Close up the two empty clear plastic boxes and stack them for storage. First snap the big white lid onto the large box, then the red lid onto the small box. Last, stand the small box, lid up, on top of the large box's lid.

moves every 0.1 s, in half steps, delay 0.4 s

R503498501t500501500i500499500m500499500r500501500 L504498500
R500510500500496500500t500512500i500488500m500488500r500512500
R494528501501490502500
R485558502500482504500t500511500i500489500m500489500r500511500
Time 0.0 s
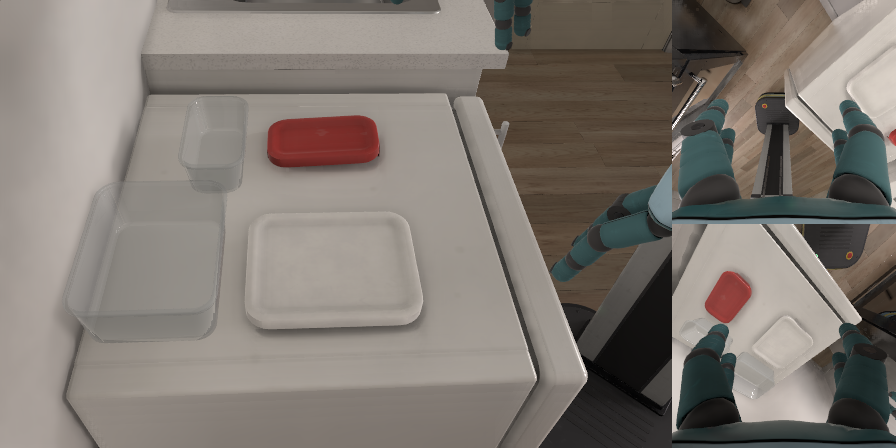C546 R536571396500600500575500433111t519434631i519566631m481566631r481434631e556529469 L562583312500600500425500567112t519566631i519434631m481434631r481566631e639534306

R476586503500472504500t500510499i500490499m500490499r500510499 L503500501
R467610503501464506500t500511500i500490500m500490500r500510500
R462630502501456506500t500511500i500489500m500489500r500511500
R453634500502454508500t500505500i500489500m500489500r500511500
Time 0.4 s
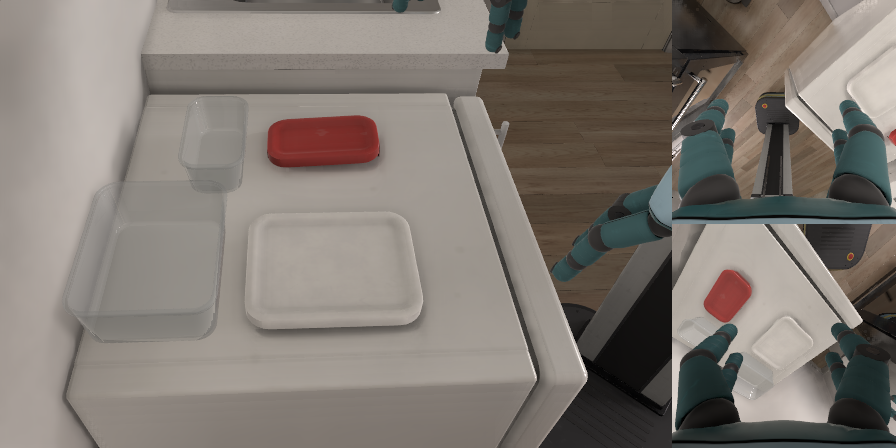C546 R535573396500600500576500435095t519445631i519556632m481556632r481444632e555529469 L563583312500600500425500567112t519566631i519434631m481434631r481566631e639533306

R446630492502454508500t500506500i500490500m500490500r500510500
R433612477502456508500i500496500m500496500r500504500
R419592462500460507500t500506499i500492499m500492499r500508499e460678452
R404570446500466507500t500515498i500479496m500479496r500521496e463702419
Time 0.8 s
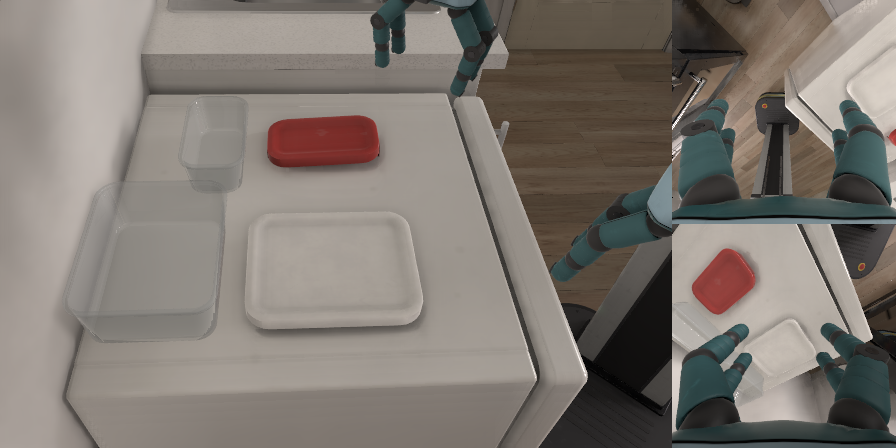C546 R529590397498600501587502451071t519457631i519545631m481545631r481455631e554534470 L562583312500600500425500567112t519566631i519434631m481434631r481566631e639534306

R392552429501470506500t500501500i500500499m500500499r500500499e466678385
R388538415501472506500i500505500m500505500r500495500
R387528405504470507500t500493501
R386524403502470508500i500506501m500506501r500494501
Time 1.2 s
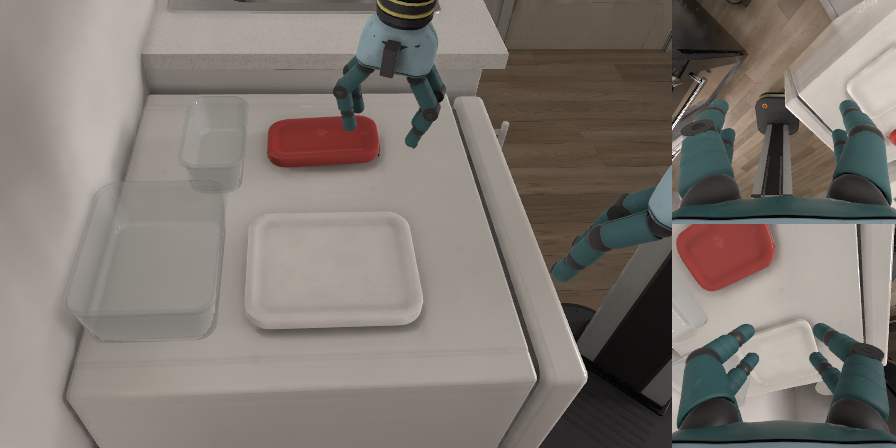C546 R518607393495600500596505473057t519463631i519536631m481536631r481464631e548550466 L562583312500600500425500567112t519566631i519434631m481434631r481566631e639534306

R384522404503470510500
R391522416501474509500t500499500
R405524427501478509500 L504498502
R428522445501482509500
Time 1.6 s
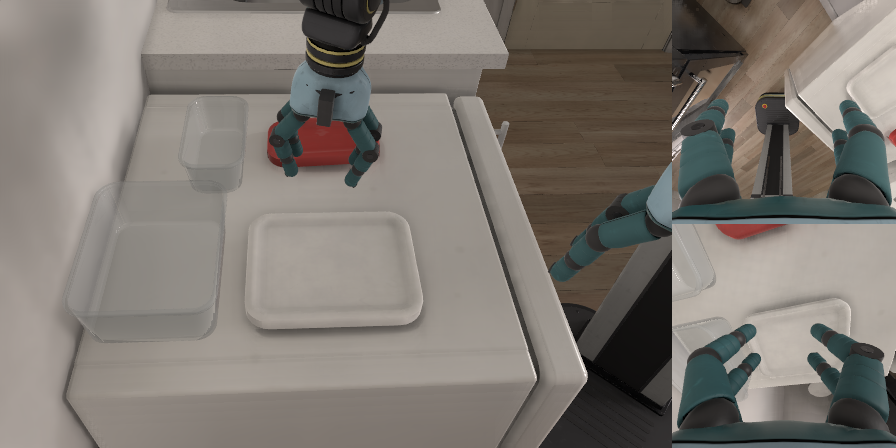C546 R500614381494600499599506488057t519463631i519536631m481536631r481464631e543574448 L562583312500600500425500567112t519566631i519434631m481434631r481566631e639533306

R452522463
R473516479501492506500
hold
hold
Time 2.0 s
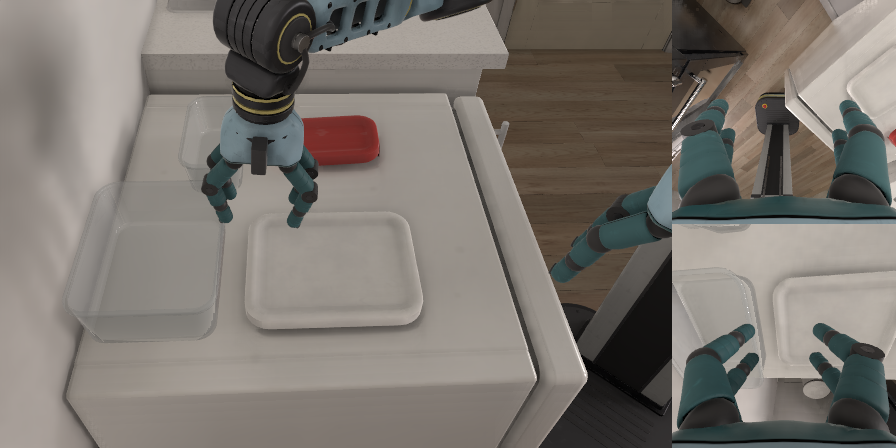C546 R482618368492600499600508502060t519462631i519538631m481538631r481462631e539575426 L562583312500600500425500567112t519566631i519434631m481434631r481566631e639533306

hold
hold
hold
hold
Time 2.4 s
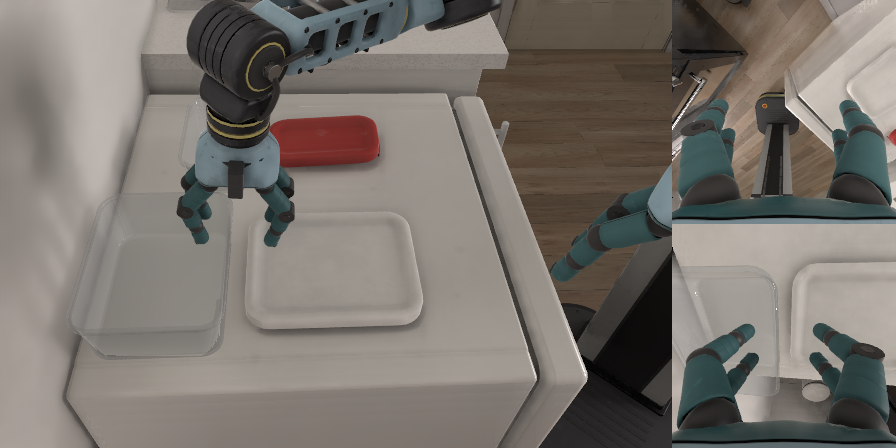C546 R477621364490600500599510506060t519462631i519538631m481538631r481462631e539573417 L562583312500600500425500567112t519566631i519434631m481434631r481566631e639533306

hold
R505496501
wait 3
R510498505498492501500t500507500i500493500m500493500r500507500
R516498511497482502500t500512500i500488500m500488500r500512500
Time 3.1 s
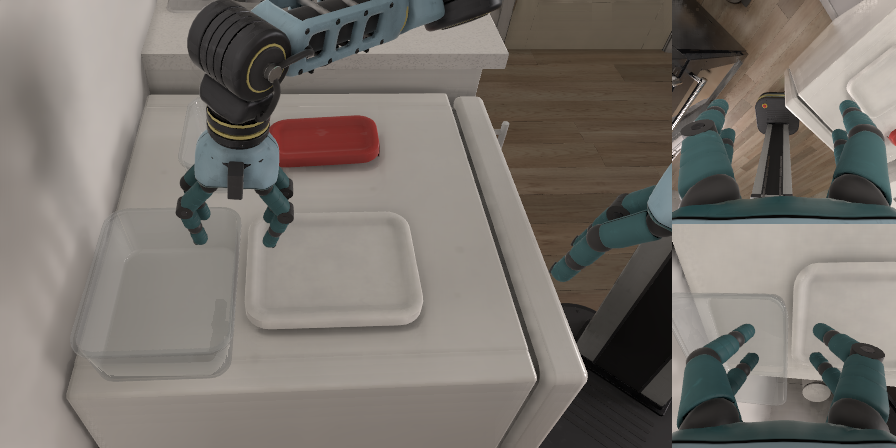C546 R477621364490599500599510506060t519462631i519538631m481538631r481462631e539573417 L562583312500600500425500567112t519566631i519434631m481434631r481566631e639533306

R525498518493470504500t500512500i500488500m500488500r500512500
R528498523492460507500t500512500i500488500m500488500r500512500
R533500527491452508500t500503499i500496499m500496499r500504499
R535500528491450508500t500510497i500484496m500484496r500516496
R535500528491448508500t500503499i500496499m500496499r500504499
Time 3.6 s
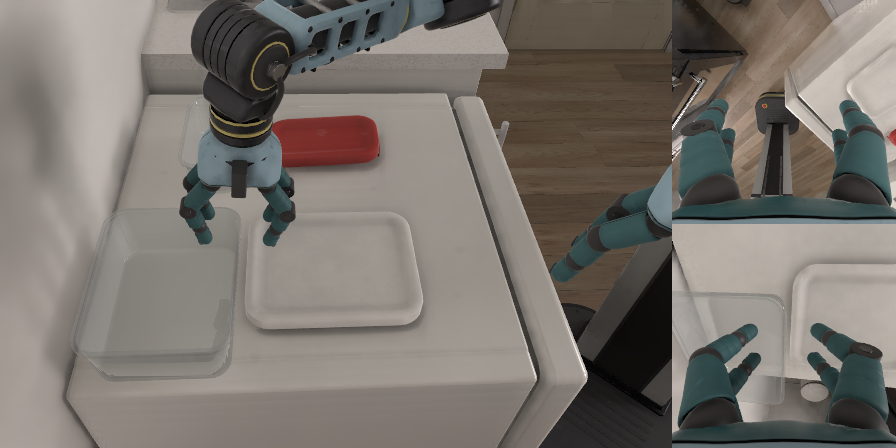C546 R478621365489599499599511509050t519468631i519533631m481533631r481467631e539574419 L562583312500600500425500567112t519566631i519434631m481434631r481566631e639533306

R535500528491448505500t500511497i500484495m500484495r500516495
R534500529491448505500t500499502i500502502m500502502r500498502
R534500529490448506500t500504499i500493498m500493498r500507498
R534500529491448508500t500496502i500506503m500506503r500494503
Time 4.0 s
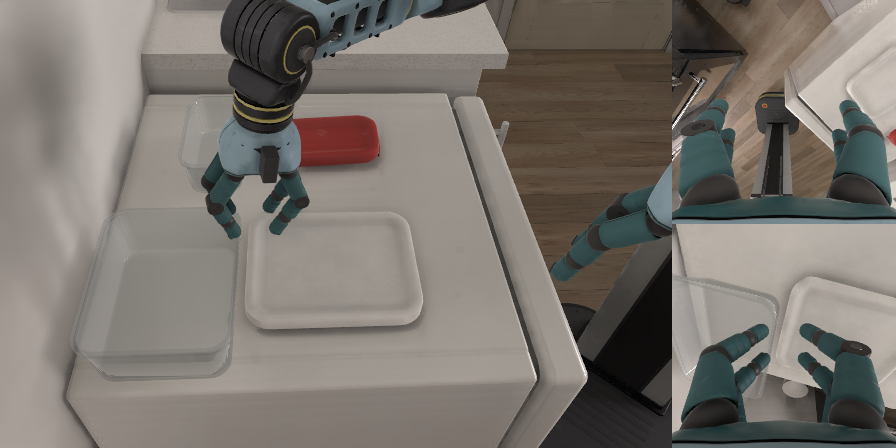C546 R482621368486599491594516531029t519478630i519523630m481523630r481477630e540576431 L562583312500600500425500567112t519566631i519434631m481434631r481566631e639533306

R534500529491448508500
R534500529491448508500i500506502
R534500529490448506500
R534500529491446505500
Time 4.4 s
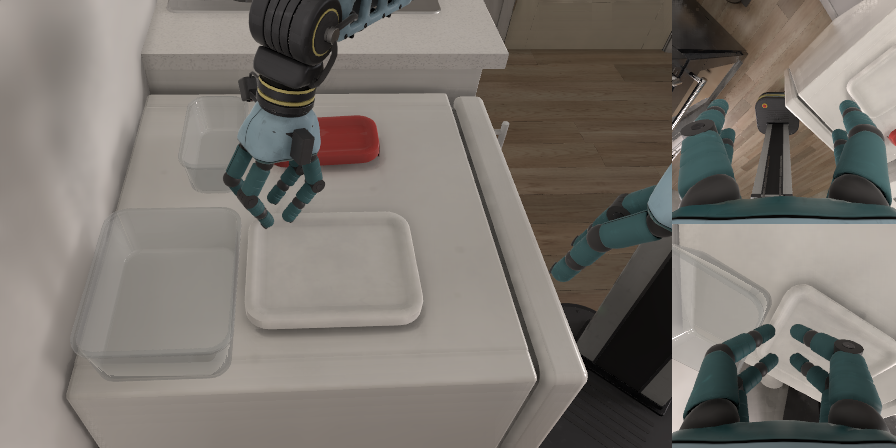C546 R487621372486598483581521555015t519483630i519515629m481515629r481485629e542575442 L562583312500600500425500567112t519566631i519434631m481434631r481566631e639533306

R534500529492446507500m500501500
R534500529491448508500
R534500529491448508500
R534500529490448506500
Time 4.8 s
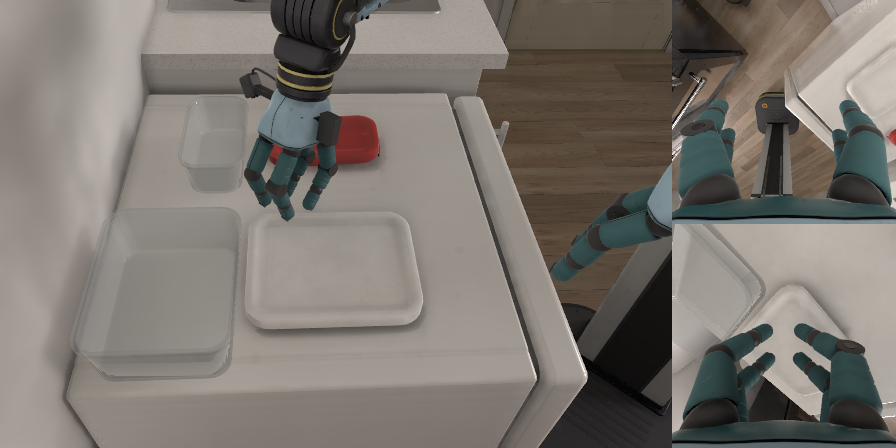C546 R492622376487596474562528573021t519481631i519519631m481519631r481481631e544571453 L562583312500600500425500567112t519566631i519434631m481434631r481566631e639533306

R534500529491448508500
R533500527491448508500
R531502528491450508500
R528512523491456505500
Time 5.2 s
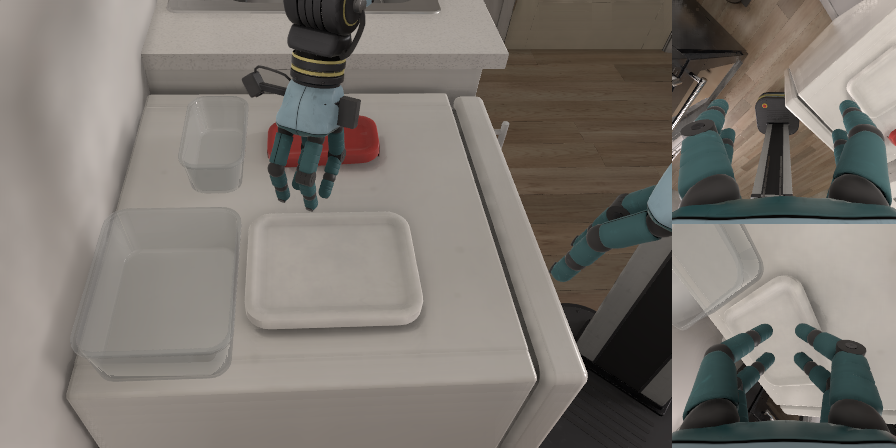C546 R497622380492594467538534586022t519481631i519519631m481519631r481481631e546564461 L562583312500600500425500567112t519566631i519434631m481434631r481566631e639533306

R522526522493464504500
R515538514497476502500
R510542508
R508534505
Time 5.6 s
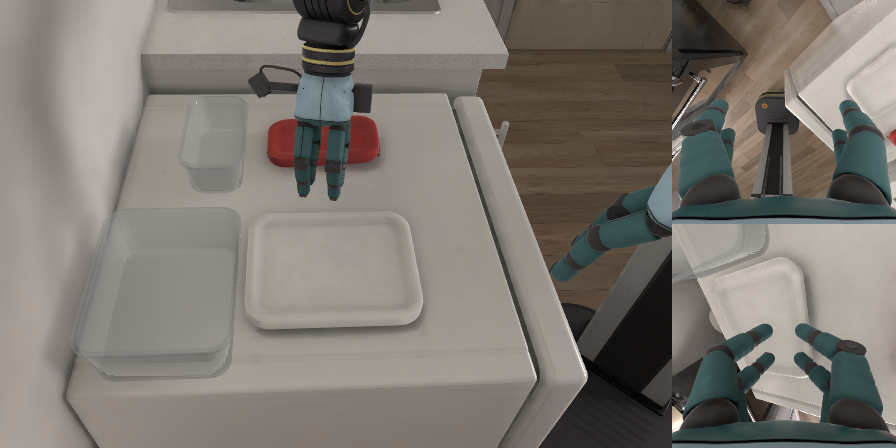C546 R502622384498592461511539591022t519481631i519520631m481519631r481481631e548554466 L562583312500600500425500567112t519566631i519434631m481434631r481566631e639533306

hold
hold
hold
hold
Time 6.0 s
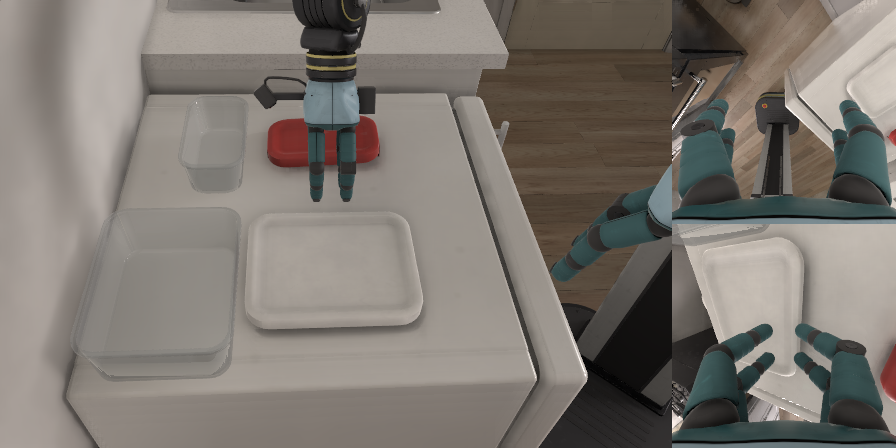C546 R504627387503591459496542591022t519481631i519520631m481519631r481481631e548552466 L562583312500600500425500567112t519566631i519434631m481434631r481566631e639533306

hold
R501512497
R497528495499500503500
R497538495
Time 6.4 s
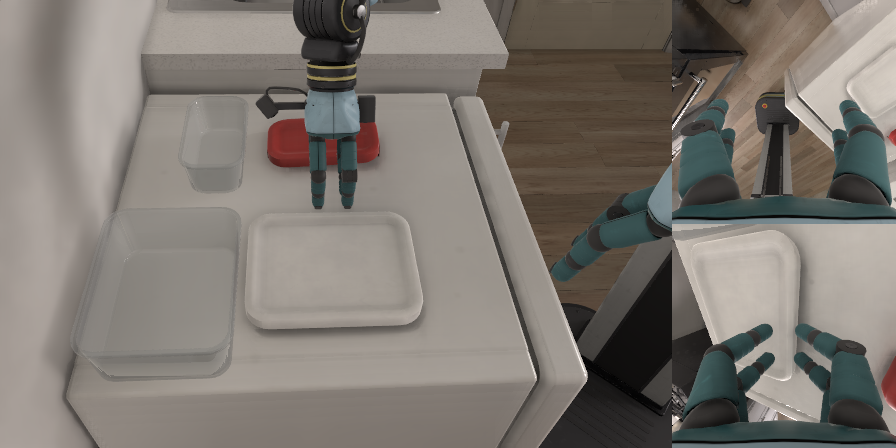C546 R505630387503591459495541591022t519481631i519520631m481519631r481481631e548553466 L562583312500600500425500567112t519566631i519434631m481434631r481566631e639533306

R498542497
R501536497
R502528499
R504518500
hold
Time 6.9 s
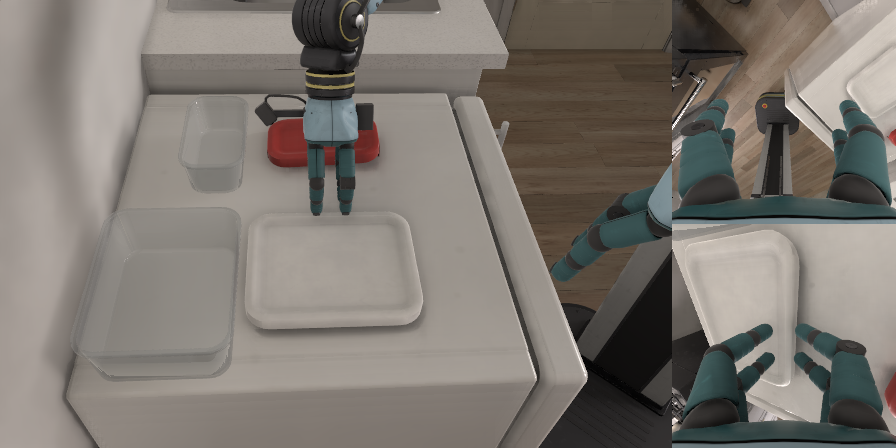C546 R504633387503591458495542591022t519481631i519520631m481519631r481481631e548557466 L562583312500600500425500567112t519566631i519434631m481434631r481566631e639533306

hold
Rt500504500i500495500m500495500r500505500
hold
R503498501t500504500m500495500r500505500
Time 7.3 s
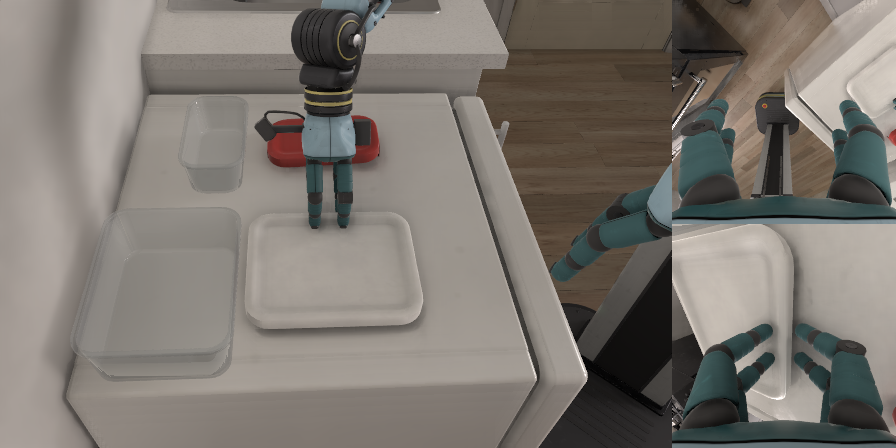C546 R504638386502591458495542591022t519481631i519520631m481519631r481481631e548561465 L562583312500600500425500567112t519566631i519434631m481434631r481566631e639533306

Rt500504500i500495500m500495500r500506500
Rt500504500i500495500m500497500r500506500
Rt500504500i500499500m500500499r500506500
Rt500504500m500500499r500507499
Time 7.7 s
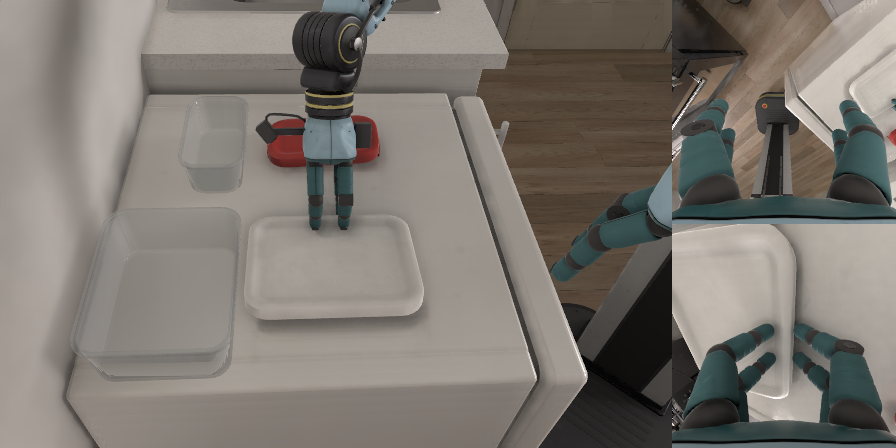C546 R504639386502591458495542591017t519483631i519517631m481517631r481484631e548561465 L562583312500600500425500567112t519566631i519434631m481434631r481566631e639533306

Rt500504500r500507499
Rt500504500r500508499
Rt500501500i500498499r500506499
Rt500504498i500489496m500491497r500510495
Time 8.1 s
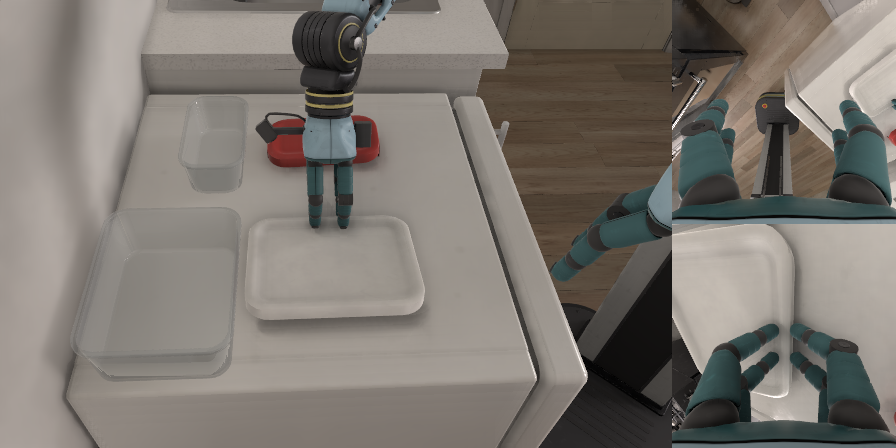C546 R504639386502591458495542591010t519488631i519514632m481515632r481487632e548561465 L562583312500600500425500567112t519566631i519434631m481434631r481566631e639533306

Rm500490497
Rt500505498i500489497m500490497r500510496
R505494501
R507486500503500501500i500491497
R510474501504500500500
R513464502507500500500t500504499i500493497r500508497
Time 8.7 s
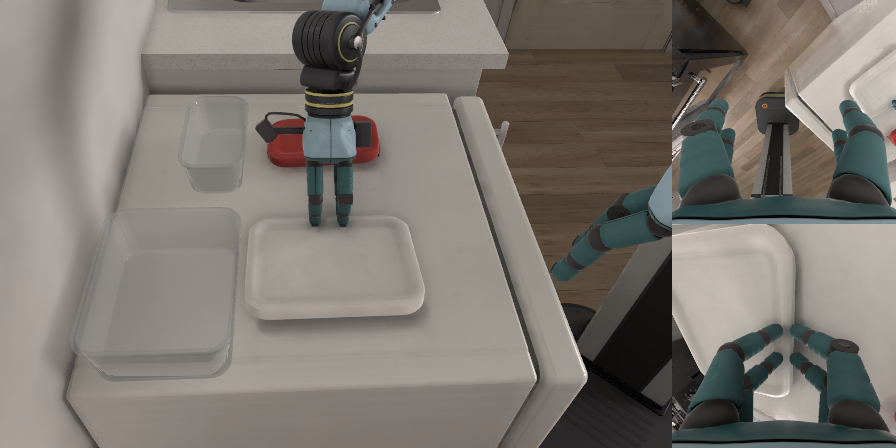C546 R504639386502591458495542591005t519492631i519513631m481513631r481491631e548561465 L562583312500600500425500567112t519566631i519434631m481434631r481566631e639534306

R514450501510500501500i500494497m500495498r500508496
R515436502512500500500t500504498i500493497m500494497r500510495
R516418500514500501500t500505498i500492497m500493498r500509496
R516404500516500500500t500506497i500490496m500491496r500510495
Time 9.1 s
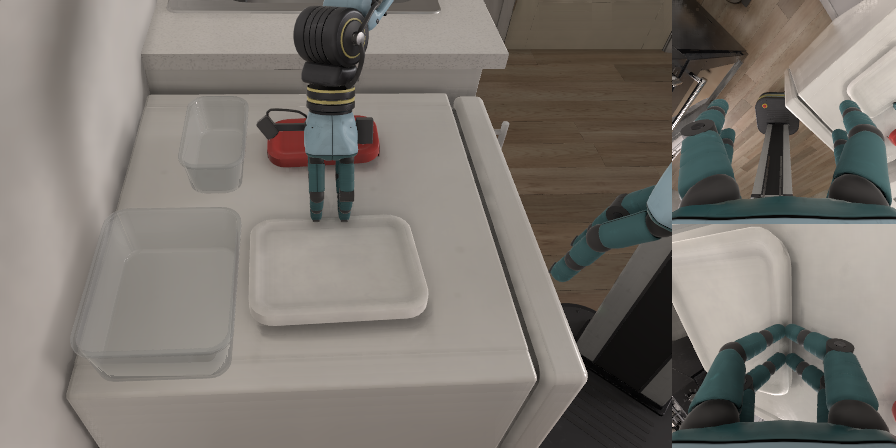C546 R504637386502591459495541591000t519494630i519508630m481509629r481494631e548560465 L562583312500600500425500567112t519566631i519434631m481434631r481566631e639534306

R515404498516500500500t500506497i500489495m500490496r500511494
R512416500513500499500t500507497i500488495m500489495r500512494
R509442499509500499500t500508497i500487494m500488495r500514493
Rt500506498i500490496m500491497r500511495
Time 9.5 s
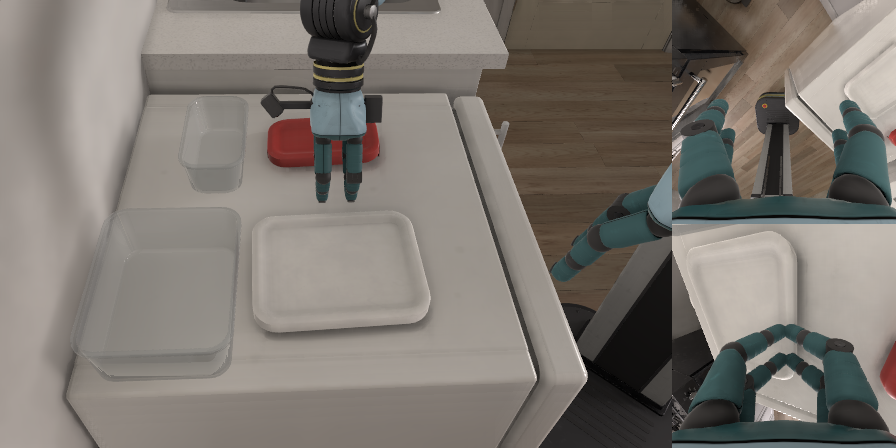C546 R506627386502594465495535594000t519495630i519507629m481509629r481497630e548554466 L562583312500600500425500567112t519566631i519434631m481434631r481566631e639533306

R505486501t500499500i500499500m500499500r500501499
Rt500499500m500499500
Ri500499499m500499499r500502499
Rt500501500
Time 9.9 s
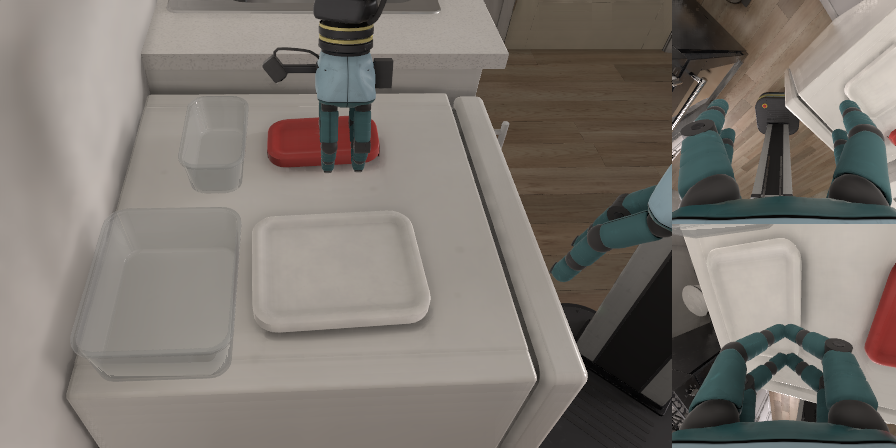C546 R508615386502596472495528596000t519496630i519507630m481508629r481497630e548552466 L562583312500600500425500567112t519566631i519434631m481434631r481566631e639533306

R503500501r500503499
R500510500496498500500t500498500i500501500m500502500r500498500
R496524500490496499500t500491501i500507501m500507501r500490501
R492540502483494499500t500487501i500511501m500510501r500485501
R489552504478494499500i500511501m500509501r500486501
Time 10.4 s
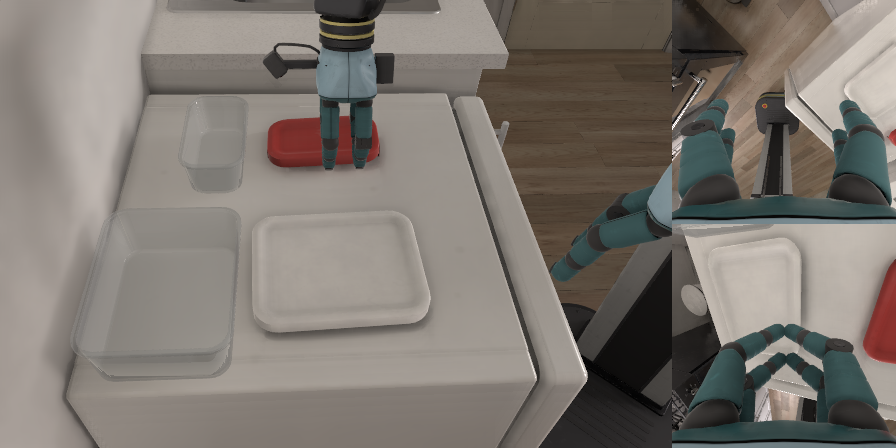C546 R508614386502596472495528596000t519494630i519508630m481509630r481496630e548551466 L562583312500600500425500567112t519566631i519434631m481434631r481566631e639533306

R489558504477496500500t500494500i500507501m500505501r500492500
R489558504478496502500
R492556502484498500500i500501500
R496554500489498502500
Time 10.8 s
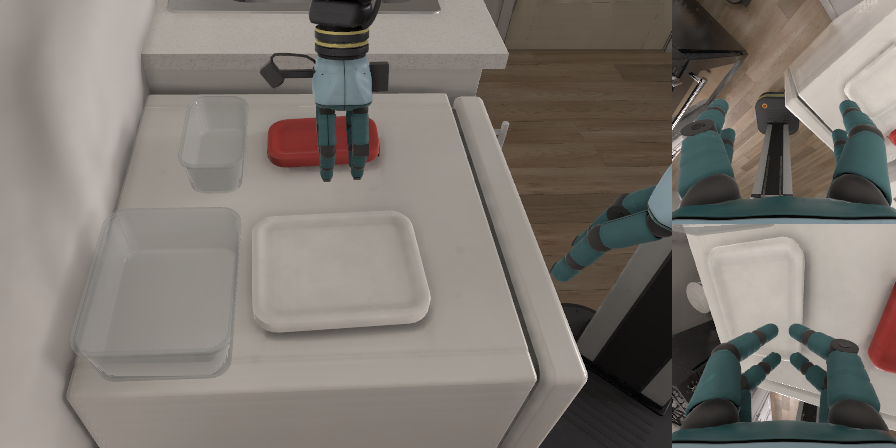C546 R507618386504594467493533594014t519484631i519515631m481516631r481486631e548551466 L562583312500600500425500567112t519566631i519434631m481434631r481566631e639533306

R499552498
R502550499
R503544498
R504538500500500500500
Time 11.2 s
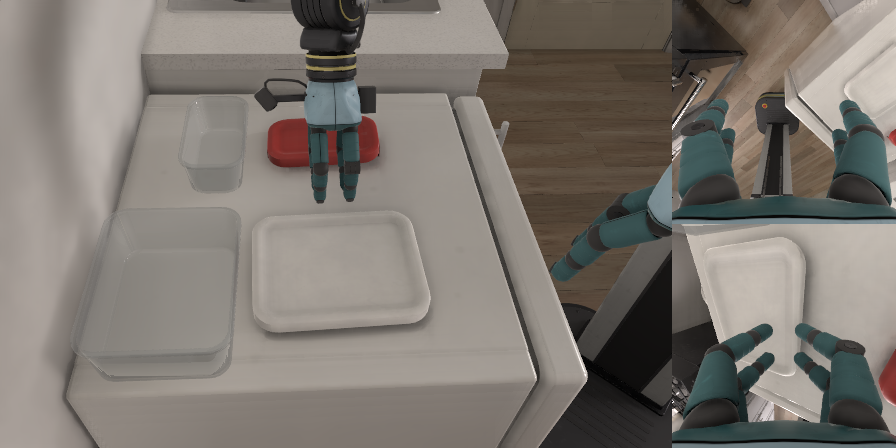C546 R505627386505590457491543590022t519481631i519519631m481519631r481481631e548552466 L562583312500600500425500567112t519566631i519434631m481434631r481566631e639533306

R504532500
R504526500
R503516501
hold
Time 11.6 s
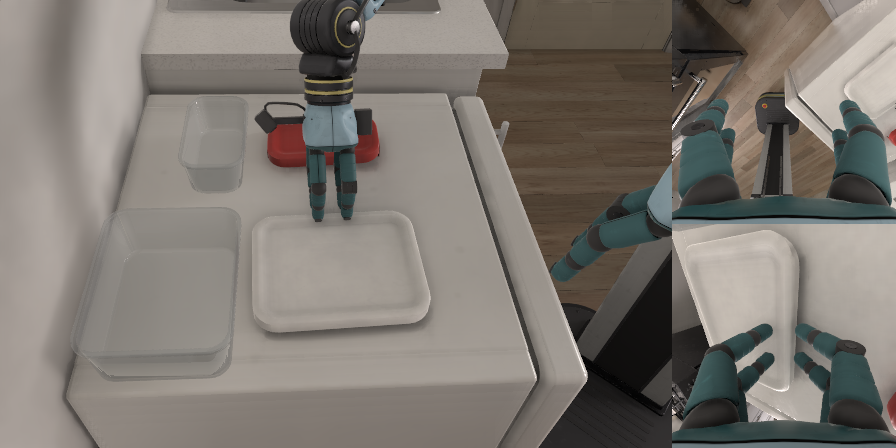C546 R504635386504589456491545589022t519481631i519519631m481519631r481481631e548557465 L562583312500600500425500567112t519566631i519434631m481434631r481566631e639533306

hold
Rt500505500i500495500m500494500r500505500
hold
Rt500505500i500495500m500494500
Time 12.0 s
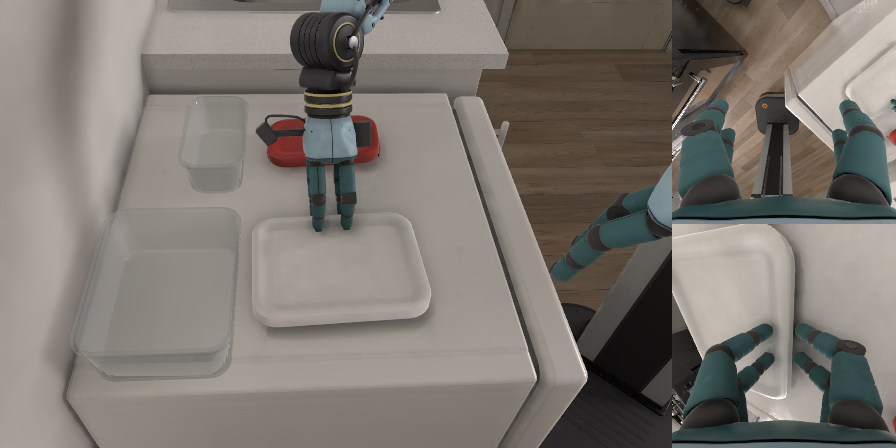C546 R505639386505589456491545589022t519481631i519519631m481519631r481481631e548561465 L562583312500600500425500567112t519566631i519434631m481434631r481566631e639533306

Rt500506500i500495500m500497500r500505500
Rt500506500i500499500m500499500r500505500
Rt500507499i500501500m500500499r500505500
Rt500508499r500505500
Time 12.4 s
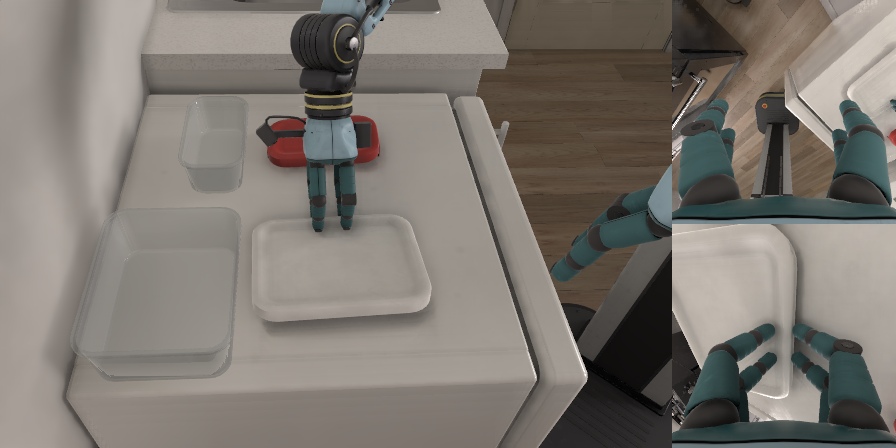C546 R505639386505589456491545589016t519484631i519516631m481516632r481484631e548561465 L562583312500600500425500567112t519566631i519434631m481434631r481566631e639533306

Rt500508499r500505500
Rt500507499r500505500
Ri500498499
Rt500511494i500485494m500486494r500513493
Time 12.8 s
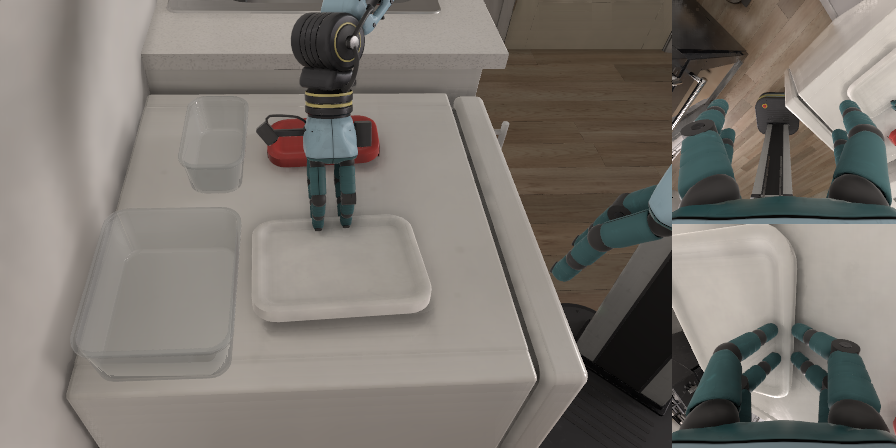C546 R505639386504589455491545589013t519487632i519516632m481516632r481489631e548561465 L563583312500600500425500567112t519566631i519434631m481434631r481566631e639533306

Rt500518490i500473487m500473487r500525485
Rt500522486i500466480m500466480r500533476
Rt500516491i500473485m500473486r500526483
Ri500478488m500479489r500523486
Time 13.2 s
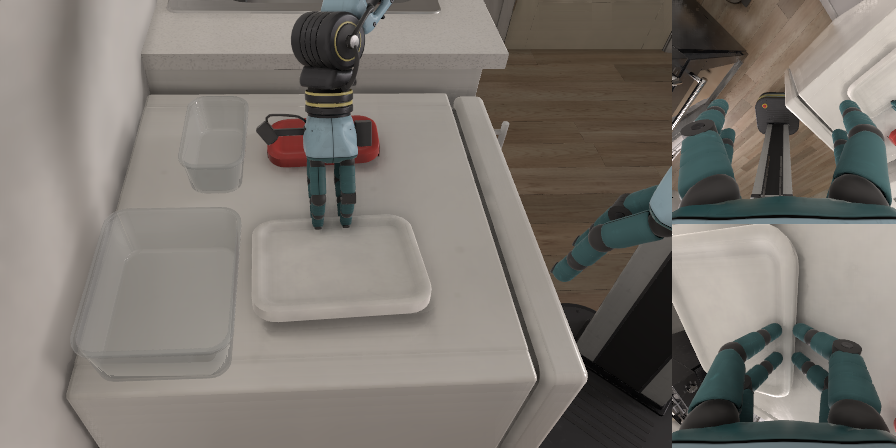C546 R505639386504589455491545589009t519491632i519517631m481516631r481491632e548561465 L563583312500600500425500567112t519566631i519434631m481434631r481566631e639534306

Rt500515491i500480489m500480489r500524484
Rt500516491i500479488m500479488r500525483
Rt500517490i500478487m500478487r500526482
Ri500477486m500477486r500527481
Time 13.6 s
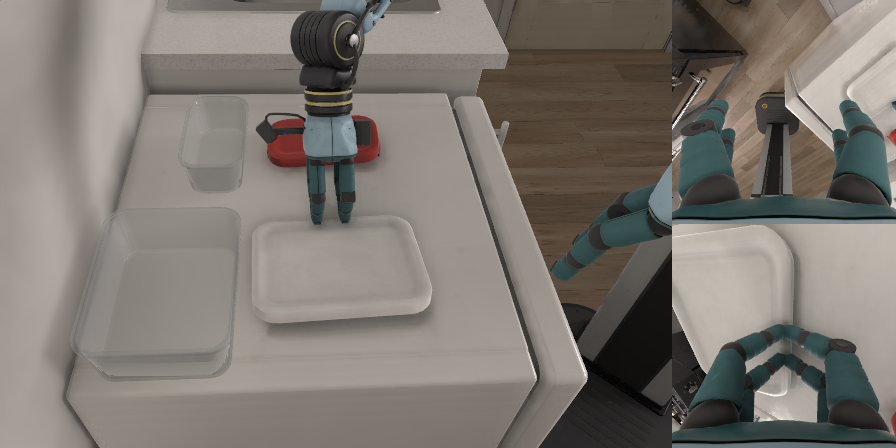C546 R504639386504589455491545589000t519495629i519507627m481507627r481495630e548560465 L563583313500600500425500567112t519566631i519434631m481434631r481566631e639534306

Rt500518489i500476485r500528480
R504502500
R504498500
R504492500
R504488500
R504482500
R503476501
R503474501
R503474501
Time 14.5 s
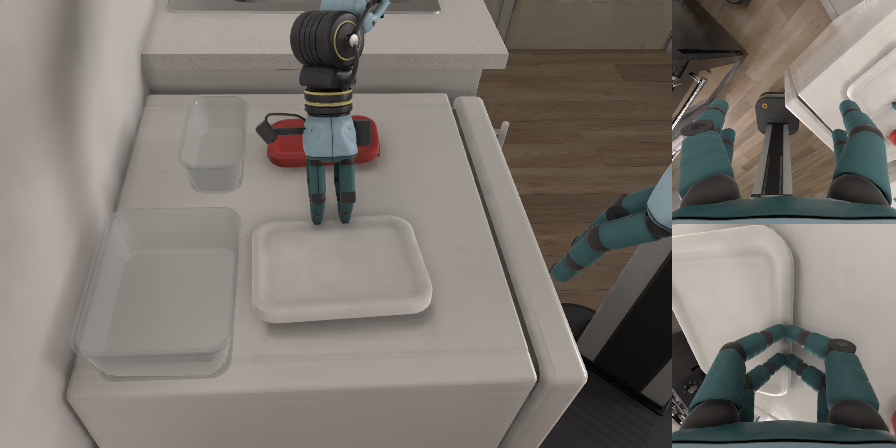C546 R505639386505590456491544589000t519495629i519507628m481507627r481495630e548560465 L562583312500600500425500567112t519566631i519434631m481434631r481566631e639534306

R503480501
hold
hold
hold
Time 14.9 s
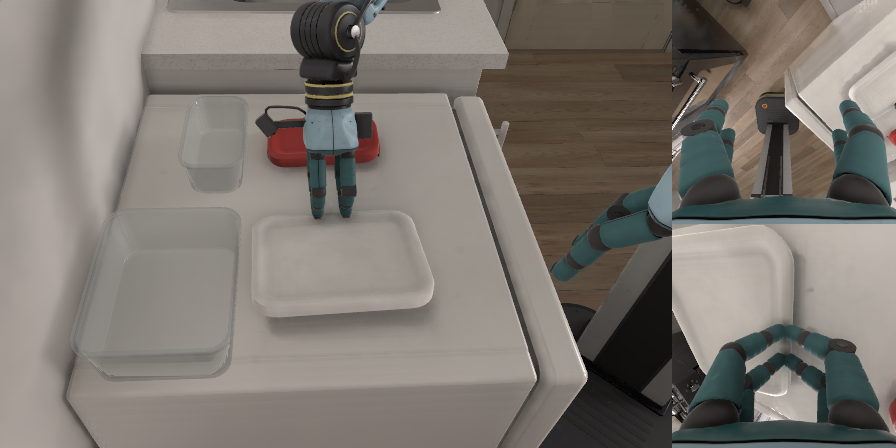C546 R505635386505590456491544589000t519495629i519507628m481507628r481495630e548558465 L562583312500600500425500567112t519566631i519434631m481434631r481566631e639533306

hold
R504488500503500501500
R509476499505500501500
R512458500510500501500
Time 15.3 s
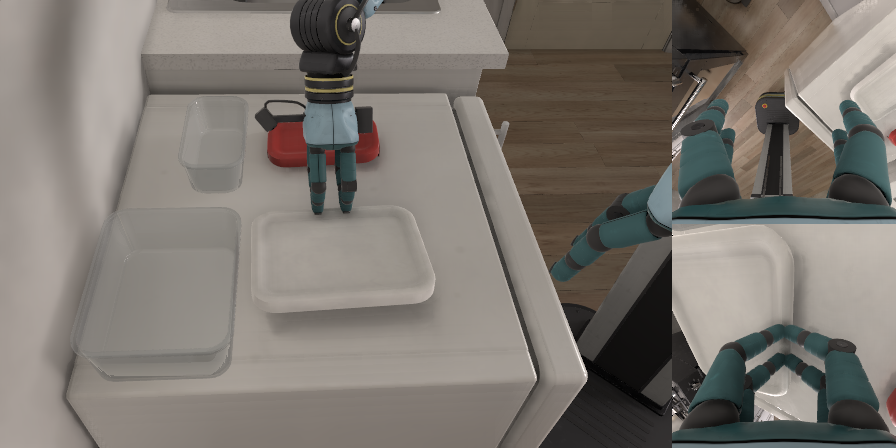C546 R505634386505590456491544589000t519495629i519507628m481507628r481495630e548557465 L562583312500600500425500567112t519566631i519434631m481434631r481566631e639533306

R513442499514500501500
R513426499519500500500
R512414497522500501500
R509414495520506502500
R506424494517512501500
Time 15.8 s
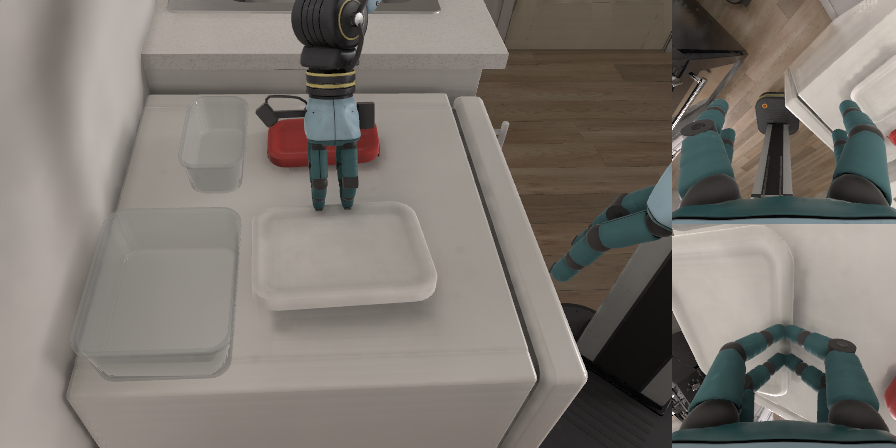C546 R505631386504591458491542590000t519495629i519507628m481507628r481495630e548555466 L562583312500600500425500567112t519566631i519434631m481434631r481566631e639533306

R500444493513524502500
R496462489507534500500
R493480485504544500500
R491488482503550501500
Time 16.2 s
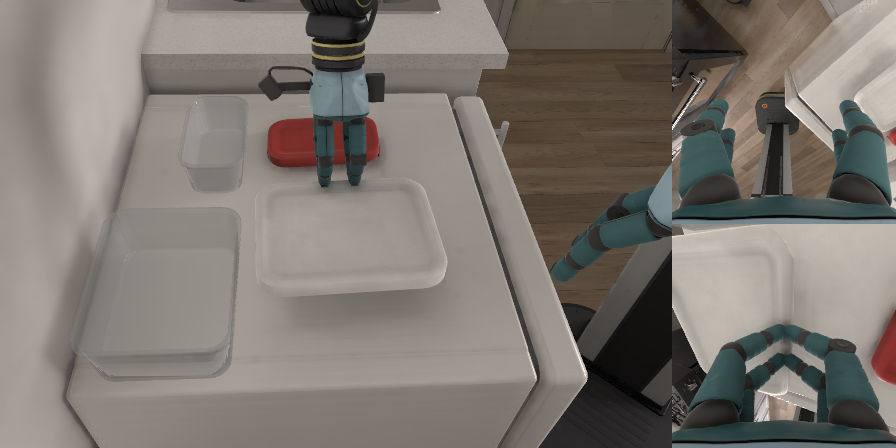C546 R507619386504595468491533594000t519495629i519507628m481507628r481495630e548553466 L562583312500600500425500567112t519566631i519434631m481434631r481566631e639533306

R491494477501552502500
R489496474501552502500
R490496471501552502500
R489496469502552503500
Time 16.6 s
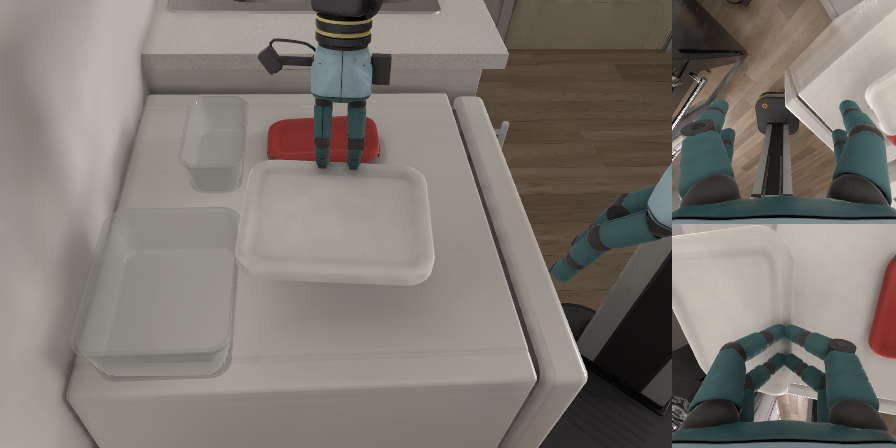C546 R506612384499596473506527596000t519495629i519507628m481507628r481495630e547556464 L562583312500600500425500567112t519566631i519434631m481434631r481566631e639533306

R488496468502552503500
R486498464502552503500
R485498463499552503500
R481496460499552503500
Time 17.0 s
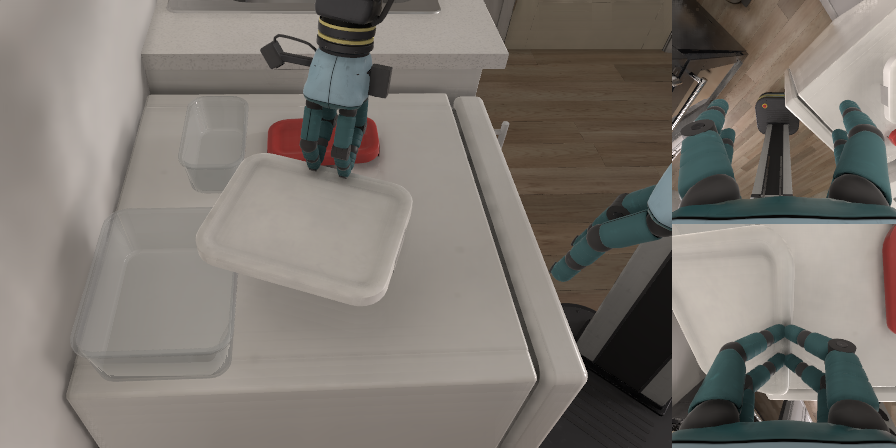C546 R503612381491597476532526591000t519495629i519507628m481507628r481495630e546561461 L562583312500600500425500567112t519566631i519434631m481434631r481566631e639533306

R480496459499552503500
R479496457502552503500
R478496455502552503500
R476496452502552503500
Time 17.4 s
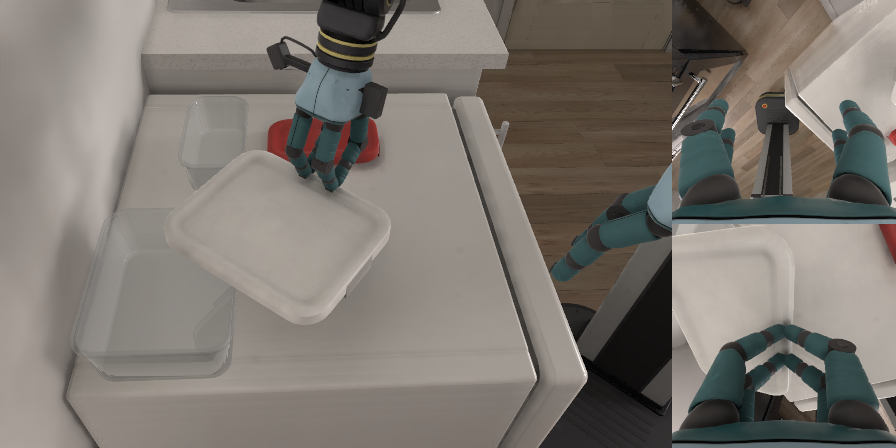C546 R501612375484597480556525579000t519495629i519507628m481507628r481495630e544569454 L562583312500600500425500567112t519566631i519434631m481434631r481566631e639533306

R473498451502550503500
R469498449502550503500
R462500448500550504500
R455500448500550504500
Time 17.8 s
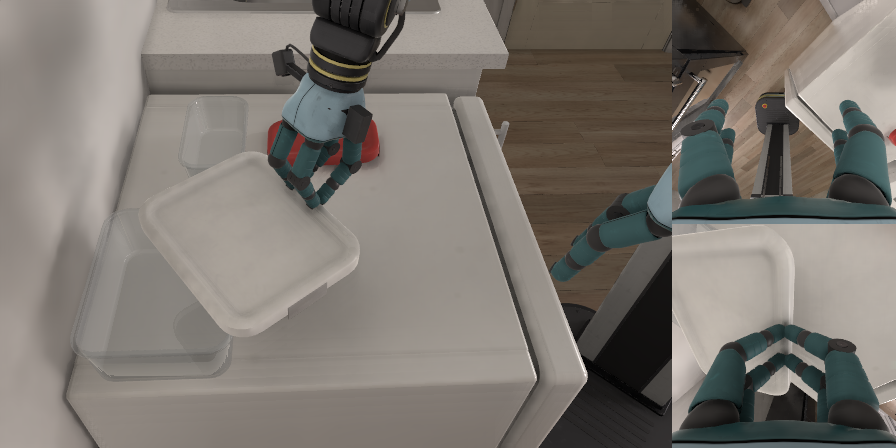C546 R496612369478597486576525560000t519495629i519507628m481507628r481495630e542574444 L562583312500600500425500567112t519566631i519434631m481434631r481566631e639533306

R445504447500546504500
R440504447502544503500
R444504454502536503500
R457502463500528504500
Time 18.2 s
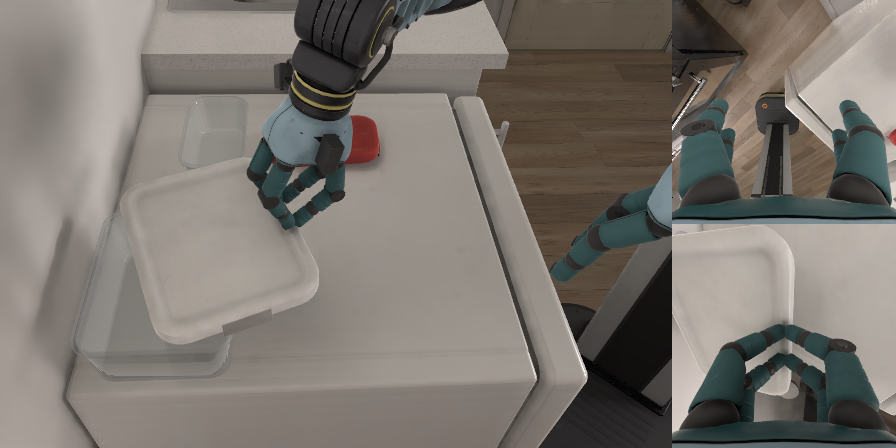C546 R491612361475597494589525537000t519495629i519507628m481507628r481495630e540577431 L562583312500600500425500567112t519566631i519434631m481434631r481566631e639533306

R473502479500518504500
R487500489
R496498498
hold
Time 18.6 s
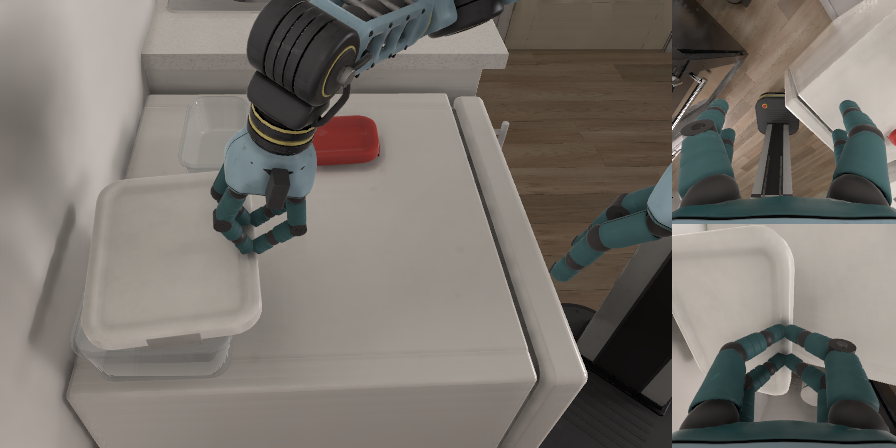C546 R482613353474597501596525515000t519495629i519507628m481507628r481495630e540574414 L562583312500600500425500567112t519566631i519434631m481434631r481566631e639533306

hold
hold
R503510501
R501520502499500498500
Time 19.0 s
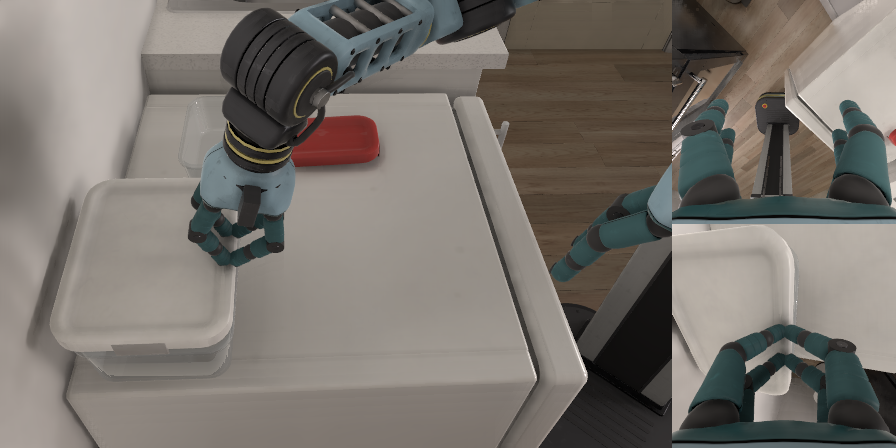C546 R478613351473596504596527507000t519495629i519507628m481507628r481495630e541572408 L562583312500600500425500567112t519566631i519434631m481434631r481566631e639533306

R501526502
R501522502
R502514503
R502506508
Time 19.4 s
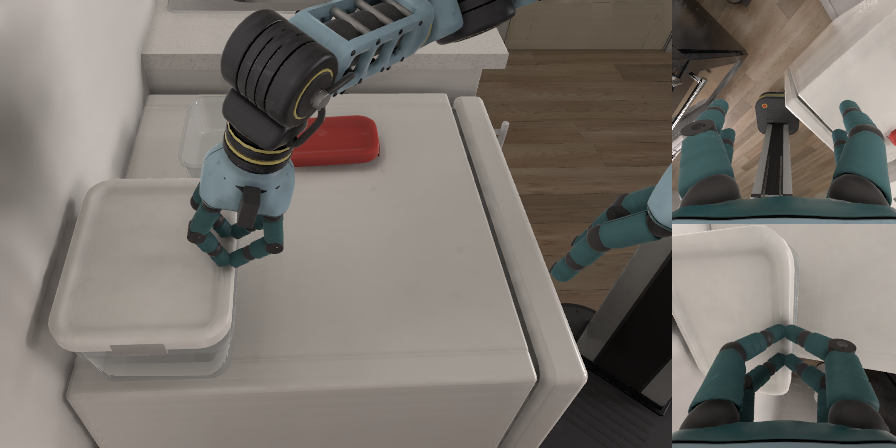C546 R478614351473596504596527507000t519495629i519507628m481507628r481495630e541572408 L562583312500600500425500567112t519566631i519434631m481434631r481566631e639533306

R504502511
R503500512
R503498512495500499500
R502498511490500495500
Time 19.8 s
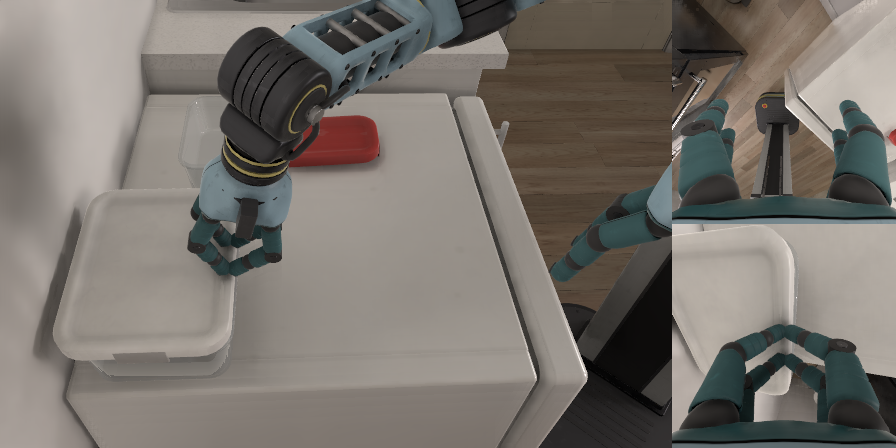C546 R477617351474596503596526507000t519495629i519507628m481507628r481495630e541573408 L562583312500600500425500567112t519566631i519434631m481434631r481566631e639533306

R501500509486500492500
R500500507487500489500
R500500504
R504500502496500493500
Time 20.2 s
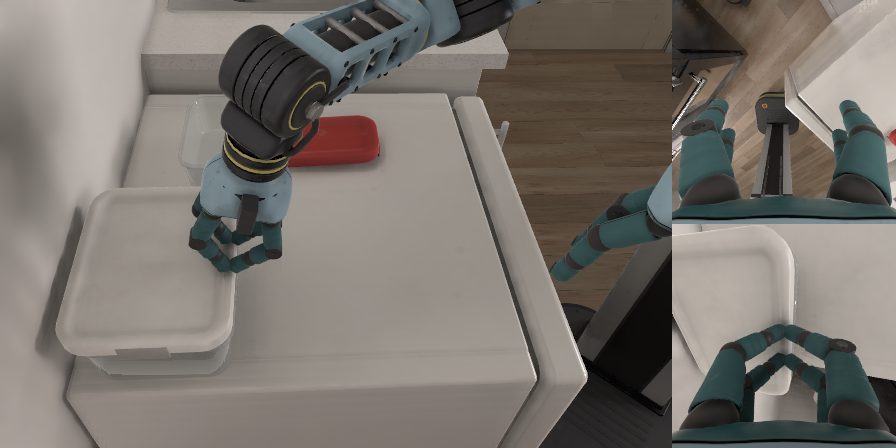C546 R477618352474597502596526507000t519495629i519507628m481507628r481495630e541574410 L562583312500600500425500567112t519566631i519434631m481434631r481566631e639533306

R506500499
R511500498
R515498498
R520500498
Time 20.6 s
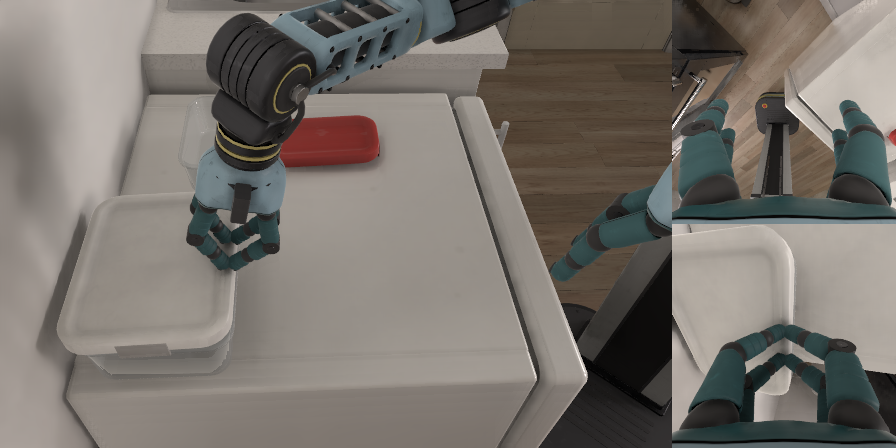C546 R477618353479598496598521505000t519495629i519507628m481507628r481495630e540574412 L562583312500600500425500567112t519566631i519434631m481434631r481566631e639533306

R524502497500500504500
R527506498501500506500
R529510499502500508500
R528512500503500510500e507524512
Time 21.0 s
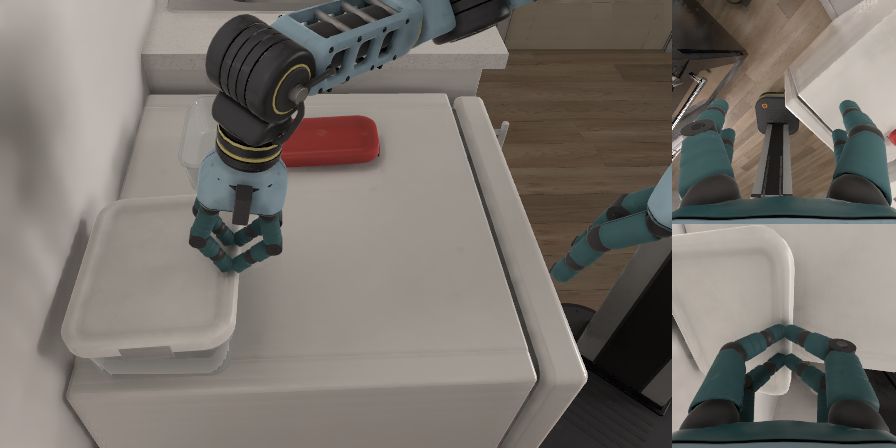C546 R478619353480598496598520505000t519495629i519507628m481507628r481495630e540574412 L562583312500600500425500567112t519566631i519434631m481434631r481566631e639533306

R526512501502500508500
R521510499501500506500
R514508501
hold
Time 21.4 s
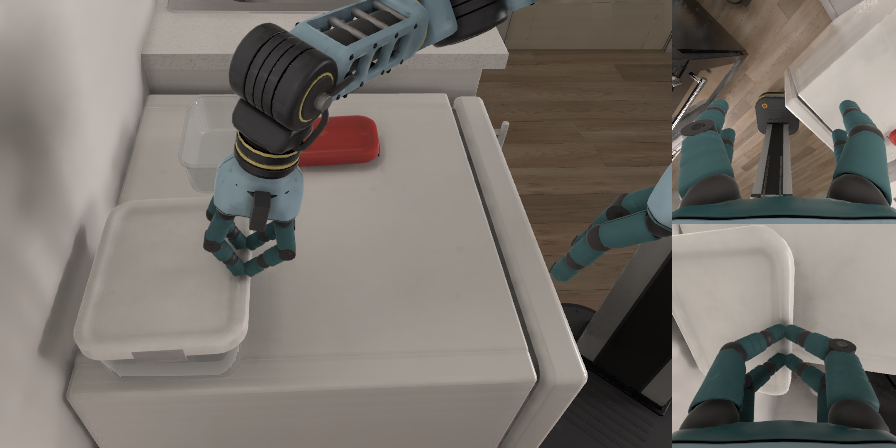C546 R481620352477597497597523505000t519495629i519507628m481507628r481495630e541576414 L562583312500600500425500567112t519566631i519434631m481434631r481566631e639533306

hold
hold
hold
Rt500516491i500478487m500478487r500525483
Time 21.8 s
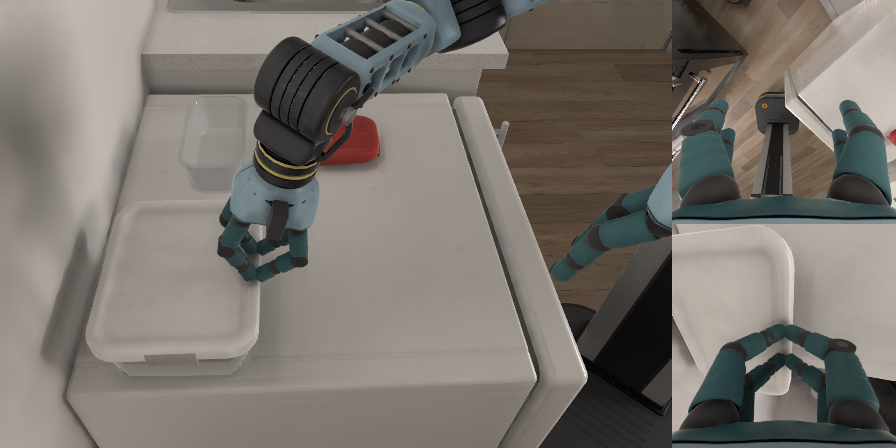C546 R484622352474597497596526506000t519495629i519507628m481507628r481495630e542579416 L562583312500600500425500567112t519566631i519434631m481434631r481566631e639533306

Rt500504497i500491496m500491496r500510493
Rt500490501i500506502m500506502r500492500
Rt500485501i500512503m500512503r500485501
Rt500487502r500486502
Ri500511503
Ri500505501
Rm500502501
R503494501
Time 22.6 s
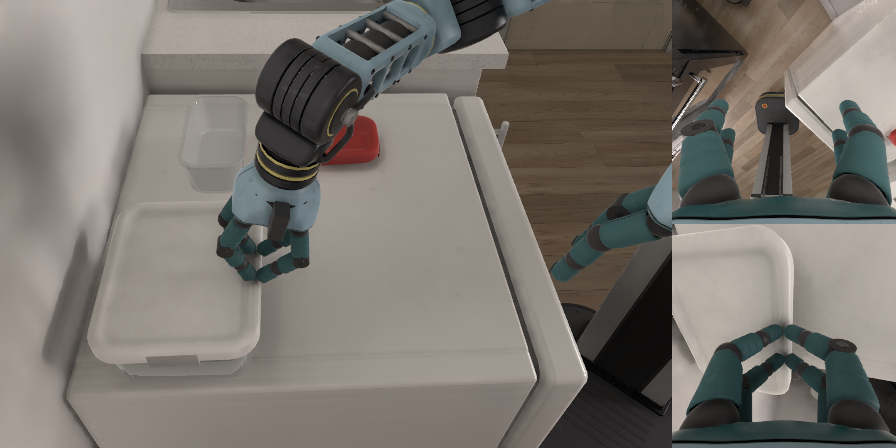C546 R484622352474597497596526506006t519488630i519510629m481510629r481490629e542580416 L562583312500600500425500567112t519566631i519434631m481434631r481566631e639533306

R503488501
R498480501499500503500
R487474501500500504500
R466474502500500512500
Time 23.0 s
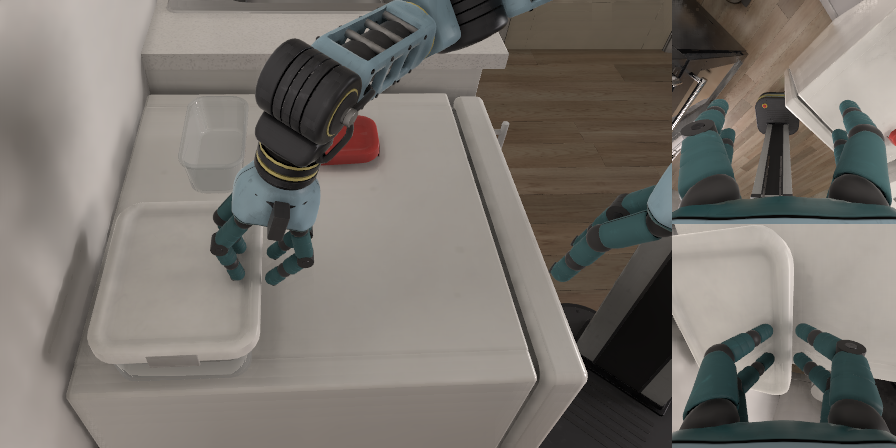C546 R484622352474597497596526506022t519481631i519520631m481519631r481481631e542580416 L562583312500600500425500567112t519566631i519434631m481434631r481566631e639534306

R438478502500500516500
R419486502500500523500
R409492503501500525500
R420498503500500523500
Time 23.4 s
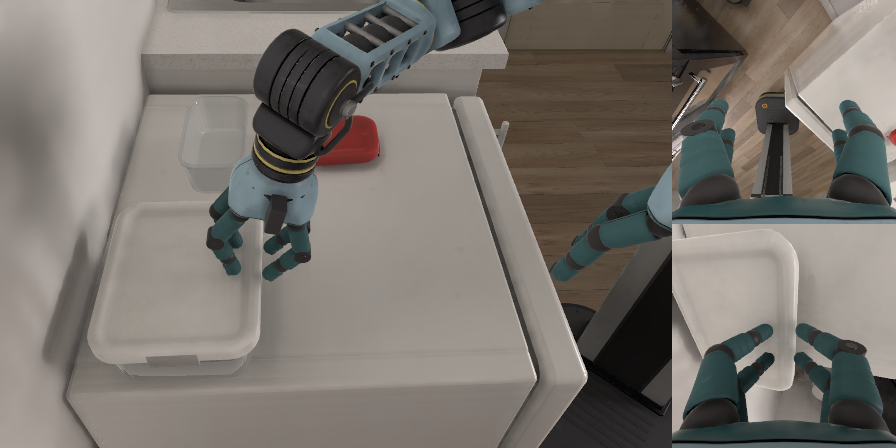C546 R483620352473596497596527506023t519481631i519520631m481520631r481481631e541579416 L562583312500600500425500567112t519566631i519434631m481434631r481566631e639534306

R444506503500500519500
R469514502
R488522503
R497524502
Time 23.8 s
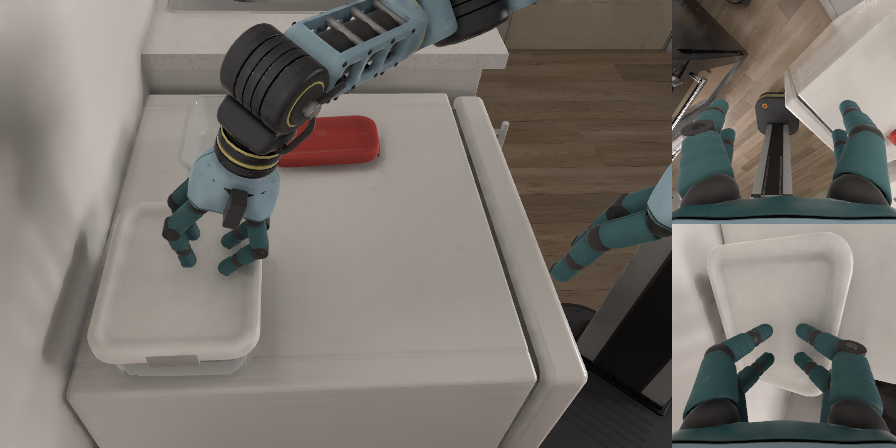C546 R470618353463593498593537506023t519481631i519520631m481519631r481481631e541575413 L562583312500600500425500567112t519566631i519434631m481434631r481566631e639533306

R501524502
R503520501e500496496
hold
R498508501m500504501
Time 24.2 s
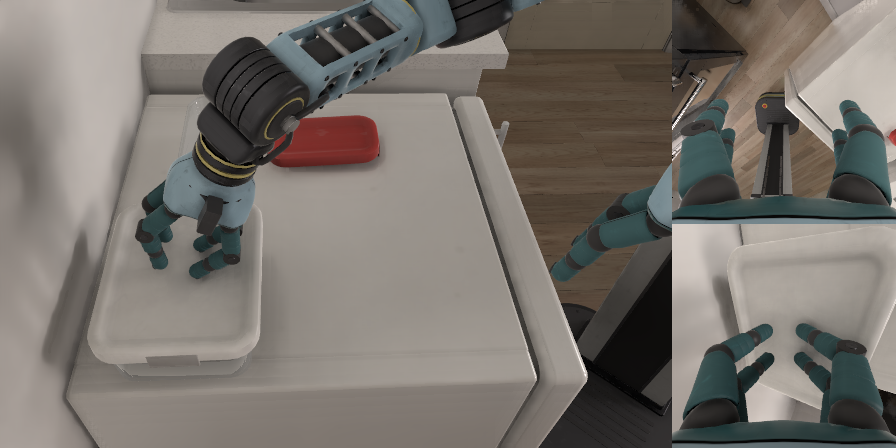C546 R464620353458591498591542506023t519481631i519520631m481519631r481481631e541574410 L562583312500600500425500567112t519566631i519434631m481434631r481566631e639533306

R498490501i500504502m500506502
R507476500499500498500i500506503m500507502
R523466500500500496500m500507502
R551466500501500490500i500503501m500504501
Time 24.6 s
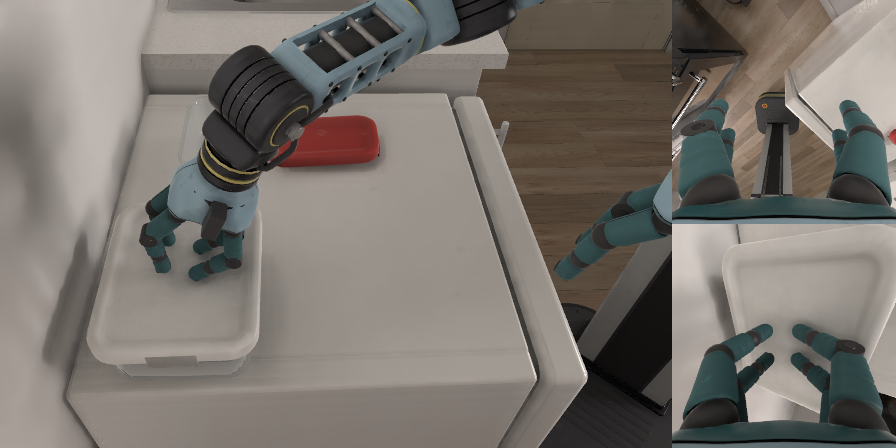C546 R465621353457590497590543506019t519481631i519516629m481515630r481481631e541574410 L563583313500600500425500567112t519566631i519434631m481434631r481566631e639534306

R581476498501500486500i500500499m500499500
R594488497501500483500i500499499
R594496497502500480500
R574504500501500483500i500499500
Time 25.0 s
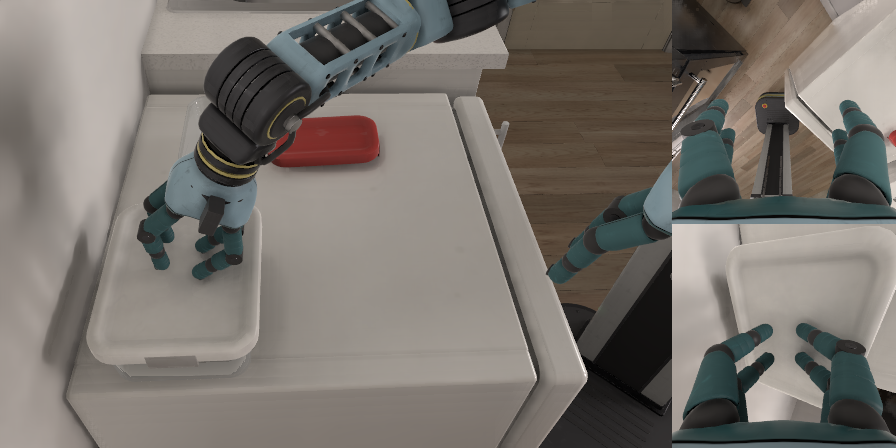C546 R465619353459591497591541506024t519481631i519521632m481521632r481481631e540573411 L562583312500600500425500567112t519566631i519434631m481434631r481566631e639534306

R548510499
R528512500
R514508501
R507504500501500497500
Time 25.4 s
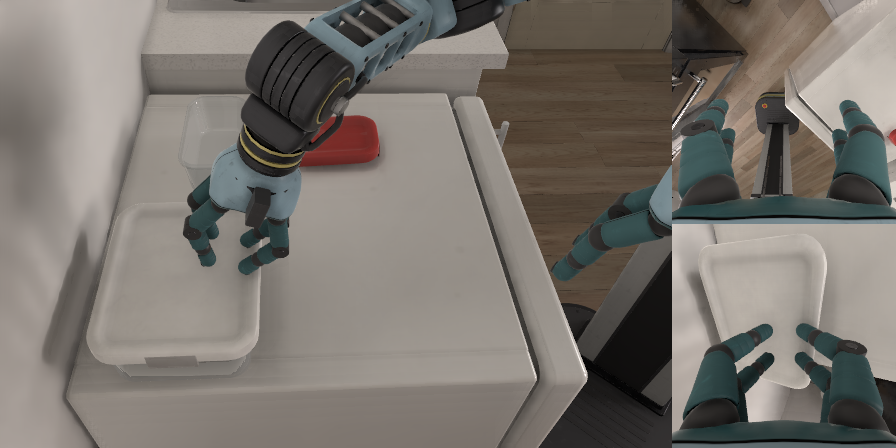C546 R479617352466594498594534506023t519481631i519520631m481520631r481481631e540575416 L563583312500600500425500567112t519566631i519434631m481434631r481566631e639533306

hold
hold
hold
hold
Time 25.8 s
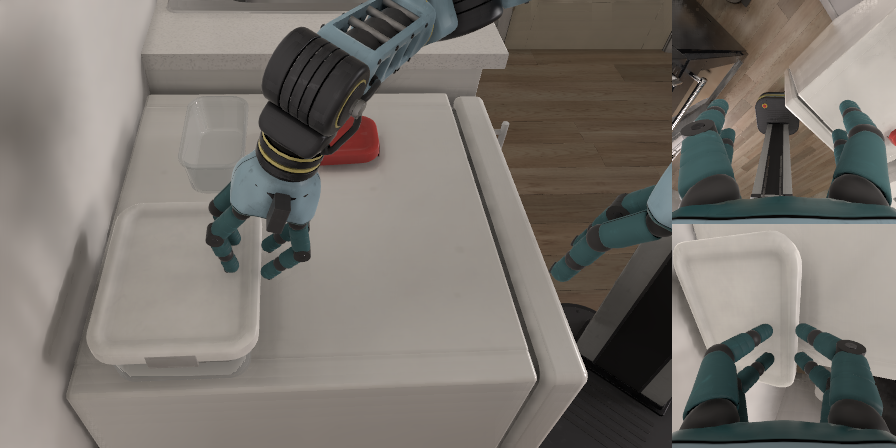C546 R483619352470595498595530506022t519481631i519520631m481520631r481481631e540577418 L562583312500600500425500567112t519566631i519434631m481434631r481566631e639533306

R503502501
R504508502
R504514502
R504520502
R503520501
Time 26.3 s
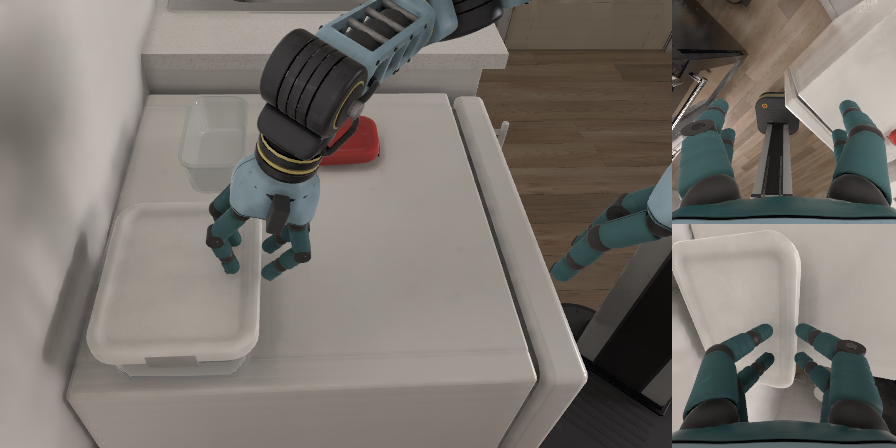C546 R483619352471596498595529506022t519481631i519520631m481520631r481481631e540577417 L562583312500600500425500567112t519566631i519434631m481434631r481566631e639533306

R504518500
hold
hold
R503500501
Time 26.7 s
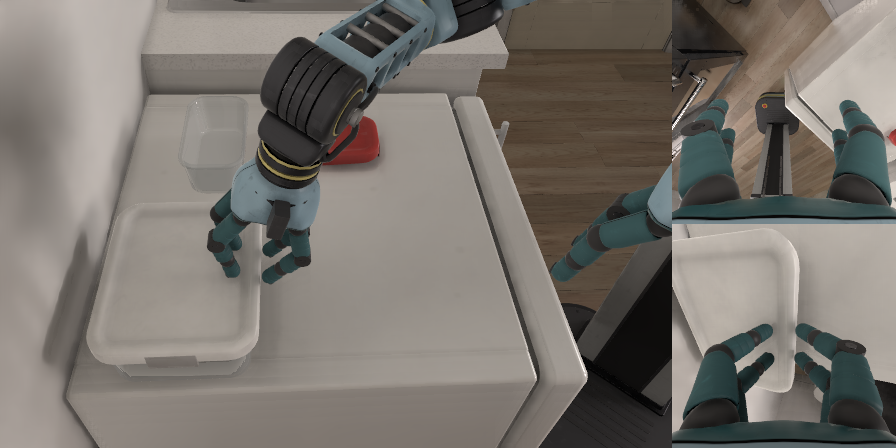C546 R483621352471596498595529506022t519481631i519520631m481520631r481481631e541577418 L562583312500600500425500567112t519566631i519434631m481434631r481566631e639533306

Rt500504500i500495500m500494500r500505500
hold
Rt500504500i500495500m500494500
Rt500504500i500495500m500494500r500505500
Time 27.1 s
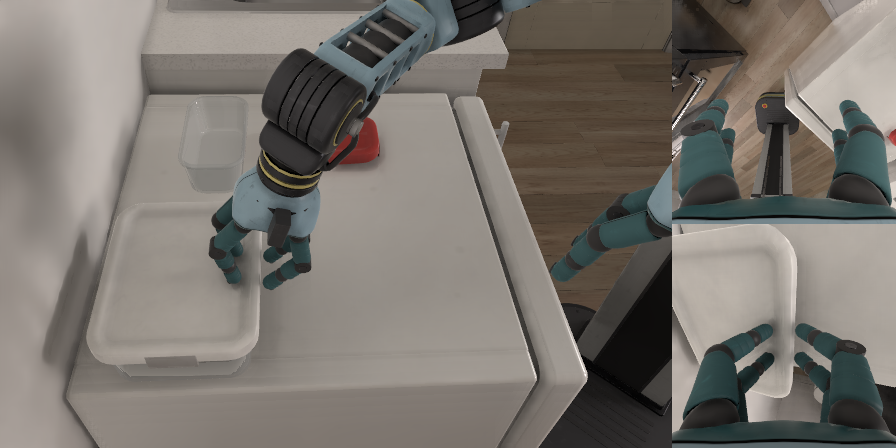C546 R483624352471596498595529506022t519481631i519520631m481520631r481481631e541578418 L562583312500600500425500567112t519566631i519434631m481434631r481566631e639533306

Rt500504500i500495500m500500499r500505500
Rt500504500i500495500r500505500
Rt500505500i500499500r500502500
Rt500503499i500493497m500493498r500506498
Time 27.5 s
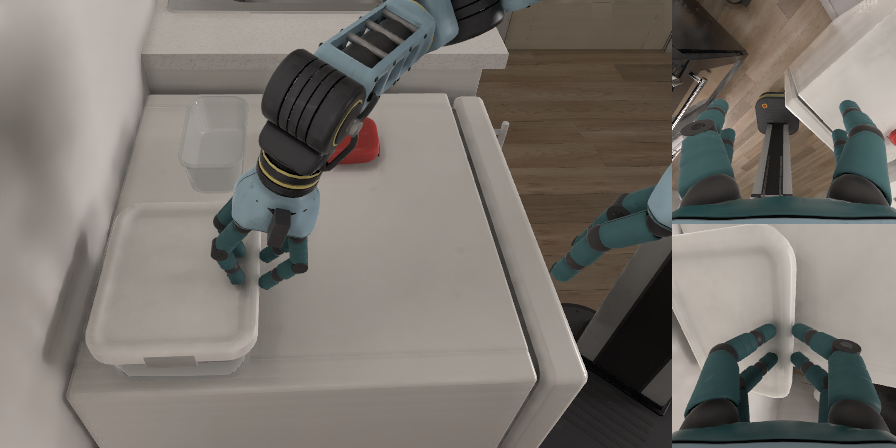C546 R483624352471596498595529506014t519485631i519515631m481515632r481485631e541578418 L562583312500600500425500567112t519566631i519434631m481434631r481566631e639533306

Rt500507496i500485493m500486495r500513494
Rt500504497i500489495m500490497r500508496
Rt500504498i500491496m500494498
R503490501t500502499
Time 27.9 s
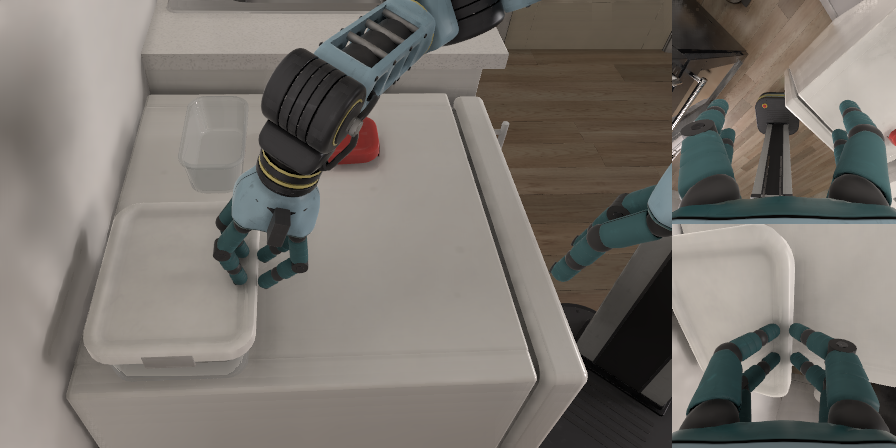C546 R483623352470596498595530506008t519489631i519513632m481515631r481488631e541578418 L562583312500600500425500567112t519566631i519434631m481434631r481566631e639533306

R503482501m500494498
R503476501
R503476501t500501500i500496499m500496499
R504482500t500502500i500497499m500496499r500504499
Rt500500502i500501503m500500502r500499503
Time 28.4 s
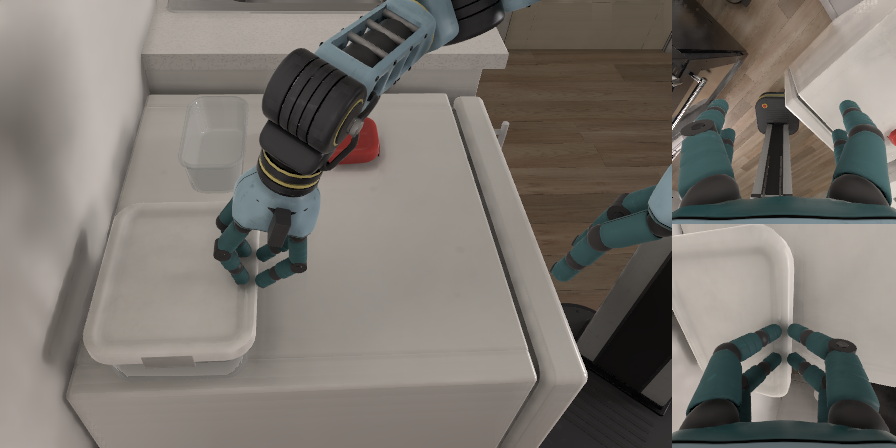C546 R483623352471596498595530506005t519490630i519511631m481511630r481490630e541578418 L562583312500600500425500567112t519566631i519434631m481434631r481566631e639533306

Rt500501502i500500503m500499502
R503496501t500502501r500501502
Rt500504500i500498500m500496500r500503500
Rt500507497i500489495m500489495r500511495
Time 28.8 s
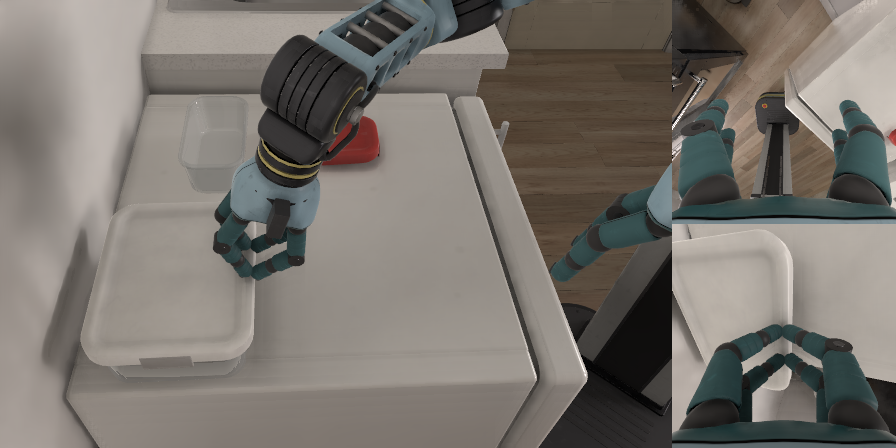C546 R483620352471596498595530506000t519491629i519505629m481507629r481494628e540577418 L562583312500600500425500567112t519566631i519434631m481434631r481566631e639533306

Rt500515492i500476486m500477487r500523487
Rt500509496i500485493m500486493r500514493
R505496501t500504498i500492496m500492496r500508496
R511488503t500487504i500510503m500510503r500490503
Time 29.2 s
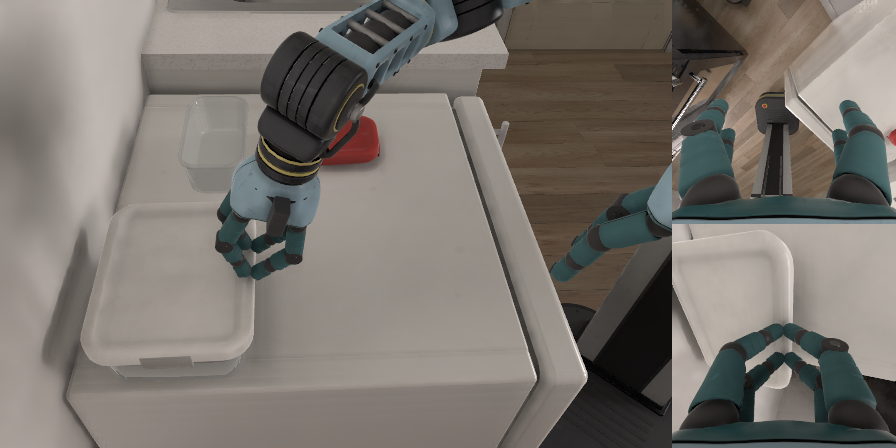C546 R483620352471596498595529506000t519493631i519506631m481506631r481494631e540577418 L562583312500600500425500567112t519566631i519434631m481434631r481566631e639533306

R519480505500498500500t500462505i500540505m500540505r500460505
R525474515502490499500t500444500i500556501m500553502r500442500
R530474526504480500500i500552497m500551497r500449497
R530480543506470499500t500473495m500532495r500469495
R526488555508460498500i500515496
R524494563510454497500t500497499i500505498m500505498
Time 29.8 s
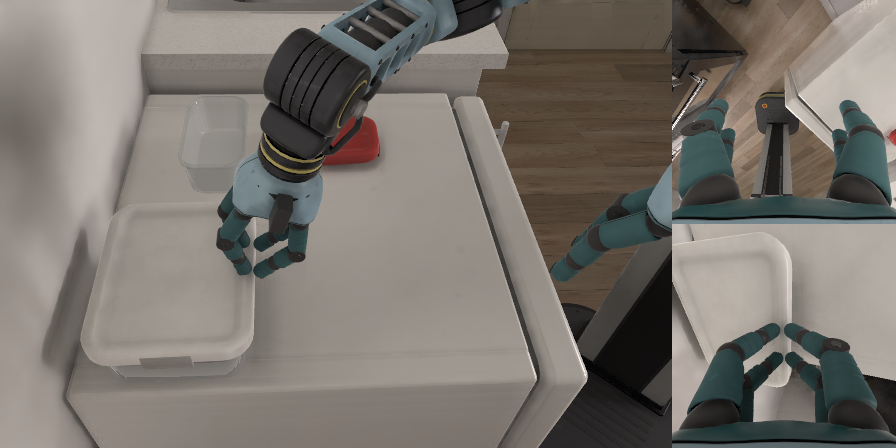C546 R484619352471596498595530506016t519481634i519514634m481515634r481486634e540577418 L562583312500600500425500567112t519566631i519434631m481434631r481566631e639533306

R521498567510452497500r500499499
R521500567510450497500
R521500569510450497500
R521500567509450495500
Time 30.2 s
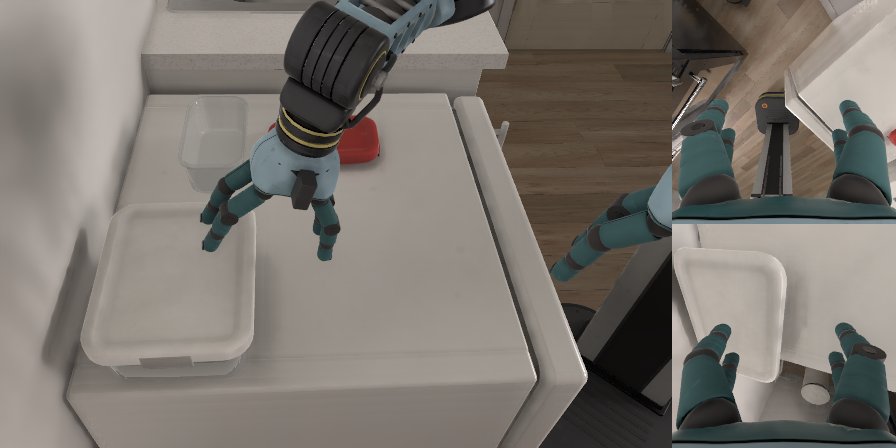C546 R488615358471596497594529519111t519436631i519563632m481563632r481437632e540576426 L562583312500600500425500567112t519566631i519434631m481434631r481566631e639533306

R522500568509450495500
R521500567510450497500
R520500568510450497500
R520498568510452497500
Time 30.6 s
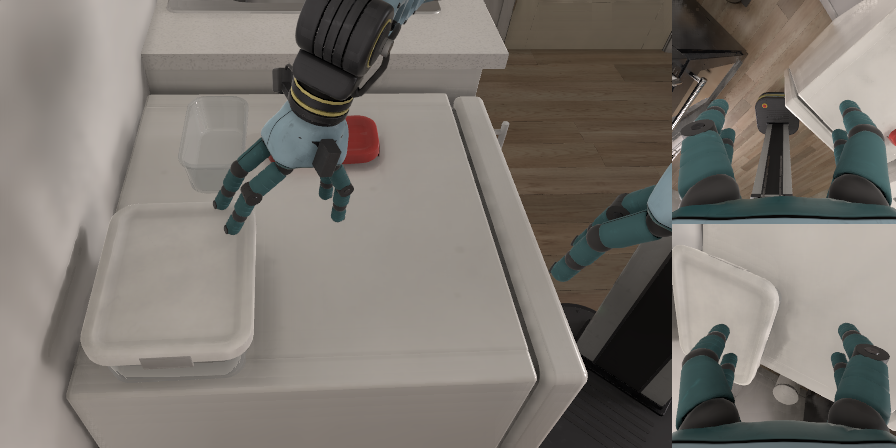C546 R491616368473596494586526545111t519435631i519565631m481564631r481436631e540574439 L562583312500600500425500567112t519566631i519434631m481434631r481566631e639534306

R520500568510452497500
R522500568510452497500
R522500568510450497500
R521498567510450497500
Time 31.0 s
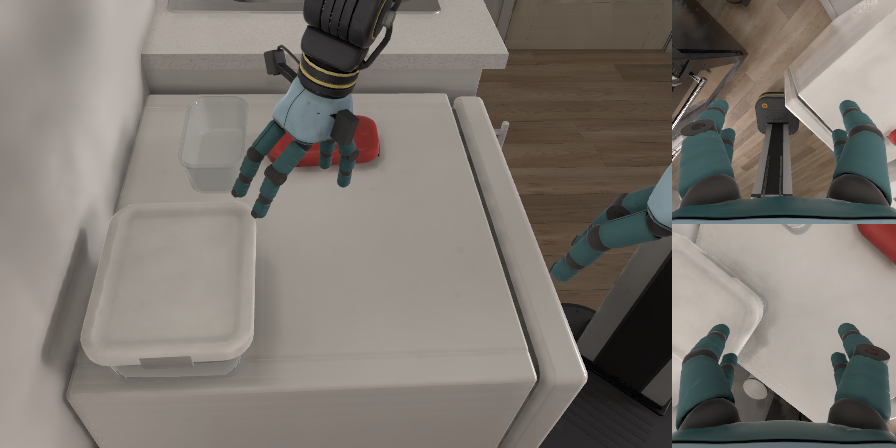C546 R494616378477597492571522567111t519435631i519565631m481564631r481436631e542569450 L562583312500600500425500567112t519566631i519434631m481434631r481566631e639534306

R520500568510452497500
R522504571510454497500
R525512576510458497500
R529520583508462498500
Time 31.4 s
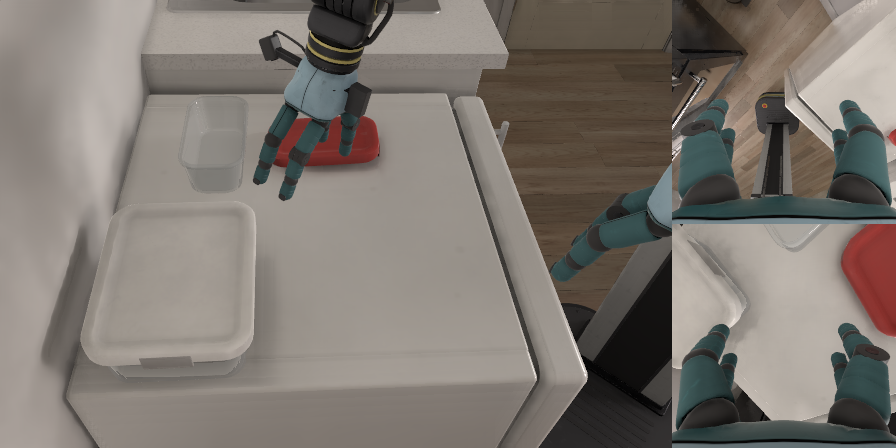C546 R497616388480598491551518584111t519435631i519565631m481564631r481436631e545560460 L562583312500600500425500567112t519566631i519434631m481434631r481566631e639534306

R533528590507466496500
R536534595505468497500
R537536597505470497500
R535536598506472499500
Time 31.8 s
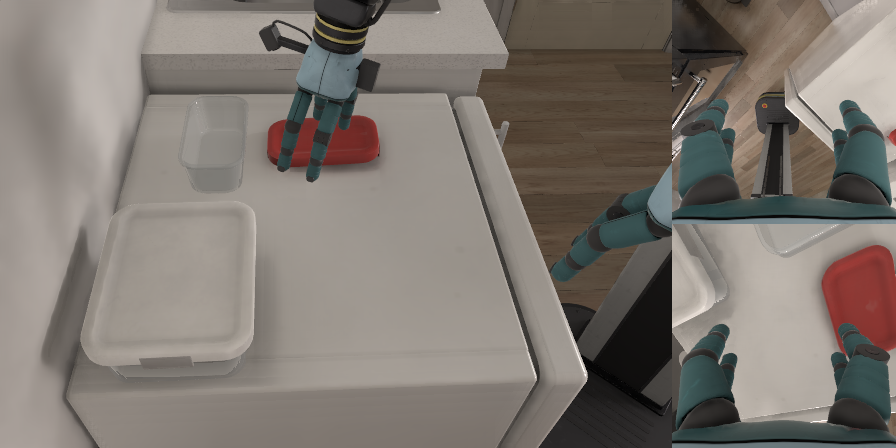C546 R500617399484598492528513595111t519435631i519565631m481564631r481436631e549549467 L562583312500600500425500567112t519566631i519434631m481434631r481566631e639534306

R535536593506474499500
R531532582506476499500
R525524564503482498500
R518516541503488498500
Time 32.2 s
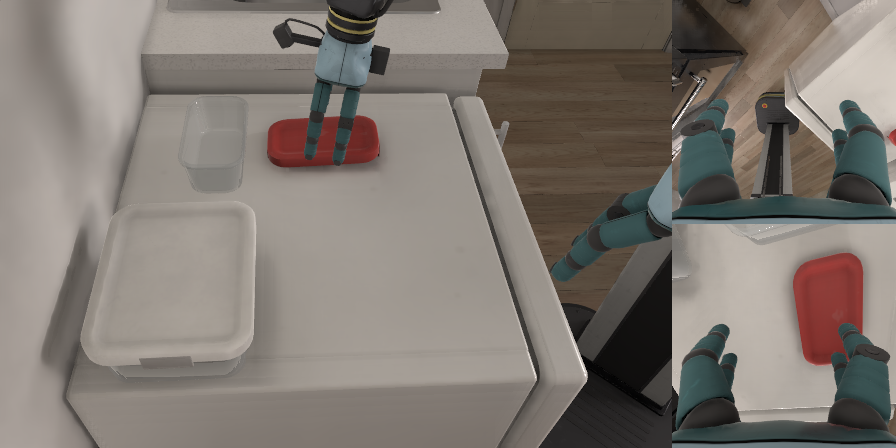C546 R505622413486599492510509599111t519435631i519565631m481564631r481436631e556536472 L562583312500600500425500567112t519566631i519434631m481434631r481566631e639534306

R511506522
hold
hold
hold
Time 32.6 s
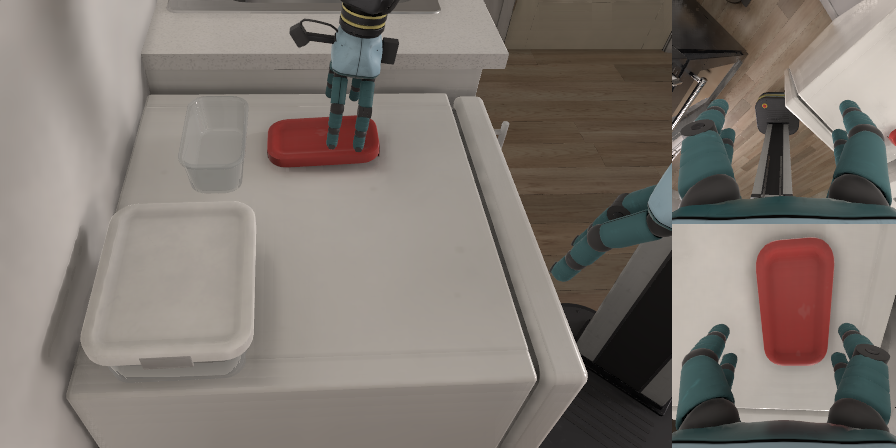C546 R509628426488599493497507600111t519435631i519565631m481564631r481436631e560529474 L562583312500600500425500567112t519566631i519434631m481434631r481566631e639534306

R503502501
R503518501
R503534501
R502544499501500502500
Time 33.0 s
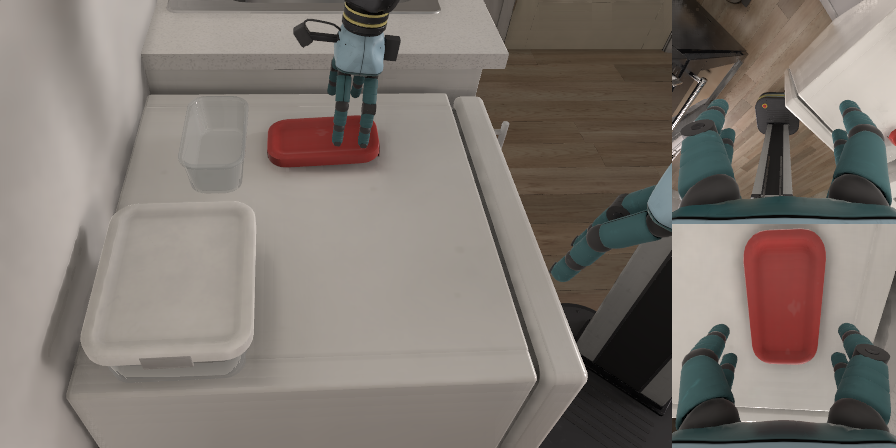C546 R510629429489599494494506600111t519435631i519565631m481564631r481436631e561528474 L562583312500600500425500567112t519566631i519434631m481434631r481566631e639534306

R503546498
R504542500
R504534500
R503522501
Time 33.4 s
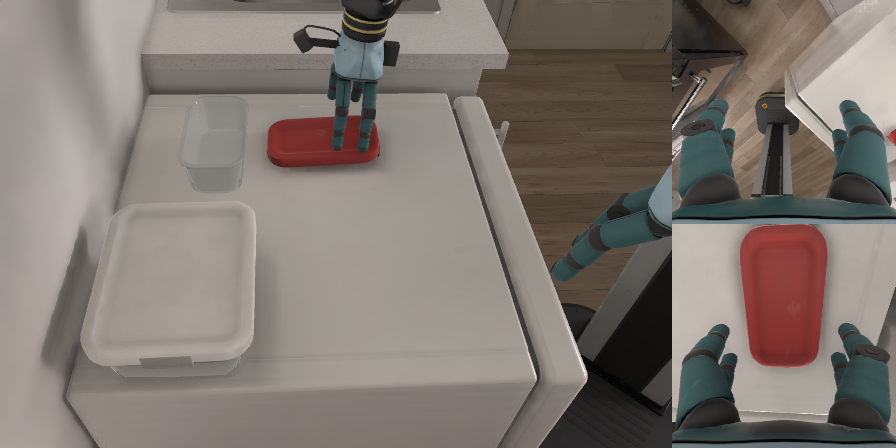C546 R510632429489599494495506600111t519435631i519565631m481564631r481436631e560529474 L562583312500600500425500567112t519566631i519434631m481434631r481566631e639534306

hold
hold
Rt500505500i500495500m500495500r500505500
hold
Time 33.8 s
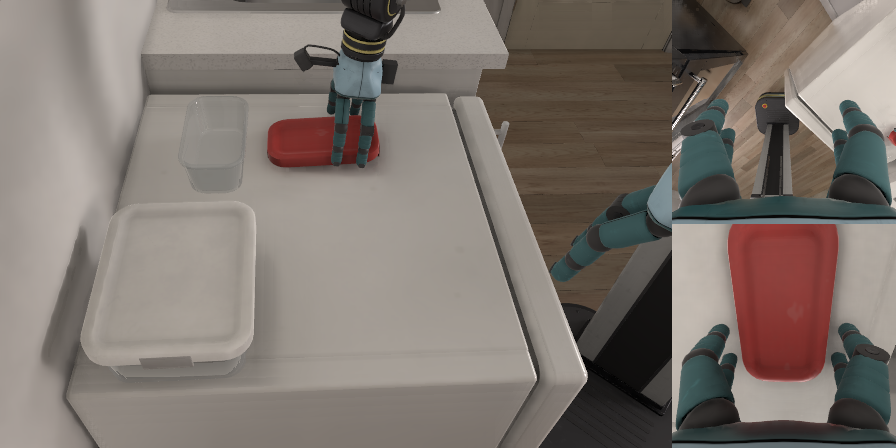C546 R510639429489599494494505600111t519435631i519565631m481564631r481436631e557533473 L562583312500600500425500567112t519566631i519434631m481434631r481566631e639534306

Rt500505500i500495500m500495500r500505500
Rt500505500i500495500m500495500r500505500
Rt500505500i500495500m500495500r500505500
Rt500505500i500495500m500495500r500505500
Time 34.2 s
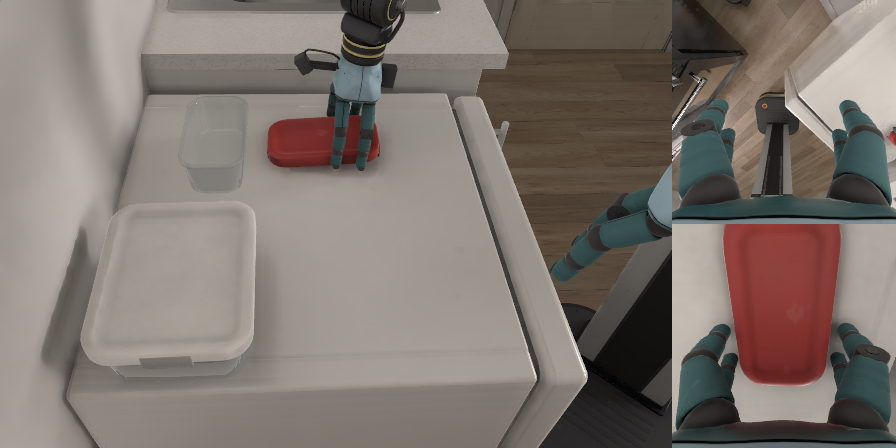C546 R510640429488599494494505600109t519438631i519563631m481562631r481438631e557534473 L562583312500600500425500567112t519566631i519434631m481434631r481566631e639534306

Rt500505500i500495500m500499500r500505500
Rt500501500i500498500m500498500r500502500
Rt500510501i500484502m500483502r500516502
Rt500520502i500467501m500466501r500531501
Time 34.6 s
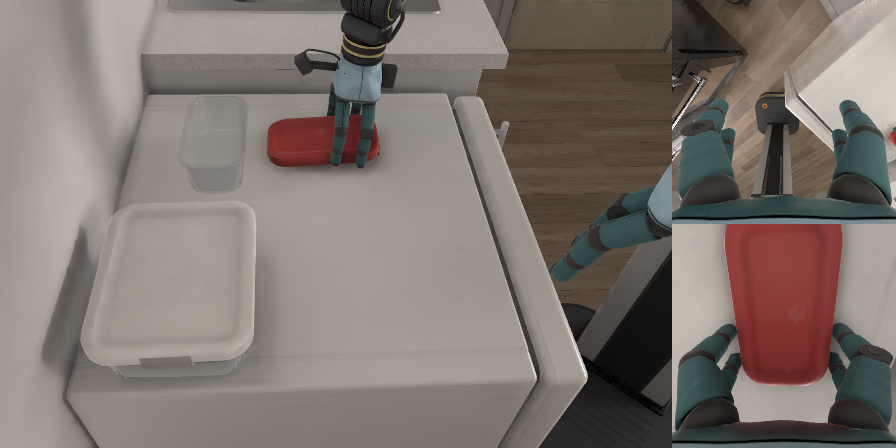C546 R510640429488599494494505600096t519444631i519556631m481556631r481444631e557534473 L562583312500600500425500567112t519566631i519434631m481434631r481566631e639534306

R504496500t500528501i500457498m500456498r500542498
R504490500t500527500r500541497
R503480501m500458497
R503462501498500501500
R503444501499500503500
R504422500499500505500
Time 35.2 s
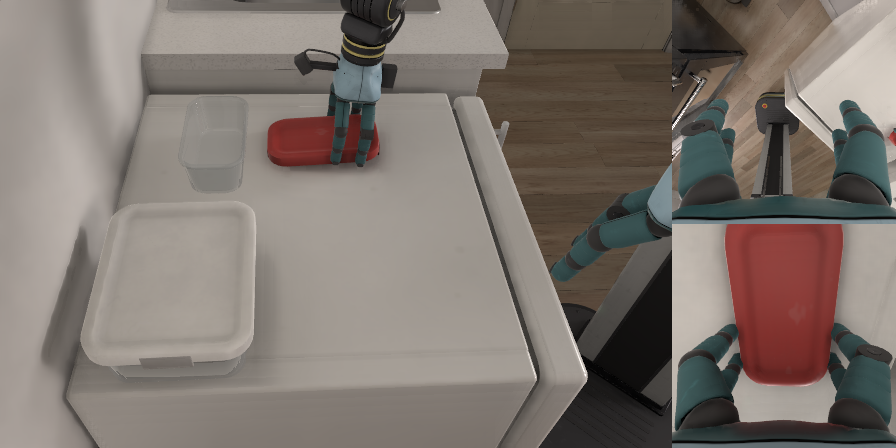C546 R510640429488599494494505600091t519446631i519554631m481554631r481447631e557534473 L562583312500600500425500567112t519566631i519434631m481434631r481566631e639534306

R504410500500500507500
R504410500500500507500
R504424500500500507500
R503450501
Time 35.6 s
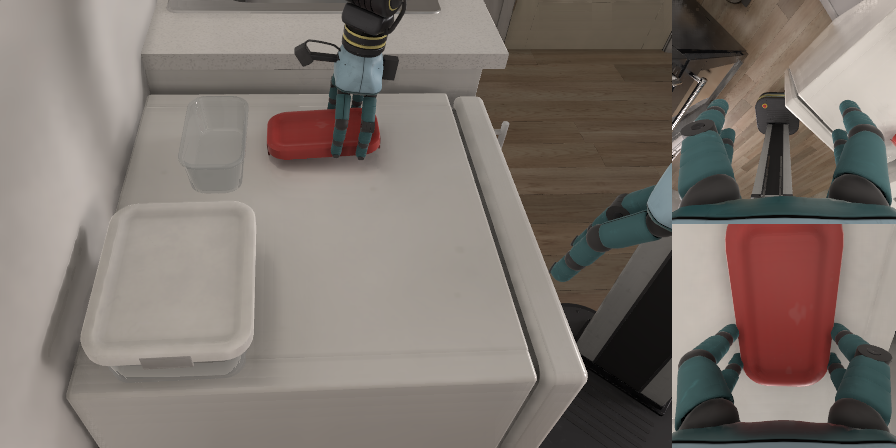C546 R510635429488599494494505600091t519447631i519554631m481554631r481447631e559531473 L562583312500600500425500567112t519566631i519434631m481434631r481566631e639534306

R503474501
hold
hold
hold
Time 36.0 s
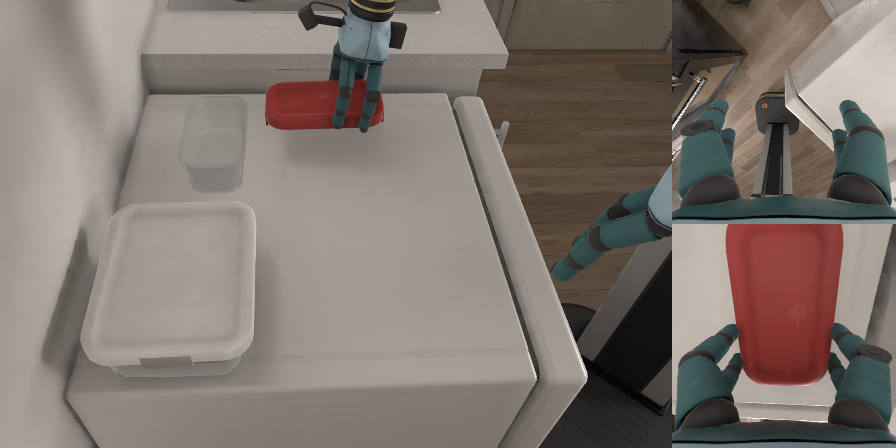C546 R511622429484599494494505600091t519447631i519554631m481554631r481447631e565523475 L563583312500600500425500567112t519566631i519434631m481434631r481566631e639534306

hold
R497496495500508500500
R489496490501518502500e485516498
R478498483501532502500
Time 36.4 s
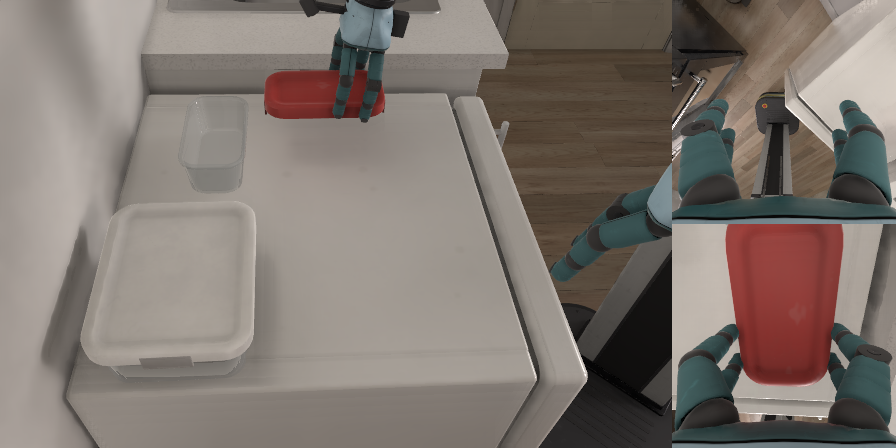C546 R510619429483598494494506600091t519447631i519554631m481554631r481447631e567521475 L562583312500600500425500567112t519566631i519434631m481434631r481566631e639534306

R470498478501542502500
R466498474501548502500
R463498473502550503500
R462498472502552503500
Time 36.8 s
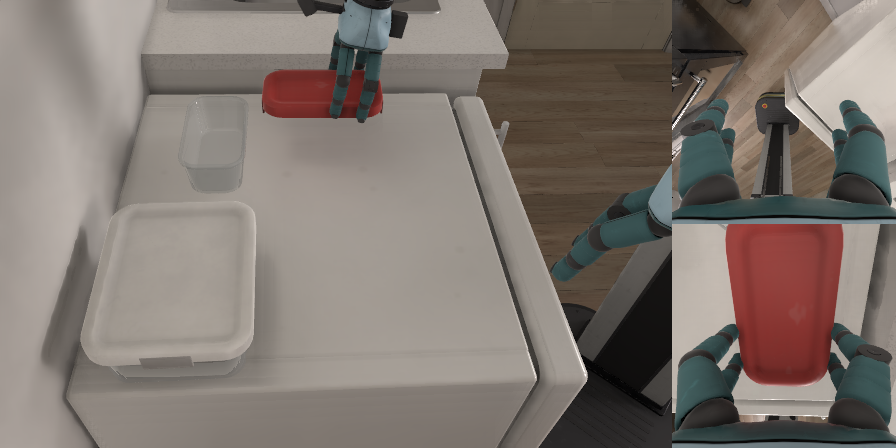C546 R509619428483598495499505600091t519447631i519554631m481554631r481447631e566522475 L563583312500600500425500567112t519566631i519434631m481434631r481566631e639534306

R460498473502552503500
R460498473502552503500
R458498474502552503500
R457496475502552503500
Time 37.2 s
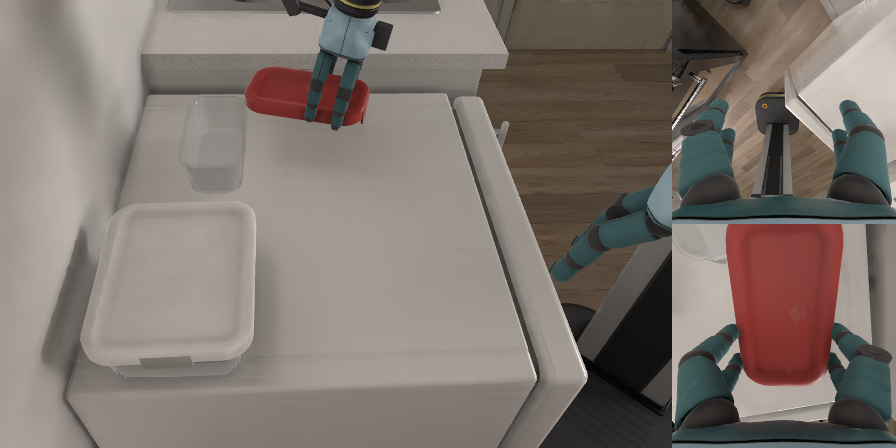C546 R504619424482598500524504597091t519447631i519554631m481554631r481447631e561526473 L562583312500600500425500567112t519566631i519434631m481434631r481566631e639534306

R455498476502552503500
R454498474502552503500
R453498477502552503500
R453498477502554503500
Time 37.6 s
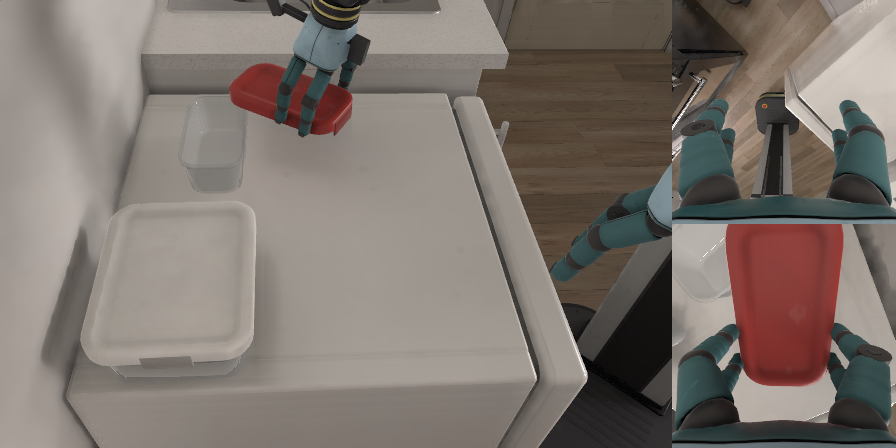C546 R497619420482598507550504586091t519447631i519554631m481554631r481447631e555534471 L562583312500600500425500567112t519566631i519434631m481434631r481566631e639533306

R453498479502554503500
R453498479502552503500
R453500479502552503500
R450500479503552505500
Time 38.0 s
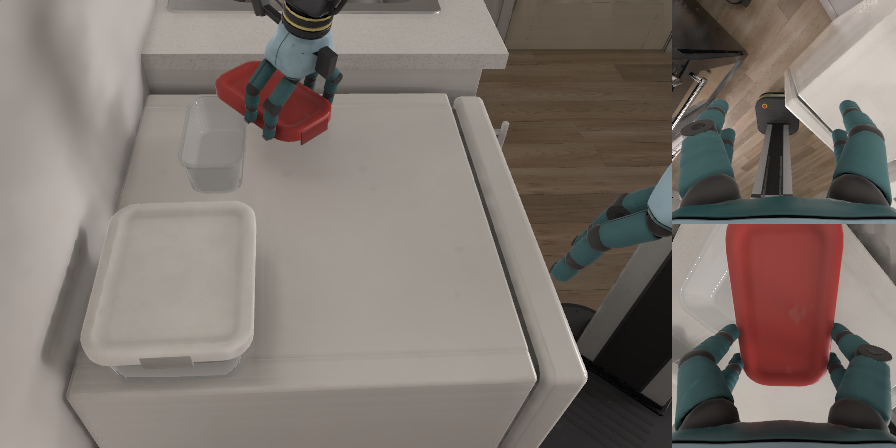C546 R489619416483598513572503569091t519447631i519554631m481554631r481447631e549549467 L562583312500600500425500567112t519566631i519434631m481434631r481566631e639533306

R444500477505552504500
R434502476505550504500
R429504475503550505500
R434506476503544505500
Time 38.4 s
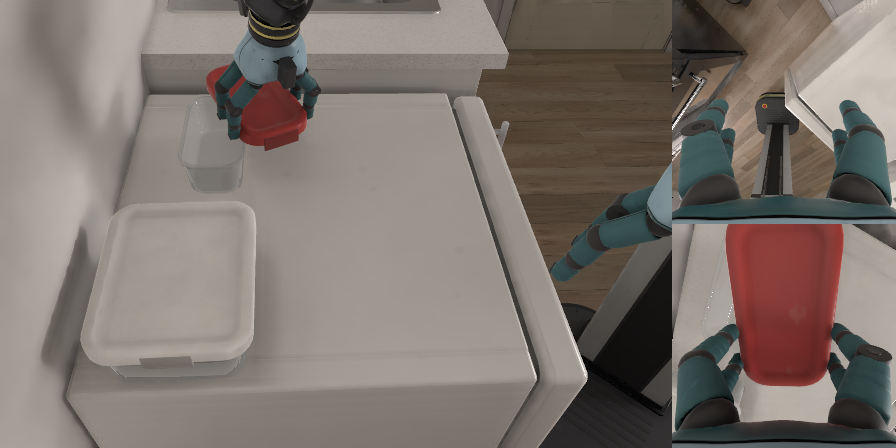C546 R481619414487598517589504545091t519447631i519554631m481554631r481447631e545565458 L562583312500600500425500567112t519566631i519434631m481434631r481566631e639533306

R445504479503536505500
R464500487
R483496494
hold
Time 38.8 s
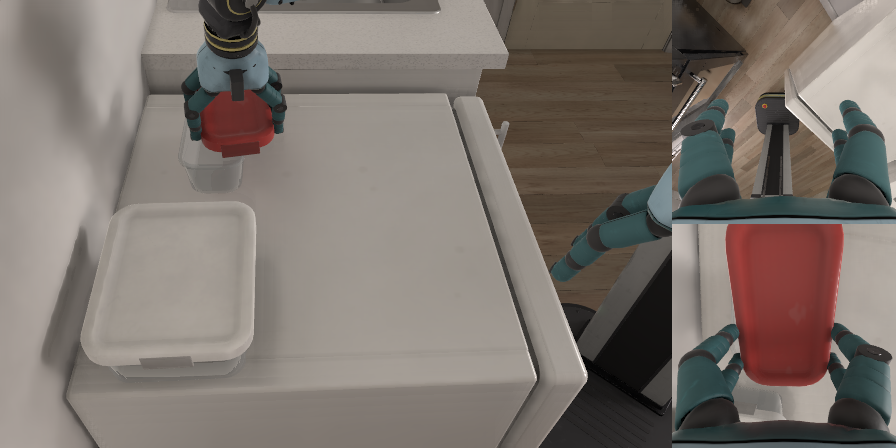C546 R470620411492597522598504519091t519447631i519554631m481554631r481447631e540572442 L562583312500600500425500567112t519566631i519434631m481434631r481566631e639533306

hold
R503496501501500502500
R503496501
hold
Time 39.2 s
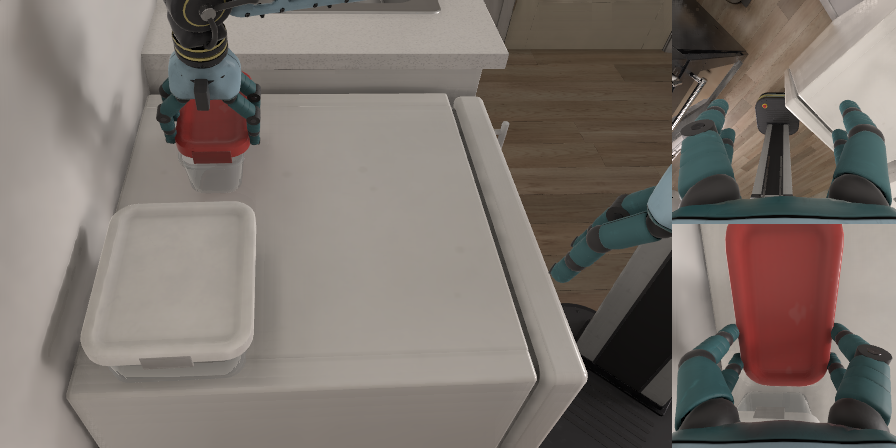C546 R464621408494597524600504506091t519447631i519554631m481554631r481447631e538570429 L562583312500600500425500567112t519566631i519434631m481434631r481566631e639533306

hold
R504508500
R504518500
R504524500
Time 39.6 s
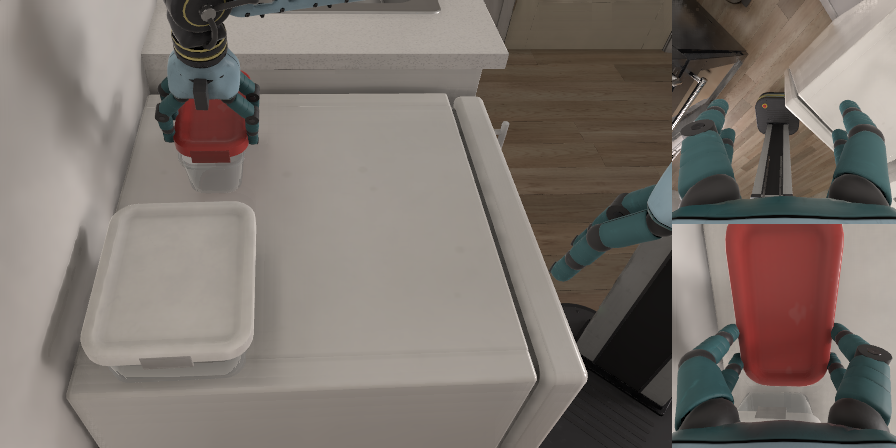C546 R464620408494597524600505506091t519447631i519554631m481554631r481447631e538569428 L562583312500600500425500567112t519566631i519434631m481434631r481566631e639533306

R505520501
R505514504
R505506509
R504500511
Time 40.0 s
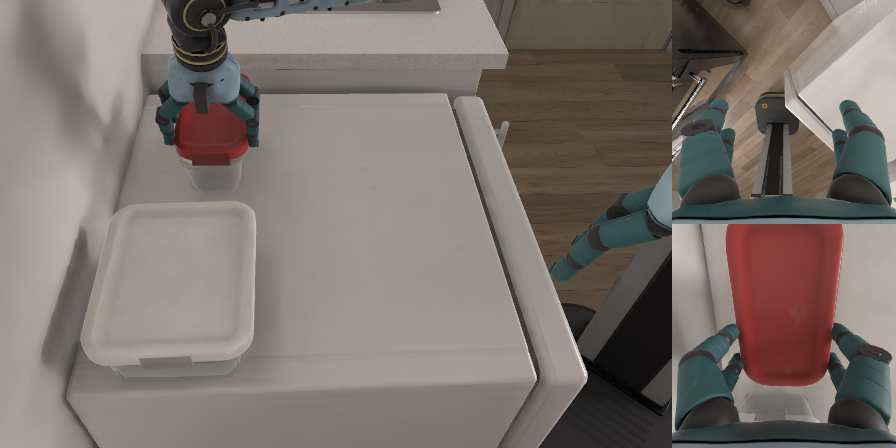C546 R464622408494597524600505506091t519447631i519554631m481554631r481447631e538570428 L562583312500600500425500567112t519566631i519434631m481434631r481566631e639533306

R503498512498500501500
R504498511493500504500
R505500509486500508500
R505502509484500512500
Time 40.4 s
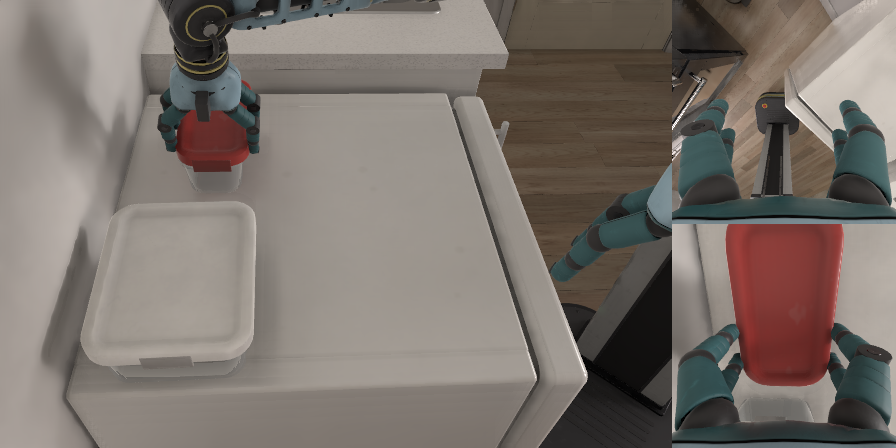C546 R464625409494597524600505506091t519447631i519554631m481554631r481447631e538571428 L562583312500600500425500567112t519566631i519434631m481434631r481566631e639533306

R507502508484500516500
R508502505488500514500
R505502501493500511500
R503502498
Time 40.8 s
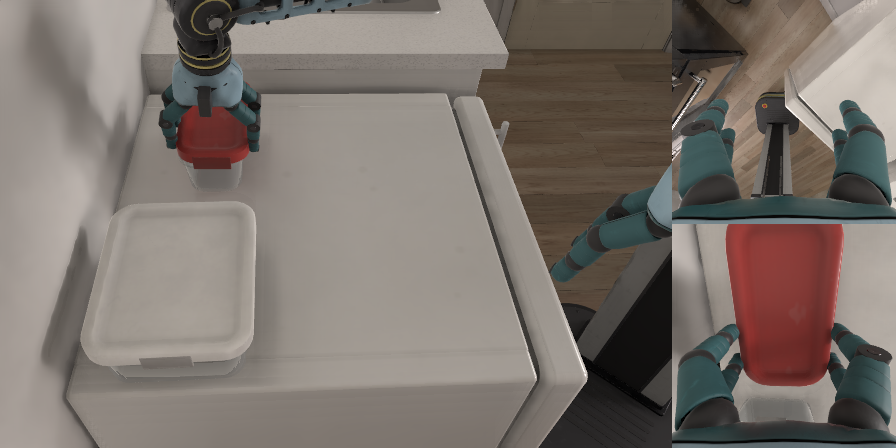C546 R464625410491598520600508506091t519447631i519554631m481554631r481447631e538571431 L562583312500600500425500567112t519566631i519434631m481434631r481566631e639533306

R498500497
R494500494
R494500494
R495502496502500496500
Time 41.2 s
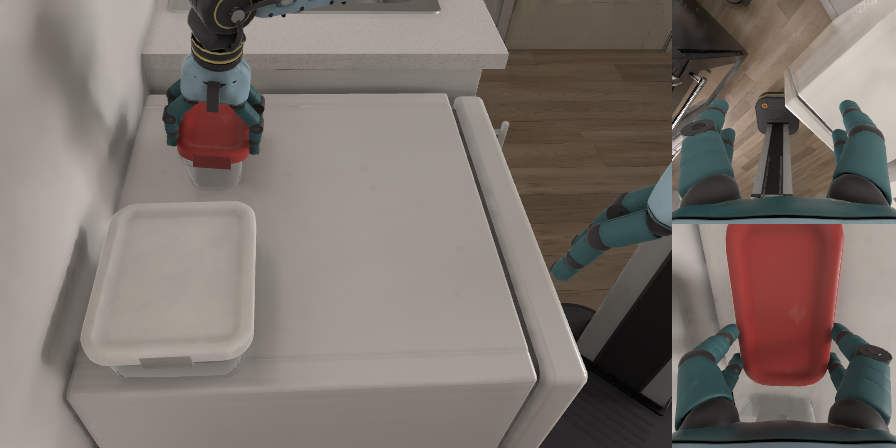C546 R464626411484598514599515505091t519447631i519554631m481554631r481447631e540573440 L562583313500600500425500567112t519566631i519434631m481434631r481566631e639533306

R496502498504500491500
R496504498505500485500
R498506497505500485500
R501506497504500488500
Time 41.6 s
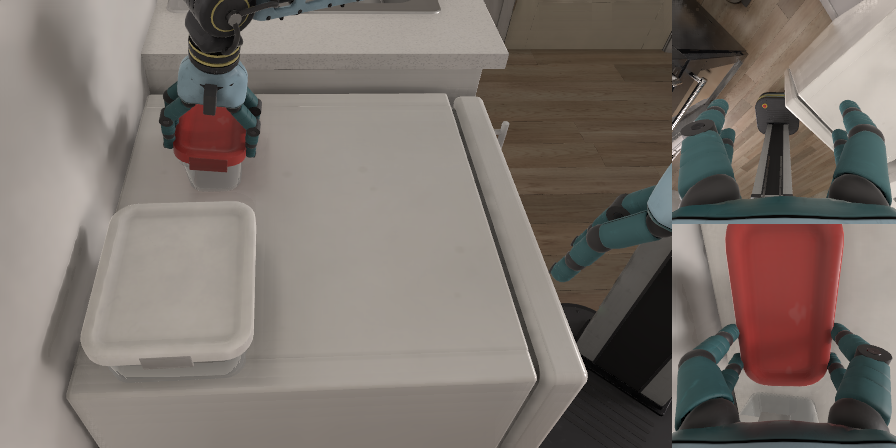C546 R463626410484598514599516505091t519447631i519554631m481554631r481447631e540573439 L562583312500600500425500567112t519566631i519434631m481434631r481566631e639533306

R503508498504500491500
R504510500
R504514500
R504516500
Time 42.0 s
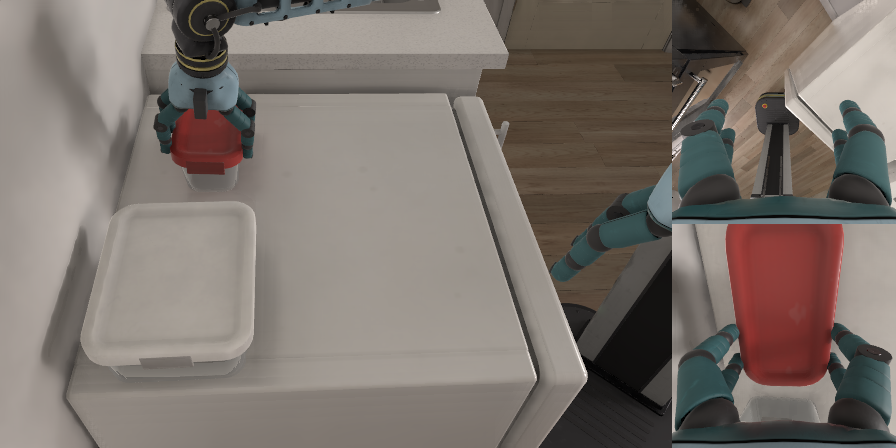C546 R462627410491598516599508505091t519447631i519554631m481554631r481447631e538572431 L562583312500600500425500567112t519566631i519434631m481434631r481566631e639533306

R504520500
hold
hold
R503508501
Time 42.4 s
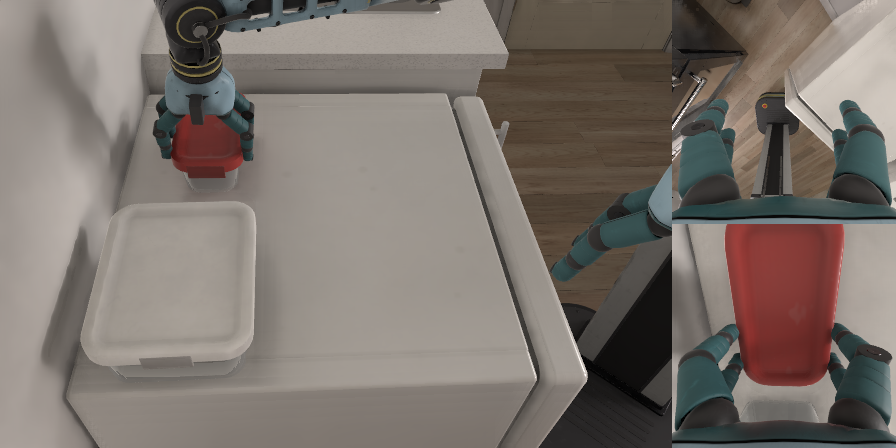C546 R462629409494598517600505506091t519447631i519554631m481554631r481447631e538570426 L563583312500600500425500567112t519566631i519434631m481434631r481566631e639533306

R503498501
R503490501
R504480500
R504468500
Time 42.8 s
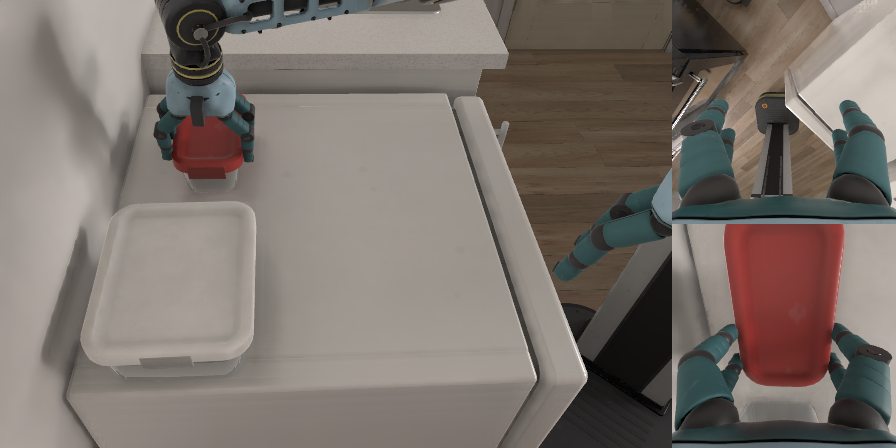C546 R462629409494598517600505506091t519447631i519554631m481554631r481447631e537569424 L563583312500600500425500567112t519566631i519434631m481434631r481566631e639533306

R505456501
R508462502
hold
R505488501
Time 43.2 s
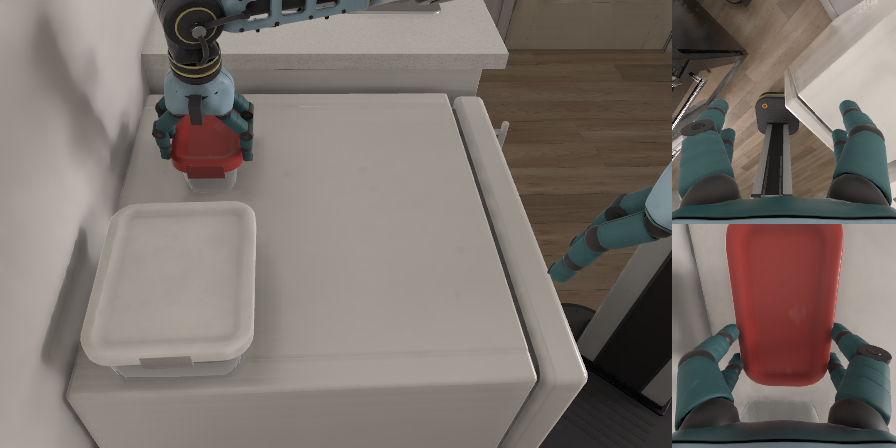C546 R461628409494598517600505506090t519447631i519554631m481554631r481447631e538570425 L562583312500600500425500567112t519566631i519434631m481434631r481566631e639534306

hold
hold
hold
hold
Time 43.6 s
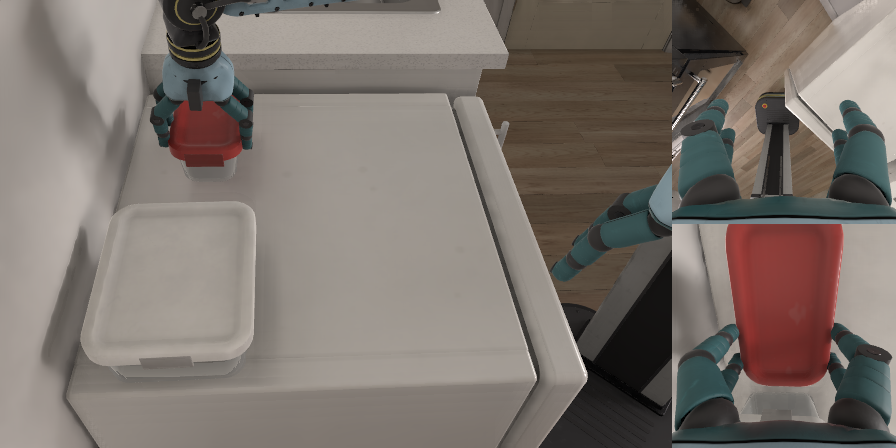C546 R462623409494598517600505506091t519447631i519554631m481554631r481447631e537569427 L563583312500600500425500567112t519566631i519434631m481434631r481566631e639533306

hold
R507496500
hold
hold
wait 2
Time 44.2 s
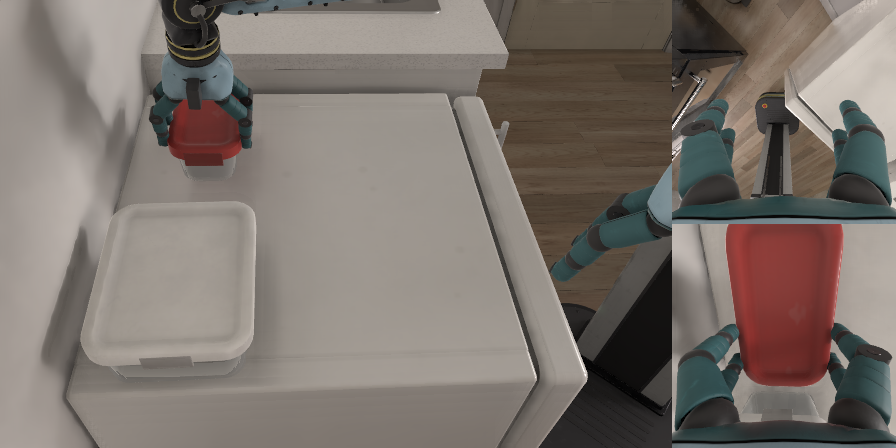C546 R462623409494598517600505506091t519447631i519554631m481554631r481447631e537569427 L562583312500600500425500567112t519566631i519434631m481434631r481566631e639533306

R514482492500492500500
R520462479502482499500
R529436464502470499500
R536420451501462502500
R540414446501456502500
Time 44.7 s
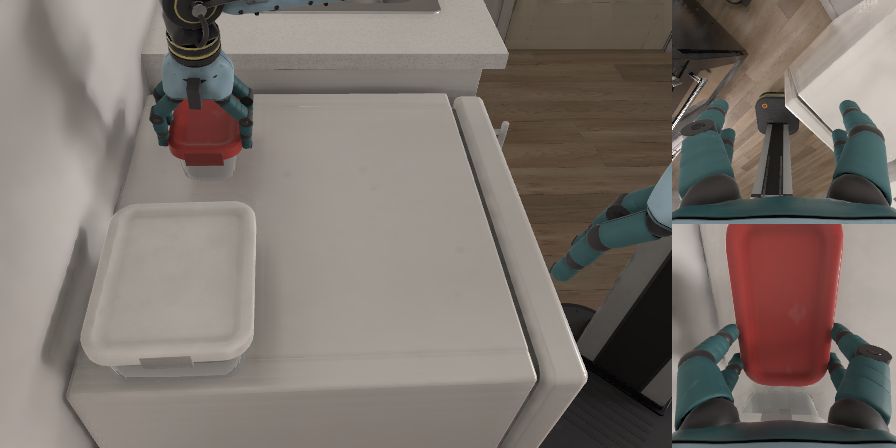C546 R462623409494598517600505506091t519447631i519554631m481554631r481447631e537569428 L562583312500600500425500567112t519566631i519434631m481434631r481566631e639533306

R541418440501452502500
R534438440500452500500
R527460437502450499500
R521478438502450499500
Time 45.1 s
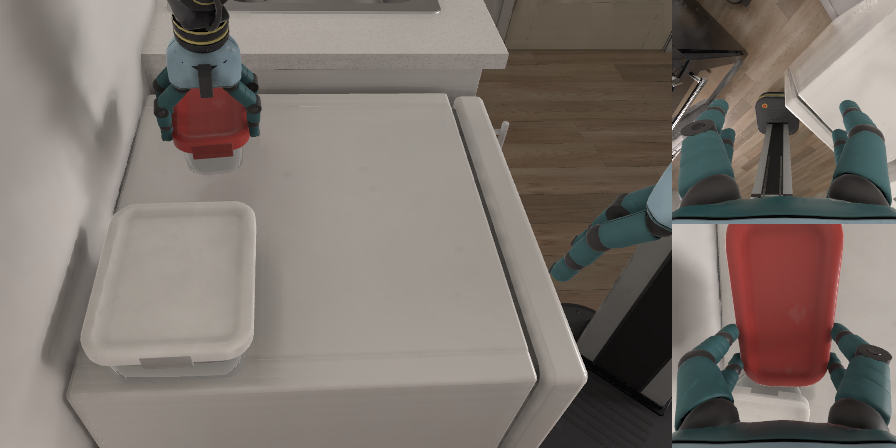C546 R465614404491598517598506521091t519447631i519554631m481554631r481447631e537568431 L562583312500600500425500567112t519566631i519434631m481434631r481566631e639533306

R517490439500450500500
R515494440501450502500
R513496441501452502500
R514498442501452502500
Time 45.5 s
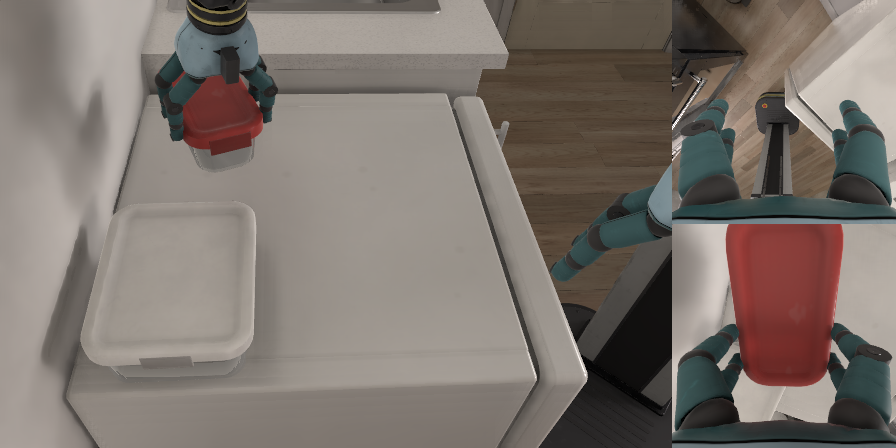C546 R470605394486598514589506545091t519447631i519554631m481554631r481447631e537567432 L562583312500600500425500567112t519566631i519434631m481434631r481566631e639533306

R513498443501450502500
R511496444500450500500
R511496444500450500500
R509498445498452501500e502506468
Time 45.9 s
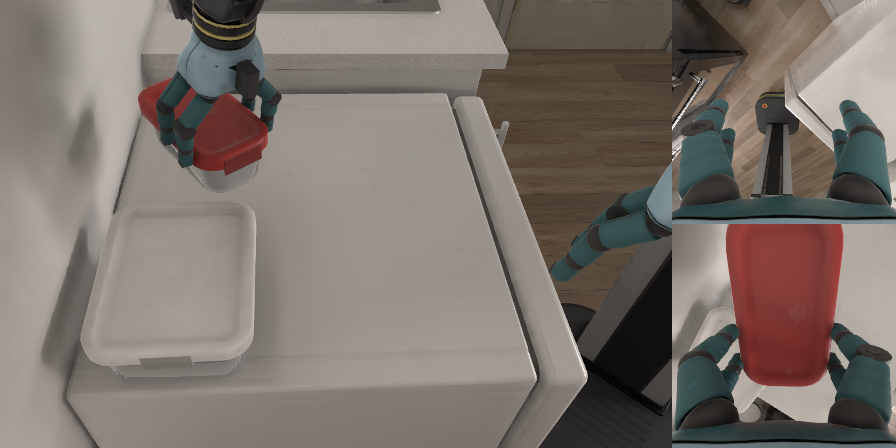C546 R471604385483598511574505567091t519447631i519554631m481554631r481447631e537567429 L562583312500600500425500567112t519566631i519434631m481434631r481566631e639533306

R508498444499452503500
R506498445499452503500
R506496445501450502500
R505498446501450502500
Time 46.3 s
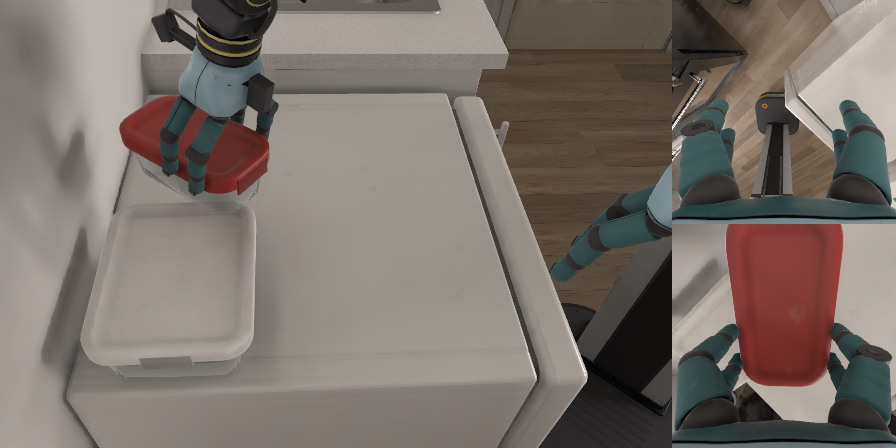C546 R472604376480598506553505585091t519447631i519554631m481554631r481447631e537567426 L562583312500600500425500567112t519566631i519434631m481434631r481566631e639533306

R504498444501452502500
R501500439499454503500
R498504434499456503500
R495504438499462503500
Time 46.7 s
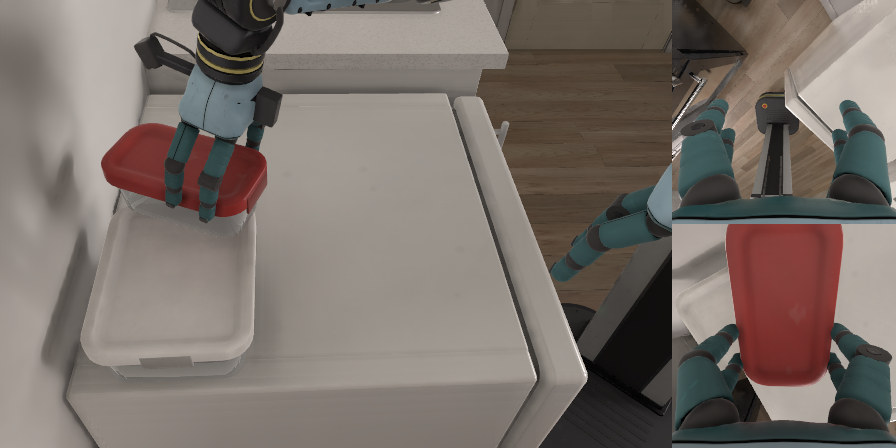C546 R473604367479598501529505596091t519447631i519554631m481554631r481447631e537567421 L562583312500600500425500567112t519566631i519434631m481434631r481566631e639533306

R496504446501470502500
R500502465501480502500
hold
R503498493499496503500
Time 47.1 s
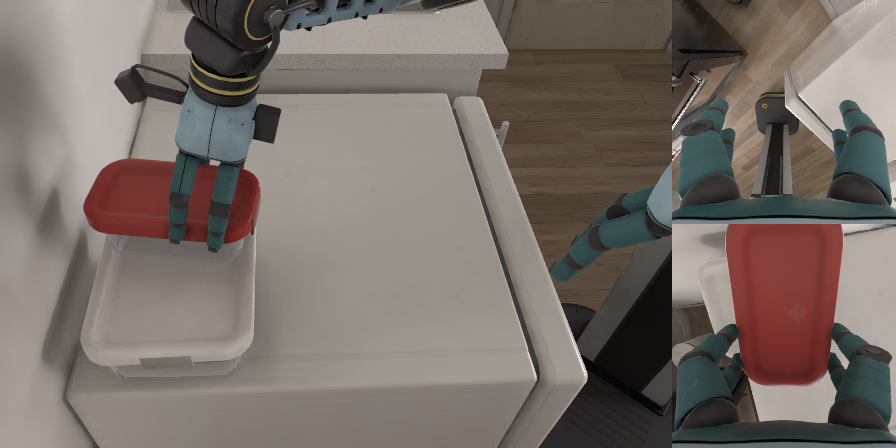C546 R472605357479598496504505600091t519447631i519554631m481554631r481447631e538566414 L562583312500600500425500567112t519566631i519434631m481434631r481566631e639533306

hold
hold
hold
hold
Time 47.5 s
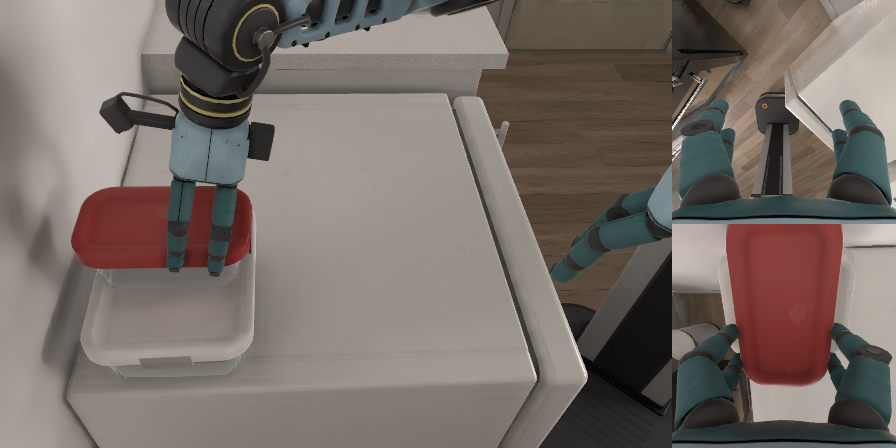C546 R471606351479598494493504600091t519447631i519554631m481554631r481447631e539564407 L562583312500600500425500567112t519566631i519434631m481434631r481566631e639533306

hold
R504504502
R502512503
R502516503
R504514502
R508510502
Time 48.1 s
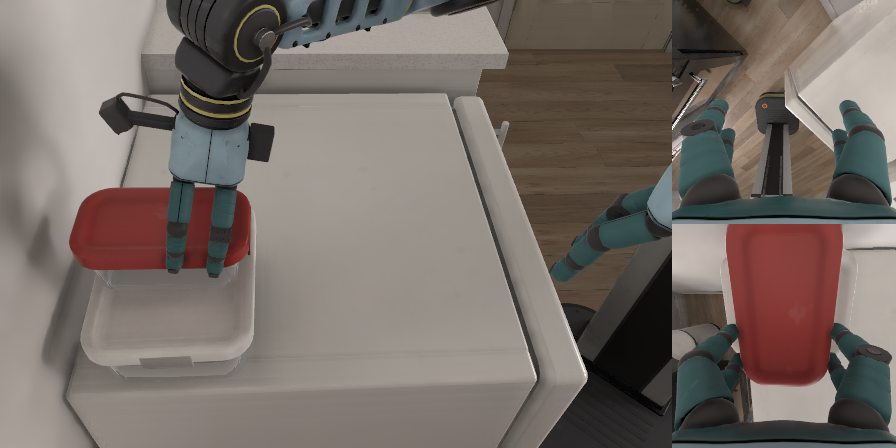C546 R471606351479597494493505600091t519447631i519554631m481554631r481447631e539564407 L562583312500600500425500567112t519566631i519434631m481434631r481566631e639533306

R513504502
R513502502500500500500
R508500502501500497500
R504500502501500495500
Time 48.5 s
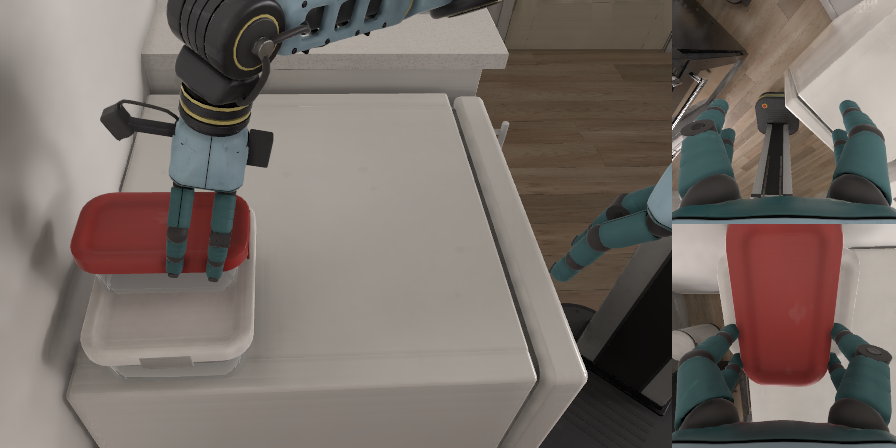C546 R471608351479597494493505600091t519447631i519554631m481554631r481447631e539564407 L562583312500600500425500567112t519566631i519434631m481434631r481566631e639533306

R503500501501500495500
hold
hold
R504498502
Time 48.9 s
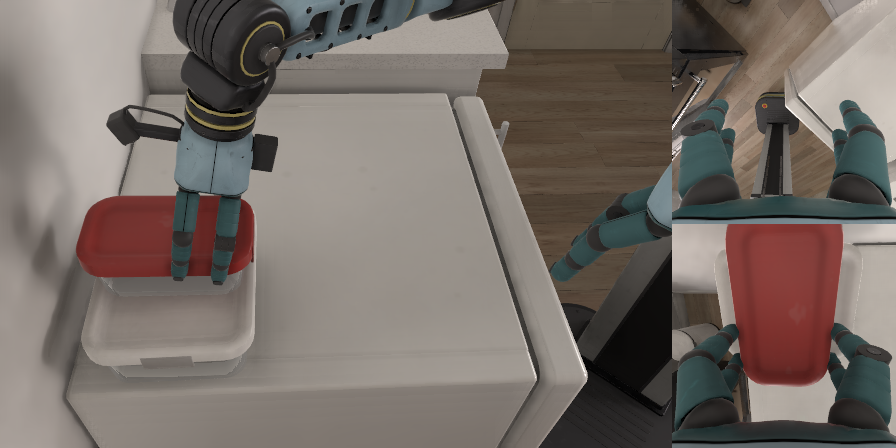C546 R472609351479598494493505600091t519447631i519554631m481554631r481447631e539565408 L562583312500600500425500567112t519566631i519434631m481434631r481566631e639533306

hold
hold
hold
hold
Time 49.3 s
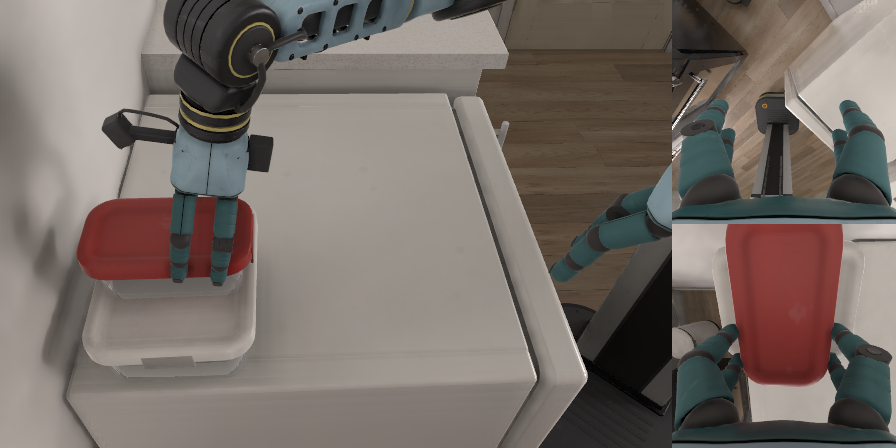C546 R472610351481598494493504600091t519447631i519554631m481554631r481447631e539564406 L562583312500600500425500567112t519566631i519434631m481434631r481566631e639533306

hold
hold
R503500501
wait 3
R504498502
hold
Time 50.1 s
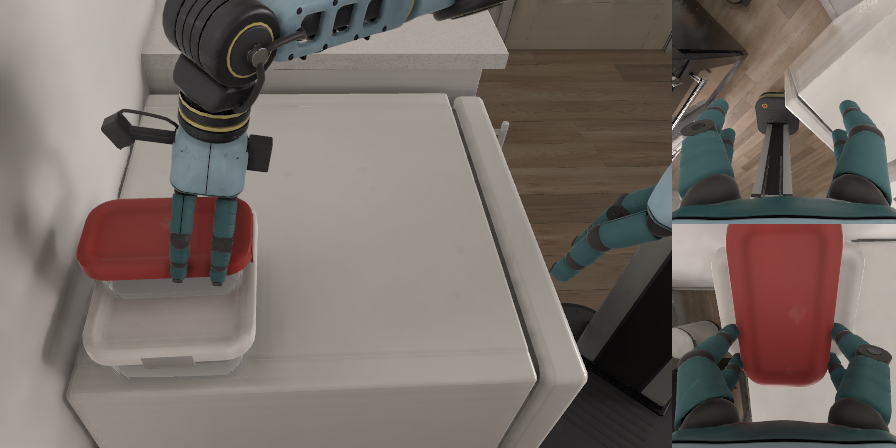C546 R471610351481598494493504600091t519447631i519554631m481554631r481447631e539564405 L562583312500600500425500567112t519566631i519434631m481434631r481566631e639533306

hold
R504500502t500513501i500479501m500479501r500521501
Rt500501500i500499500m500501500r500501500
Rt500498500i500502500m500502500r500498500
Rt500496500i500504500m500504500r500496500
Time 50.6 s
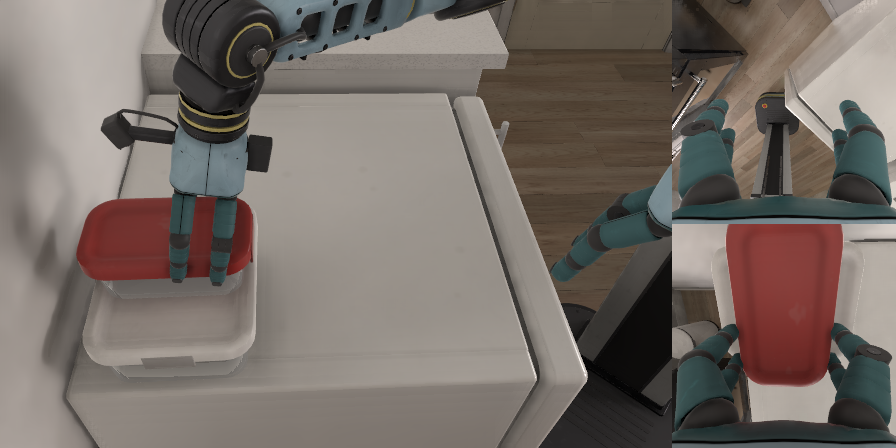C546 R471610351481598495493504600091t519447631i519554631m481554631r481447631e539564405 L562583312500600500425500567112t519566631i519434631m481434631r481566631e639533306

Rt500492500i500509500m500509500r500491500
Rt500490500i500509500r500490500
Rt500494500i500505500m500505500r500494500
Rm500501500
R505490501
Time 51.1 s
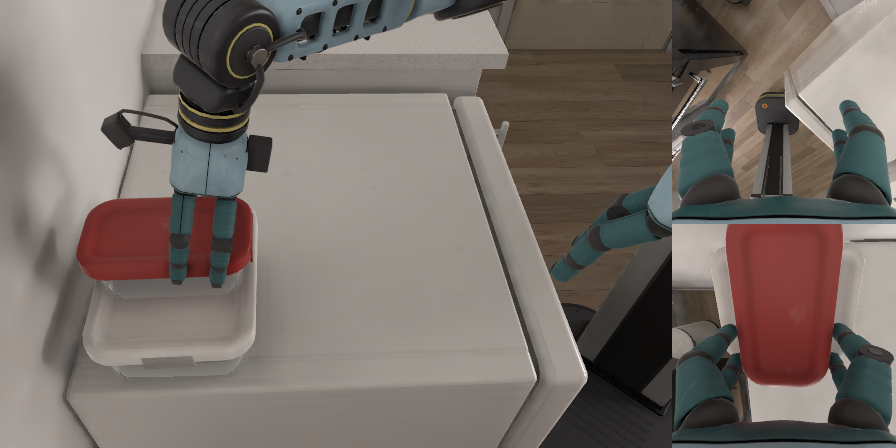C546 R471610351481598494493504600097t519444631i519557631m481557631r481444631e539564405 L562583312500600500425500567112t519566631i519434631m481434631r481566631e639533306

R508476502
R516458507
R528440511
R546428522
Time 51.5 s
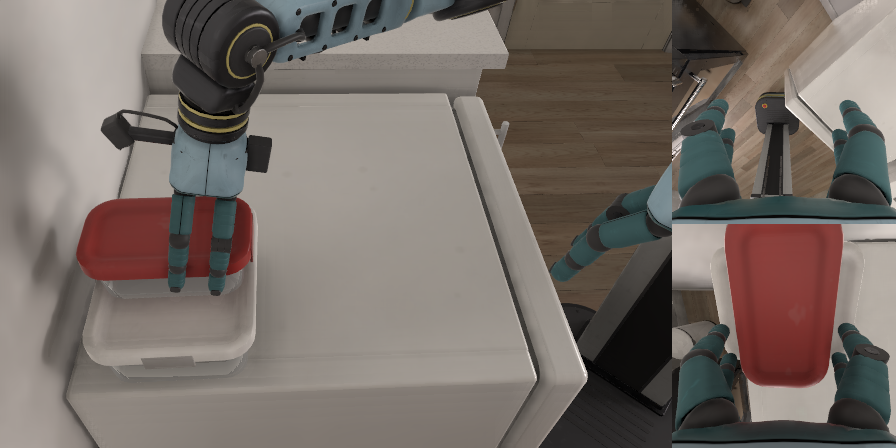C546 R471610351481598494493504600111t519435631i519564631m481565631r481435631e539564405 L562583312500600500425500567112t519566631i519434631m481434631r481566631e639533306

R567424534499500498500
R587424548
R599428557
R598434558
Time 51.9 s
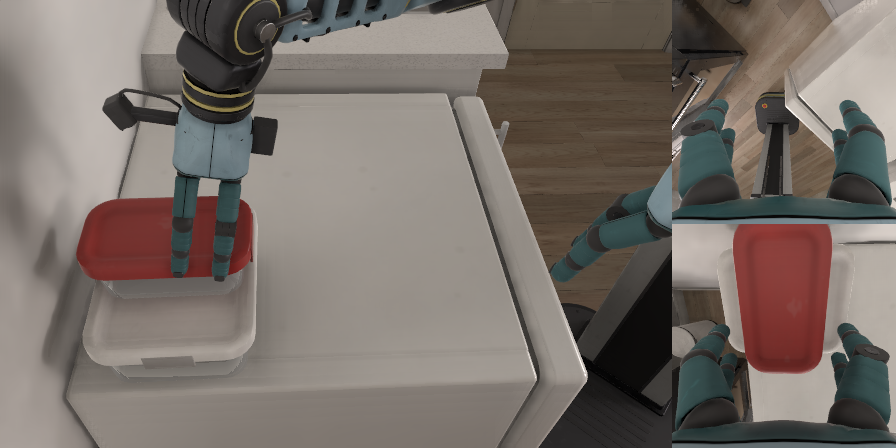C546 R473604352481598494493504600111t519436631i519564631m481564631r481436631e538563408 L562583312500600500425500567112t519566631i519434631m481434631r481566631e639533306

R587444552e498492571
R567460537e498482550
R541476522
hold
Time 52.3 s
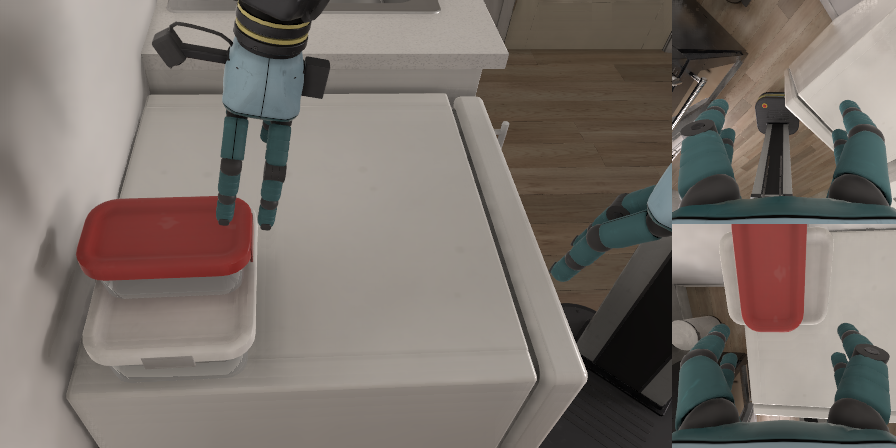C546 R485593359480598493493505600111t519436631i519564631m481564631r481436631e537565421 L562583312500600500425500567112t519566631i519434631m481434631r481566631e639533306

hold
hold
hold
hold
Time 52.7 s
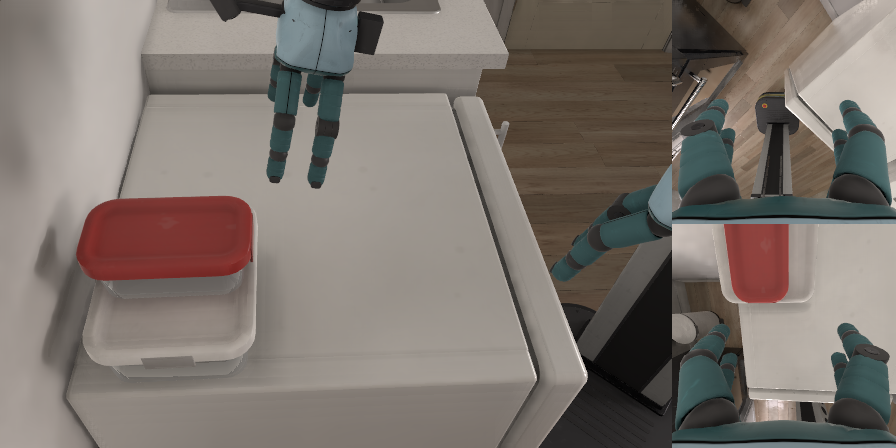C546 R495587365481598494493505600111t519436631i519564631m481564631r481436631e536564431 L563583312500600500425500567112t519566631i519434631m481434631r481566631e639533306

hold
hold
hold
hold
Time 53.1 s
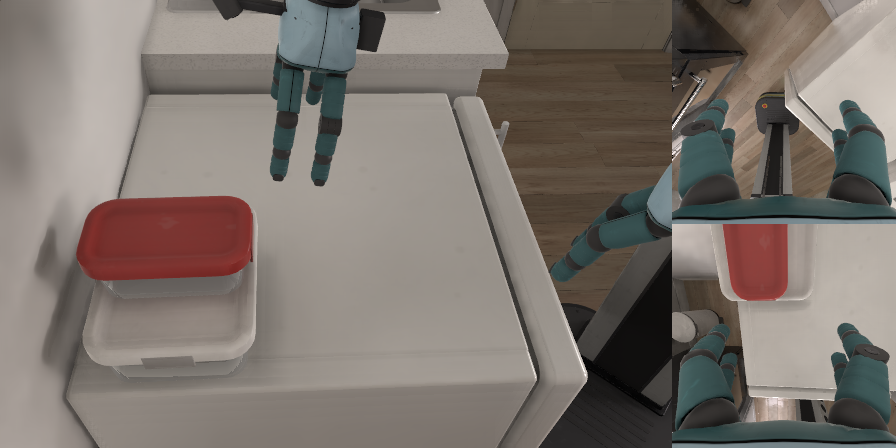C546 R495586365482598494493505600111t519436631i519564631m481564631r481436631e536563431 L562583312500600500425500567112t519566631i519434631m481434631r481566631e639533306

hold
hold
hold
hold
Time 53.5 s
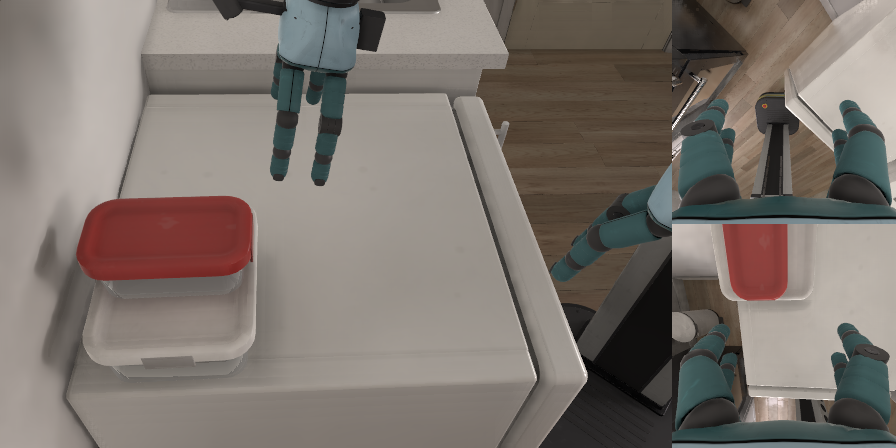C546 R495586365482598494493505600111t519436631i519564631m481564631r481436631e536563431 L562583312500600500425500567112t519566631i519434631m481434631r481566631e639533306

hold
hold
hold
hold
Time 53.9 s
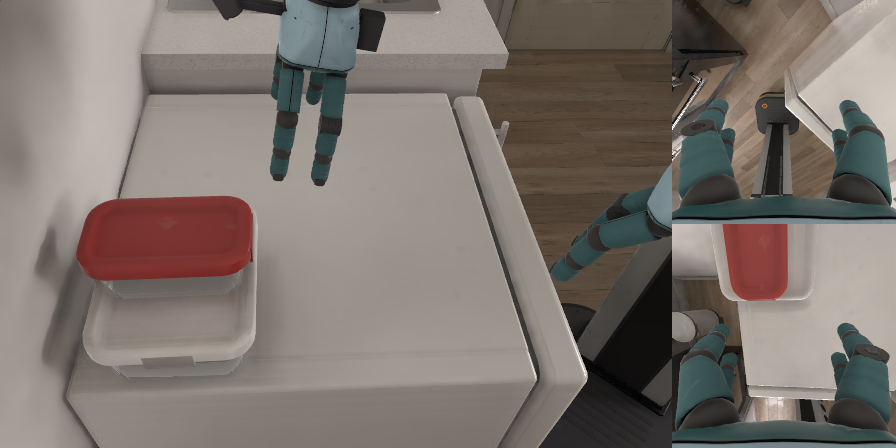C546 R495586365482598494493505600111t519436631i519564631m481564631r481436631e536563431 L562583312500600500425500567112t519566631i519434631m481434631r481566631e639533306

done
